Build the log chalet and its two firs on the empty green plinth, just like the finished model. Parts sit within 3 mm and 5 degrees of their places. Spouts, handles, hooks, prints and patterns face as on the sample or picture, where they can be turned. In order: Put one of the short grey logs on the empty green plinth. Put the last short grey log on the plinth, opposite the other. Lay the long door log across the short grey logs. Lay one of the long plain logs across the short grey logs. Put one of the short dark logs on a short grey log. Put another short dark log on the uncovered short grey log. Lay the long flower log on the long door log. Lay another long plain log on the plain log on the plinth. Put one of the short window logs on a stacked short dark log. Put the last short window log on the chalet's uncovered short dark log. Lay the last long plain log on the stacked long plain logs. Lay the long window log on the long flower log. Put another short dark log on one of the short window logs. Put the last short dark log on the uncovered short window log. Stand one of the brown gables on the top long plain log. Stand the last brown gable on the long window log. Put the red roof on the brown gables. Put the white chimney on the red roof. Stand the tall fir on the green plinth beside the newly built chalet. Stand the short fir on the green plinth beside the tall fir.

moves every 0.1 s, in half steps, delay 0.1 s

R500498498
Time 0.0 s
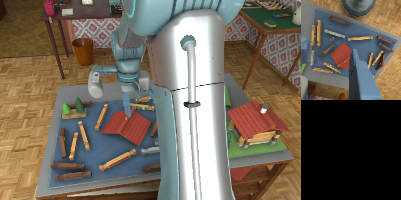C542 R485635381500600501402500480090e506514307

E490508
E465527
E436550
E416565
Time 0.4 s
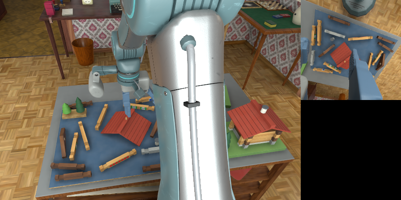C542 R485635381500600501402500480090e506514307

E417564
E440546
hold
hold
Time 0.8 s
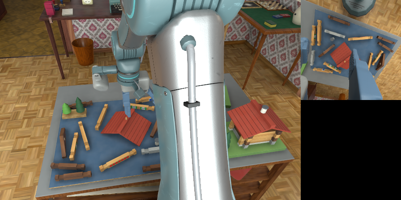C542 R485635381500600501402500480090e506514307

hold
hold
hold
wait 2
B502495500
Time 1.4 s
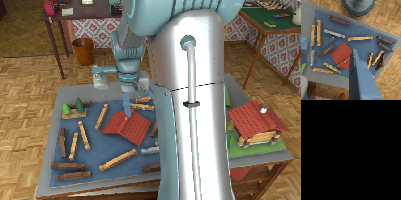C542 R485635381500600501402500480090e506514307

B506485500
B511473500
B515462500
B518453500
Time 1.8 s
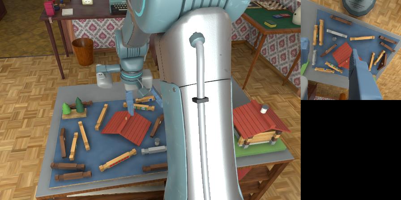C542 R490635384500600501402500480090e510514310

B521445500
B524440500
B526436500
B526435499
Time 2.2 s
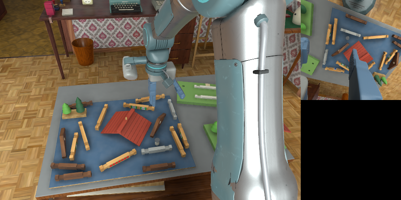C542 R509635396500600501402500480090e529514322

B525437499
B523441500
B521447500
B518455500
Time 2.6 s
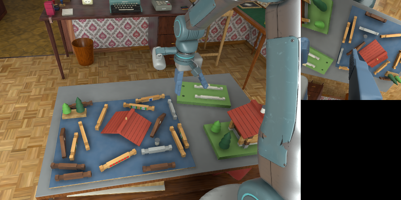C542 R533635411500600501402500480090e552514337

B514465500
B509476500
B505487500
hold
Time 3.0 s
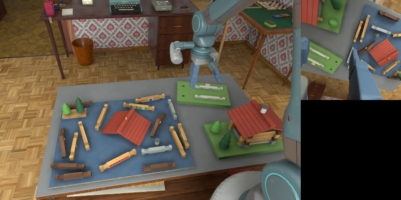C542 R547635420500600500402500480090e566514346

hold
hold
hold
R496496507
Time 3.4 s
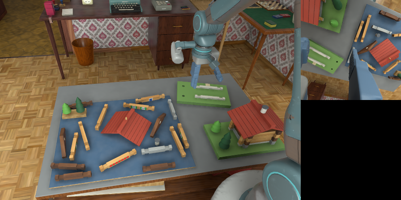C542 R547635421500600501402500480090e567514347

R486498520
R474524536500502500500
R466556548500502500460
R462580556500502500460
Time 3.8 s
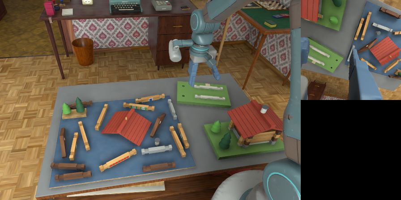C542 R544637425500600501402500480090e565516350

R463588556502502500460
R464594552502502500500
R464596550502504500460
R467600547502504500474
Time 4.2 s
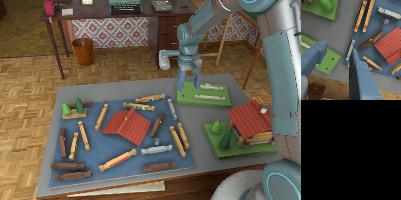C542 R537655436500600500402500482051e559529366

R472598544
R478590533
R484578524
R492558513
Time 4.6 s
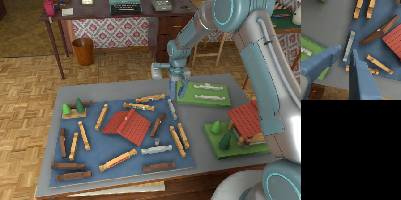C542 R530675445501600500401501484025e553546379

R497538506
R500518502
hold
hold
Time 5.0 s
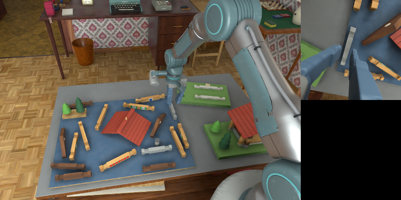C542 R529684447500600500401500483025e551553383

hold
hold
hold
R503494496
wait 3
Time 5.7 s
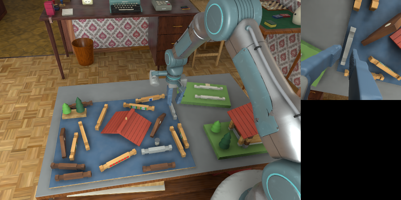C542 R529684447500600501401500483025e551552383

R502516498
R504532499
R504546499
R504544501502502502500
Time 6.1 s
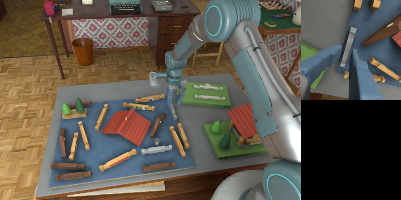C542 R529687447500600500401500484025e551555384

R503536496
R502522498
R502510498
hold
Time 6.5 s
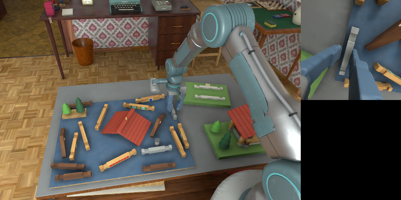C542 R530695447499600501401500484025e551559386

hold
R500496498500500500475
hold
hold
hold
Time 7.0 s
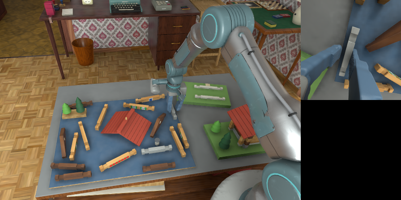C542 R530696447499600501401500484024e551560387

hold
hold
R502496498
R504482501
R509464505
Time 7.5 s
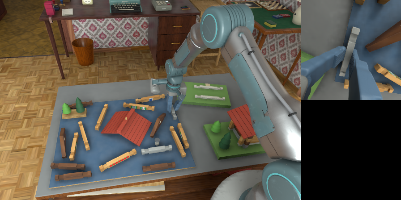C542 R530696447500600501401500484015e551560387

R527446522500504500500
R549440540500510500500
R570442559500514500500
R583452566500516500500
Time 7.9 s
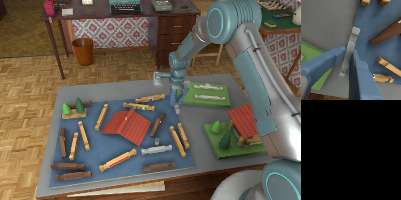C542 R535687452500600501401500487014e555556386

R588464573500516500500
R589474576500518500500
R590488575500518498500
R588500574502516498500
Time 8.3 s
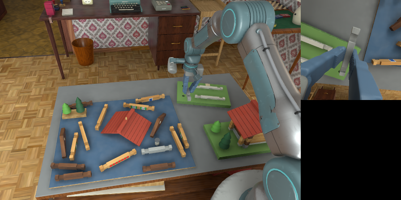C542 R552679467499600500400499499014e565559390

R574516564502514498500
R559528549502512500500
R534534529502508500500
R517530512
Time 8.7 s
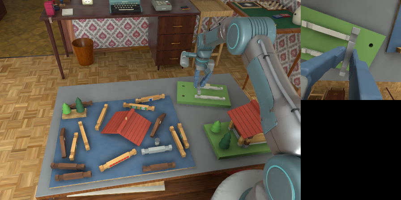C542 R567682480500600500400500510014e574572396

R504516502
hold
hold
hold
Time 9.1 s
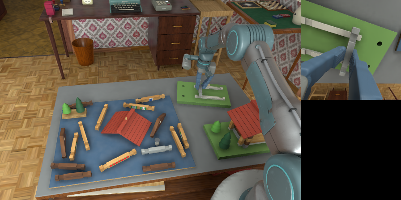C542 R570686482500600501401500511014e575576397

hold
R498498498
R496498496
hold
hold
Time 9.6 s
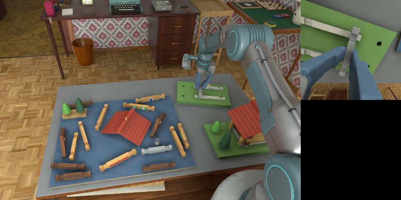C542 R569686482500600501401500511014e575577397

R500496498
hold
R500498498
R500506498498500502500
R500514498499500506500
R500518498
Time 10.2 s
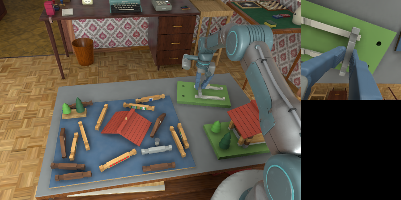C542 R569687482499600501401499511014e575577398

R500514498
R499512496
R499510496
R498506498
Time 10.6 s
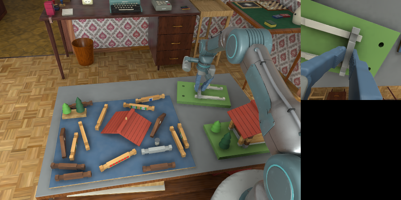C542 R569691482497600500401497511014e576580398

R498502498500500500510
hold
hold
hold
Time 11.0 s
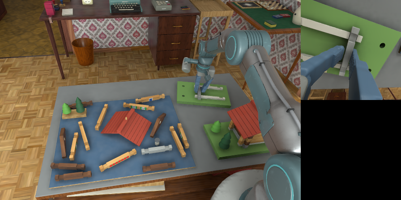C542 R569692482497600500401497511024e575581399

hold
hold
R498486498
R496472497
R491464491500502500500
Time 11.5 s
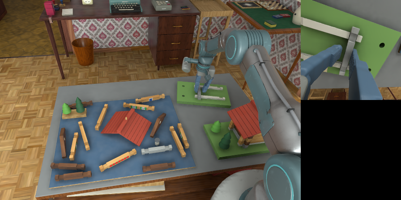C542 R569691483497600500401497511024e575581399

R485464482500506500500
R470464462500514500500
R455462440500522500500
R439466422500528498500
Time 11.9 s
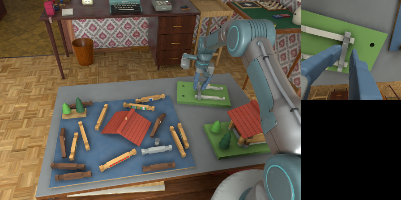C542 R565684478497600500402497517024e574572396

R433472413500532498500
R431478409500534500500
R430482408500534500500
R429486408498532501500
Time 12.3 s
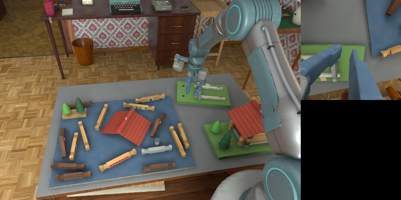C542 R551679460497600502408497539024e566555388

R428488408497532499500
R430490408497534499500
R430492409499534498500
R432494409500534500500
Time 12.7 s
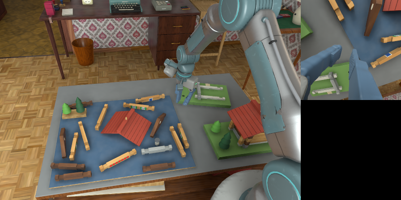C542 R537677442498600502420498560024e558544379

R431496409498534501500
R432498408499534501500
R431502407497534500500
R431502408498532499500
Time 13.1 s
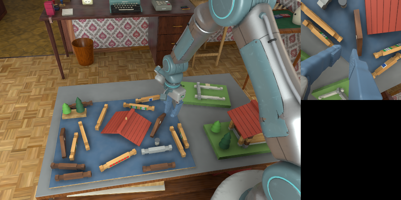C542 R523677424499600502436497577024e549538371

R430504410497534500500
R430506410499534502500
R433510409499534502500
R433514410498532499500
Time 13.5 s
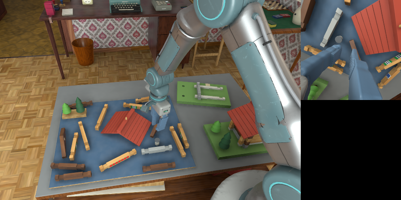C542 R508679405499600502456498590024e539535362

R437518414498532499500
R444524426497528501500
R458528439497522501500
R473528462498514501500
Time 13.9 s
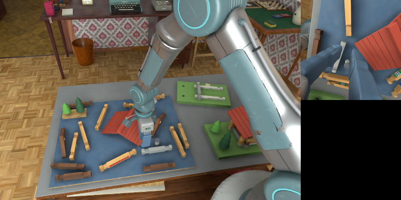C542 R495683389500600501476499597024e529535355

R486524478500508502500
R496514491
hold
hold
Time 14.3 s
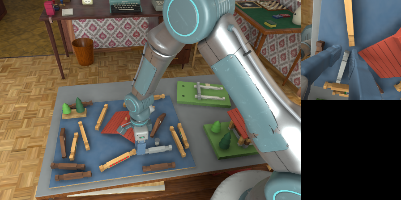C542 R492688385499600501481499598024e524539354

hold
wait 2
R504496501
hold
hold
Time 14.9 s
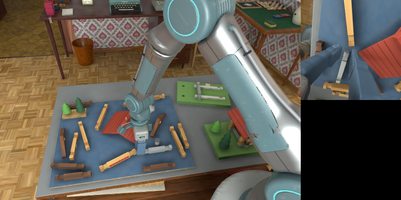C542 R493688385499600501481499598024e524539355

R502498498
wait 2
R503516496
R503534496
R503540496
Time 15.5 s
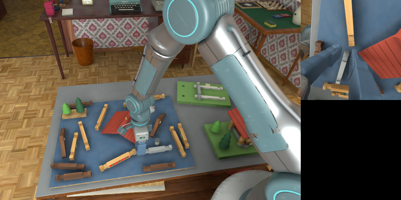C542 R493690385499600501481499598024e524539355

R503528496500500500500
R503514496
hold
R502498498
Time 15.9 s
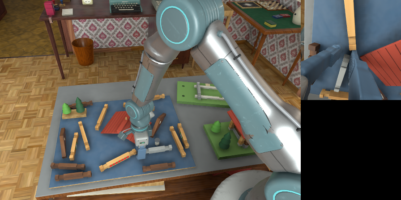C542 R493696385499600500481499598024e521544358

R502498498500500500476
hold
hold
hold
hold
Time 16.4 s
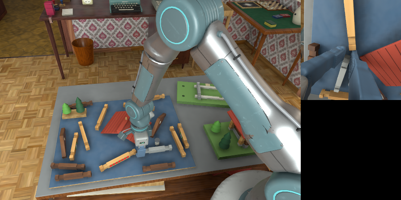C542 R493696385500600500481499598014e521544358

hold
R502482498
R506466501
R522448512500494500500
R543444529500486500500
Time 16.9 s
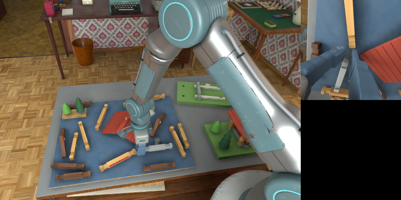C542 R493692385499600501481499598014e522542357

R566448548500478500500
R581460558500472498500
R588470562501468498500
R592476565501468498500
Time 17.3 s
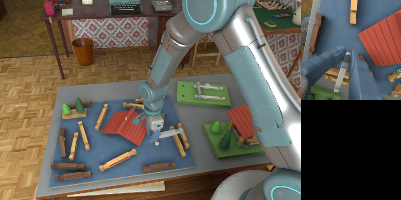C542 R507683395499600500465499594014e533535358

R592480566500468500500
R592482566500468500500
R592486565501468498500
R592488565503468499500
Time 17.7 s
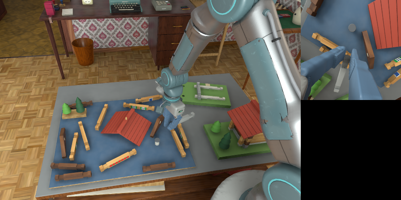C542 R525679409499600500444500583014e546533365

R591490565503468500500
R593492566501468498500
R592494565501468499500
R592494566501468499500
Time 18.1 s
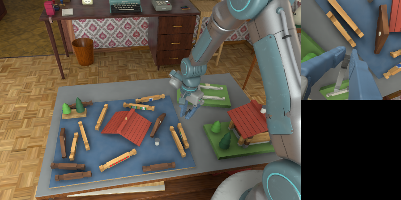C542 R544678422499600500427499568014e558534370

R591494566501468499500
R591498566502468499500
R591500566502468499500
R590502564502468499500
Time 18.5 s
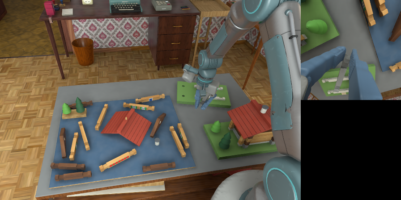C542 R562677436499600501414499550014e569538376

R590502565502468499500
R590506563501470497500
R589510563501470497500
R583516562502470499500
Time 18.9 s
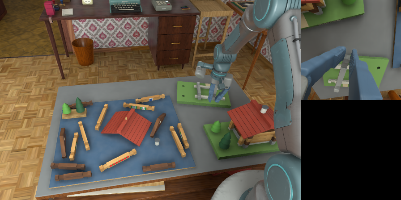C542 R581679450500600500405500530014e580545382

R574520554502474499500
R559524542502480500500
R537524526502486500500
R518522513502492500500
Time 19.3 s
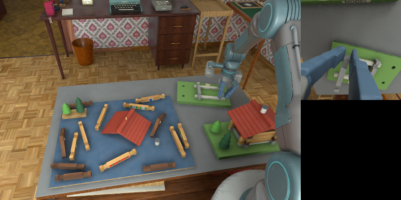C542 R595684460500600500401500513014e588555388

R506514503
hold
hold
hold
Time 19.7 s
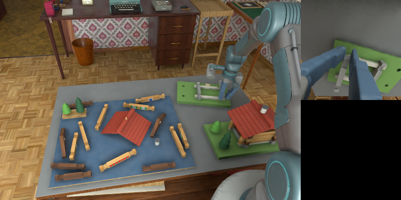C542 R597686462500600501401500511014e590558390

R498496498
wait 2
R496496496
hold
R496496498
hold
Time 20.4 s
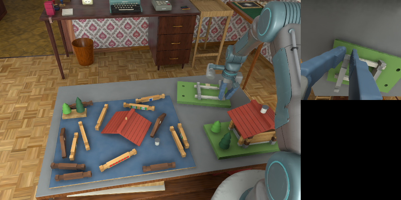C542 R596686462500600501401500511014e589558390

hold
hold
R498510496500498502500
R497522494500498504500
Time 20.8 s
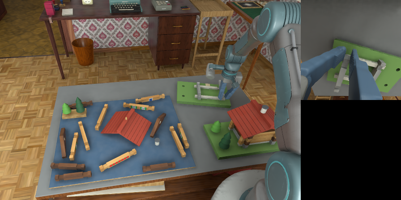C542 R596686462500600501401500511014e589558390

R500526496500498504500
R500518498
R498512498
R498508496
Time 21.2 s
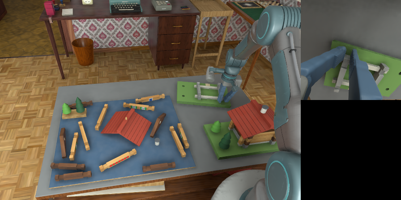C542 R596691462497600501400497510014e590561391

R498506496
R498502498500500500510
R498500498
hold
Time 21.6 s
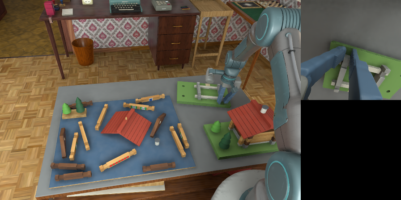C542 R596693461498600501400497510014e590562392

hold
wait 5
R500498496
hold
hold
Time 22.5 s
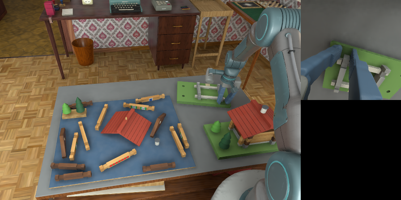C542 R596693461497600501400497510024e590563392

hold
R498484498
R494472499
R488462499500502500500
R480464498500506500500
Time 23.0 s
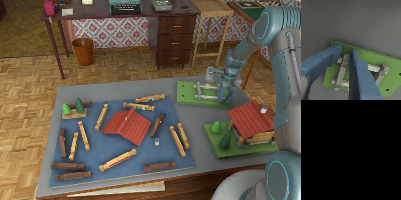C542 R596691462497600501400497510025e590561391

R458460501500516500500
R432460503500524502500
R408462508500532502500
R399470508500536502500
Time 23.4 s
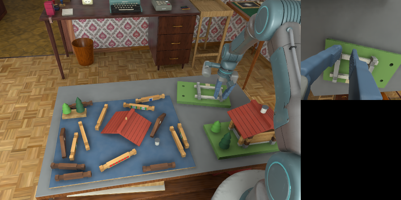C542 R588683462497600501402497519025e586556389

R396478507500538500500
R396482508501538502500
R394484508501538502500
R395488508501538502500
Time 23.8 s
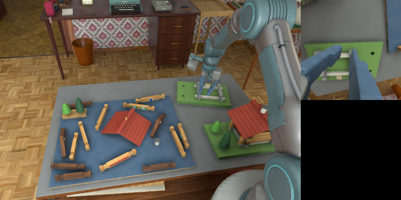C542 R567679464497600502410496544024e574554388

R395492509501538502500
R395496509501538502500
R397498508501538502500
R397502507503538503500
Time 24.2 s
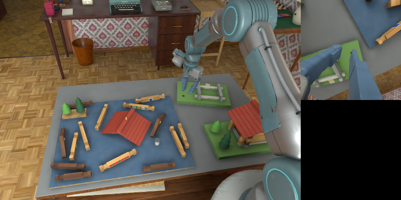C542 R546677466497600504425495566024e563557388

R397504509503538503500
R397508508502538501500
R398512508502538501500
R401518507503536502500
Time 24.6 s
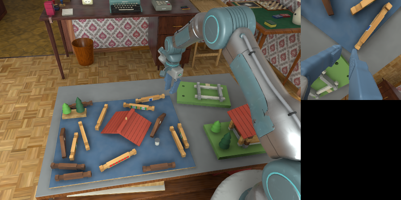C542 R524679468497600505446494584025e551563388

R414524506504532502500
R433528505502524501500
R459530503501516503500
R481526500501508502500
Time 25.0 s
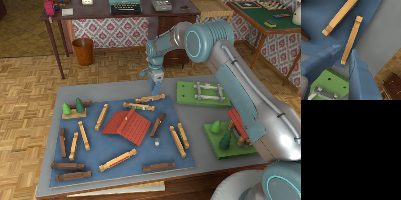C542 R506684470498600507466493594024e541573389

R494514498
R501502498
R502496499500500500500
hold
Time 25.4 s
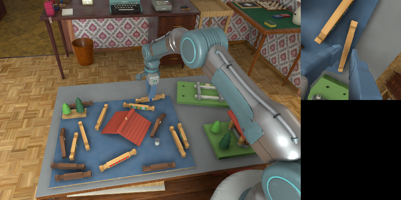C542 R503688470498600508470492595024e540577389

hold
R503516497
R505534495
R505540495
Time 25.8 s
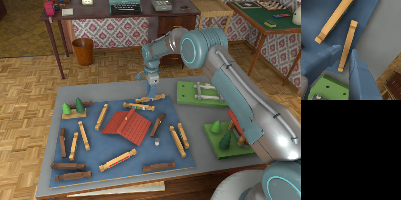C542 R503688470498600507470492595024e539577389

R505526497
R503514497
hold
hold
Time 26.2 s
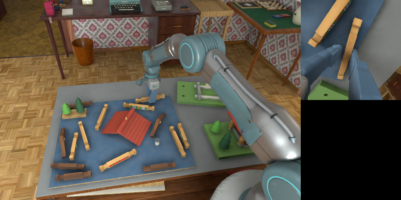C542 R504695469498600507470492595025e539582390

R501496498500500500476
hold
R503496497
hold
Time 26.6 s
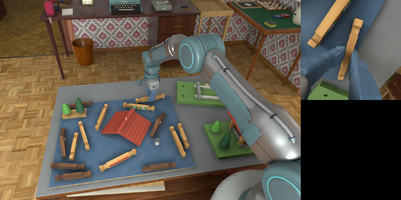C542 R504695469498600507470493595015e539582390

hold
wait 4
R504496499
hold
hold
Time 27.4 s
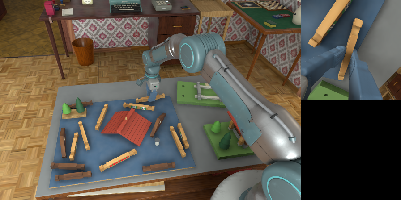C542 R504695469498600507470493595015e539581390

hold
R506484500
R514468502502502501500
R539452508500506500500
R565448512498510500500
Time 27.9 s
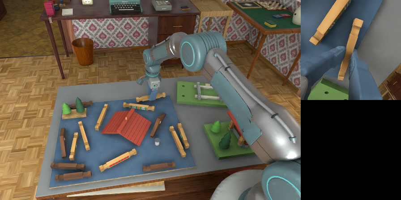C542 R505693470498600508470492595015e540579390

R589452524498512500500
R601460527500514500500
R609466528500516500500
R611470528498516500500
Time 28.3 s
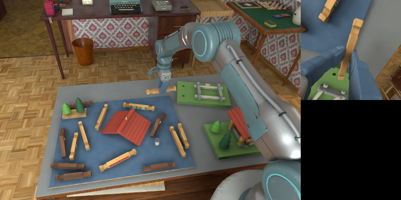C542 R521684474498600507478493597015e549572391

R611476528498516500500
R609482529498516498500
R610484529500516498500
R610488528500516498500
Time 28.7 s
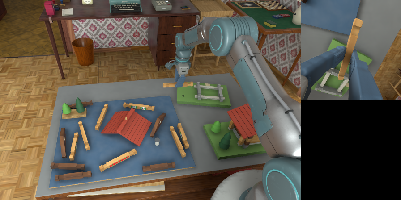C542 R543679481499600506489494599015e561570394

R611492527500516500500
R610496530498516500500
R608502529500514500500
R605510528500514498500
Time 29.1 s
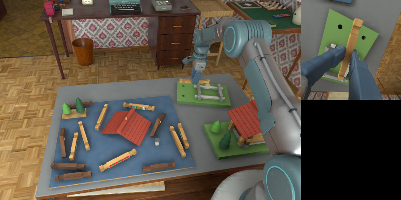C542 R566678487500600505500495600015e573574397

R591518523500514498500
R572526518500512498500
R543528509
R521524503502502500500
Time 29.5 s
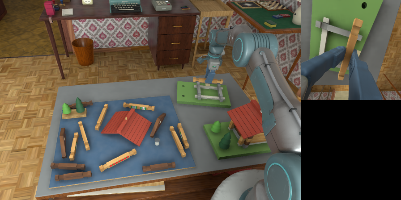C542 R585682492500600504510496599015e583585399

R506512497
hold
hold
hold
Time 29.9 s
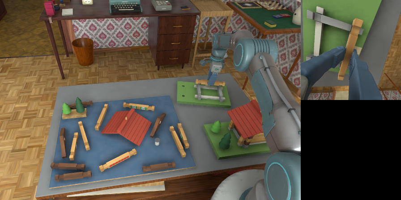C542 R588685493500600505511495599015e584589400

hold
R497498496
R495498495
hold
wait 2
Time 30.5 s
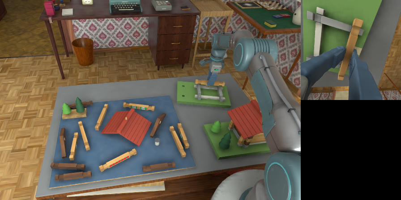C542 R587685493501600505511495599015e584588400

R498500498504500499500
R496504499510502499500
R496508499
R497510496
R499514496
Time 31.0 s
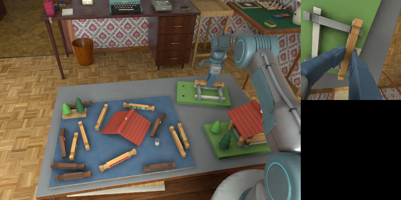C542 R587687494501600509511491599015e584585399

R499510496
R499506496
R500502498500500500510
hold
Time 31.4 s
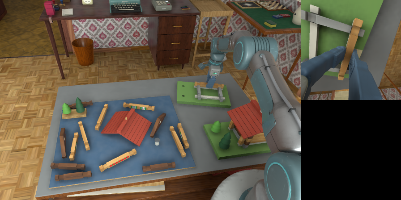C542 R587690493501600509511491599015e584587400

hold
hold
hold
hold
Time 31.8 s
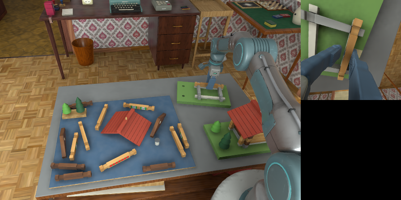C542 R587690494501600509511491599025e584588400

R497484496
R498470498
R498458498
R495456495500498498500
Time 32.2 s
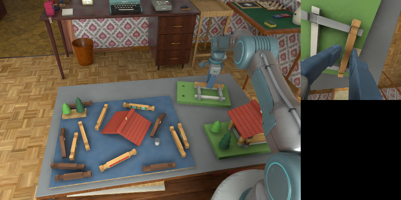C542 R587686494501600509511491599025e584586400

R471456487500490498500
R439460476500482500500
R409472463500474500500
R395484458500468500500
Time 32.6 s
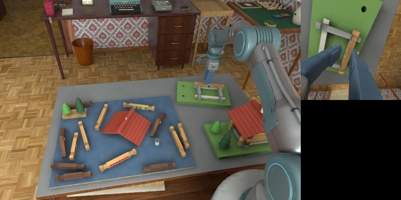C542 R579679491501600509503491600025e581578398

R389494455500464500500
R388498455498466500500
R389498453498466502500
R386498456498466502500
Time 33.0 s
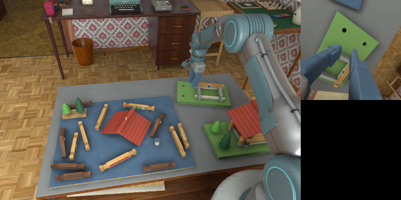C542 R557678482499600509479491597025e570568394

R388500455500466502500
R387500455500466500500
R389500454500464500500
R388500457500464500500
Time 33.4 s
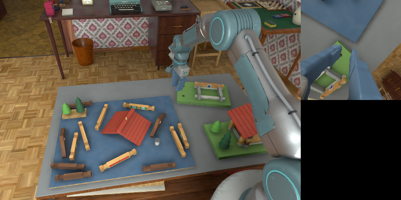C542 R534679474497600508456491589025e558564391

R390502456499466502500
R390502456499466502500
R391504456499466502500
R389504456499466502500
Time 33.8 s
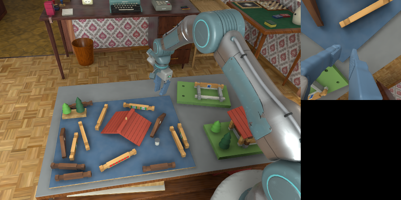C542 R511680465495600507435492576025e546563387

R390504455499466502500
R389504456500464500500
R390504456500464500500
R392506456500466500500
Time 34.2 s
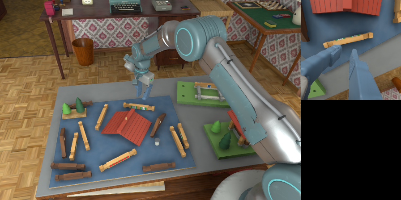C542 R488681456495600505419492558025e534567383

R394508457498466501500
R393508457499466503500
R393510457499466503500
R395510458501466502500
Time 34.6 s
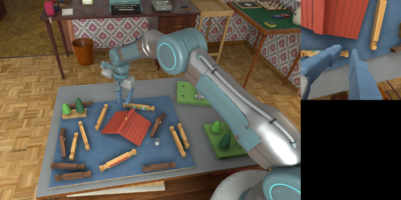C542 R465683448493600503407493536025e523574378

R406512461500470500500
R421512468501476502500
R445512476501482502500
R467510483500488502500
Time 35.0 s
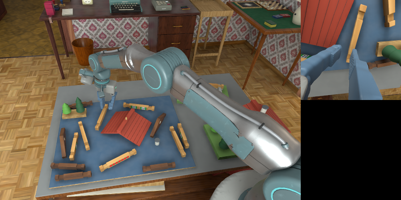C542 R447686441493600502402493517025e513587374

R486504493
R497500496
hold
hold
hold
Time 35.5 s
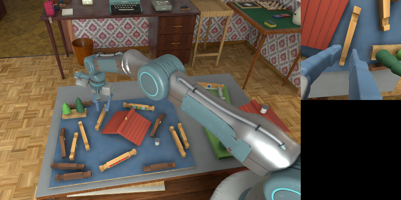C542 R443688439493600502401493514025e510592373

hold
R508496498
hold
R508496498
hold
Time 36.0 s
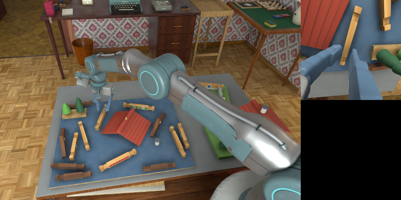C542 R444688439493600502401493514025e511591373

hold
R504498497
R506512497
R506528497
R506534497
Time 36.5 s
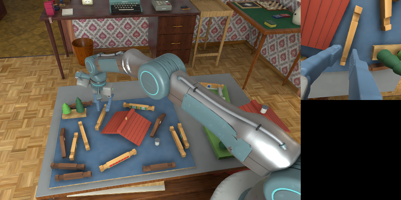C542 R444689439493600502401493514025e511591373

R506528497
R506512497
hold
R504496497
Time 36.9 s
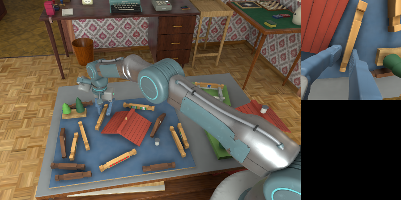C542 R445695439493600502401493514025e511595374

R504498497500500500475
hold
hold
hold
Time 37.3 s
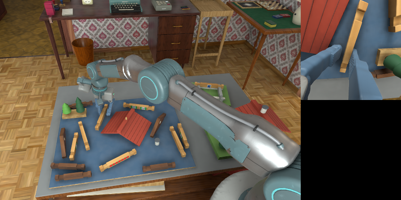C542 R445695439493600502401493514023e511596374

hold
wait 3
R504480497
R506462497500498500500
R518434501500494500500
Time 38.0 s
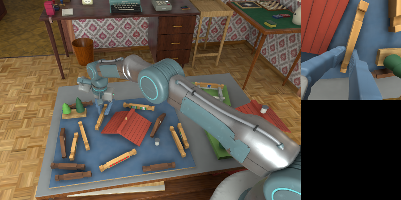C542 R445694439493600502401493514015e511595374

R535418504500488500500
R559412510500482500500
R579420512498474500500
R595434517498468498500
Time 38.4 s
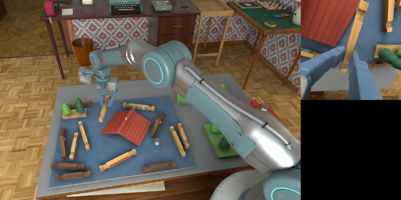C542 R451680441493600502400492506015e515579374

R603446519498466498500
R608462519500464498500
R611470521500462498500
R614478522500462498500
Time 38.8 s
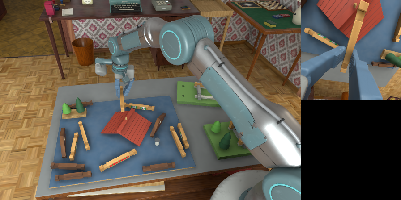C542 R471669445493600500402493483014e526563375

R616484523500462498500
R614490522501462498500
R613492522501460498500
R614496522499460497500
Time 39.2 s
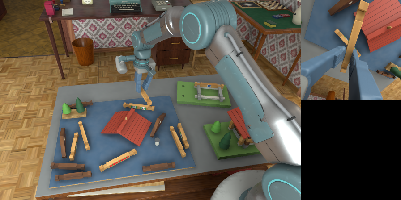C542 R494666450494600499410494457014e537555378

R615500521499462497500
R616504521501462498500
R614506522500462500500
R613508523500460500500
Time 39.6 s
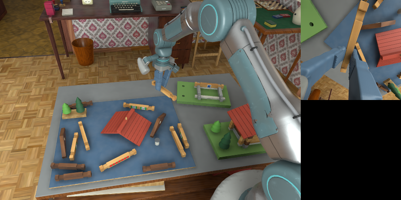C542 R517667455496600497425495434014e549552381

R613512523501462499500
R612516524501462499500
R612518520500462497500
R613522521500462497500
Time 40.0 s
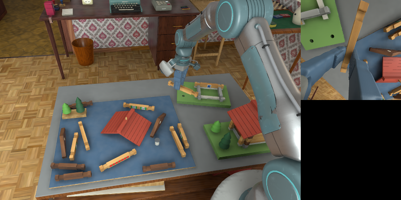C542 R539670460497600497446495416014e560552385

R610526520502462499500
R608530521502462499500
R601532522502464499500
R587536518501470497500
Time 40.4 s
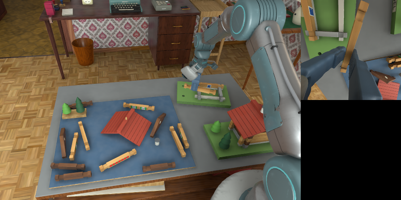C542 R562675465498600496470496405014e571556389

R570538513501476498500
R545534506502484498500
R523526502502492500500
R508512499
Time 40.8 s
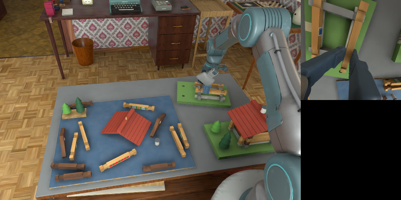C542 R577684468500600496488496401014e579563393

hold
hold
hold
R498498498
hold
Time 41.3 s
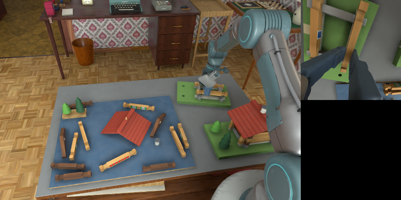C542 R578685468500600497489497401014e579564393

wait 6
R495498497
hold
hold
hold
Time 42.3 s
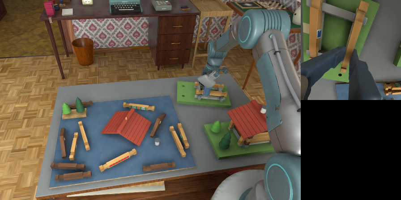C542 R578686468500600497489497401014e579565393

R498498498498498498500
R498502500
R498508500
R500510498
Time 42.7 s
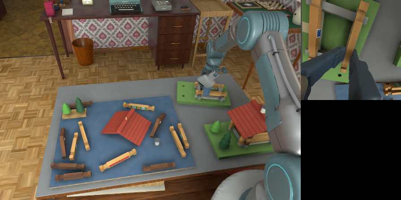C542 R577686469500600495490495401014e579566394

R500510498
R499510496
R500506498
R499504496500500500510
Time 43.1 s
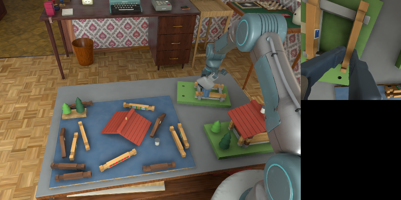C542 R577689469500600496490496401014e579567395

hold
hold
hold
hold
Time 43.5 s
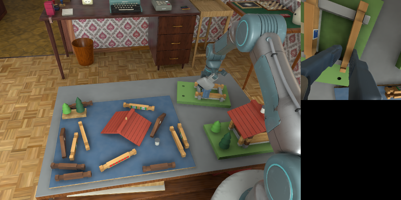C542 R577690468500600496490496401025e579568395

hold
R499484496
R497472494
R494464489500506500500
R490466483500512500500
R482468473500520502500
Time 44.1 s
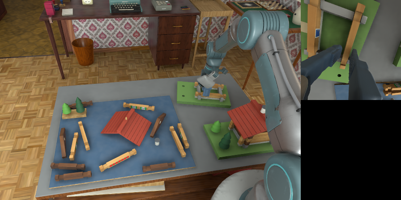C542 R577686468500600496488496401025e579565393

R475472462502528502500
R471476453502536502500
R468480451501540502500
R466482451501540504500
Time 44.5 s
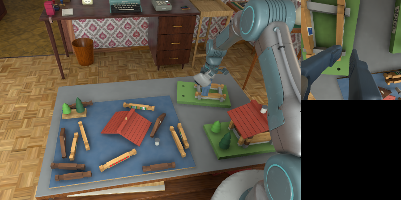C542 R573680461498600497470497405025e577555389

R465486450502540504500
R467488450502540504500
R467490450501540502500
R467490450501540502500
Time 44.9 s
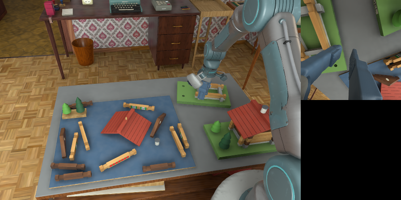C542 R566678451495600499444497417025e574547384

R466490450501540502500
R469492450503540503500
R468494449503538503500
R468494450502540501500
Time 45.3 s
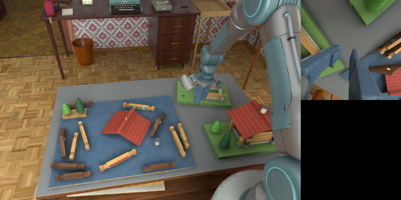C542 R559677441494600502423497436025e571540378

R468494452502540501500
R468496451502540501500
R468496451504540502500
R469496449502540501500
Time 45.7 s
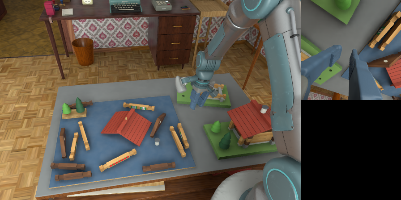C542 R553676432494600506408497460025e567535373

R468496450502540501500
R469496451502540499500
R470498450504540499500
R469498449504540500500
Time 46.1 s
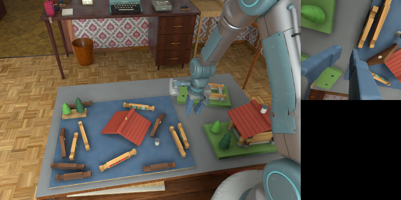C542 R546676422496600509401497487025e562531368

R470500449502540500500
R470498451502540500500
R471500451502540500500
R469500451502540500500
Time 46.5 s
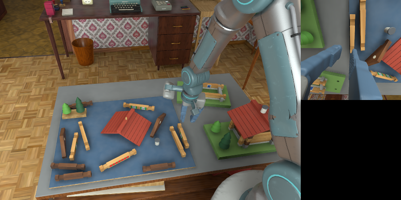C542 R540676412499599512401498515025e556528363

R469500450502542500500
R469502449501542497500
R471502449502542499500
R473504449502540499500
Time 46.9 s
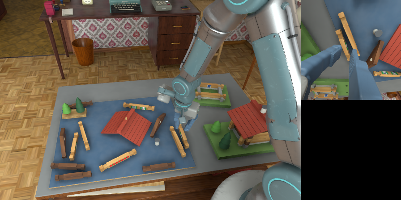C542 R533677402504599513410498543025e549526359

R473504449502542499500
R472506449501542497500
R470506450500542497500
R470506449501540499500
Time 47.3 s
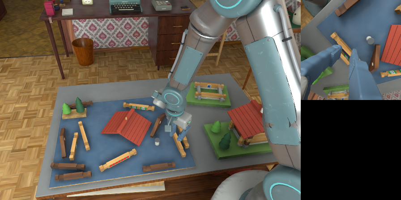C542 R527678392508599512425498567025e542526354

R470508447501540499500
R471510447501540498500
R473510449500540497500
R472512450499540497500
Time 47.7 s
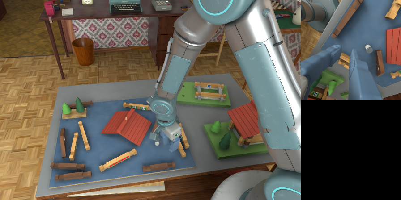C542 R520680382513599510447498585025e534528350

R472516450501540498500
R476520455501536498500
R480522461498530499500
R487522473498520499500
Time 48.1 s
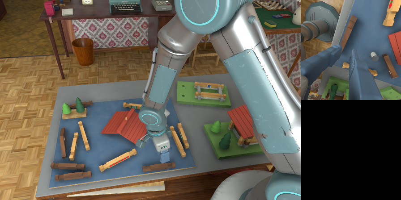C542 R514683372517598507472498596025e527530347

R491522484500512500500
R498514491500506500500
hold
hold
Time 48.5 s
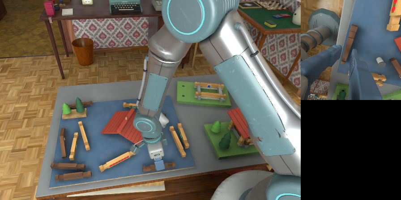C542 R512688368519598504483499598025e522534347

hold
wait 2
R504498501
hold
hold
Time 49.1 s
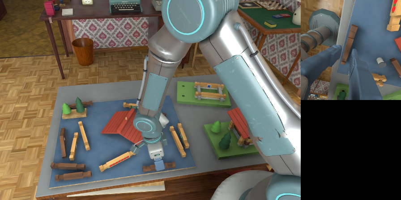C542 R512688368519598504483499598025e522534347

hold
R503514496
R503530494
R503536494
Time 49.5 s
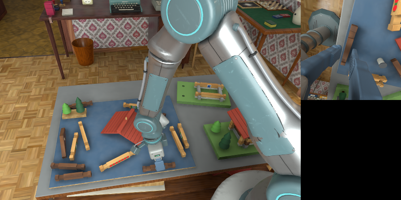C542 R512690368518598504483500598025e522535348

R503528494
R503516494
hold
R502498498
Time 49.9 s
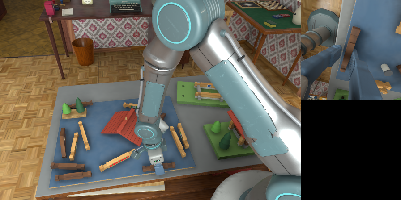C542 R512695367519598504483500598025e518540350

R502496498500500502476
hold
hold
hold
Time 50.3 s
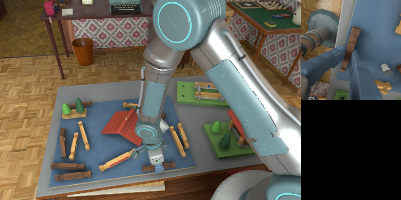C542 R512695367518598503483500598015e519540350

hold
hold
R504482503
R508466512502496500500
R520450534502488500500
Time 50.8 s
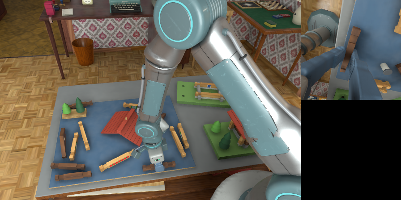C542 R512693368518598504482500598014e519539350

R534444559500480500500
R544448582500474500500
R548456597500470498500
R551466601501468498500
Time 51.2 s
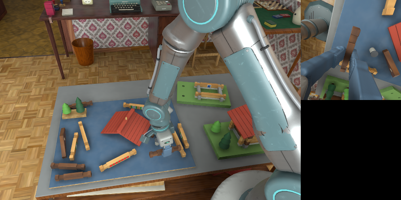C542 R519683381517598506468499595016e530532352

R553472605501466498500
R555478605503466499500
R553482606503466499500
R554484606503466499500
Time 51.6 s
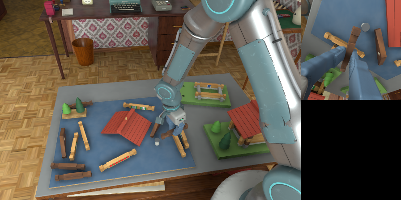C542 R530678402515598510447500585014e541530359

R556488607501464498500
R556490605501464498500
R554492605503466500500
R554494607503466500500
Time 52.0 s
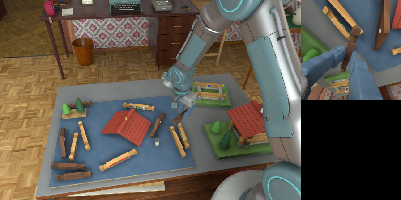C542 R541676424513598514428500569014e551533367

R554496608501466501500
R554498606500466500500
R553498607502464499500
R554502606502464499500
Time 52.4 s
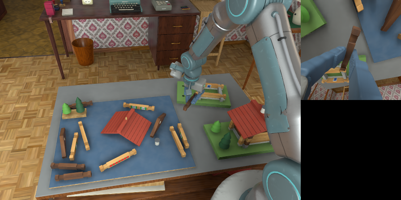C542 R552676446509598516413500550014e560538375

R554504605503466501500
R551508604503466501500
R550510601502466499500
R545514588502470499500
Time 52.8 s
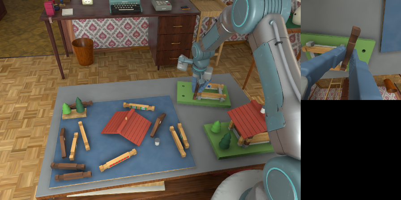C542 R562677468505598518404500528014e568549384

R537516573502476500500
R524518550502482500500
R515518530502488500500
R506510511
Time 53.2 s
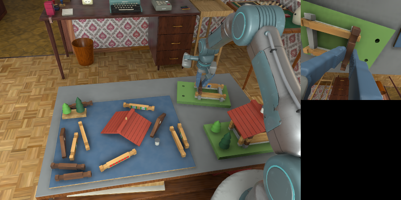C542 R569681482503598519401500512014e573561392

R500502502
hold
hold
hold
hold
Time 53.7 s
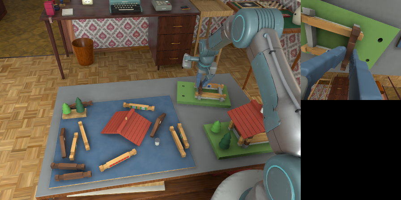C542 R570682483502598519401500511014e574563393

hold
R498496496
hold
R498496496
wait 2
R498496498502498504500
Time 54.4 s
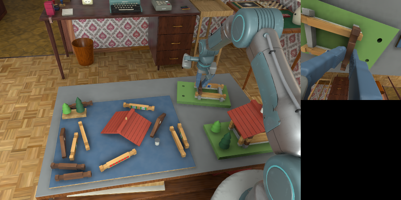C542 R569682483502598519401500511014e574563393

R498498498505498508500
R500502498505500507500
R500508498
R500512498
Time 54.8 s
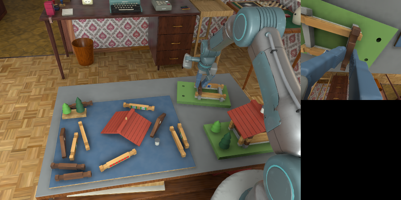C542 R569683483499598522401496510014e575562392

R500512498
R499506496
R497502496502500500510
hold
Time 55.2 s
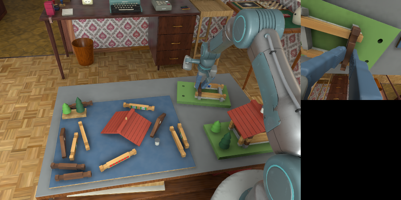C542 R569685483498598522401496510014e575564393

hold
R500498498
hold
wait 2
R497484496
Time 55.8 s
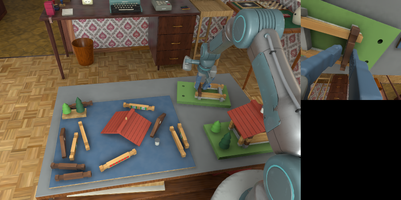C542 R569686483498597522401496510024e575564393

R495472493
R488464488500502500500
R481468479498504500500
R460470462498510500500
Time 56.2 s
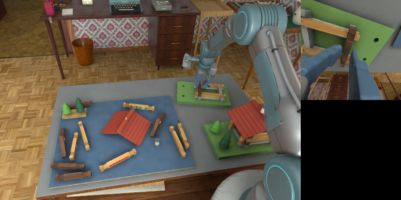C542 R567681481498597522401496511024e574560392

R440472445498516498500
R423474429496520499500
R417480422496522501500
R414484421496524501500
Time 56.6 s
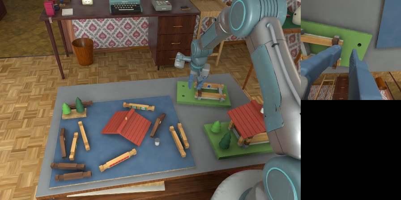C542 R555676470501598520403496522024e568552386

R414488421496524501500
R416490421494524500500
R415492420494524500500
R415494419495524502500
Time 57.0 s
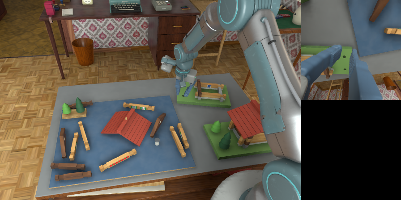C542 R538674454504598517408497539024e557544379

R415494421496522502500
R416496420496522502500
R416496420497524502500
R416498421495524503500
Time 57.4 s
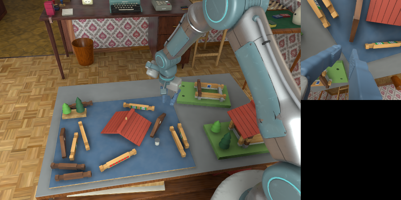C542 R520674438505599515415497553024e546540372

R416500422495524503500
R416500421495524504500
R415500420495522504500
R416500420496522504500
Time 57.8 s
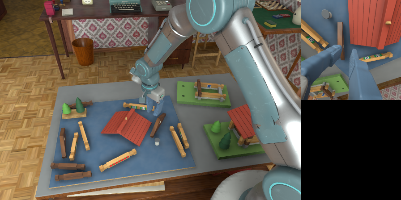C542 R502674422506599511426497567024e536539365

R417502422494524503500
R417502422496524502500
R415502421497522503500
R414504421496522505500
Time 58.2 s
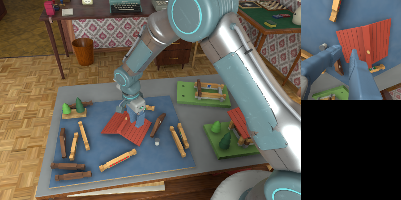C542 R485675406506600507438498578024e526539357

R417506421496524505500
R417506422497524505500
R417506421497522505500
R416508421497522505500
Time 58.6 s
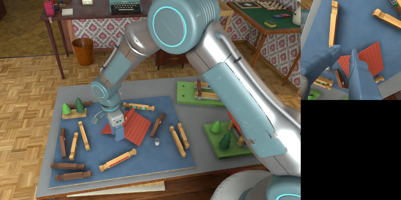C542 R467677390504600505452498588024e517541349

R416510422495524504500
R417512422496524505500
R417512423498522506500
R417516423499522504500
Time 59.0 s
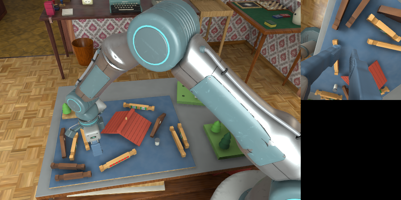C542 R450679374502600502467499594024e507546342

R421518426499522504500
R431524435497520503500
R444526448499516506500
R464524466499510504500
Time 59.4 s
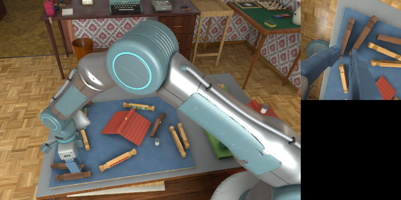C542 R434684360501600501481500598024e498553334

R479520480
R493512491500502502500
hold
R502496498
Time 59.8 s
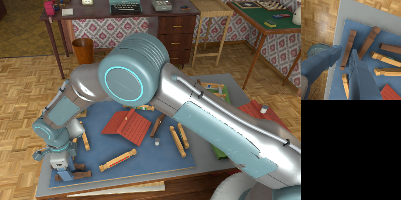C542 R430688357500600501485499599024e495558332

hold
hold
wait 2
R506496501
hold
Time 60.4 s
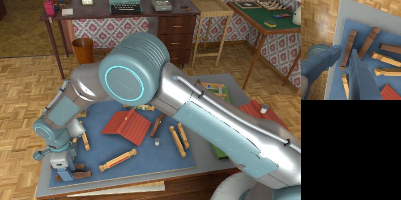C542 R430688357499600501485499599024e495558332

hold
hold
R503516496
R501532496
R503538496
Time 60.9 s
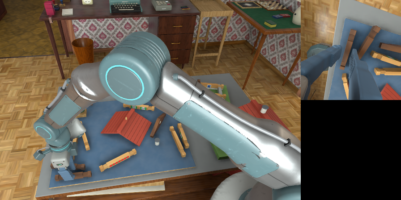C542 R430689357499600501485499599024e495558332

R501528496
R503516496500500500500
hold
hold
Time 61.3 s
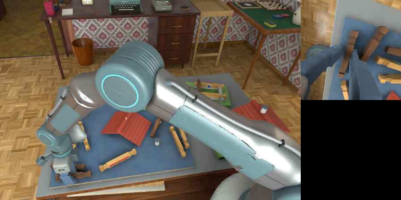C542 R430696356500600500485499599024e493563333

R502496498500500500476
R502496498
hold
hold
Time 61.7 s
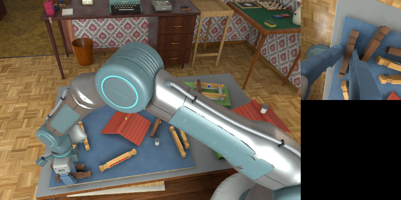C542 R430696356500600500485500599016e492563333

hold
hold
R502494500
R502480500
R506464501
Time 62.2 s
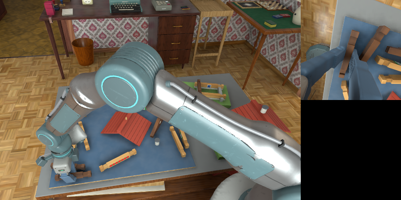C542 R430695356500600500485500599014e493563333

R528452516500494500500
R552448534500488500500
R575454553500484500500
R588464560500482500500
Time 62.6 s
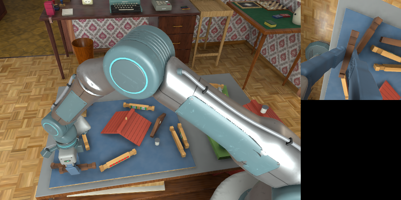C542 R436686361499600500480499598014e497555334

R596474564500480500500
R597476566500478500500
R595480566501478498500
R596482566501480498500
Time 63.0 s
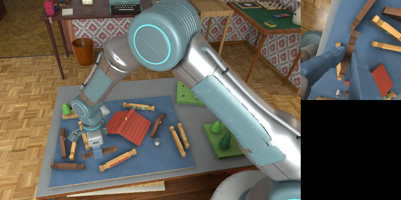C542 R455681375499600500466499594014e508545342

R594484567501480498500
R595484567501480498500
R597486566501478498500
R597488566501478498500
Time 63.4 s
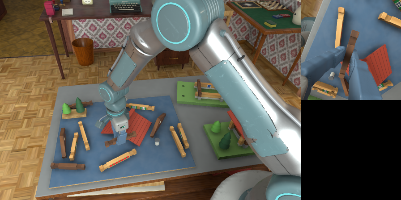C542 R474679389499600500452500588014e518540350

R596488566500480500500
R595488567502480501500
R598490566503478499500
R596490565501478498500
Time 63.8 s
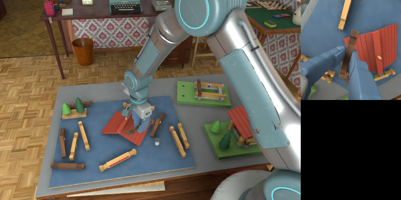C542 R494677403499600500440499580014e530537358

R596490565501480498500
R596492566501480498500
R596492566501478499500
R597494567501478499500
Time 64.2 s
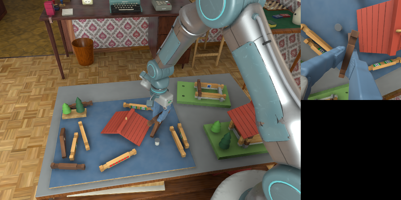C542 R513676416499600500428499570014e541536365

R595494567501480499500
R596494568500480500500
R595494567500480500500
R596496565502478499500
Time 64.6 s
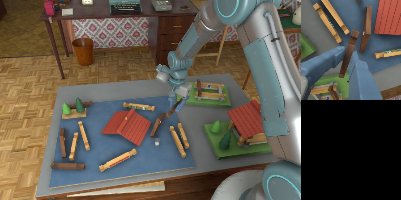C542 R532675431499600500419499558014e552537372

R596498565502478499500
R594498566502480499500
R595498565502480499500
R595498567502480499500
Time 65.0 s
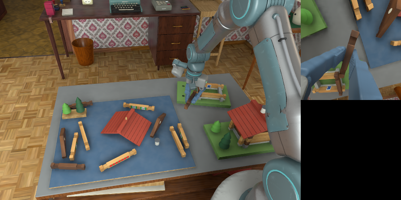C542 R552675444500600500411499545014e563541378

R595500567502478499500
R595502567501478497500
R595504565501480497500
R593506565500480500500
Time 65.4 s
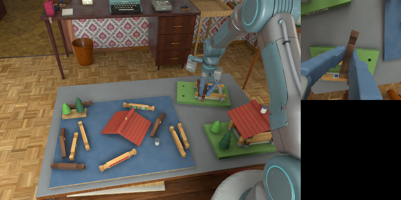C542 R571676458500600500405500531014e574548385

R591510564502480499500
R590512563502480499500
R579516556502482500500
R566518546502486500500
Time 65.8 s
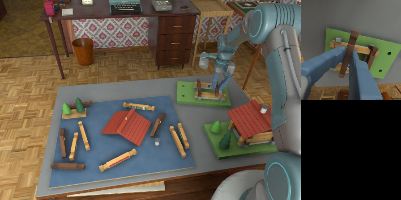C542 R590678472500600500402500517014e584559391

R543520529502490498500
R524518515502494498500
R509510505
R502502500
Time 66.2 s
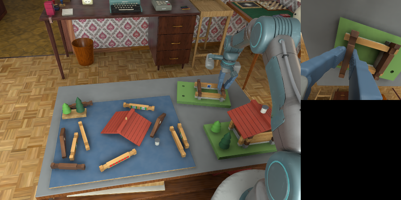C542 R598683478500600500401500511014e590570395

hold
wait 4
R496496496
R494496497
hold
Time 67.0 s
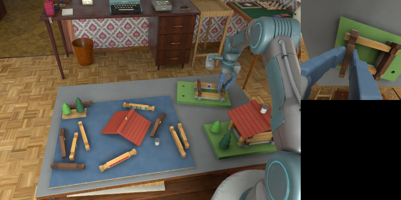C542 R598683478501600501401500511014e590570395

R498498496
hold
hold
R500500496500500504500
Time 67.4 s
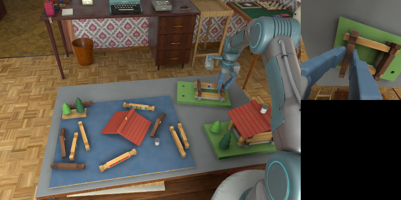C542 R598683478501600501401501511014e590570395

R500506496503500506500
R500510496
R498512498
R498512498
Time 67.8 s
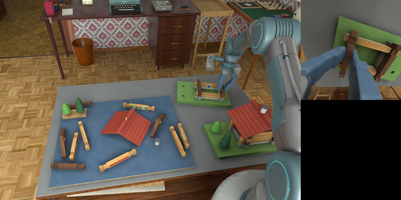C542 R598685477498600502401498511014e591570395

R498510498
R498506496
R498502496500500500510
hold
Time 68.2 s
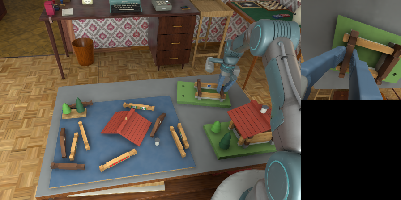C542 R598687477498600502401498511014e591572396

hold
hold
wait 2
R496484499
R494472497
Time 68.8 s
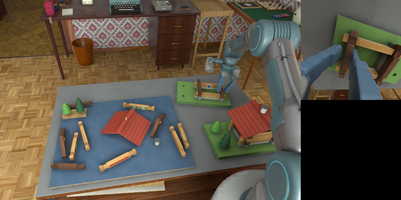C542 R598688477498600501401498511025e591573396

R487464492
R480466482500504500500
R459468465500508500500
R438468448500512500500
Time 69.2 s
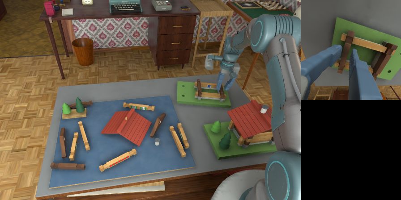C542 R596682476498600502401498512025e589567394

R419472434500516500500
R410476429500518502500
R408484425498518502500
R409486426499518502500
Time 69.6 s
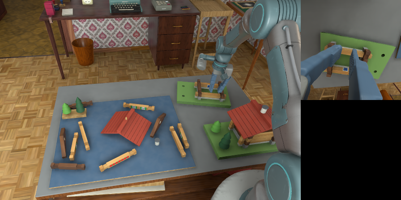C542 R581677464498600502402497522025e582553388

R408490427498518501500
R408490425500518500500
R409492424501518502500
R410492424499518503500
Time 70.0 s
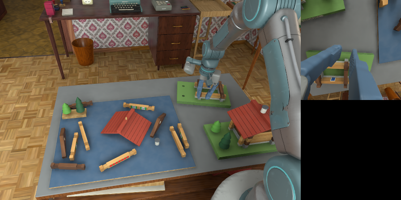C542 R562675450497600503406497534025e571543381

R409496426499518503500
R409498426499518503500
R409498426501518502500
R411498424500518500500
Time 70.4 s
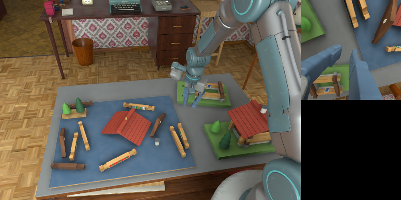C542 R544675435496600503412495546025e561537374

R410500426498516501500
R410502425499516503500
R410502426500518503500
R411502424500518503500
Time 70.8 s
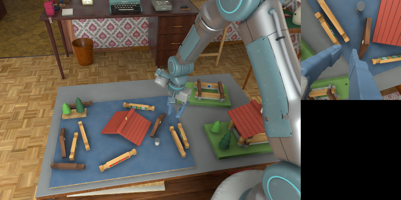C542 R525675420496600504418495557025e550533367

R410504426500518503500
R412506425500518503500
R411506427500518503500
R413508426499518501500
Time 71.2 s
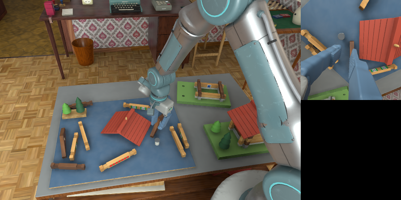C542 R506677405496600505426493567025e539532359

R412512427500518500500
R412514427501518501500
R414516428500518503500
R417518431500518503500
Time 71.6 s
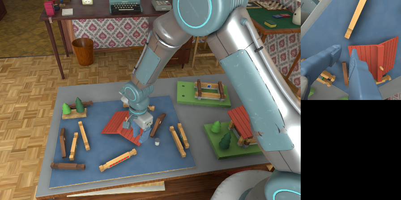C542 R488679390497600506435493576025e526534351

R428524438499514502500
R441526448499512502500
R462526466499508502500
R481522481501504503500
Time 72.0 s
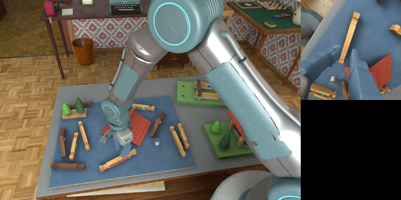C542 R473684377497600506444493582025e515539345

R495514492
R499502497
hold
hold
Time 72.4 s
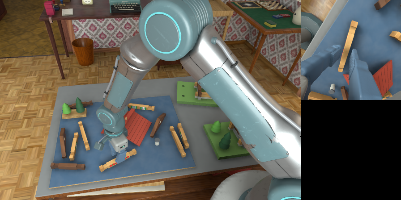C542 R470688375496600507445492583025e513542344

hold
hold
hold
R504498500
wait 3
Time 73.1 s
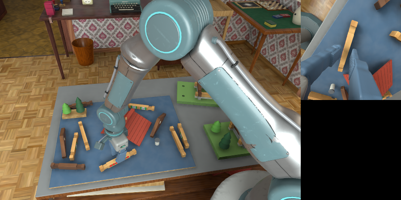C542 R470688375496600507445492583025e513541345

R504514498500502500500
R505532496
R506538494
R505528496
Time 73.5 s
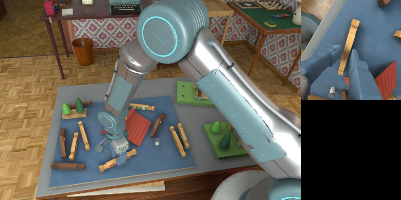C542 R470692375496600506446492584025e511544345

R504514498
hold
hold
R501496498500500500476
hold
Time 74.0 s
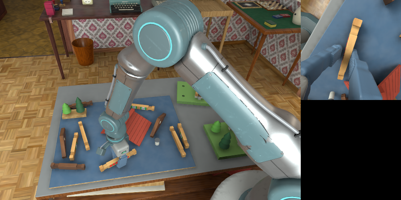C542 R471696375496600507446492584025e510547347

hold
hold
hold
hold
R506482501
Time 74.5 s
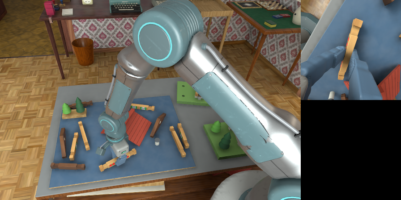C542 R470695375496600506446492584015e510547346

R514466508500502500500
R532450528500506500500
R552448550500508500500
R568450567500512500500
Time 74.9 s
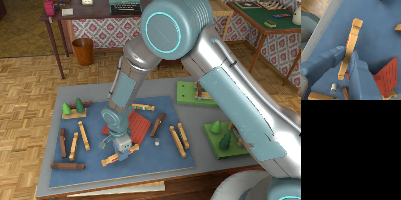C542 R474689379496600507448492585015e513542347

R578458575498514499500
R581466579498514499500
R583474582501514498500
R583478584501514498500
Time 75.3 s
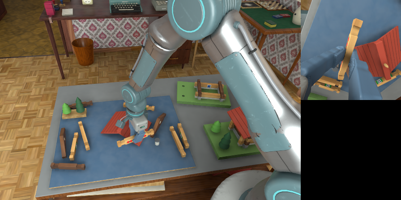C542 R490681394496600505456494589015e526536354

R584478584501514498500
R585480583500514500500
R586484583503514499500
R586488582503514499500
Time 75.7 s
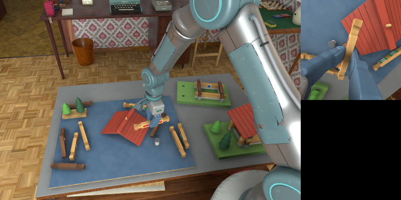C542 R507677412497600506465494593015e537535362

R585488583501514498500
R584488584501514498500
R586488584501514498500
R585492582500514500500
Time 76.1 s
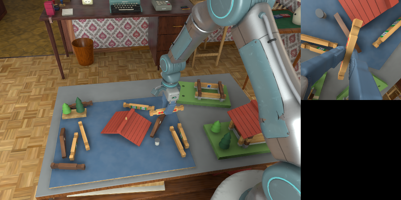C542 R524676429498600506474494596015e548537370

R587494584500514500500
R584494583502514500500
R584494583502514498500
R584494582502514498500
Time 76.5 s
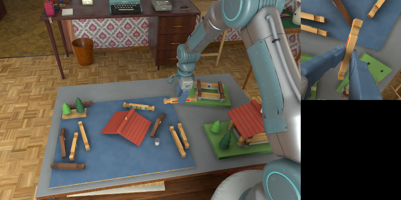C542 R541675446498600505484494599015e558542377

R585496584500514498500
R585498584500514500500
R585500584500514500500
R583502582502514498500
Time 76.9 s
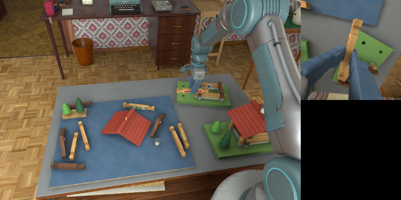C542 R558674464499600505494495600015e568550385

R582502582502514498500
R582504582502514500500
R581508580502514500500
R572512570502512500500
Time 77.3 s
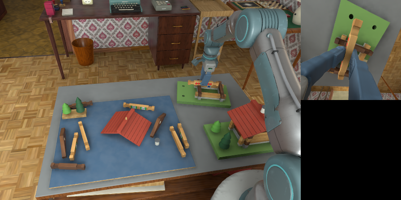C542 R575675481500600504504496600015e577564393

R559514560502510498500
R540514540502508498500
R523516524
R509508509
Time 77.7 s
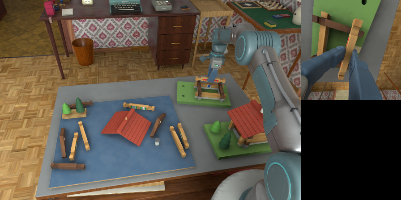C542 R586679492501600504511495599015e583582399

hold
hold
hold
hold
hold
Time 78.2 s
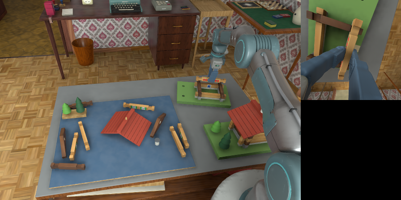C542 R587680493501600505511495599015e584585399

hold
R495498495
hold
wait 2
R500498498510500501500
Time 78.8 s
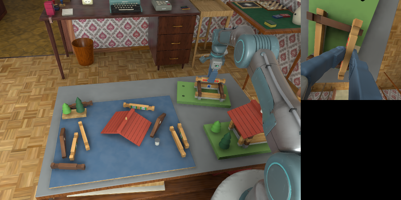C542 R587680493501600505511495599015e584585399

R500500498520502499500
R499504496518502497500
R497508496508500499500
R498514498
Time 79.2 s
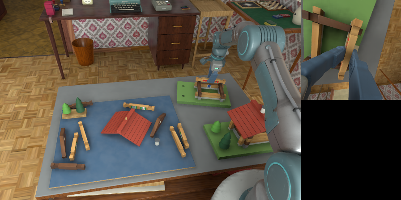C542 R587681493502599514511486598015e583576398

R500512498
R499506496
R500500498500500500510
hold
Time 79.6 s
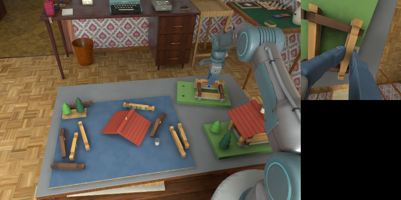C542 R587684494502599515511485598015e583578398

hold
hold
hold
hold
R499484496
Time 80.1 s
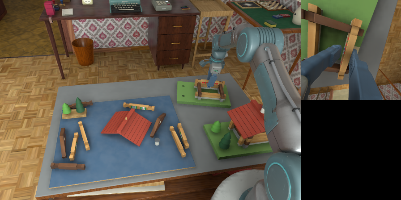C542 R587684494501599514511486598025e583579398

R497472497
R495460497
R488458490500496500500
R467450478500488500500
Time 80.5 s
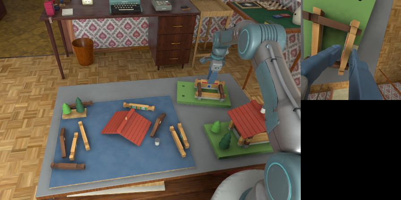C542 R587679494501599515511485598025e583576397

R443442463500478500500
R420446449498470498500
R409458439496466499500
R401470437496462500500
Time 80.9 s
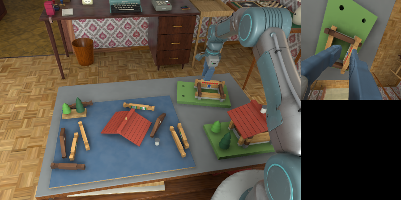C542 R574669486500599514494486599025e579563393

R400478437496462500500
R400484435496460500500
R400488436496460499500
R399492435496462501500
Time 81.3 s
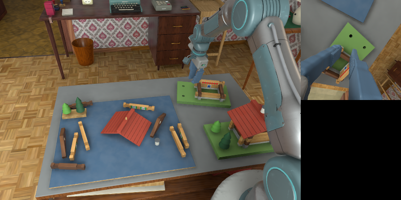C542 R554665473497599511468488594025e569552386

R398494434496462501500
R400498435498462499500
R399500436498462499500
R400500436498462499500
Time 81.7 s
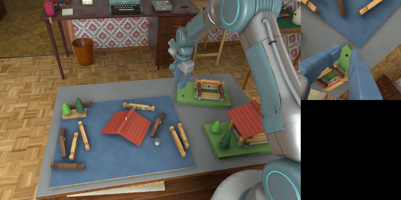C542 R534665461495599509443490582025e559546381

R401502436496460500500
R403504435496460499500
R402506436497462500500
R403508435499462499500
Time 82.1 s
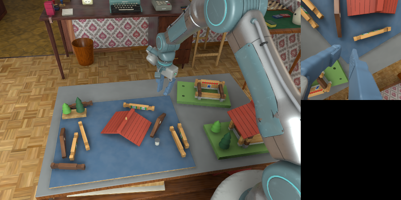C542 R513666448495600505423493563025e548544376

R402508437499462498500
R402510438497462500500
R404510437497462499500
R405512437499462498500
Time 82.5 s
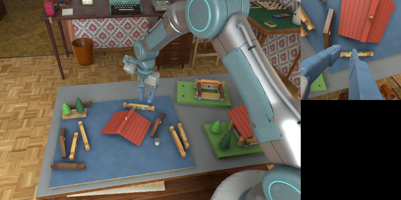C542 R493668435495600503409495540025e537544371

R404512436499462498500
R404514435498462501500
R406516437498462501500
R407518438500462500500
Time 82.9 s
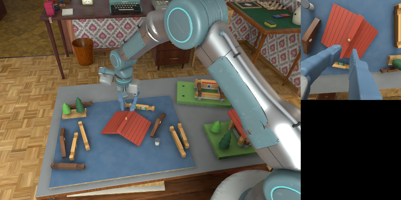C542 R473672422496600501401496514025e526548365

R405520438500462498500
R406520438500462498500
R406524439500462498500
R409526440500462500500
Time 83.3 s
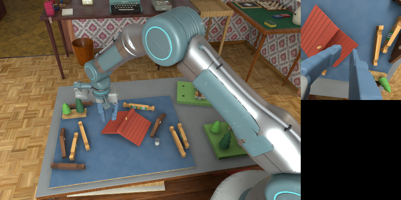C542 R453676410499600500401499487025e514555360

R410530442500464500500
R422532447500470500500
R438532456500476500500
R461530473499484502500
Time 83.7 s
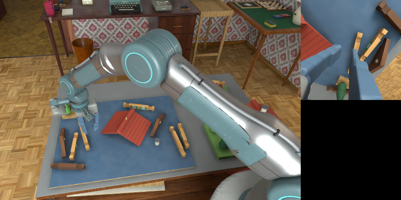C542 R435683399500600500407500464025e503565354

R478524485501490503500
R492512492
hold
R503496499500500500500
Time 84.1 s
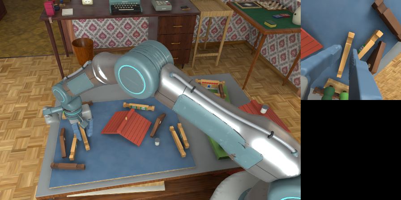C542 R431688396500600501409500458025e499571352

hold
hold
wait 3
R506496501
hold
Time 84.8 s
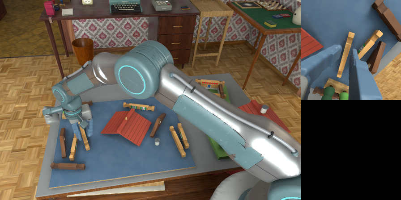C542 R431688396500600501409500458025e499571352

hold
hold
R503516499
R504534502
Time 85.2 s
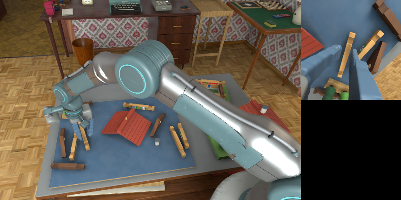C542 R431688396500600501409500458025e499571352

R504540500
R504528500
R503512499501500503500
R503502499
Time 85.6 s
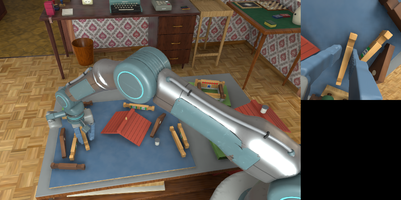C542 R432695396500600501409500458025e498576353

hold
R503496497500500500475
hold
hold
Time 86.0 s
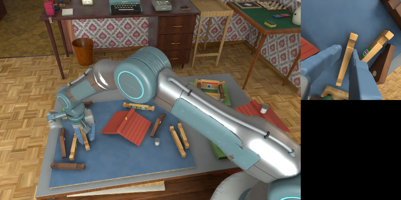C542 R432695396499600501409499458025e498576353

hold
R501498498
hold
R503494499
R503482499
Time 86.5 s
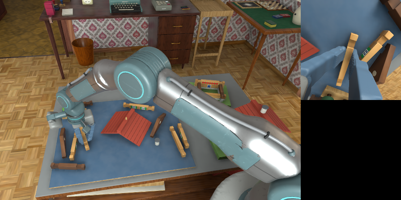C542 R431695396499600501409500458014e498576353

R504464500
R515440505500498500500
R534424513500494500500
R562422524500488500500
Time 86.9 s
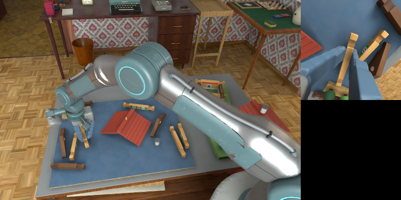C542 R432690397499600501409500458014e499571353

R584434533498484499500
R596448540498484499500
R600458543499482497500
R602466543501482498500
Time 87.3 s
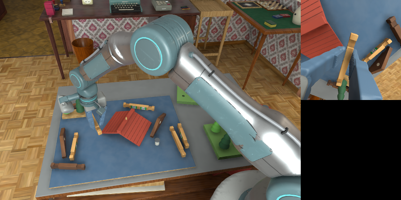C542 R447676403498600500414499449014e509556355

R606472542501480498500
R608478544501480498500
R606480545500480497500
R605484544500482497500
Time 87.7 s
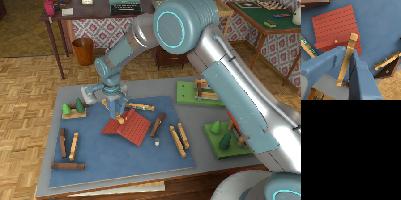C542 R468671413499600501422500438014e521546360

R606486545500482500500
R607488545500482500500
R607488545500480500500
R607490543501480499500
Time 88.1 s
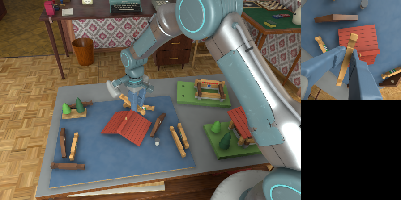C542 R489669422499600500431500428014e532541364

R607492543501480499500
R607496543500482497500
R607496546500482497500
R607498545502480499500
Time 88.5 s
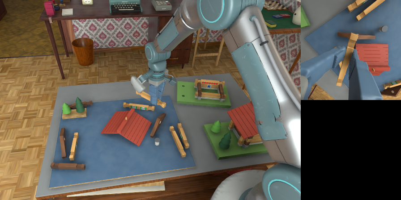C542 R511668432499600501441500419014e544539369

R607498543500480500500
R606500545500480500500
R605502545502482499500
R606504545502482499500
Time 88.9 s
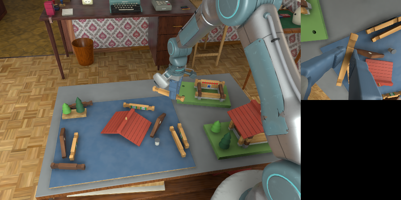C542 R532668441499600500453500412014e555539374

R606504543501480497500
R606506544499480498500
R604508544502482499500
R606512544502482499500
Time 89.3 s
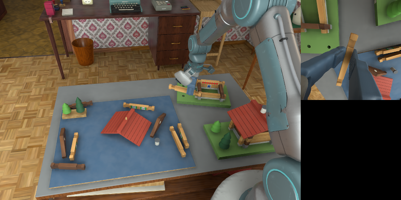C542 R554669451500600500466500406014e566542380

R605514543502480499500
R602516543499480498500
R597520541500482498500
R586524536502484498500
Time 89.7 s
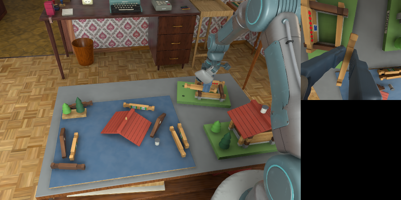C542 R575673460500600500479500402014e578549385

R568526528502488500500
R545524517502492500500
R523522509
R508512503502498498500
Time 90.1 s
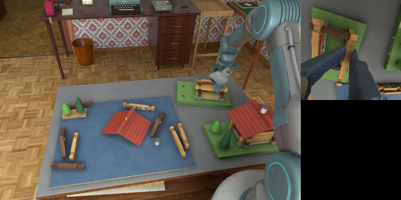C542 R590678467500600500488500401014e586557390

hold
hold
hold
hold
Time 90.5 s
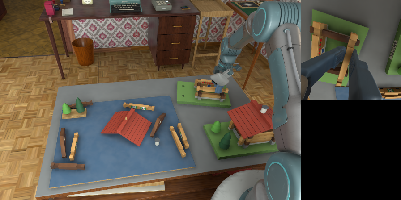C542 R591680467501600501489501401014e586558390

hold
hold
R496498496
hold
R496498496
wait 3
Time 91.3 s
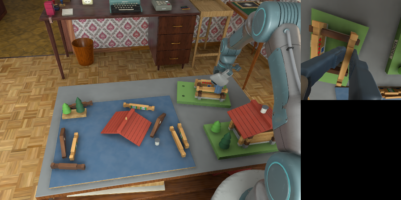C542 R591680467501600501489501401014e586558390

R500500498496500502500
R500504496492500503500
R500510498494500503500
R500512498
R499512496
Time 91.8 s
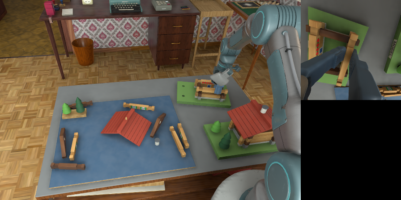C542 R591682467499600497489497401014e587561392

R499510496
R497506496
R498502498500500500510
hold
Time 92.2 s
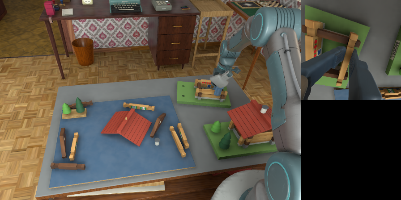C542 R591684467499600497489497401014e587562392

R500498498
hold
hold
hold
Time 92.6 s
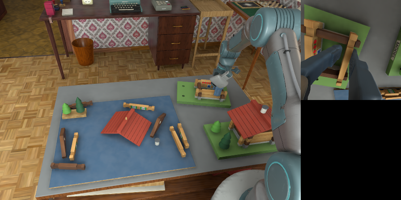C542 R591685467499600497489497401025e587563393

R497484496
R497472492
R492462489500504500500
R487464482500508500500
R471464468502518500500
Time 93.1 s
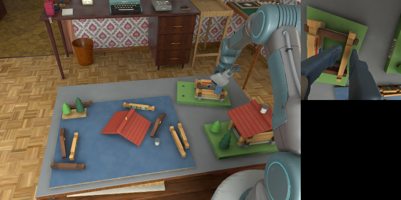C542 R591681466499600497488497401025e586559391

R456470453502528500496
R445476440500536500500
R442486436500540500500
R441492435500542500500
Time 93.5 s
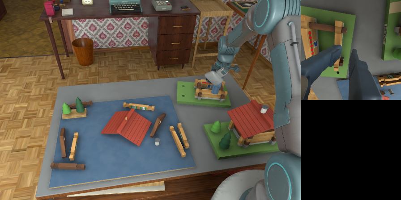C542 R583675458498600499471498404024e582549385

R440496434500540500500
R440500434500540500500
R440502433500540500500
R440504434500540500500
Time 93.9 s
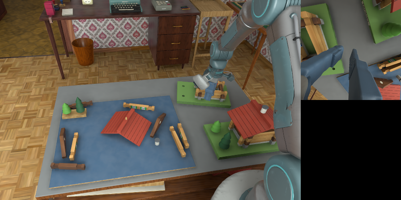C542 R571674445498600500445499417021e576541380

R442508434500540500500
R443510435500540500500
R443512435499540499500
R443512434498540499500
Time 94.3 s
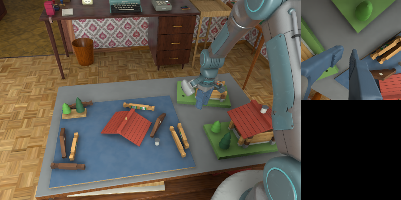C542 R559677432499600501423500436021e569536375

R442516434500540500500
R442520434500540500500
R445522437500540500500
R450526443500536500500
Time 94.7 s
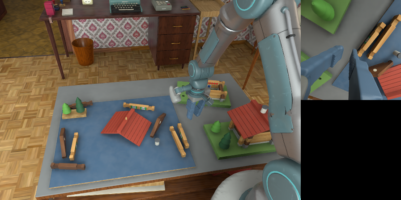C542 R547680419500600501408500460021e561534371

R458528451500530500500
R470528466500520500500
R484524480500512502500
R494514491500506502500
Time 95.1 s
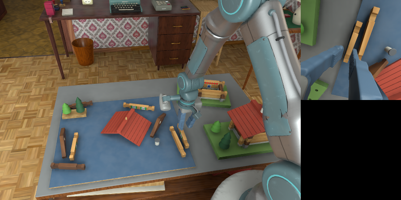C542 R538686409501600501402501480021e553536371

hold
hold
hold
hold
hold
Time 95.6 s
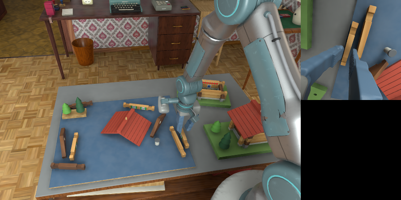C542 R537688408500600501402500483021e552537371

R504498499
hold
hold
hold
R500508500
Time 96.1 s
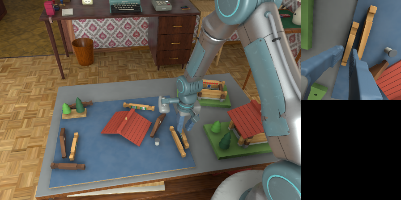C542 R538688408500600501402500483021e552537372

R500520500
R502528498
R502528498
R502522498
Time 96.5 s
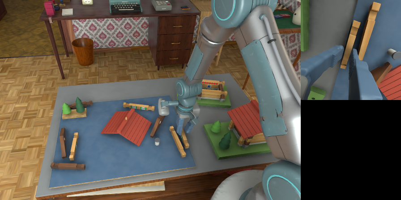C542 R538693408500600501402500483021e551540374

R500514498
R500506498
hold
hold
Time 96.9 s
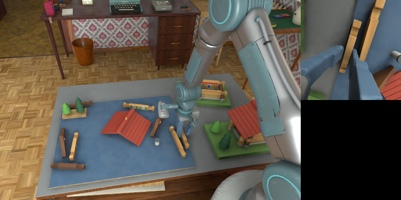C542 R538696408500600501402500483021e551543376

R502496498500500500480
hold
hold
hold
hold
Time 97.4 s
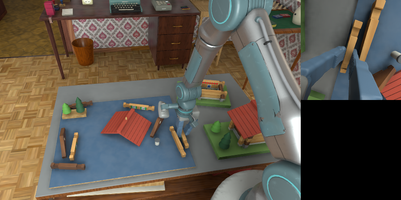C542 R538696408500600501402500483015e551543376

hold
R500496500
R500482498
R502466502
R509444518502502500500
R519432542500504500500
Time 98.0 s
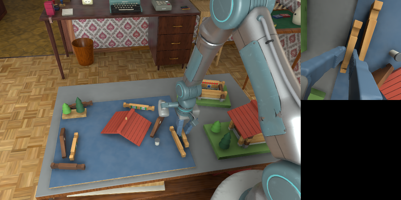C542 R538693409500600501402500483015e551540374

R531434570500508500500
R539446587498510500500
R542456599500510500500
R542464600500510500500
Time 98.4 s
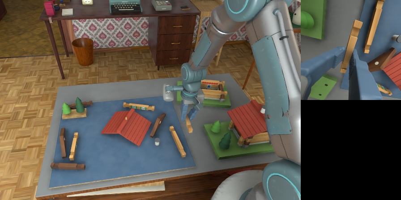C542 R543680421500600501401500487015e558536372

R544468601502512498500
R544472602502512498500
R543476603502510500500
R543482604502510500500
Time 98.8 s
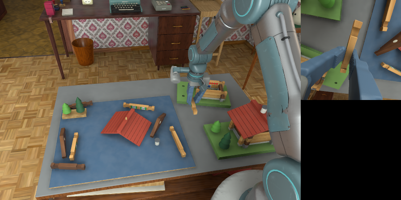C542 R552674442500600500400500495015e565540378

R545486605502512500500
R543490604502512498500
R543496603502512500500
R541504601502510500500
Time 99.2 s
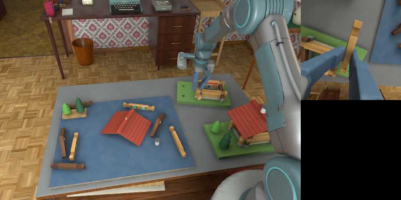C542 R561671464500600500400500503015e570551386

R537514588502508500500
R529522570502508500500
R518524543
R508524521
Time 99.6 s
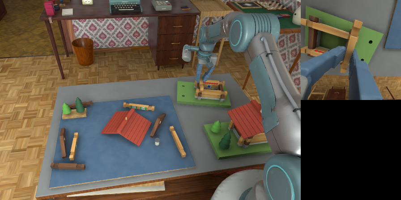C542 R569674482500600500400500510015e574570395

R503514506
hold
hold
hold
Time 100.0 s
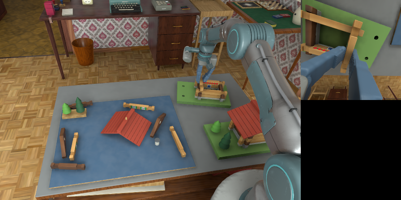C542 R570678486500600501401500511015e575575397

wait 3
R498496496
R495496494
hold
hold
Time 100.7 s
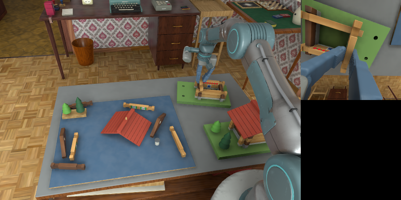C542 R569677485500600501401500510015e575575397

hold
R502500498501502506500
R502504498499502512500
R502510498
R498512498
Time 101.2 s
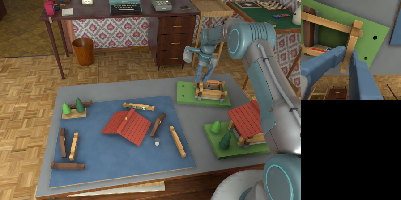C542 R570678485496600501401496511015e576575397

R497512496
R497510496
R500506498502500502500
R498504498502500502510
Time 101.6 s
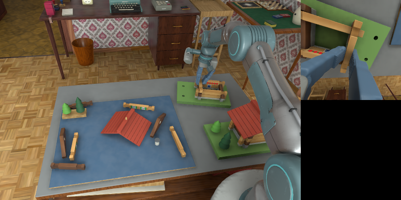C542 R569681485495600500401495511015e577578398

R500500498500500500500
R499498496
hold
hold
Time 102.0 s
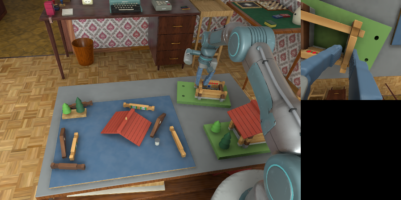C542 R569682485494600501401494511025e577578398

hold
hold
R498484498
R493472497
R487464492
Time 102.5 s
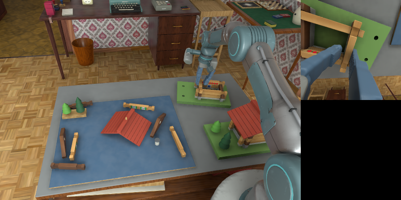C542 R569680486494600501401494511025e577578398

R477468481
R454468467500498500500
R430468452500496500500
R412470441500496498500
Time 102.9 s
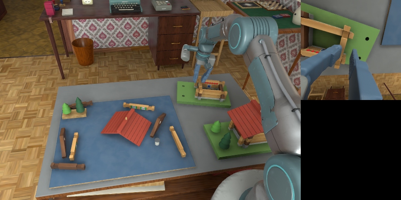C542 R563674481494600501401494510025e574570395

R404476435500496498500
R400484433500496498500
R401488434
R402490433498496500500
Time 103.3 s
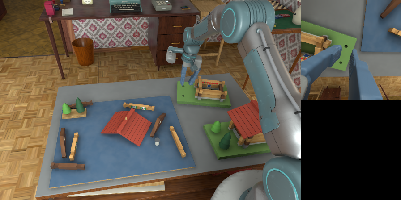C542 R543670469496600501400495508025e564558389

R402490432498496500500
R401490434500496500500
R401494433500496498500
R402496432500496498500
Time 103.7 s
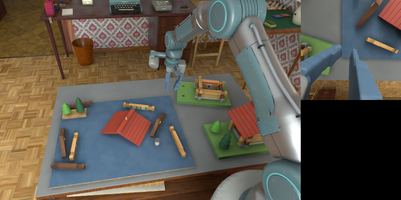C542 R523669456496600501400496505025e553550382

R403498433500496500500
R402496434500496500500
R402498433498496500500
R403500435498496500500
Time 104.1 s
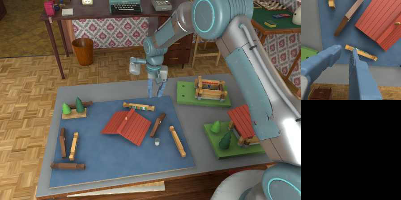C542 R503669442497600501400497502025e542547375

R403502434500496500500
R404502433500496500500
R402502434500496500500
R405504435500496500500
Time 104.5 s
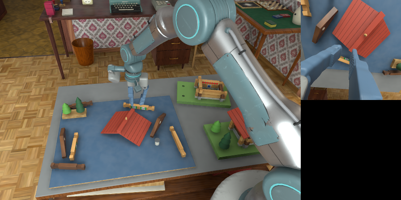C542 R482670429498600500400498500025e530547369

R404506435500496500500
R404508434500496502500
R403508435500496502500
R405512434500496500500
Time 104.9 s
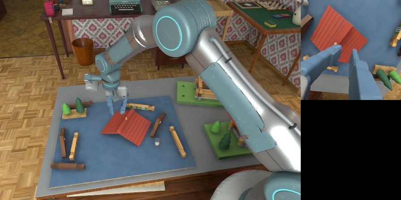C542 R462672416498600501400498497025e519550362

R404514434500496500500
R404518435500496500500
R405518436500496502500
R407524437500496500500
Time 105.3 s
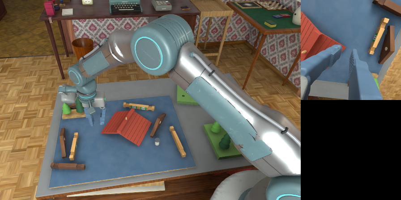C542 R442676402500600501400500494025e508558355

R411530439500496500500
R425536447500496500500
R441538457
R464536475500498502500
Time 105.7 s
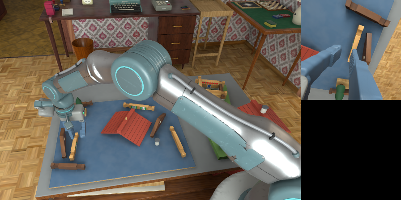C542 R425682391501600501400501492025e497570349

R481530486
R496516496
hold
R502496498
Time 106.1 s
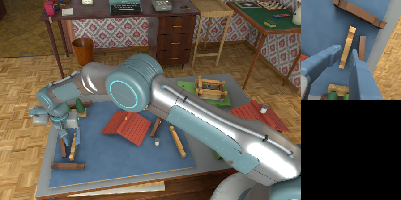C542 R421688388500600500400500491025e494578348

hold
R502496498
hold
hold
R506496501
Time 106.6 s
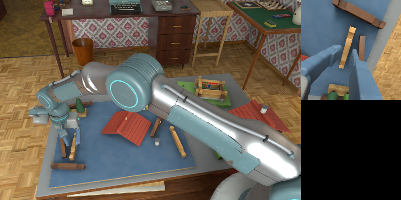C542 R421688388500600501400500491025e494577348

R508496501
hold
hold
hold
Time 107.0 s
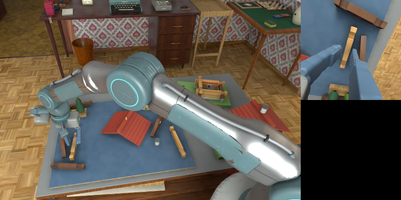C542 R421688389500600501400500491025e494577348

R502514498
R504532496
R506538497
R504528498500500502500
R504514498
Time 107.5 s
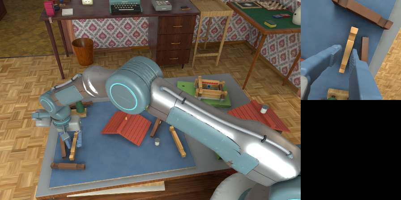C542 R421693389500600500400500491025e493580348

hold
hold
R502494498500500500475
hold
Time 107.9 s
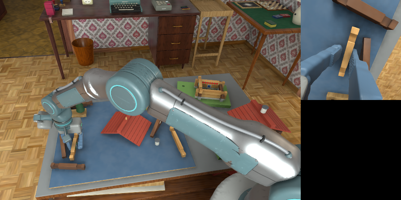C542 R422695389499600500400499491025e493581349

hold
hold
R502494498
R506482501
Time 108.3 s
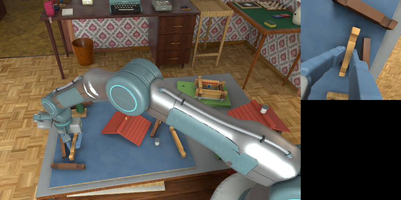C542 R422695389499600500400499491015e493581349

R512464503
R533444515
R556434525500502500500
R579434537
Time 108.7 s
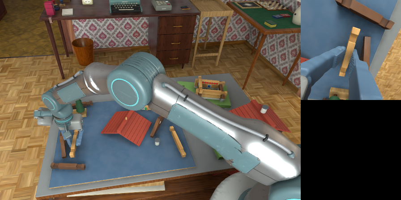C542 R424690390499600500400499491015e495575349

R593444546500504498500
R603456550500504498500
R605462551500504498500
R607468551
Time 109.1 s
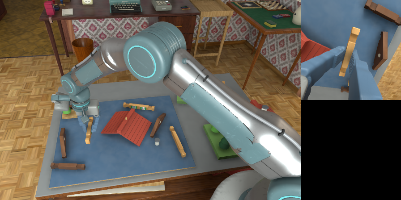C542 R441679399499600501400499493015e506559353

R605470550500502498500
R606476550500504498500
R606478551
R608482553500504500500
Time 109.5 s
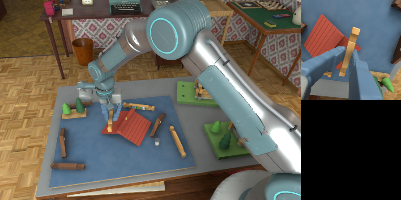C542 R463673410499600500400499495015e517549359

R608482552500504500500
R609482553500504498500
R607486552
R607488552502504498500
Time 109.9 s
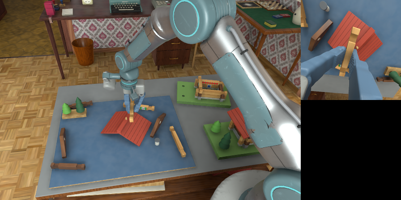C542 R484670421499600500400499498015e529543364

R607490552
R608490553500504500500
R606490554500504500500
R608492553
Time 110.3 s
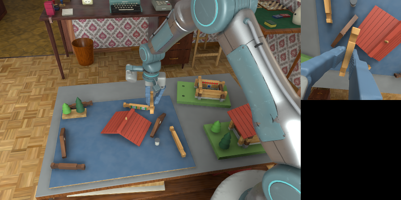C542 R506669432499600501400499500015e541541369

R607492552502504498500
R607494552
R607496551500504498500
R608498553500504500500
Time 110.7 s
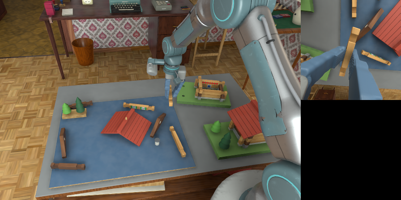C542 R527668443500600501400500503015e553541375

R608500552
R606500551502504500500
R607502550
R607502552500504498500
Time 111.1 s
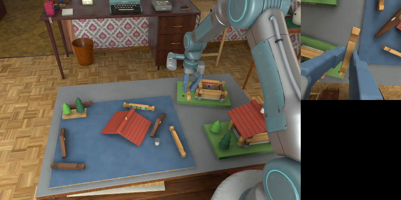C542 R549668454499600500400499505015e564544381

R606504553
R606506553502504498500
R604508550
R604512550502504500500
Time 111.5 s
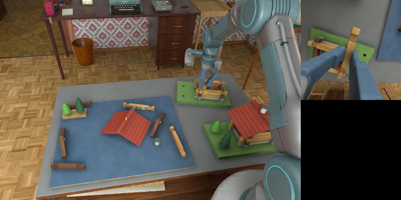C542 R571669465500600500400500508015e576551386

R600516548
R590520544500504498500
R572522535
R547522523502502498500
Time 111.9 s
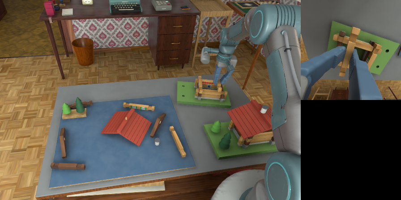C542 R592673475500600500400500510015e586562392

R525520511
R511510505
hold
hold
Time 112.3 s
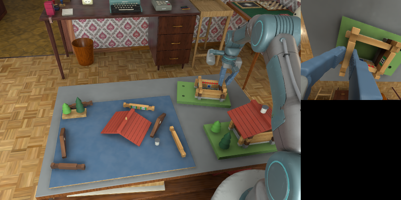C542 R599677479500600500401500511015e590569394

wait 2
R498498496
R496498496
R494498497
hold
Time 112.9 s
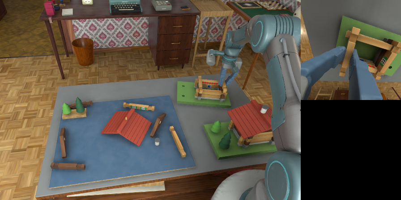C542 R599677479501600501401501511015e590569394

hold
hold
R497500494501500508500
R497504494500500514500
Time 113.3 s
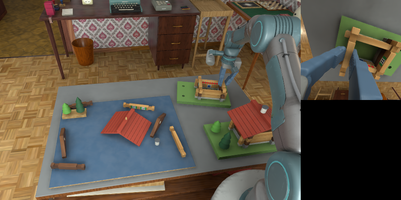C542 R598677479501600501401501511015e590569395

R499508494
R497512496
R495510497
R497510496
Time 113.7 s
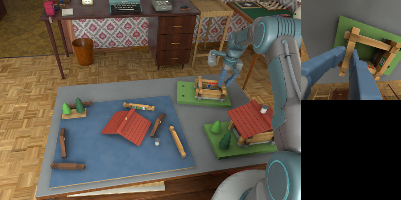C542 R598680479494600500401494511015e592570395

R500506498
R498504498500500500510
hold
hold
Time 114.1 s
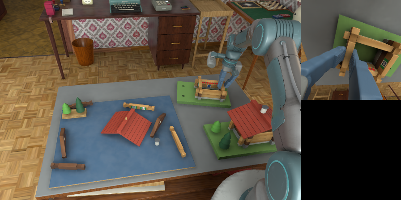C542 R598682479494600500401494511017e592571395

R499496496
hold
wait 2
R495484497
R493472497
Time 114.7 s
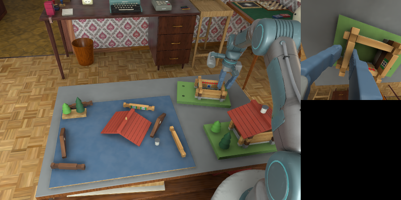C542 R598682479494600500401494511025e592571395

R488466490
R480470477500498500500
R463472453500494500500
R445476431500490498500
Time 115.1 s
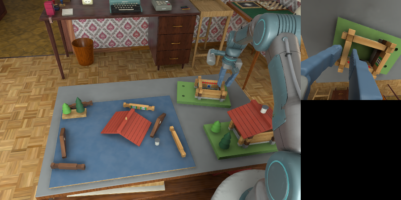C542 R596677477494600500401494510025e591566393

R432482414500488498500
R427486408500488498500
R426492406500488498500
R424496407500488498500
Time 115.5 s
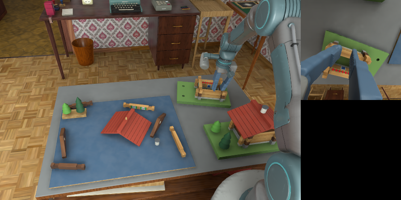C542 R583673462496600501400495503025e584550386

R424500407500488498500
R425500407498488498500
R425502405498488498500
R425506405498488498500
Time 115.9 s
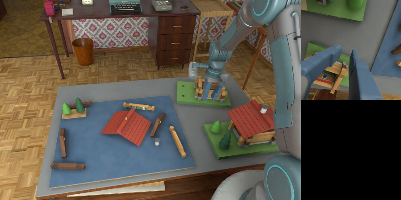C542 R568673443497600501400497494025e575539378

R425508407500488500500
R426510407500488500500
R426514407500488500500
R425518408500488498500
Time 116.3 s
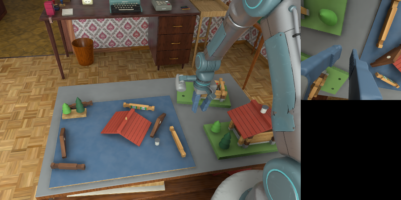C542 R553675424498600501401499486025e565532371

R427522410500488498500
R431526412500488500500
R440530424498490500500
R453534438498492500500
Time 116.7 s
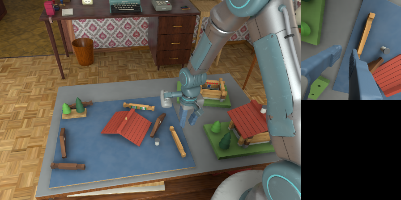C542 R538680406500600502403500477025e554531366

R470534462
R485528477499498502500
R496516491
hold
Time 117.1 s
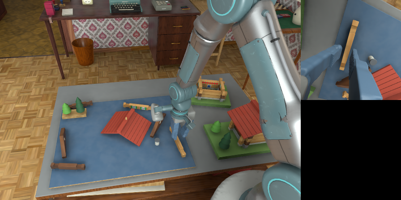C542 R531687397500600501404501474025e546534366

hold
hold
hold
hold
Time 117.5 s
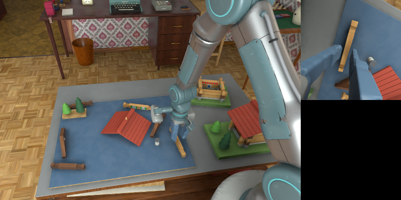C542 R530688397500600501404500473025e546535367

R504498501
hold
hold
R502498499
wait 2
R502516499
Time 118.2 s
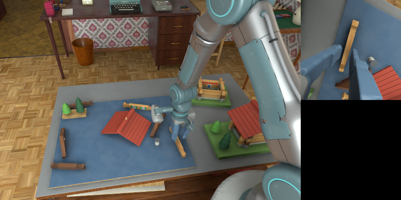C542 R531688397500600501404500473025e546535367

R504532499
R506538500
R504528499502500501500
R503514497
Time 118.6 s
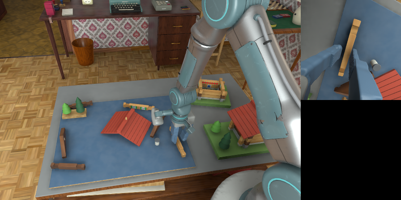C542 R531694397500600500404500473025e545539370

hold
R502498499
R502498499500500500476
hold
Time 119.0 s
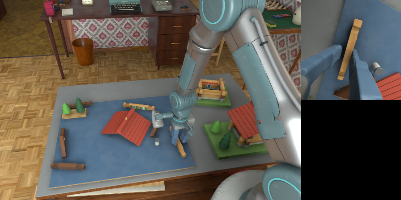C542 R532696397500600501404500473025e544541371

hold
hold
hold
hold
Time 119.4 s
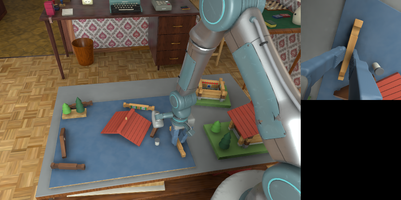C542 R532696397500600501404500473015e544541371

R502494501
R503482503500498500500
R508468508500494500500
R522450525500486500500
R538440547500478500500
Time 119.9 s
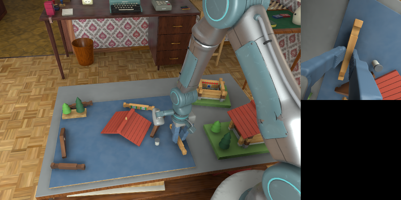C542 R533692398500600501404500471015e546538370

R552438567500468500500
R559442577500464500500
R563448580500462500500
R562454580501460498500
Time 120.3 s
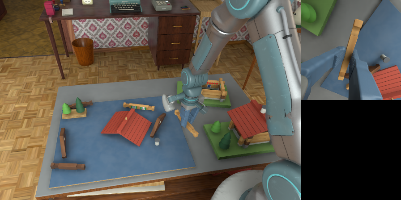C542 R543680412499600501413500450015e556532368

R561460580501460498500
R561462580501460498500
R563468581500460500500
R562470579501460499500
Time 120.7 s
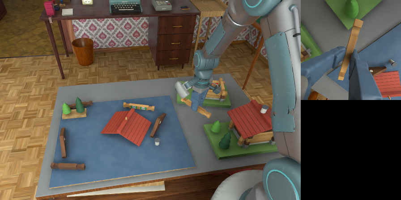C542 R555672429499600501431500428015e566532371

R561474580501460499500
R560476580502460499500
R561484580502462499500
R562488580502462499500
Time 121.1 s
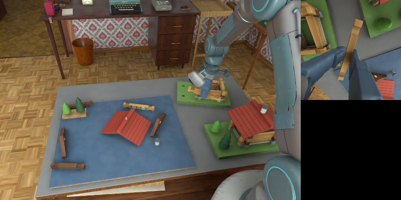C542 R568667446500600501454500411015e573536376

R560496578502462499500
R559504575501462497500
R549520566501466497500
R538532552502474500500
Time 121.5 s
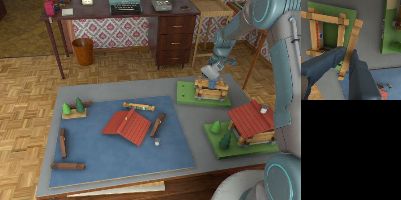C542 R580668462500600500479500402015e580546383

R524536530502484500500
R510530513502492500500
R500516502
hold
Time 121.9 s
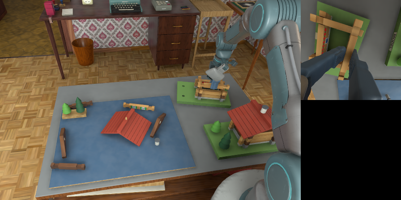C542 R585675468500600501489501401015e583555389

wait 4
R498496496
R496496496
hold
hold
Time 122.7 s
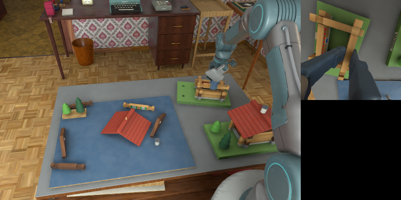C542 R584675468500600501489501401015e583555389

hold
R500502496494500501500
R501506494490500501500
R502512496
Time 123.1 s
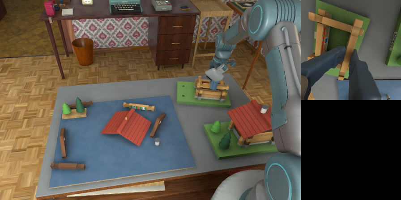C542 R584675468500600499489499401014e582556390

R500512498
R499512496
R499510496
R499506496
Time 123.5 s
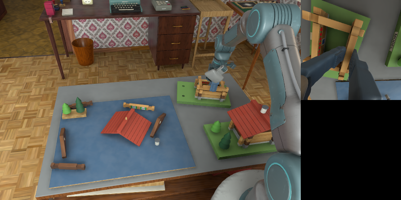C542 R584678468500600496489496401015e583559391

R498502498500500500510
R498500498
hold
hold
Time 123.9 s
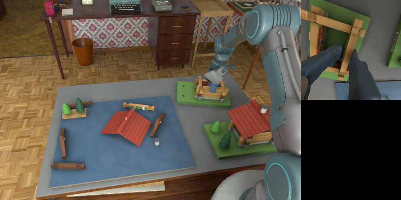C542 R584680468500600496489496401025e583560392

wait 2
R499484496
R497470494
R491462493
R480466491
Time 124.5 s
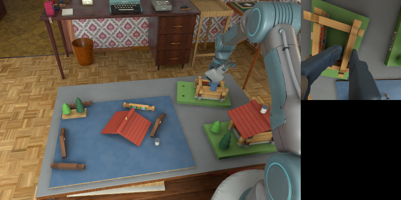C542 R584676467500600497489497401025e583559391

R454468488
R427470484500502500500
R404476477502502500500
R393484475
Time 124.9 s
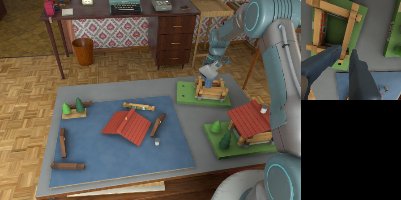C542 R574670465500600497488497401025e578554388

R389494474
R390498478
R389504476502502500500
R389506476
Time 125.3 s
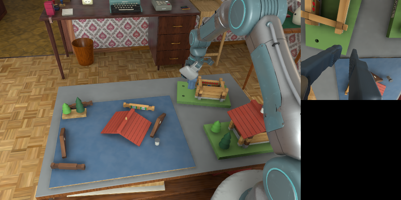C542 R551670460500600498488498401025e567550385

R391508476
R392510478502500502500
R392514478
R391518475502502502500
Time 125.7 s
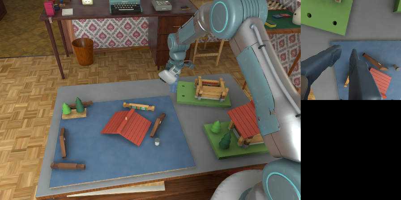C542 R529672456500600499487499401025e554551383

R394520477
R396524477
R397528477502500502500
R404534478502502502500
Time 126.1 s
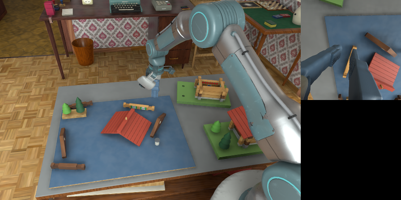C542 R507677451500600500486500401025e542556382

R418536482
R437538485
R462534490
R481526495
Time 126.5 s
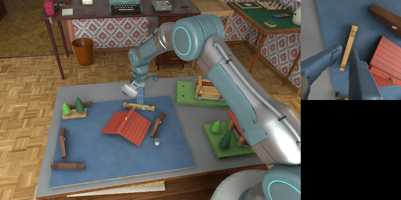C542 R491685448500600500485500401025e532565381

R494512499
R500502498
hold
hold
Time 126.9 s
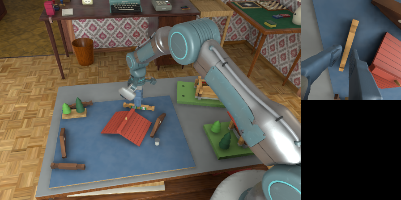C542 R489688448500600501485500401025e530568381

hold
hold
hold
R506498499
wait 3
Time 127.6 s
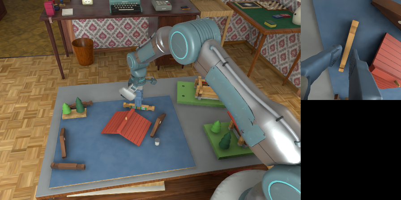C542 R490688448500600501485500401025e531568381

R502514500
R502530502502500500500
R502538502
R502528502
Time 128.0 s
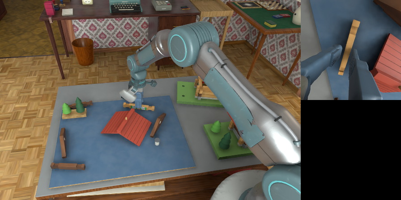C542 R490692448500600501485501401025e530571382

R502514500
hold
hold
R502496498500500500476
hold
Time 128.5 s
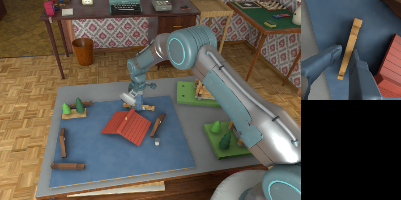C542 R490695449500600501485501401025e530573383

hold
hold
hold
hold
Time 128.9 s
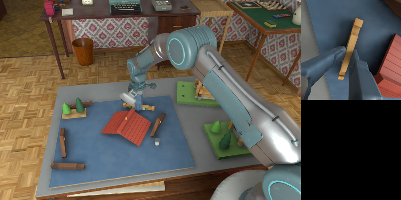C542 R489695449500600501485501401015e530574383

R504494499
R506482499
R510466502
R530444510
R551432519
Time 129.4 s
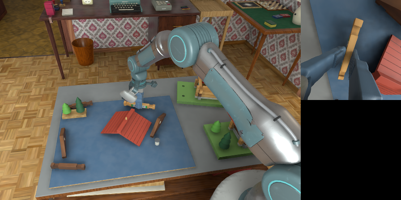C542 R491691449500600501485501401015e530571382

R575430528
R588438534
R599446538498498500500
R601452540
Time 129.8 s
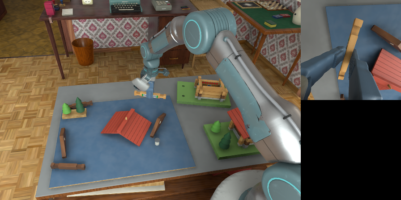C542 R506678455499600501485501401015e539562383

R603458540
R605464540
R605468541502498498500
R605470543
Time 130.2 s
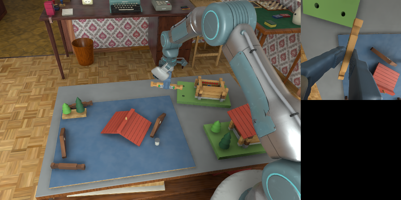C542 R527671464499600500486500401015e551557385

R605472542
R606478541
R606482543
R608486542500498500500
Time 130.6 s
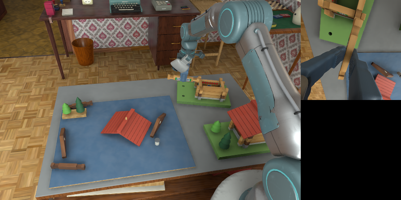C542 R548666473500600501487501401015e562557389

R608492542
R606498541
R604504540
R599514538500498498500
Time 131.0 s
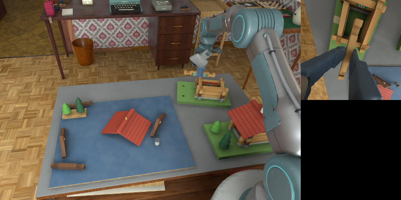C542 R570665482499600500488500401015e574564393

R585528532
R565536524
R538536514
R517528504
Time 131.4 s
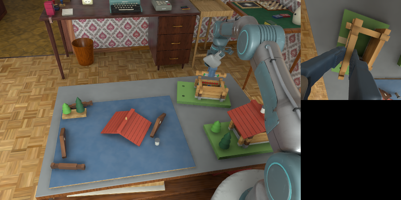C542 R586671489500600500489500401015e583576398

R502516500
hold
R498498496502500500500
hold
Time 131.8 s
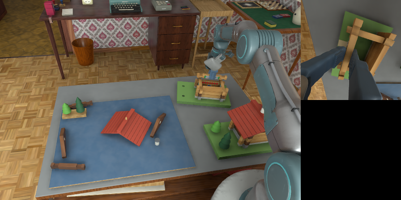C542 R587675490500600500489500401015e584581399

hold
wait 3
R495496494
hold
hold
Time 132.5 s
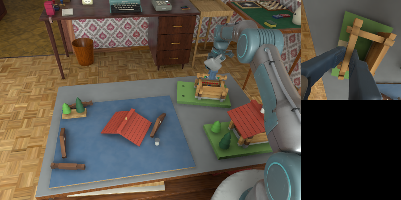C542 R587675489500600501489501401015e584580398

hold
R498500496494500501500
R497504494488500499500
R497510494
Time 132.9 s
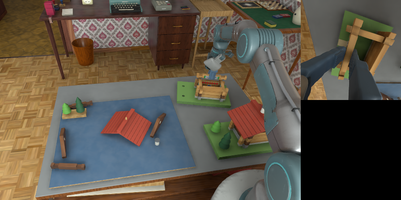C542 R587675489500600500489500401015e584581399

R497512494
R497510494
R499508494
R499506496
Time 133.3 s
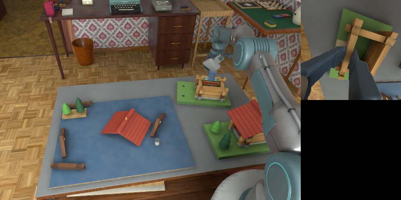C542 R586678489500600495489495401015e584588400

R499502496500500500510
hold
hold
hold
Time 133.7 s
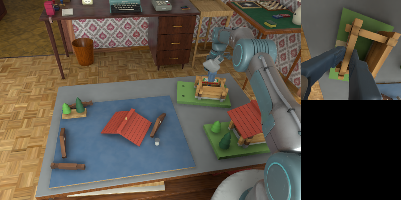C542 R586679489500600495489495401022e584589400

hold
hold
R497484494
R497472490
R490464485
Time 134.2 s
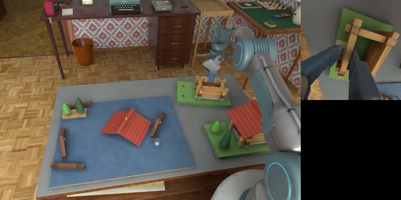C542 R586678489500600495489495401025e584588400

R479468479
R456470464
R436472449
R419472435500498500500
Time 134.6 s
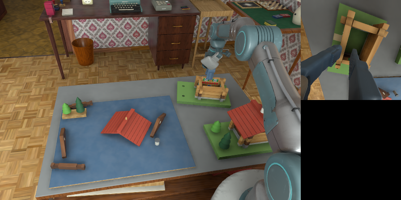C542 R581672484500600495489495401025e581577398

R413478430
R411484428500498500500
R409488428
R409488425
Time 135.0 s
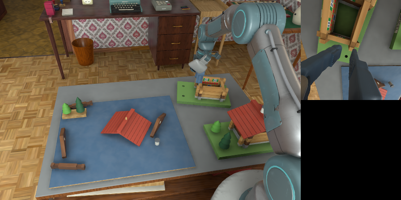C542 R563668470501600496490496401025e572559391

R408490427500498502500
R410492427
R410494427
R409496428500500500500
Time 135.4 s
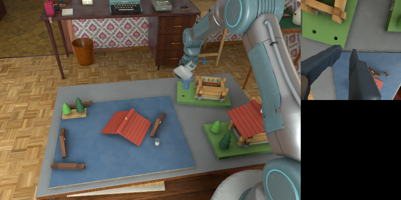C542 R545667456500600497491497400025e563548383

R409496428500498500500
R411498428
R411498427500498502500
R410500427
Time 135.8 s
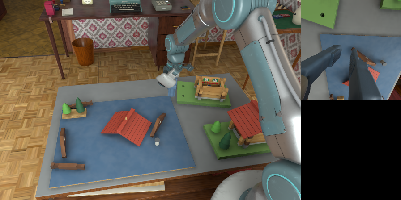C542 R526667442501600497492497400025e553542376

R410498427
R410500427500498500500
R412502428
R413502428502498502500
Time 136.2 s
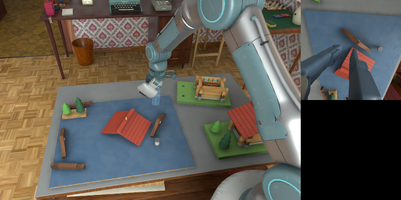C542 R507668427501600498493498400025e543539369

R411502430
R412502427
R412506429
R412506429500498502500
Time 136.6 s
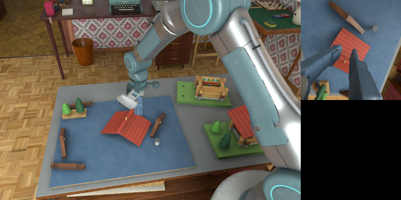C542 R489669412500600499494499400025e533538361

R412506429
R412506428
R413508428
R413510430500498502500
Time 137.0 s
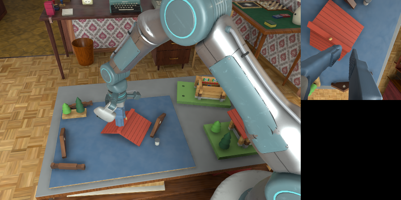C542 R470671398500600499494499400025e522539354

R413512430
R413514429
R412514429500498500500
R412516429
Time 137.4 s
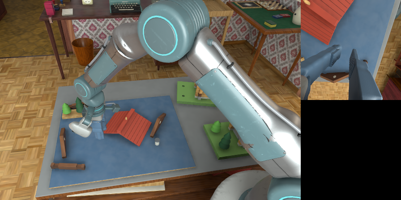C542 R452674384500600500495500400025e512544346

R414520430502498502500
R417526432
R419530433
R432534442
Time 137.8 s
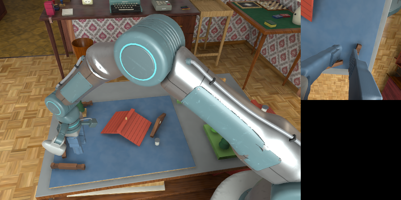C542 R434679370500600501496501400025e501552339

R446536456
R469532473500498502500
R483526485
R496514494
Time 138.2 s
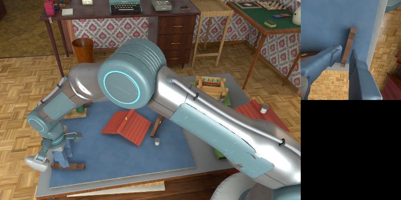C542 R424686362500600501497501400025e494562334

hold
hold
hold
hold
hold
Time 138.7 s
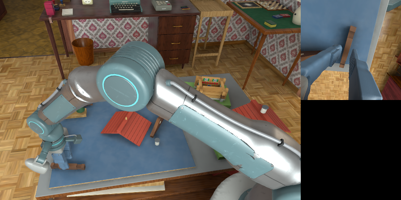C542 R424688361499600501497501400025e493563334

hold
R504496500
R506496502
hold
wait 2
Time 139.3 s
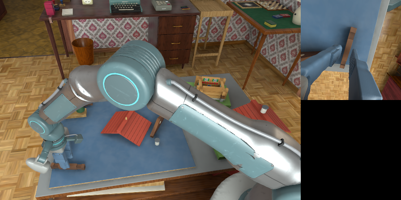C542 R424688362499600501497501400025e493563334

R502514500
R502532502
R502538502
R502530500
R502514500
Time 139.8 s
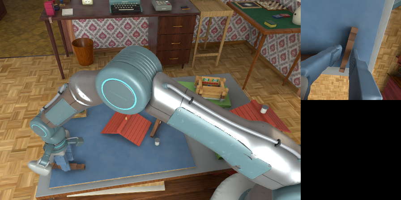C542 R424693362500600500497500400025e492567335

hold
hold
R502496498500502500475
hold
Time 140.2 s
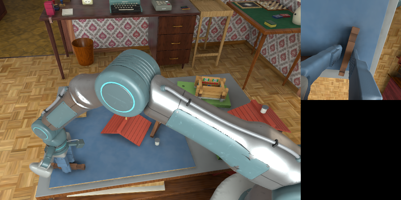C542 R424696362499600501497501400025e491568335

hold
hold
R502494500
R506482502
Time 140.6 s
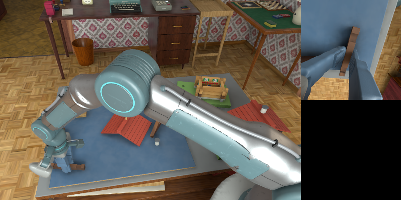C542 R424696362500600500496500400015e491568335

R512468508500502500500
R531452521500508500500
R550444538500516500500
R569444552500522500500
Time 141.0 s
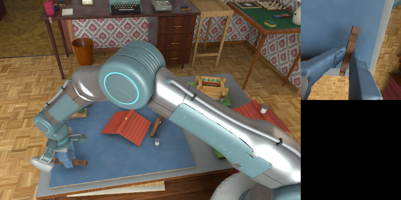C542 R428689365499600501493501400015e494564336

R580450561500526500500
R586458565500526500500
R586462567500526498500
R586466568500528498500
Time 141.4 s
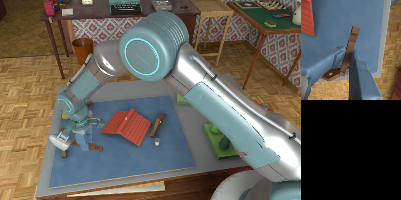C542 R443680378499600500475500403015e503551342

R586468569501528498500
R589470569502528499500
R588472570502528499500
R589474570500528500500
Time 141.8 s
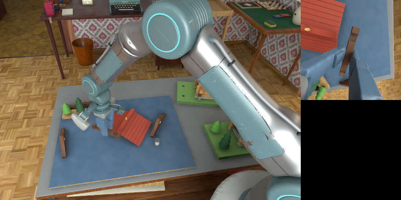C542 R461674393499600500457500410015e514544349

R588476569500528500500
R589478569502528499500
R588478569501528497500
R588480569500528497500
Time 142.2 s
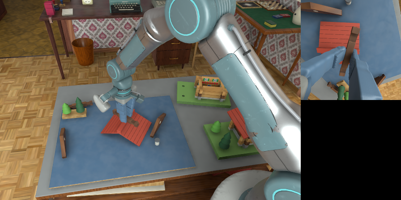C542 R478670407499600501440500420015e525539356

R589482569502528499500
R590482570501528499500
R589482570500528500500
R589484571500528500500
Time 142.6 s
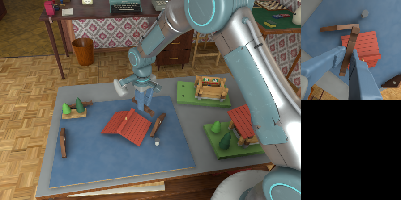C542 R496667422500600500425500434015e535538363

R589486571501528498500
R590488569501528498500
R589488569501530498500
R591490571503528499500
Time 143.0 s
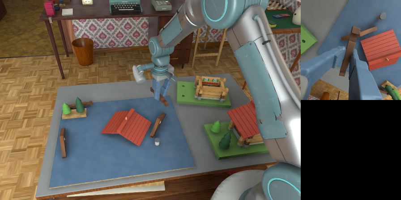C542 R514664437500600500413500450015e545539370

R590490570503528499500
R590492571500528500500
R589492572500530500500
R589496572501528498500
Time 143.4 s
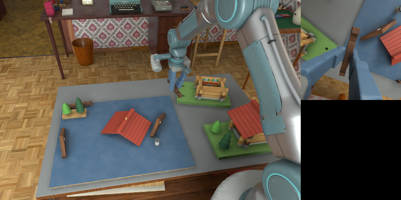C542 R532663452499600500405500469015e555542377

R588498569502528499500
R589502568502528499500
R589504570502528500500
R586510568500528500500
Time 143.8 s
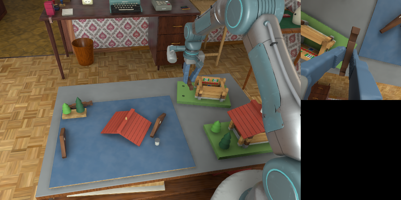C542 R550663466500600500401500489015e564549384

R583514565500528500500
R572522556502524498500
R557528545502518498500
R534530526502512498500
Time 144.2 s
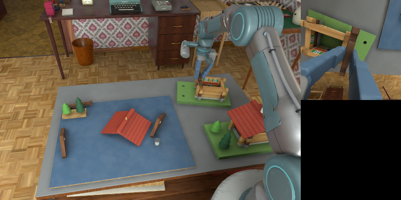C542 R566667479500600500400500507015e572562392

R517526513502506500500
R504514502
hold
hold
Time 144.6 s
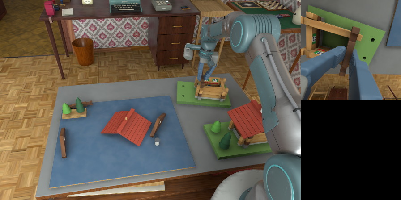C542 R570672482500600501401500511015e575568395

R500496498
hold
R500500496500500502500
R496502496501500506500
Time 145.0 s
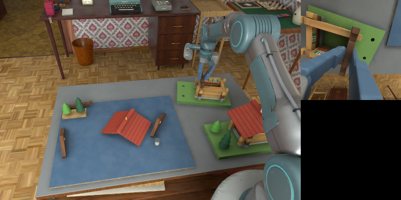C542 R570672483500600501401500511015e575569395

R496506496501500508500
R498512496
R499514496
R498512498500500500500
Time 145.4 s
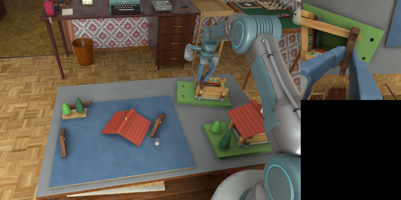C542 R569674482496600501401496511015e576569395

R498506498
R497504496
R499502496500500500510
hold
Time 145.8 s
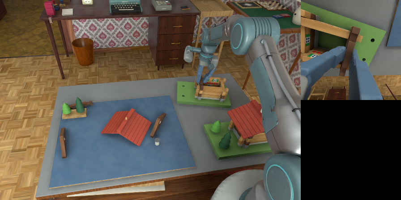C542 R569676482496600501401496511015e576571396

R500498498
hold
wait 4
R497496496
R495496495
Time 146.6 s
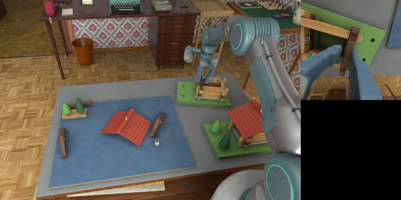C542 R569677482496600501401496511025e576571396

hold
hold
R500498498
hold
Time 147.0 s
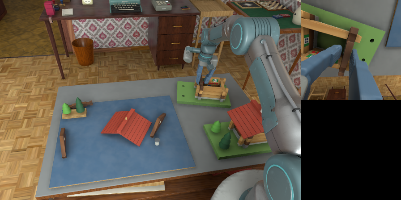C542 R569676482496600501401496511025e576571396

R500490498
R497478496
R493468497500498500500
R489464495500494500500
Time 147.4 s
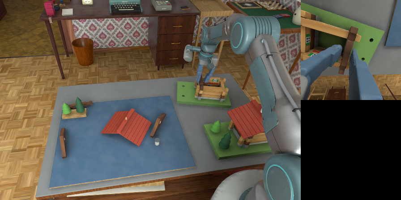C542 R568674482496600501401496511025e576570395

R479464493500486500500
R467464490500476500500
R453468488500468500495
R447472487500462498500
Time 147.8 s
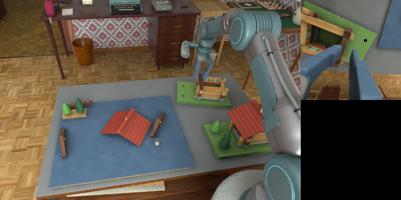C542 R563668481496600500400496499025e574566394

R444478485500460498500
R445482485500460500500
R443484487500460500500
R444488485500460500500
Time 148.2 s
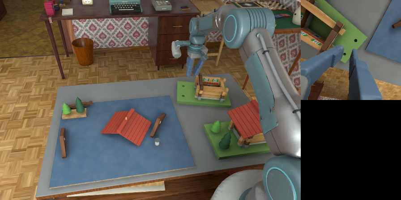C542 R552664479497600499404497471020e568563392

R444488484500460500500
R446490485500462500500
R447492486503462499500
R446494485503460499500
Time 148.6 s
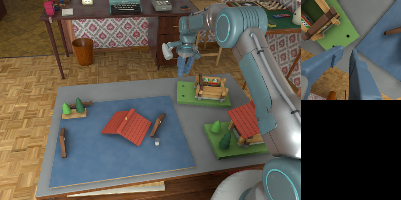C542 R541662476498600499416498446020e562562391

R445494485500460500500
R444494487500460500500
R447496487500460500500
R447496487500460500500
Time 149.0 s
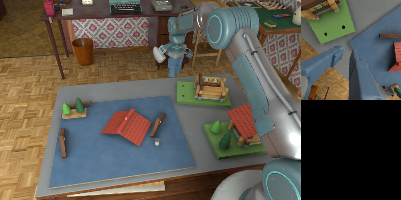C542 R529661474499600499435499424020e556562389

R447498486500462500500
R446500487500462500500
R447500486503460501500
R445502486503460501500
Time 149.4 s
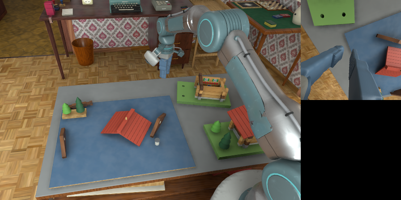C542 R518662472500600499458499409020e550564388

R446502486500460500500
R447504486500460500500
R449508487500460500500
R446508486502462502500
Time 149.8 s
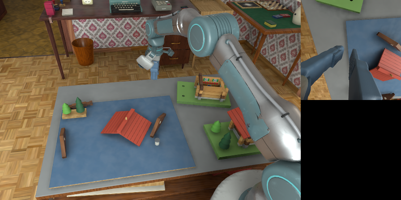C542 R507663469500600500486500401020e543566387

R448510486500462502500
R447514486500460502500
R452518489500464500500
R457522490502468500500
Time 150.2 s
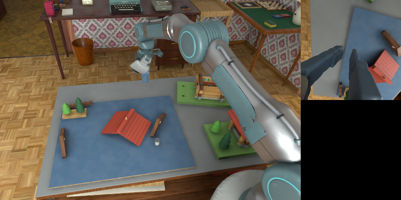C542 R496666467500600500514500401020e538570386

R469524491502476500500
R481526492502484502500
R493518496499492502500
R501508498
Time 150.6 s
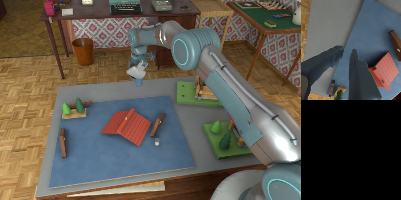C542 R490671466500600501529501404020e533576386

hold
hold
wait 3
R505496497
hold
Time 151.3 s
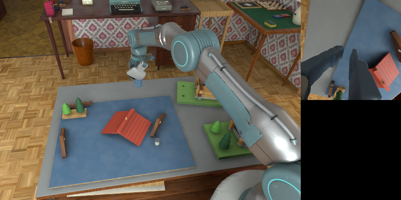C542 R489672466500600500529500404020e533577386

hold
R503498497
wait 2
B500503500
B500510500
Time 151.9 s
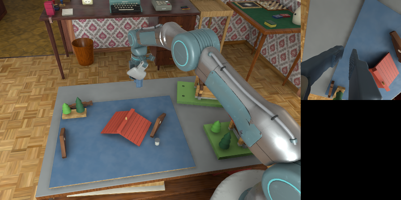C542 R490672466500600500529500404020e533577386

B500522500
B499535500
B499546501
B498555501
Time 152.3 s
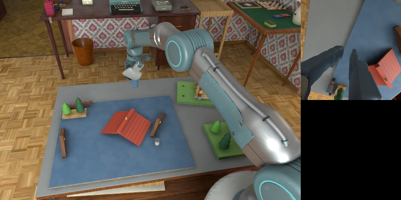C542 R483672464499600500529500404020e526577384

B498562501
B498567500
B499570501
B499570501
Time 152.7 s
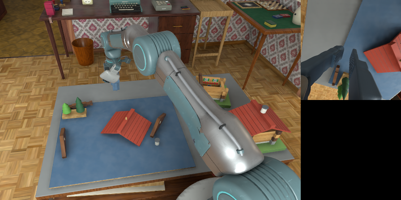C542 R458672458500600500529501404020e502577379

B499568501
B498564501
B498558501
B499550500
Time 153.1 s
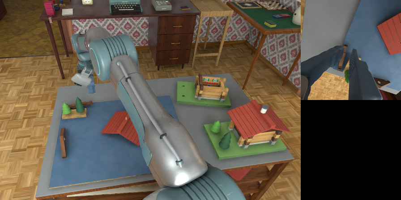C542 R431672452500600500530500404020e475577373

B499539500
B499528500
B499515501
hold
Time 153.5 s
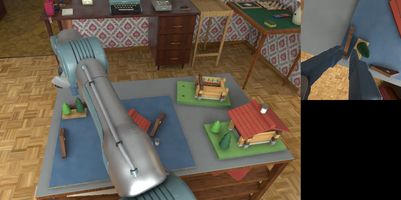C542 R414672448500600500530500405020e458577369

hold
hold
hold
hold
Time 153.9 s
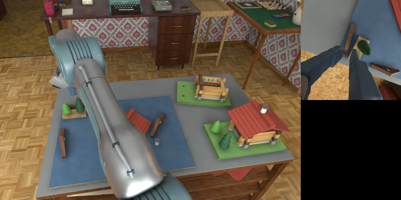C542 R413672448500600500530500405020e457577368

hold
hold
R505504497
R504516499
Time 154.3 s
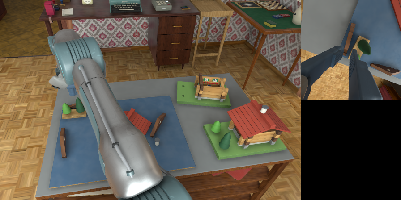C542 R413672448500600500530500405020e457577368

R506534500
R508548502
R508552500502502501500
R508548500
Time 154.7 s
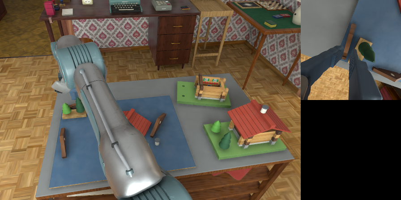C542 R414680448500600500530500405020e457581369

R506534500
R504524499500500500500
hold
hold
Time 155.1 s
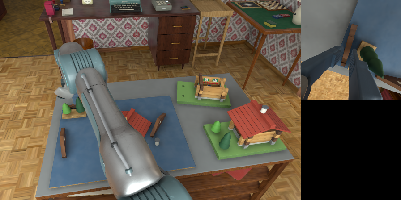C542 R414688449500600501529501404020e457586370

hold
hold
hold
R496502499
R492506500
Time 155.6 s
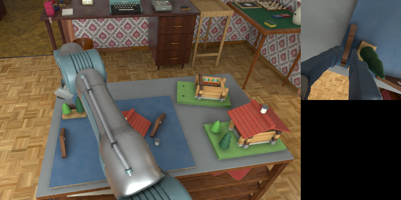C542 R414688449500600501529501404020e457587370

R492514498
R499518498
R503522497
R504522499
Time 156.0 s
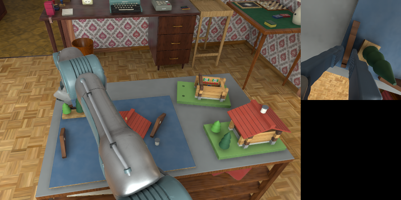C542 R412691449500600501529501404020e456591371

R505518497
R503512497
R502504499
hold
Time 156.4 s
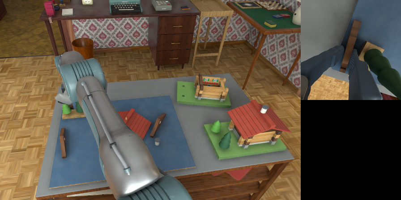C542 R413695449500600501529501404020e456594371

hold
R503496497500500500481
hold
hold
hold
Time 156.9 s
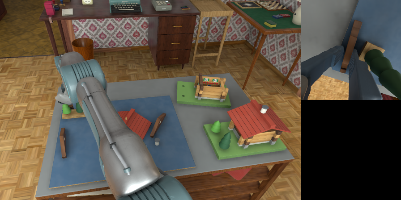C542 R413695449500600501529501404019e456595371

hold
hold
R503494497
R503480497
R505462497
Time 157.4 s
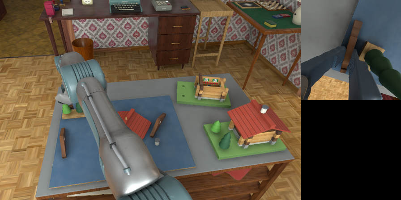C542 R413695449500600501529501404014e455595371

R515434498502506501500
R529414500502512501500
R551406504500524500500
R571414506498532499500
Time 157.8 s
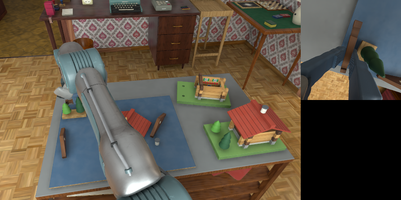C542 R415684450500600502525502403014e457584370

R582428509498538500500
R585438510500540500500
R584450508500540500500
R584454508500540500500
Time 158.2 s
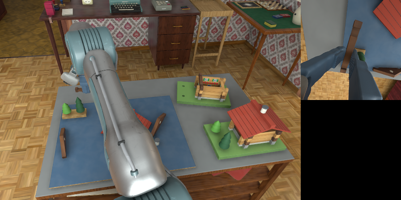C542 R430670452500600501500501400014e466569370

R583460509498540500500
R584462511498540500500
R584468510500540500500
R584470510499540498500
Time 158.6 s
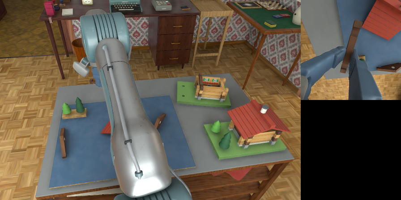C542 R447662454499600501472500404014e475561370

R583472510499540498500
R584476510500540500500
R584478511502540499500
R583480510502538499500
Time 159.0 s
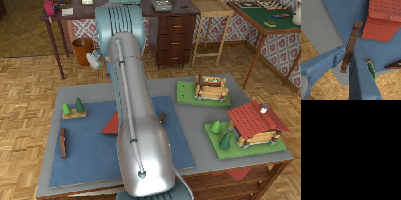C542 R464657457499600501446500416014e484556370

R582482509499538498500
R582484509500540500500
R581486510500540500500
R581488510500540500500
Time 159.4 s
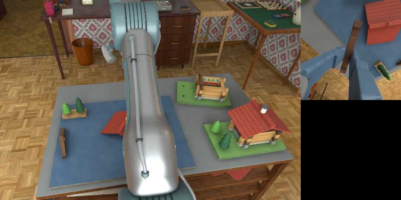C542 R481653459500600501425500434014e493554370

R583492510501540498500
R582494510501540498500
R581498510501540498500
R579500510500540500500
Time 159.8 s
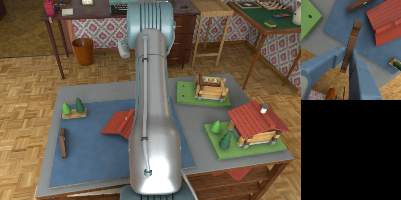C542 R497652462500600501409500458014e501555371

R580508509500538500500
R581512509500538500500
R580522509500540498500
R577530510500538498500
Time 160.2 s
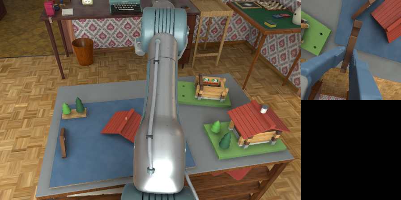C542 R514654464499600501401500484014e509559373

R566544507500532498500
R550552504502524500500
R526548501502514500500
R512534499502506500500
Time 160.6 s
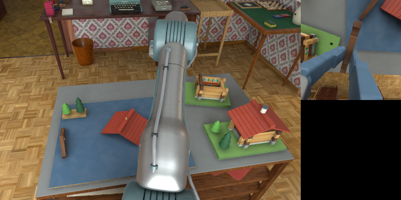C542 R528663467500600500400500508014e517568376

R500516498500502498500
hold
hold
hold
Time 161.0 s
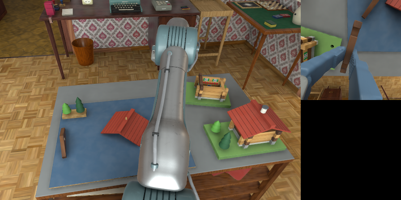C542 R529668467500600501401500511014e517571377

hold
R500498496
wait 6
R494496497
hold
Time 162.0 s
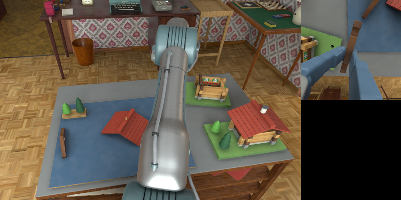C542 R530668467500600501401500511014e517571377

hold
R498496496
hold
hold
B500499500
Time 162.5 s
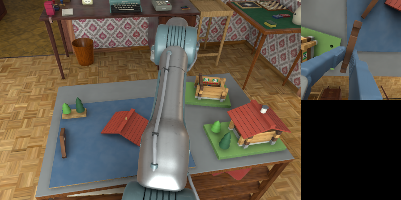C542 R529668467500600501401500511014e517570377

B500493500
B500482500
B500468501
B500456501
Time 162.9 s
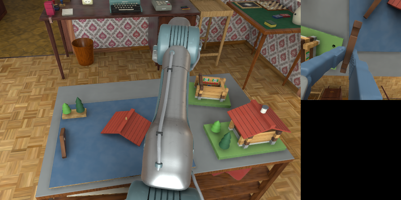C542 R532667468501600501401501511014e520570378

B501446500
B501439500
B501434501
B500431501
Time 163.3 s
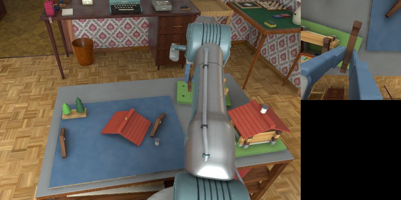C542 R555668473500600501401500511014e540570382

B500431500
B500434500
B501440500
B501448500
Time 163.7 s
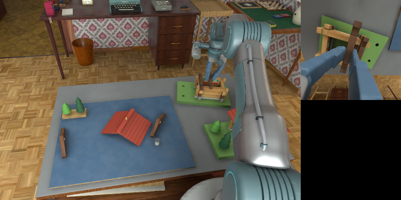C542 R581668478500600501401500510014e567570388

B500458500
B500470501
B500482501
hold
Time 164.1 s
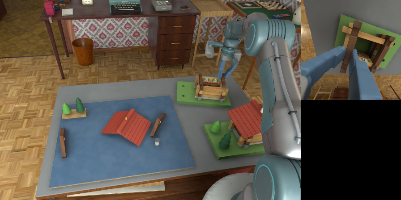C542 R596668482500600501401500510014e584570392

hold
hold
hold
hold
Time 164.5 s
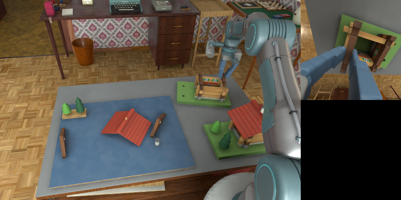C542 R596668482501600501401500510014e585570392

R504504500
R508510501
R508518501500502500500
R506520499
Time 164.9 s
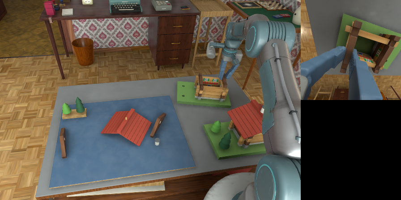C542 R598670483500600500401500510014e586572393

R502514496
R500504496
hold
hold
hold
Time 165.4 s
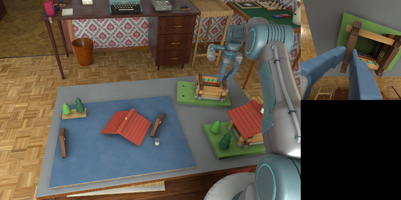C542 R599672483500600501401500511014e587574394

R497500494498500502500
R495502493496500504500
R497508492
R500510496
R499512496
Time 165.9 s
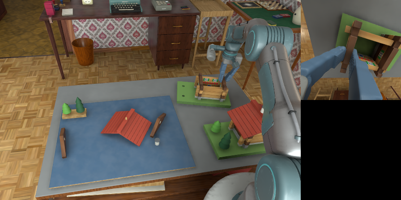C542 R598673482498600499401498511014e587576394

R498510496
R498506496
R498502496500500500510
hold
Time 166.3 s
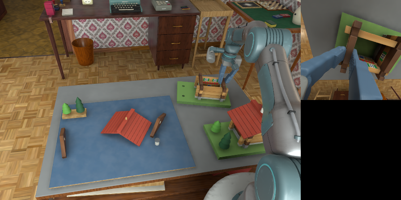C542 R598676482498600499401498511014e587577394

hold
hold
hold
hold
R496484499
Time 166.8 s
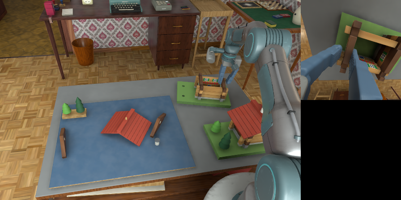C542 R598676482498600499401498511024e587578394

R494472497
R487462494
R480464482
R456464469500504500500
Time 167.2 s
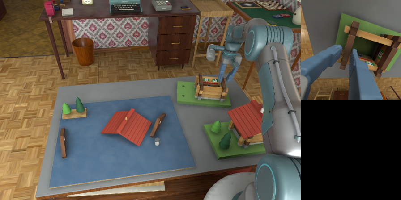C542 R597672482498600499401498511024e587575394

R431466450500508500500
R413472439502510500500
R404480432502510498500
R403490430500510500500
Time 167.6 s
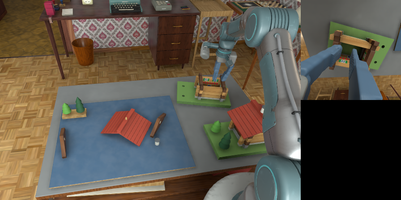C542 R585666474498600500401498516024e580559388

R401494431500510500500
R402498432500512500500
R400500430500510500500
R400504430498510500500
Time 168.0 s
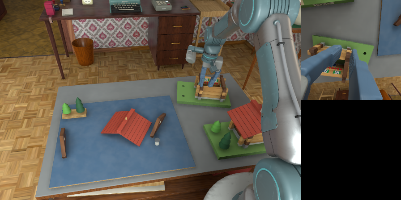C542 R565665460499600501403499523024e570546381

R403508431500510500500
R402510432500510500500
R402512432500510500500
R403516433500510500500
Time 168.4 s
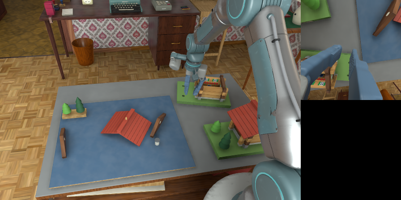C542 R545667446499600501405499530024e559540375

R405520431500510500500
R405524432500510500500
R409528436500510500500
R422534445498510501500
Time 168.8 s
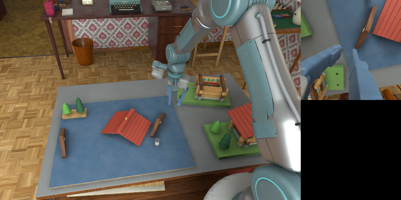C542 R526672433500600501407499537024e547538370

R438536455499508503500
R461534471
R479528483
R495516494500500500500
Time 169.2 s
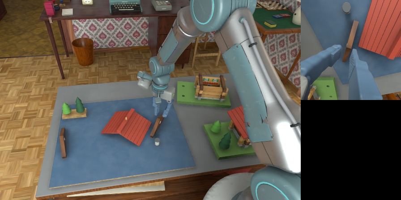C542 R512679424500600501409499542024e538541369

hold
hold
hold
hold
hold
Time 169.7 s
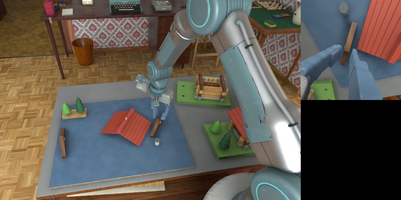C542 R511682423500600501409499542024e537542370

R504498500
R506498499
hold
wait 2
R502510499
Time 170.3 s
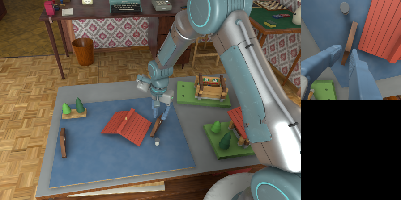C542 R512682423500600501409499542024e538542370

R502524499
R503534497500502500500
R503532497
R503526496
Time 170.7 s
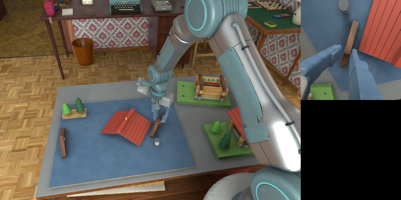C542 R512687423500600501409500542024e537545372

R503516496
R502506499
hold
R502498499
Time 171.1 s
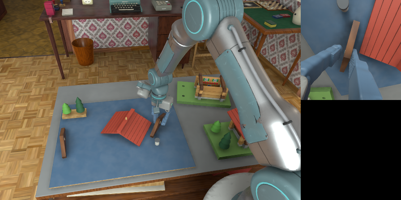C542 R512690423500600501409499542024e536547374

R501498497500500500476
hold
hold
R502496499
R504494498
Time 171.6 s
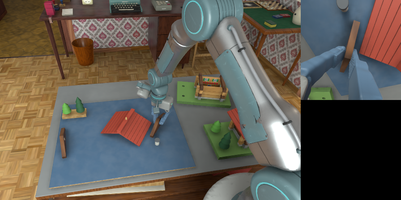C542 R512691423500600501409500542015e536548374

R507482501500502500500
R513466505500506500500
R532448520500516500500
R554438533500526500500
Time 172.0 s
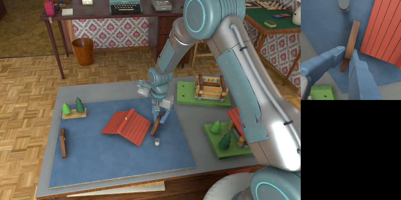C542 R513688423500600501410500544015e537546373

R572438545500532500500
R580444552500536500500
R584450554500540500500
R583456554500540500500
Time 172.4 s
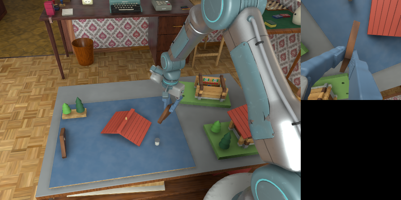C542 R525676432500600501421499562015e547540372

R584460553500540500500
R582464553501540499500
R584466553501540498500
R581468552501540498500
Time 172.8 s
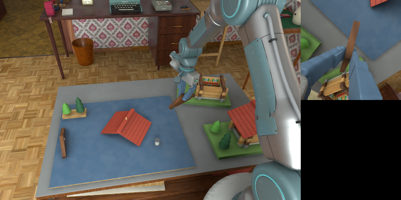C542 R542668443499600501442499582015e557539374

R582472554500540500500
R581476552501540498500
R582478552501540498500
R581480553501540498500
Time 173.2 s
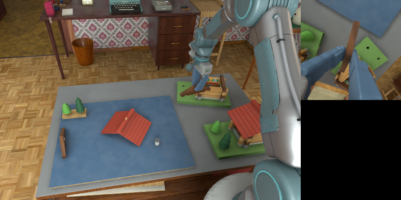C542 R559663455499600500468499595015e566542378

R580486552500540500500
R578492551502538500500
R569500544502534498500
R558510537502528498500
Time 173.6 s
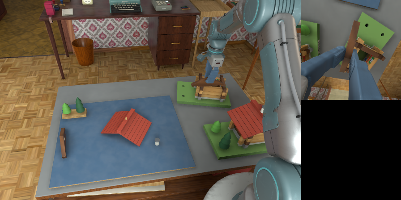C542 R576660466499600500495500600015e575548382

R538518523500520498500
R521522513500510500500
R506514503502504500500
hold
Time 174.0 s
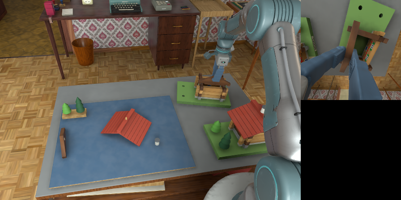C542 R585664472500600500510500599015e579556387

hold
hold
hold
R496496496
hold
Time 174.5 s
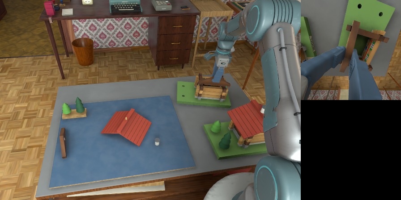C542 R585665472500600501511499599015e580556387

R496496496
hold
hold
hold
R498500496502500500500
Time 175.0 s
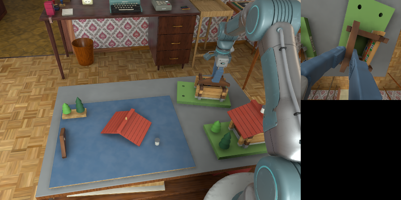C542 R585665472500600501511499599015e579555387

R498504496506500497500
R498508496
R498510496
R500512498
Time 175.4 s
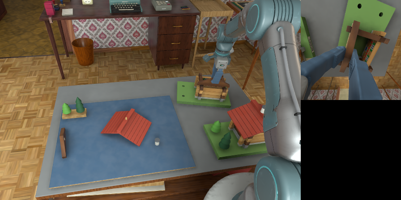C542 R584666471501600504511496599015e579555386

R500510498
R500506498
R497504496500502500510
hold
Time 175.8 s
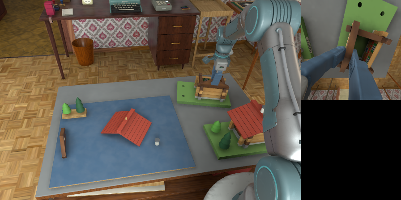C542 R585669472501600503511496599015e579556387

hold
hold
R500496498
hold
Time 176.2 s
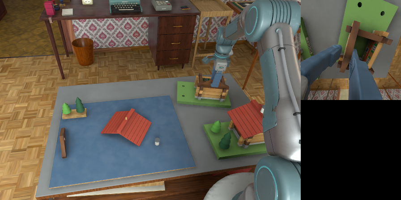C542 R584669472501600503512497599025e579556387

hold
hold
R498484498
R498472500
R498460502
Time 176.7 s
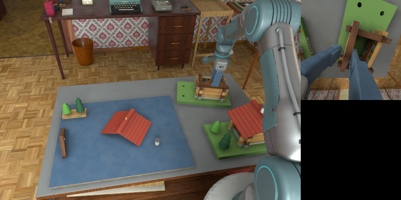C542 R584667472501600503512497599025e579556387

R496456499500498500500
R480442489500492500500
R457434478500486500500
R425444464500478500500
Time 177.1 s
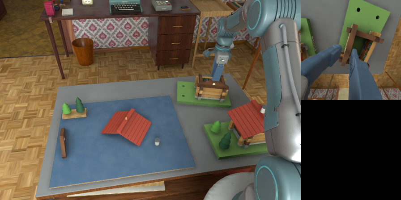C542 R582658471501600503508497600025e578551384

R404464457500470500500
R393482451500466500500
R392490451498466500500
R391496448498466500500
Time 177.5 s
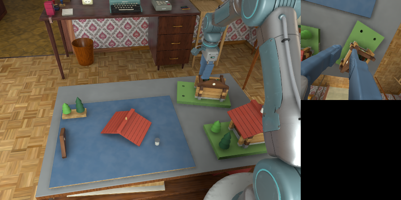C542 R563652463500600504488496599025e570541378

R391498451498466500500
R392500450500464502500
R391502451499464502500
R392504449499466502500
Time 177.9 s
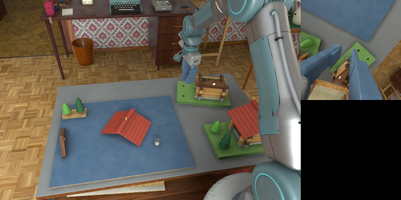C542 R541652453500600503463497593025e559537373

R393504450500466500500
R394508449498466499500
R393508450497464501500
R394512451499466502500
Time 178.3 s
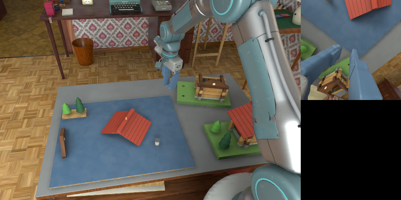C542 R519653443500600503442498581025e548535368

R394512451499466502500
R395512451499466502500
R394512452499464501500
R394512450499466501500
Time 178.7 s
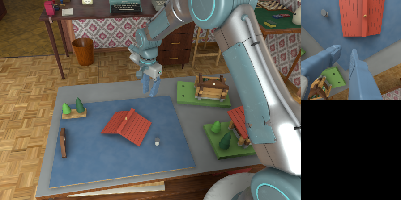C542 R497656433500600502424498565025e537536365

R396514451500466500500
R396514451501466502500
R397516451499464503500
R396516451499466503500
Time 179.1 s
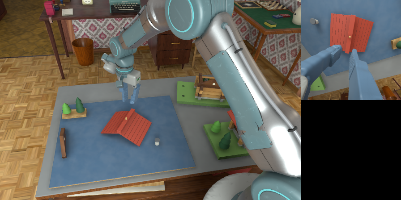C542 R475660423499600502410499544025e525540361

R397518453498466501500
R396518453500466500500
R397520453500466500500
R397522451500466502500
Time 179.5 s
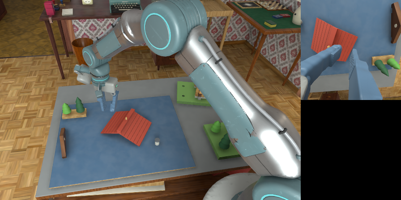C542 R453664414500600501402500521025e513548358

R400524451500466502500
R397524452500466502500
R399526452500466502500
R400530454500466502500
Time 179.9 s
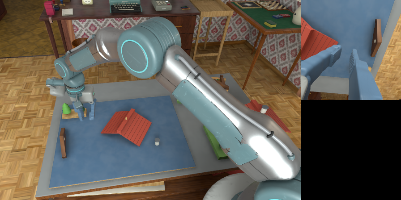C542 R432669404500600501400500497025e501558353

R405532456500468502500
R416534461500472502500
R431534467500478502500
R456530478500484502500
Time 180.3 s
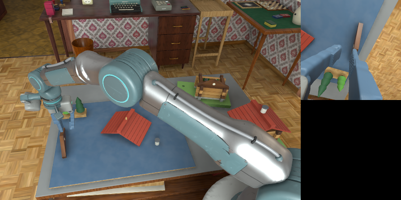C542 R413677396500600501403500476025e490575349

R476524487
R493512494
hold
hold
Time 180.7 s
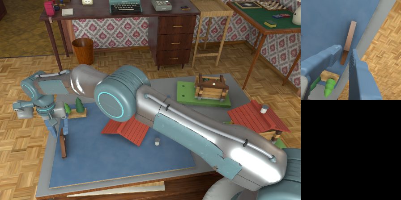C542 R408681394499600501404500471025e486586348

R502496499500498500500
hold
hold
hold
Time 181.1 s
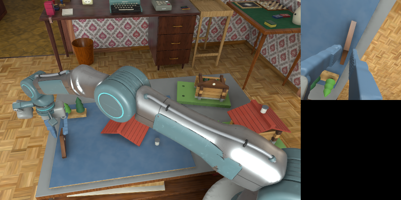C542 R408681394500600500405500470025e486586348

hold
hold
R507496498
R509496499
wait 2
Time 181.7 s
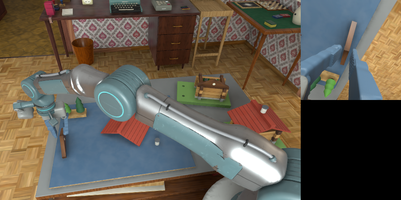C542 R408681394499600500405500470025e487585348

hold
R505508497
R507522498
R507534498
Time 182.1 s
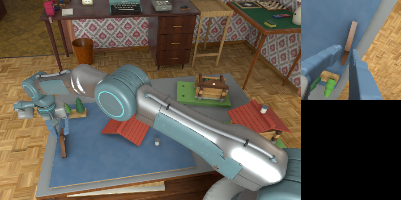C542 R409683394499600500405500470025e487585348

R507534498
R505526497
R505514497502502501500
R505506497
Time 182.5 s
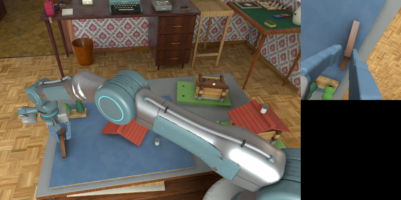C542 R409689394500600500405500470025e486589348

hold
hold
R502496499500500500475
hold
hold
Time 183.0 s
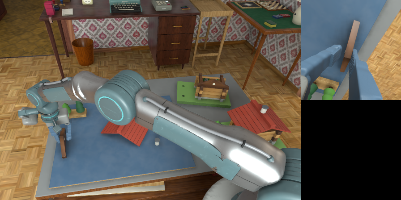C542 R409690394500600501404500471025e486590348

hold
hold
hold
R505494497
R507480498
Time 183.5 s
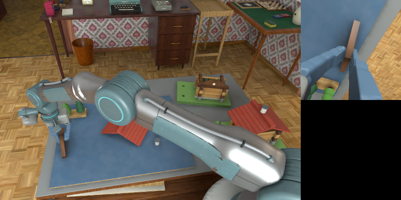C542 R409690394500600501404500471015e486590348

R512462502500498500500
R529442513500494500500
R551430524500490500500
R572426536500486500500
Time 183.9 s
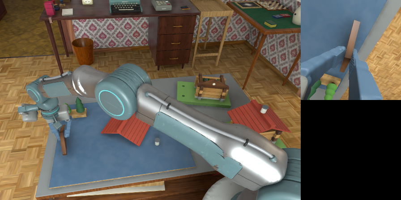C542 R411684395500600501405500469015e488583349

R587432543500484500500
R596444547498484499500
R599450549499482497500
R600456551501482498500
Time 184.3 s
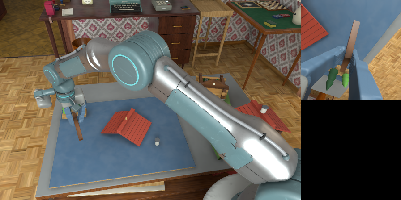C542 R428671403499600501409499459015e497564353

R600458550501482498500
R602462551501482498500
R602464551499482497500
R602468551499482497500
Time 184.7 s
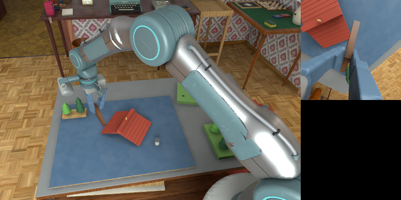C542 R447664414499600501415500447015e509552357

R603470551500482500500
R604472554500480500500
R604474554501480498500
R605476552501482498500
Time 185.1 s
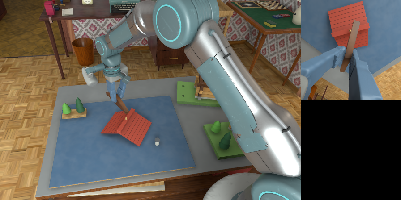C542 R468658425499600501423500436015e521544361

R604476552501482498500
R605478552500482497500
R605480554500480497500
R604482553501480499500
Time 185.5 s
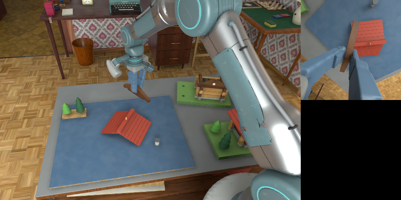C542 R489654436500600501432501427015e532540366

R605482555500480500500
R606484553500482500500
R605488554502482499500
R605490553502482499500
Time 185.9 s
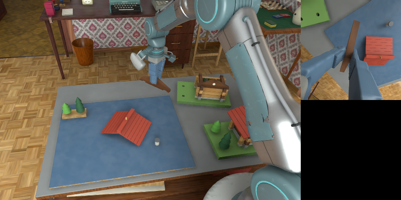C542 R510651448500600501443501418015e543540371

R604490554502480499500
R605490554502480499500
R604492552502482499500
R605496553501482497500
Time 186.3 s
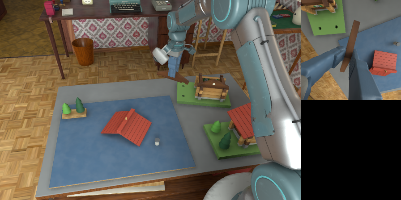C542 R531649459500600502455502411015e553542376

R606500553501480497500
R605502553502480499500
R605504552502482499500
R603508554502482499500
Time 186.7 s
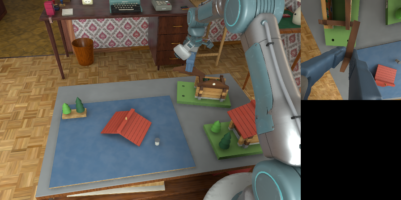C542 R553650471500600502468502405015e563548382

R602514553501482498500
R599522552499482498500
R595530548502482500500
R579540539502484500500
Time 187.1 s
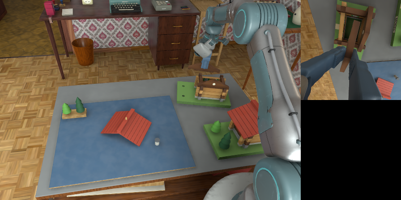C542 R574653482500600502480502402015e573561389

R559544529502488500500
R532542516
R513532505502498498500
R502516498
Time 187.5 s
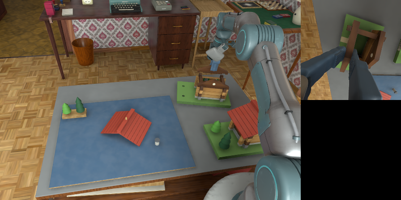C542 R587662489500600502489502401015e580576395

R498504496
hold
hold
hold
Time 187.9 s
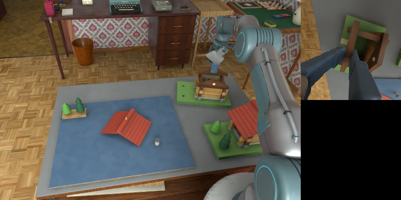C542 R587664490501600503489503401015e580578395

hold
hold
R495496494
R493496493
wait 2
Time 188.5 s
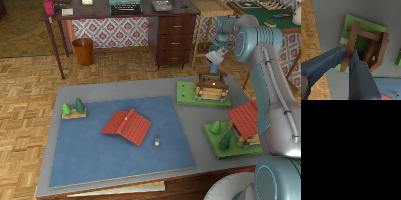C542 R587664489501600503489503401015e580577395

hold
R498506496
R498514496498500500500
R498516496
R500512498
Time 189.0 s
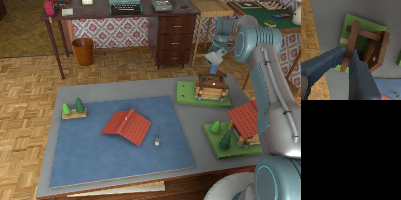C542 R586666489501600502489502401015e580578395

R500508496
R499506494500500500510
hold
hold
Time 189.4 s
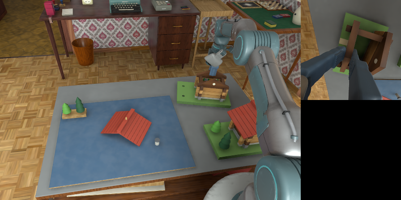C542 R587669489500600501489501401015e580580396

hold
R498496496
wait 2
R497484494
R497472490
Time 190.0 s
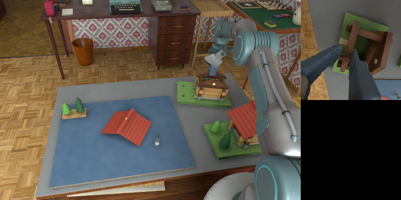C542 R586669489500600501489501401025e580581396

R493460489500502500500
R484460486500506500500
R463456474500516500500
R440456459500528500503
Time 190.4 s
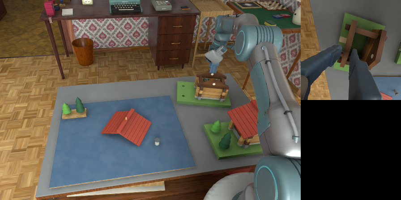C542 R585663488500600501487501401025e579575394

R423462448500536500500
R416474443500538500500
R414484442498540501500
R414488444498540501500
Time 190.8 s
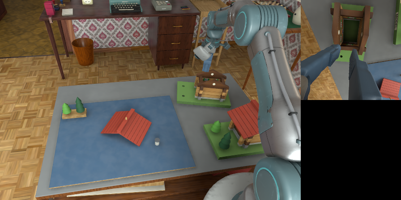C542 R571656479501600502465502406028e572558388

R413492443500540500500
R412496443500540500500
R413498442499542503500
R414500444500540503500
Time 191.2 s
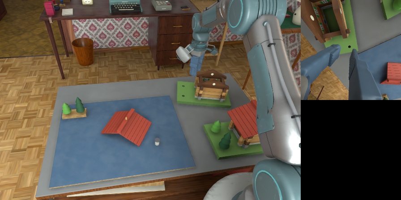C542 R554655468501600501440502420028e563548382

R415502444498540501500
R414504445500540500500
R414506444500540500500
R415508444499540502500
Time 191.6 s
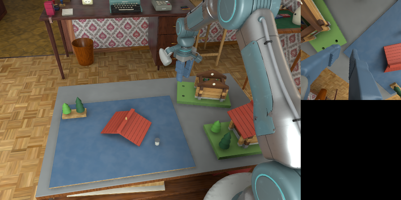C542 R536656457500600501420501440028e555542376

R414510445499540502500
R416510445499540502500
R416512444499540502500
R414514444499540502500
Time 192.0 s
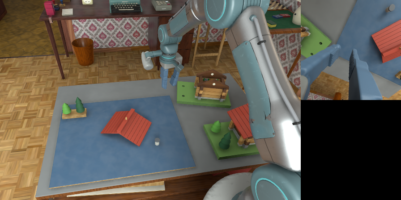C542 R518658446500600501406501465028e546540372

R414516444500540500500
R416518443500540500500
R417520446500542502500
R416522446500542502500
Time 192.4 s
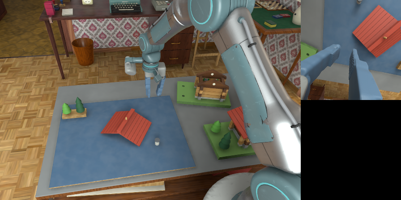C542 R501662435500600501400500493028e536539367

R416526444500540502500
R419530446500538502500
R428532452500534502500
R440534460500530500500
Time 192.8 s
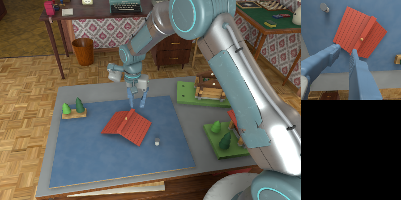C542 R483668424500600501402500521028e526542364

R461532474500520500500
R480526486501510502500
R495514493
hold
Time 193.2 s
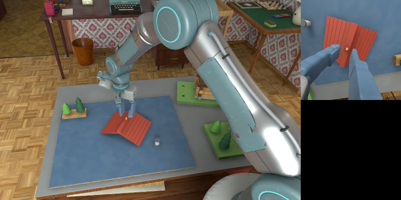C542 R474675418500600501407500536028e519547363

hold
hold
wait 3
R504498500
R505498502
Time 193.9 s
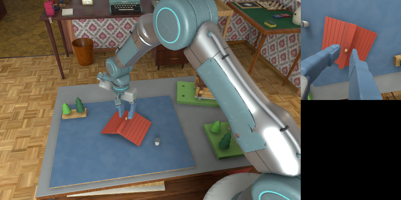C542 R474676418499600501407499536028e519547363

hold
hold
hold
R503510497500502500500
R505526496
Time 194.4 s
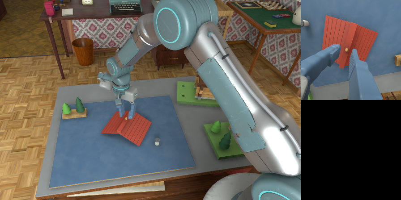C542 R474676418499600501407499536028e519547363

R507538495
R506538498500500500500
R506528498
R503518497
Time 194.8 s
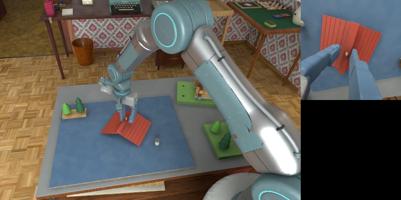C542 R475683418500600501407499537028e518551365

R501506497
hold
R503502497
R503502497500500500472
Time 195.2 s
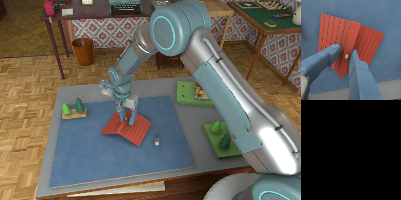C542 R475685418500600501407499537028e517552366

hold
hold
hold
R504494499
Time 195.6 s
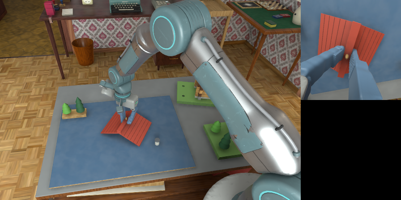C542 R475685418499600501407499537018e518552365

R506480500
R520458507
R540436518499498498500
R560422532500496500500
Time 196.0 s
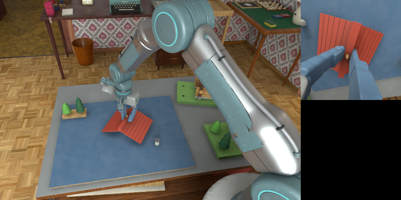C542 R477680419500600501407499537017e519550365

R576424541500494500500
R584432547500494500500
R589440550500494500500
R593444552500494500500
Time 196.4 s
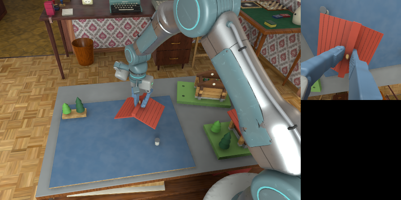C542 R492666428499600501406499533017e530541365

R594448552500492500500
R596452552499492498500
R597456553501494497500
R598460554502494499500
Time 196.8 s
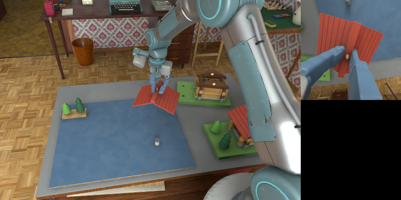C542 R511657438499600500404499528017e541537367

R597462553500494500500
R599464556500494500500
R599468554499494498500
R599470555501494498500
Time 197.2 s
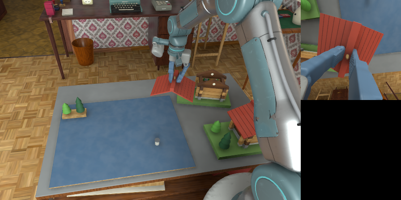C542 R531650450499600500403499524017e552536370

R598472554502492500500
R599476555502492500500
R602482556500494500500
R601488555500494498500
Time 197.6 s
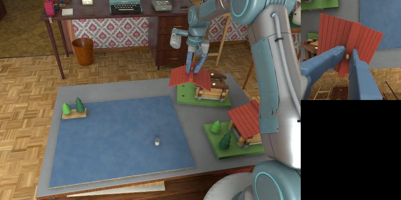C542 R551645462499600501402499518017e562539375

R600494556500494498500
R599504553502492498500
R598514553502494500500
R584530546502494500500
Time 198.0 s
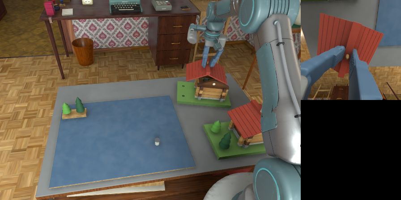C542 R572645474500600500401500514017e571548382

R563544536
R539548519
R517538508502498498500
R504522501
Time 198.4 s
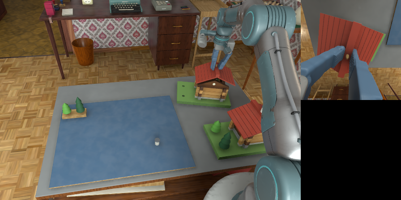C542 R584654481500600500401500512017e579560389

R498508498
hold
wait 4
R495496494
hold
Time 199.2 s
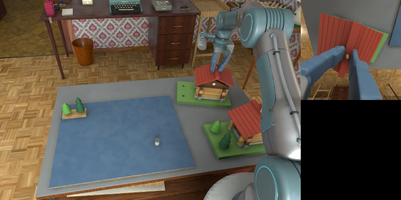C542 R584657481500600501401500511017e579562390

hold
hold
R498498496500500504500
R498502496501502508500
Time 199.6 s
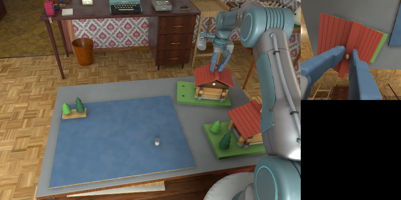C542 R584657481500600501401500511017e579562390

R498508496
R497514496
R497514496
R497510496
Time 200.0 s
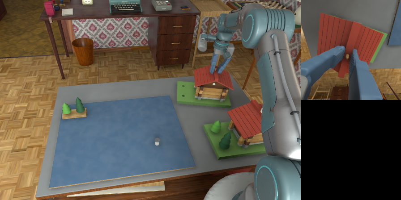C542 R583660481497600501401497512017e580563390

R498504498
R498502498500500500510
R498500498
hold
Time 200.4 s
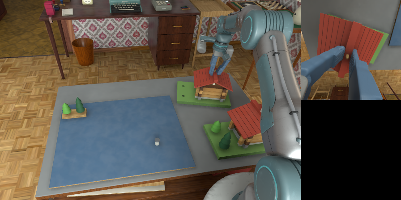C542 R583662481497600501401497512019e580564391

hold
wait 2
R497484496
R495472495
R491460491
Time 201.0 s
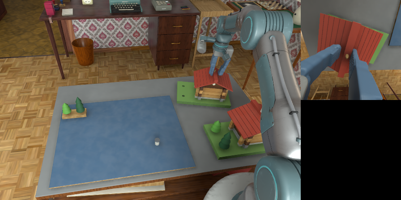C542 R583661481497600501401497512027e580564391

R486460484
R466464462502498500500
R447472439500498498505
R430484419499498496500
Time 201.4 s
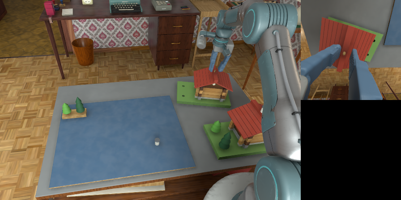C542 R580654478497600501401497511027e578556387

R424500411
R422512409500500496500
R423518411498500496500
R423524410498498496500
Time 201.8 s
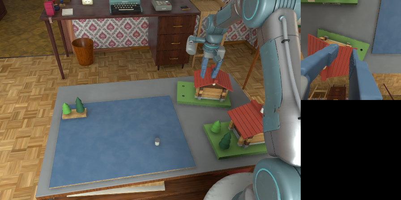C542 R565654461499600502401499511032e570541378

R424528412
R425530411500498498500
R424530413500498498500
R424534414500498498500
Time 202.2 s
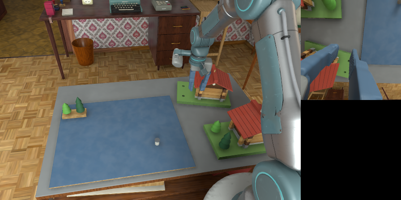C542 R550660443501600501400501509032e561534371

R425536416498498498500
R427538413498498498500
R428538414498498498500
R429540414500498498500
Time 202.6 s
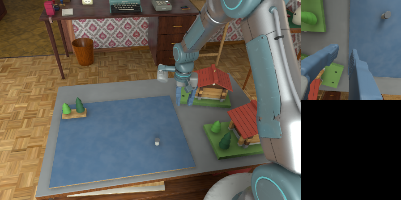C542 R534668426503600501400503508032e551532366

R428542416500498498500
R428544417500498498500
R431544420500500498500
R442544428498500498500
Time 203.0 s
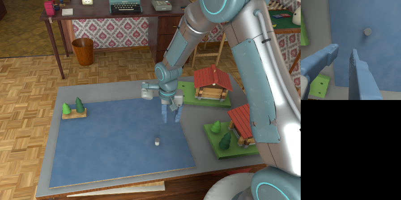C542 R519677409506600501400505507032e540533362

R453538439498500498500
R467530461
R480522474
R492512488
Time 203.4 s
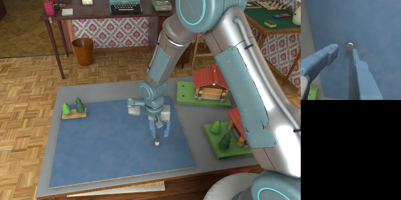C542 R509685397508600500401508507032e529537360

R500504494
hold
hold
R502496498500498500500
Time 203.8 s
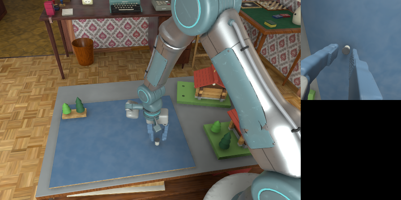C542 R508687396507600500400507507032e528538361

hold
hold
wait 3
R502498500
R506498500
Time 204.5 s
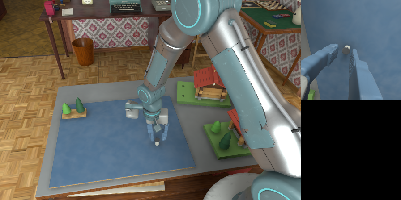C542 R508687395507600500400507506032e528538361

R506498500
hold
hold
R502510500
R504522500
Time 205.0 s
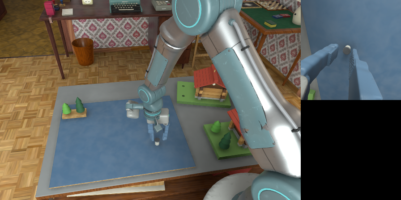C542 R508687396507600500400507506032e528538361

R506532498
R506530498
R504524498
R502514500
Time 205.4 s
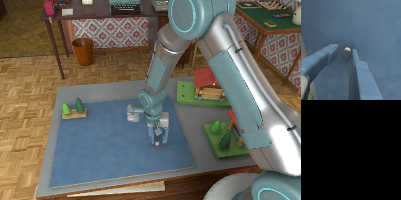C542 R509693396507600500400507506032e527542364

R502506500
hold
hold
R502498498502502500468
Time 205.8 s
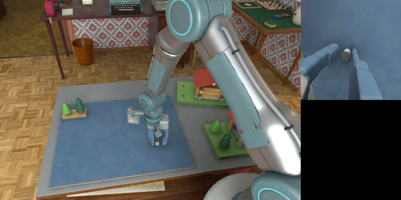C542 R509695396507600500400507506032e526544365

hold
hold
hold
hold
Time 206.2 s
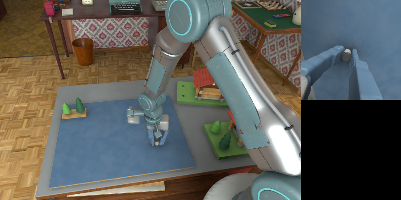C542 R509695396507600501400507507019e526544365

hold
R502494500
R506482502
R510468508
R524452524
R541442541
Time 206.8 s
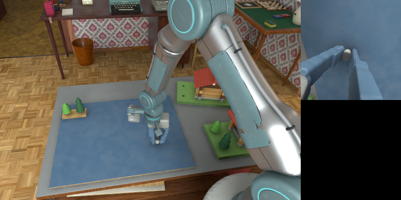C542 R509693397507600501400507507019e527542364

R555438557
R561440567
R565442571500502500500
R567444573
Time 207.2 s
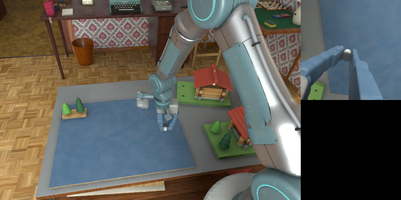C542 R519681407507600501400507507019e538535364

R568448572
R568450574
R570454576500502498500
R570454576
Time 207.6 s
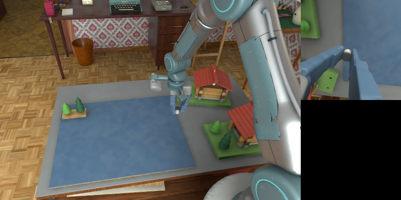C542 R532671423507600500400507507019e549532366

R570456576
R569458578
R571460578
R571460578500502500500
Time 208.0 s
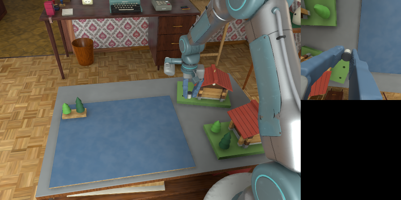C542 R547662439507600500401507508019e557534370

R571462578
R571464579
R572466579502502498500
R572470579
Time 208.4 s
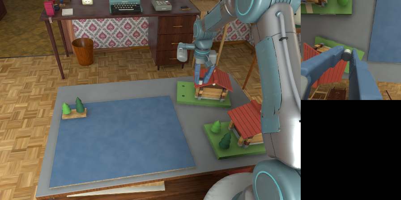C542 R561654455507600499401507509019e565539375

R570474579
R568480577
R562490569502502500500
R551500555
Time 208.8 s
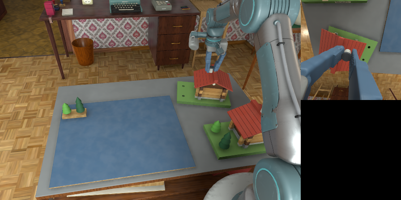C542 R576649472507600499401507510019e572549383

R534510536
R517516519
hold
R500502498
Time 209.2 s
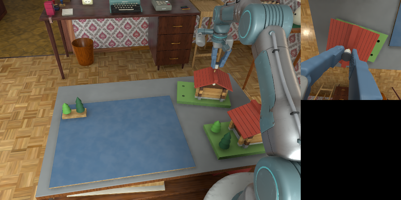C542 R584651480507600500401507511019e576560389

hold
hold
hold
hold
hold
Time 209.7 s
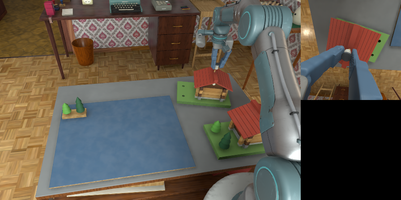C542 R584652481507600500401507511019e576560389

R496496496
R494496496
hold
hold
hold
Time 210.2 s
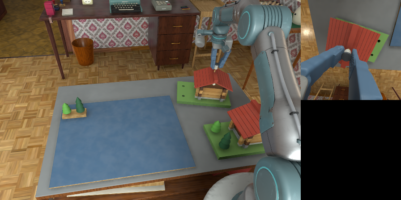C542 R583652481507600500401507511019e576560389

R500502496502500502500
R500506496502500506500
R500508496
R498510496
R496510496
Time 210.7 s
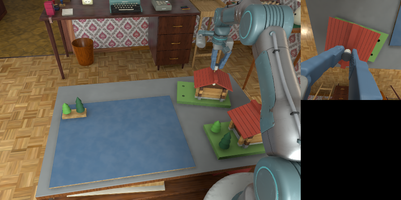C542 R584653481505600501401505511019e577560389

R498510498
R500508498
R500508498
R498506496
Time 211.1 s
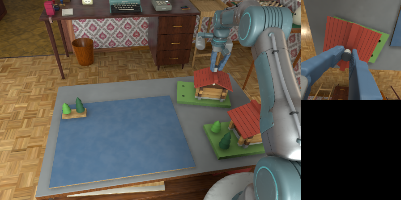C542 R583656481505600501401505511019e577561390

R496504496500500500514
hold
hold
hold
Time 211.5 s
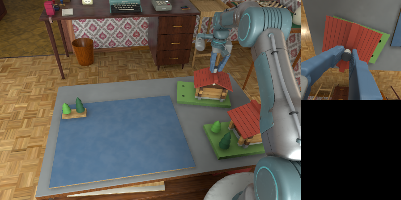C542 R583657481505600501401505511019e577562390

hold
hold
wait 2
R496484496
R492472497
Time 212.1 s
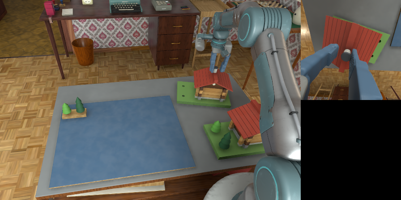C542 R583657481505600501401505511033e577562390

R486464495500502500500
R477466492500504500500
R453464486500510502500
R426464479500516502518
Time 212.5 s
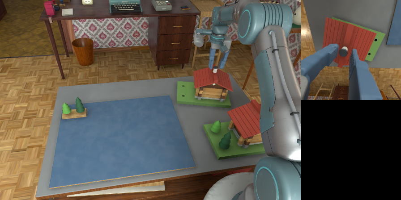C542 R580651480504600501401504513033e576559388

R404466475502520502500
R394472472501522504500
R390478470501524506500
R388482471501524506500
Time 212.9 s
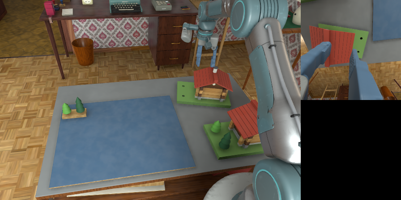C542 R560645475502600501404502527051e568552385

R388484473501524504500
R388486471501524504500
R389490471500524504500
R389492470501524506500
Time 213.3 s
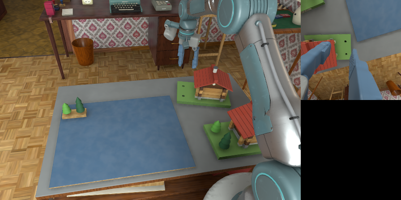C542 R538643470500600502410499543051e557547381

R389492472503524505500
R389492472503524505500
R389494472502524503500
R391498473502524503500
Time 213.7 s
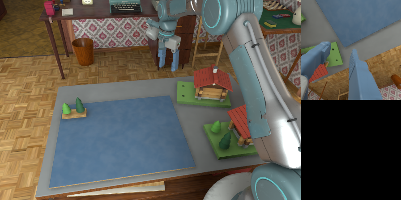C542 R515642465497600503419495558051e547546377

R391498472504524505500
R391500470502524506500
R391502472501522504500
R391504473503522503500
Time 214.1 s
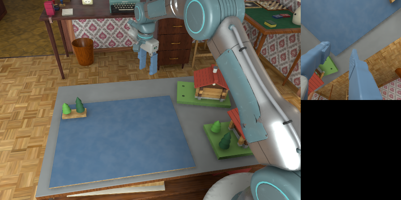C542 R492642459495600506430493571051e537548374

R391506473505524504500
R393508472505524504500
R395512473504524505500
R398516474502522504500
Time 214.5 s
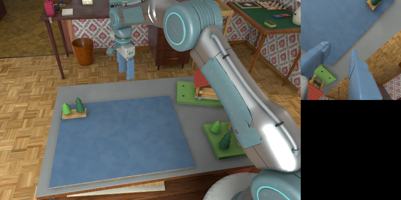C542 R469644454495599509443490582051e525553372

R412522478503520504500
R429526482504516502500
R458526487504510502500
R478522491501504503500
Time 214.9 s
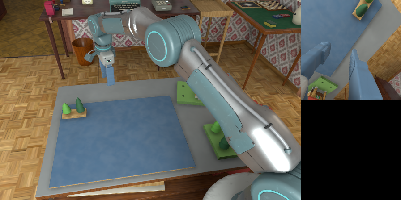C542 R452649450495599511455488588051e515563370

R495512496
hold
hold
hold
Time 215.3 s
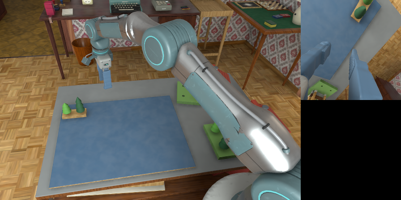C542 R450652449494599511456487589051e513566370

hold
R503496497
R505496498
R507496498
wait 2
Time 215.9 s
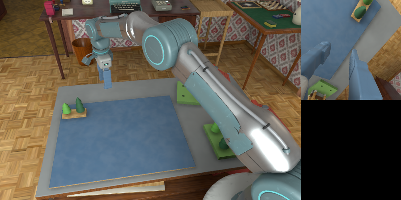C542 R451652449494599512456487589051e513565370

hold
B500502500
B501511500
B502526499
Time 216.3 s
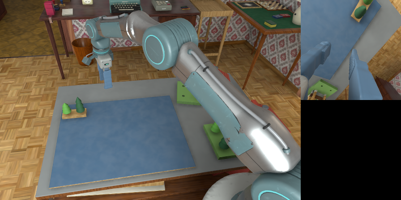C542 R450652449494599511456487589051e513565370

B503542499
B503553499
B504557500
B504554500
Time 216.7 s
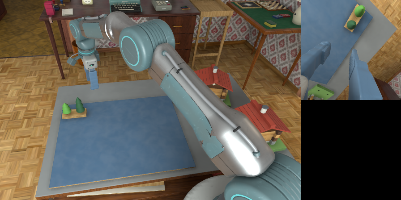C542 R433652447494599511456487589051e499565368

B503545500
B502530499
hold
hold
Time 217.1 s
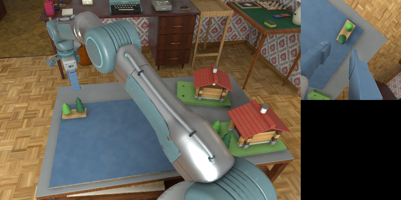C542 R417652445494599512456487589051e481565366

hold
hold
hold
hold
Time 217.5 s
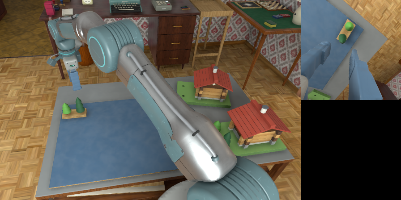C542 R418652445494599511456487589051e481565366

hold
hold
R503502497
R501516496e497530503
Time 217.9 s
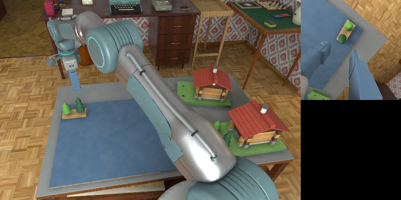C542 R418652445494599512456487589051e480565366

R503534497e497548503
R503548497e498562506
R503552499e498562506
R503548499e496560505
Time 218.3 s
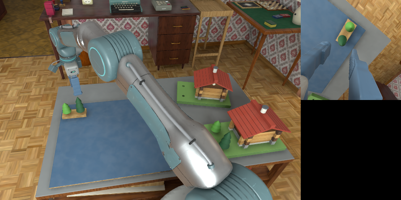C542 R418660445494599511456487589051e480571366

R503542497e499556504
R503536497e499554502
R503528497e499550502
hold
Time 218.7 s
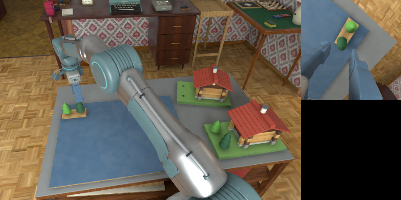C542 R418669445494599511456487589051e480581366

hold
hold
hold
hold
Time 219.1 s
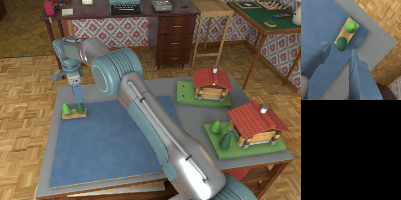C542 R418670445494599512456487589051e480583366

hold
R500524496
R498548493
R499562491
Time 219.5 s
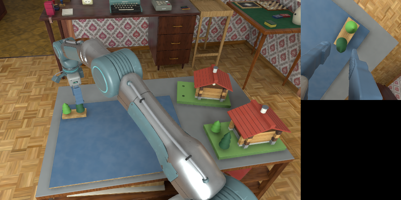C542 R418673445494599511456487589051e480584366

R501552496
R504552495
R504554495
R504546495
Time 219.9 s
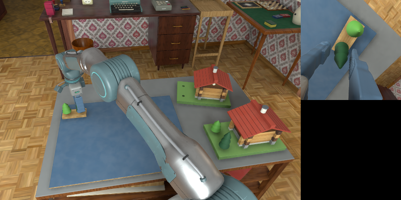C542 R417685444494599511456487589051e479589367

R504530495
R503510497
hold
hold
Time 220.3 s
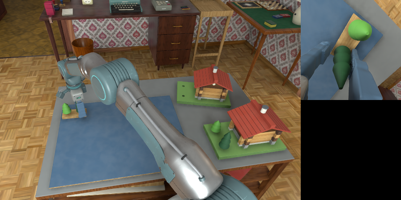C542 R417691444494599512456487589051e478592368

R503496499500500500460
R503498499500500500460
R503498499500500500460
R503496497500500500490
R503486497500500500490
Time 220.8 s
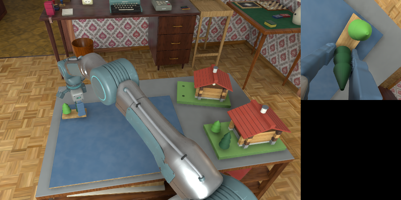C542 R417691444494599511456487589038e478593368

R503472499500500500490
R514452501
R536434508
R565430515
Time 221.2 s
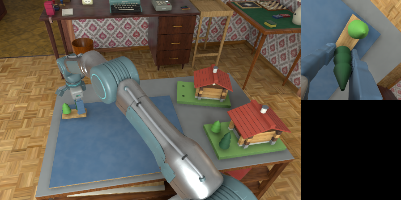C542 R418687444494599511456487589038e479590367

R591444521
R608460525500502500500
R614472527
R616478528
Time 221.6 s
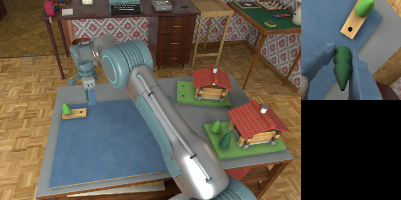C542 R434676448494599512456487589038e489576368

R616484527
R616486527501502498500
R616490527
R616494527500502500500
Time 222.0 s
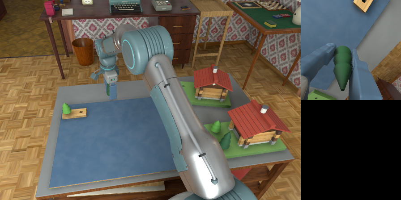C542 R458673455494599512457487589038e501568370

R617496529500502500500
R617498529
R616500528
R616502527501502498500
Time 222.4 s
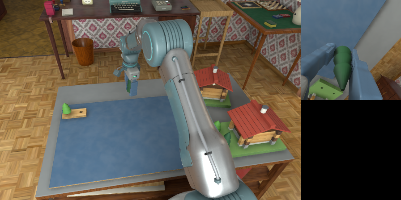C542 R481673461494599512458487590038e512565373

R616504528
R615506529
R613508528500502500500
R613510528
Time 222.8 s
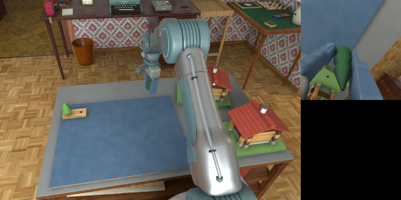C542 R504674467495599512458487590038e524566376

R613514527
R613516527
R610522526501502498500
R600526524
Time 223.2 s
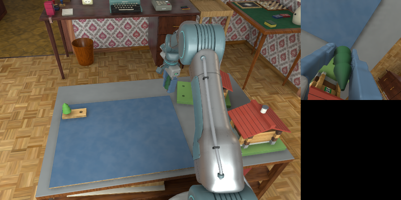C542 R528677473494599512459487590038e536571380

R586530519
R563530513
R537528509
R514520503
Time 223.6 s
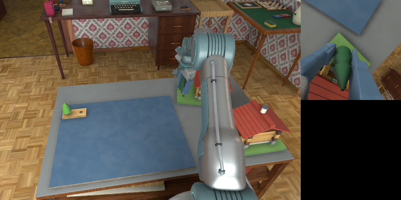C542 R546683478495599512460487591038e545578384

R504506499
hold
hold
hold
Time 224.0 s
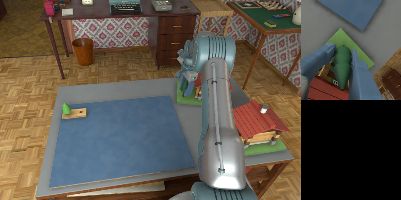C542 R548686479495599512460487591038e546580385

hold
hold
R497498497
R493498496
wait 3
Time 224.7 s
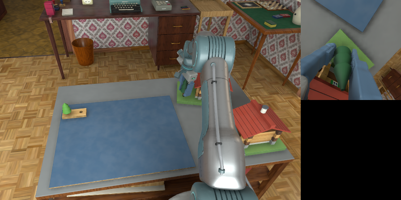C542 R547687478495599512460487591038e545580385

R498502499
R498508499502502501500
R499514497
R501512498502500501500
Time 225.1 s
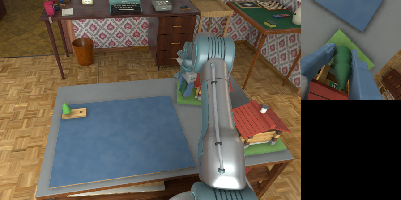C542 R547688479495599513460487591038e545581385

R501510498
R500510500502500501500
R498508499
R498506499502500501510
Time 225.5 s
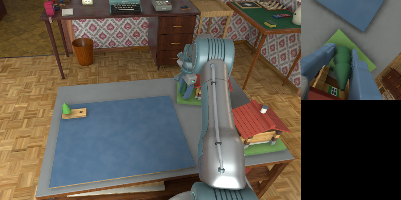C542 R547691479495599513460486591038e546582386

R498500499502500501504
hold
R499496497500500500500
hold
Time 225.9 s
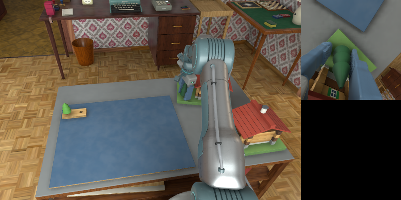C542 R547692479494599514461485591044e546583386

hold
hold
hold
R499498497500500500508
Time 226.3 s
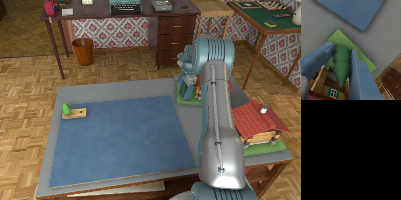C542 R547692479494599514460485591042e546583386

hold
hold
hold
hold
hold
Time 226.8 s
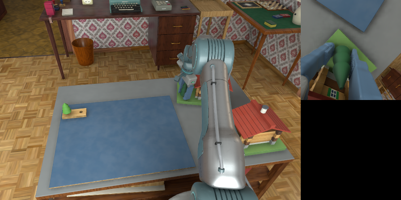C542 R547692479494599514460485591047e546583386

R499494497
R499484497
R499472497
R495462496
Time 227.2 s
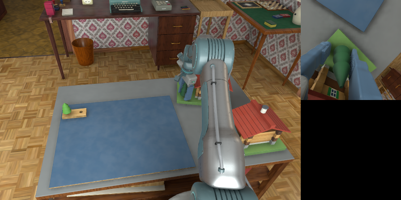C542 R547691479494599514461485591050e546582386

R489456494
R470446490500498500500
R448438486501496498500
R423438479
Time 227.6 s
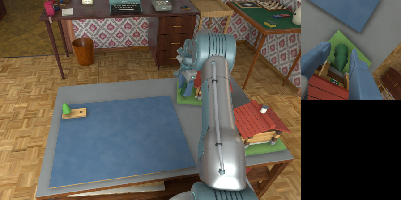C542 R545683478494599514460485591050e545577384

R407446476503496499500
R398456472503494499500
R394464470501492498500
R392472471501492498500
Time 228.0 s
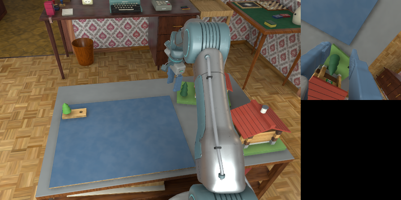C542 R528672474495599515457484589050e535567378

R391478471501494498500
R391480471503494499500
R391482470503494499500
R392486469503494499500
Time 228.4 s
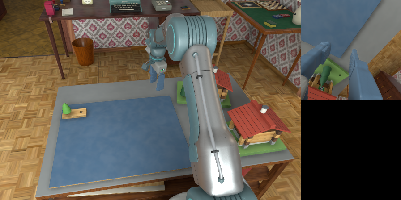C542 R505668468496599516453484587050e524563374

R391488470503494499500
R391492470501494498500
R392494469501494498500
R391496469503494499500
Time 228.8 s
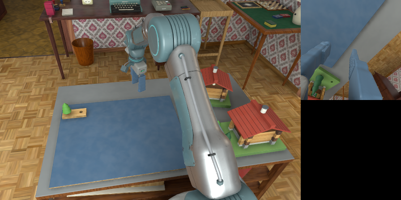C542 R483666463497598517449483584050e513561370

R392498471503492499500
R392500472502492501500
R392502470502494501500
R394502470503494499500
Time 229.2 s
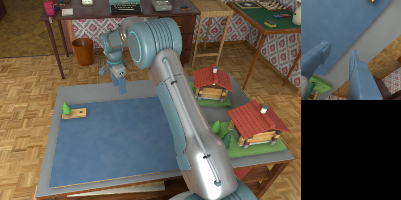C542 R461666457497598519445483581050e502564367

R394502471503494499500
R393506472503494499500
R393510471502494501500
R394512470502492501500
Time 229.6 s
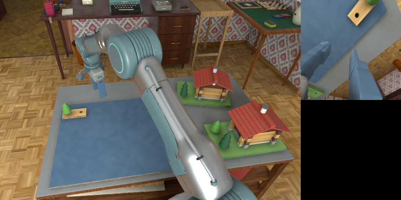C542 R438667451498598520441482579050e490570365

R396512470503492499500
R397516471503494499500
R400522474503494499500
R414526477
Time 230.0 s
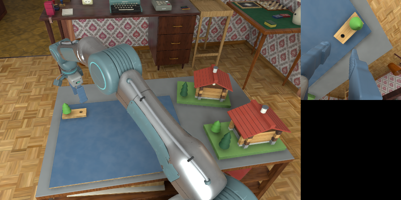C542 R416670445498598521437482576050e478581363

R431528479502496501500
R456526487
R478522491502498501500
R495512497
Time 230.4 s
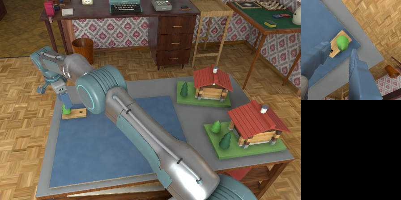C542 R401676441498598522435482574050e470595362

hold
hold
hold
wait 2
R507496497
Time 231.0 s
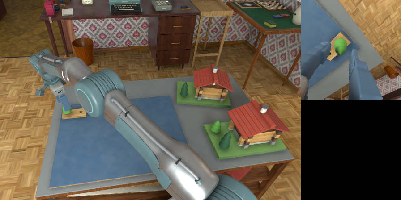C542 R400678441497597522435481574050e469597362

R508496498
hold
hold
hold
R503514495
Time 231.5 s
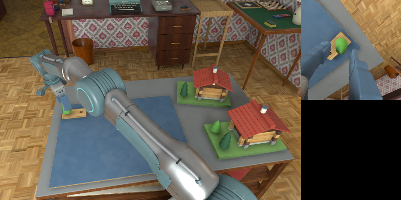C542 R400678441497597522435481574050e469597362

R504532493
R506548494
R505546496501498503500
R506538494
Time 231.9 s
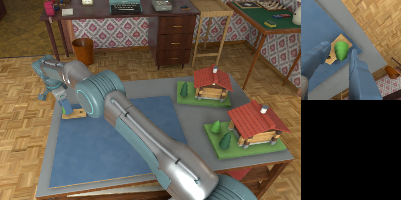C542 R401685441497597522435481574050e469598362

R503522495
R502510497
hold
R504496498
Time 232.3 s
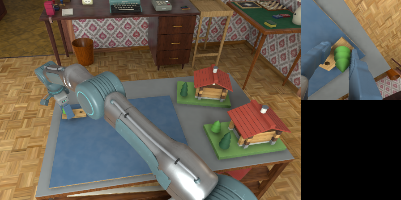C542 R401691441496597522435481573050e469600362

R504496498500500500460
R504496498500500500460
R504496498500500500460
R504496498500500500460
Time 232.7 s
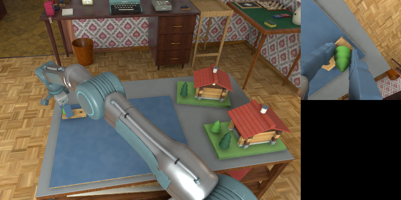C542 R401690441496597522435481573039e469600362

R503496499
R501482498
R507464500
R530444509502502501500
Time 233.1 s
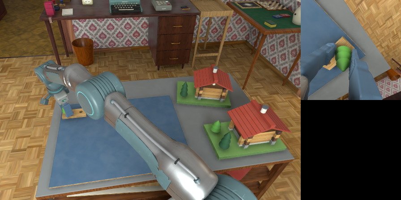C542 R401689441497598522434481573039e469600362

R557436522502504501500
R585442534500506500500
R600454540500508500500
R607466543500508500500
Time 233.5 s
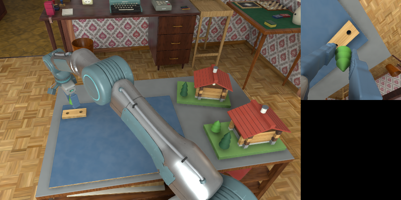C542 R413678446497597523437481575039e475588363

R609470544498508499500
R610474545499508497500
R611476547501508498500
R610478544501508498500
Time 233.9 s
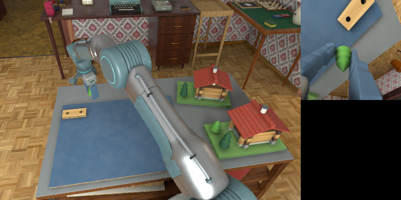C542 R435673455498597522441481579039e486578367

R610478544500508500500
R609480545500508500500
R612482544500508500500
R612484544501508498500
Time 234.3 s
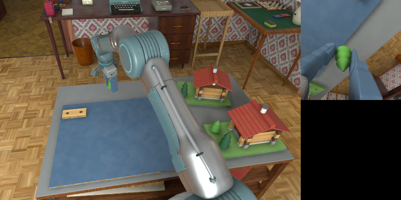C542 R457669465499597523445481582039e497573371

R611486545501508498500
R611488545501508498500
R611488546500508500500
R611488546500508500500
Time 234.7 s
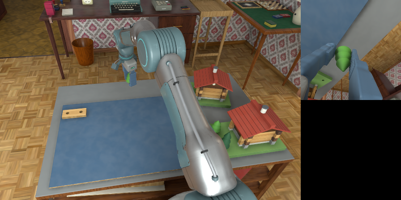C542 R479667475501597522450481585039e508572375

R611490546500508500500
R609492546501508498500
R609494545503508499500
R609496545503508499500
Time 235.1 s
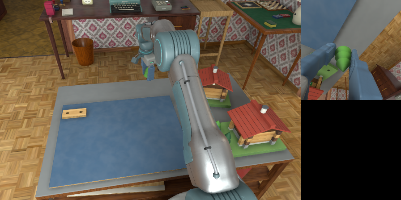C542 R501666485502598522455481587039e519575380

R608498543500508500500
R595506539500506500500
R578510531500506500500
R554512521502504499500
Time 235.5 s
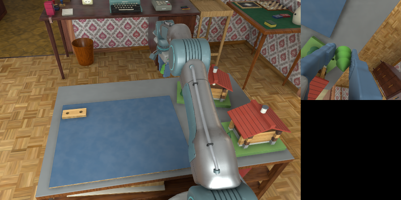C542 R522667494503598522459481589039e529583386

R532512511
R514508504
hold
hold
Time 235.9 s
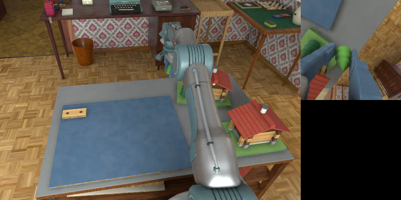C542 R528669497504597523460481590039e533589388

hold
hold
hold
R495498495
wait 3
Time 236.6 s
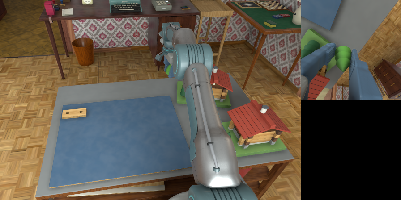C542 R528669496504597523460481590039e533588388

B500498500
B500488500
B499472500
B499458501
R507498498 B498452501
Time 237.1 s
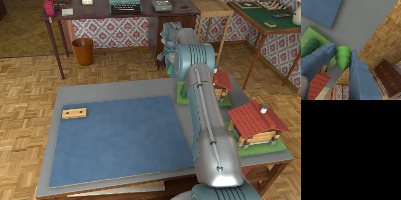C542 R531669497505597523460481590039e537588389

B498456500
B499468500
hold
hold
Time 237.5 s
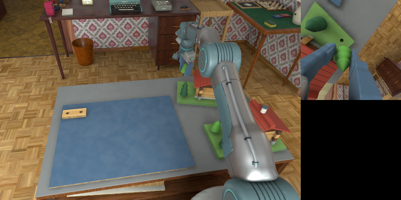C542 R550669500503597522460481590039e554588392

hold
R501496496
hold
hold
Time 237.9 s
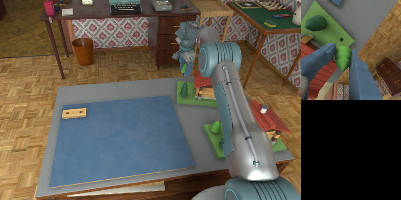C542 R549669500504597523460481590039e554588392

hold
R499498496
R501506496
R501516496
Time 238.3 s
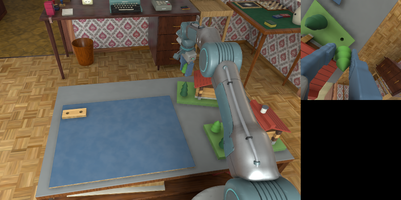C542 R549669500504597523460481590039e555589392

R501536496
R501552496
R501558494
R503550495
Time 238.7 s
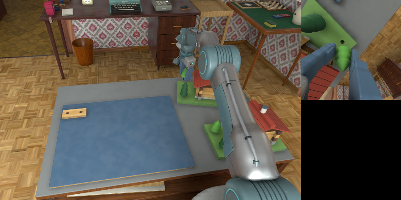C542 R550678500504597522460481590039e555592393

R501536496
R501524496
R499510496500502500500
hold
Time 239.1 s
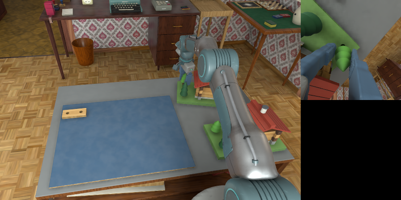C542 R550686500504597522460481590039e555595394

hold
R499500498499500498500
R501504496497500497500
R499508496497500497500
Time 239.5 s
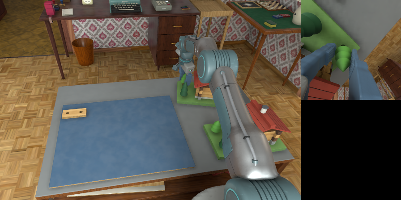C542 R550686500505598522461482590039e555596394

R501508498
R499508498
R499510496
R499510496
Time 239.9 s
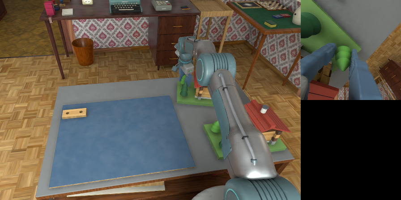C542 R550688500506598520461484590039e554599395

R499508496
R499504498
R499504498500500500510
R501500498500500500503
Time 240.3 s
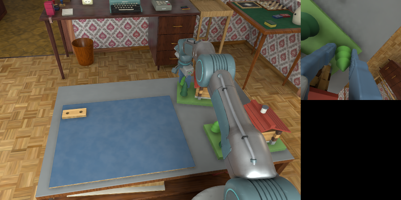C542 R550691500506598520461483590039e554600395

hold
hold
hold
hold
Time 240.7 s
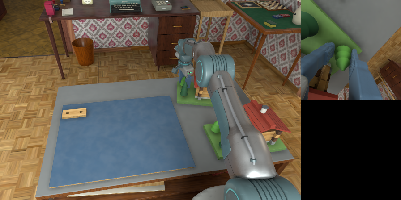C542 R550691500506598520461484590042e554601396

hold
hold
hold
hold
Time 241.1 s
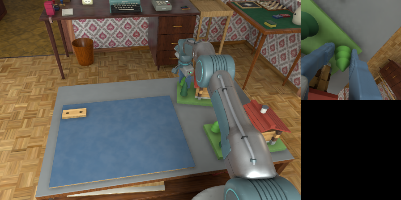C542 R550691500506598520461484590042e554601396

hold
hold
hold
hold
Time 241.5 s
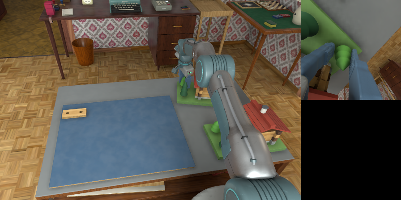C542 R550691500506598520461484590042e554601396

hold
hold
R501496496500500500509
hold
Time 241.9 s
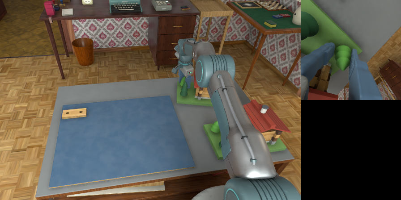C542 R550691500506598520461484590042e554601396

hold
R499498496
R499494496
R497482495
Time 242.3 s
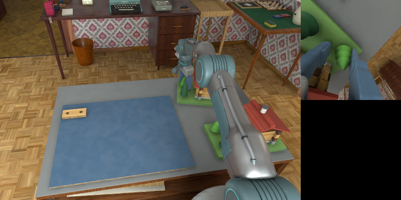C542 R550691500506598520461484590051e554601396

R495470495
R495464495
R494458490
R488446482496500501500
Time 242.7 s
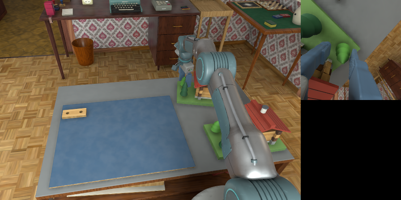C542 R550686500506598520461484590051e554598395

R480428474491500502500
R473416463489500503500
R469410456486500504500
R467410452486500506500
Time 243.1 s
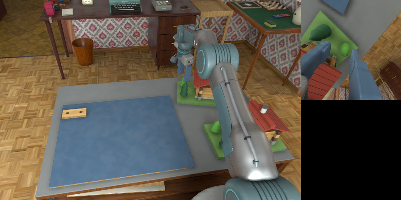C542 R545671495504599515461488591051e553590393

R467418453484500505500
R470432458486500504500
R473448463489500502500
R481464471490500503500
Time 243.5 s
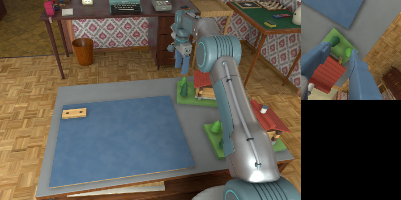C542 R539656486501600505461496592051e551582389

R487478478493500502500
hold
R499496493
hold
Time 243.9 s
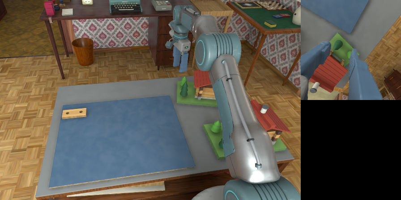C542 R537653483500600501461499592051e550580388

hold
hold
hold
hold
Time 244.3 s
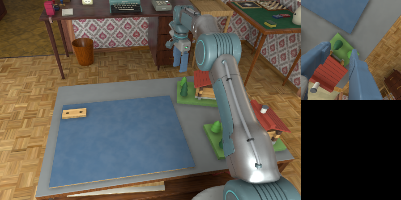C542 R537653483500600501461499592051e550580388

hold
hold
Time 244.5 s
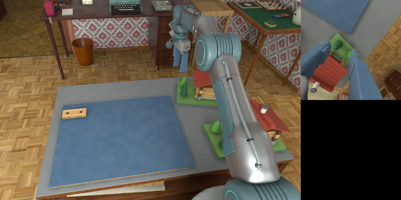C542 R537653483500600501461499592051e550580388

hold
hold
hold
hold
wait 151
done
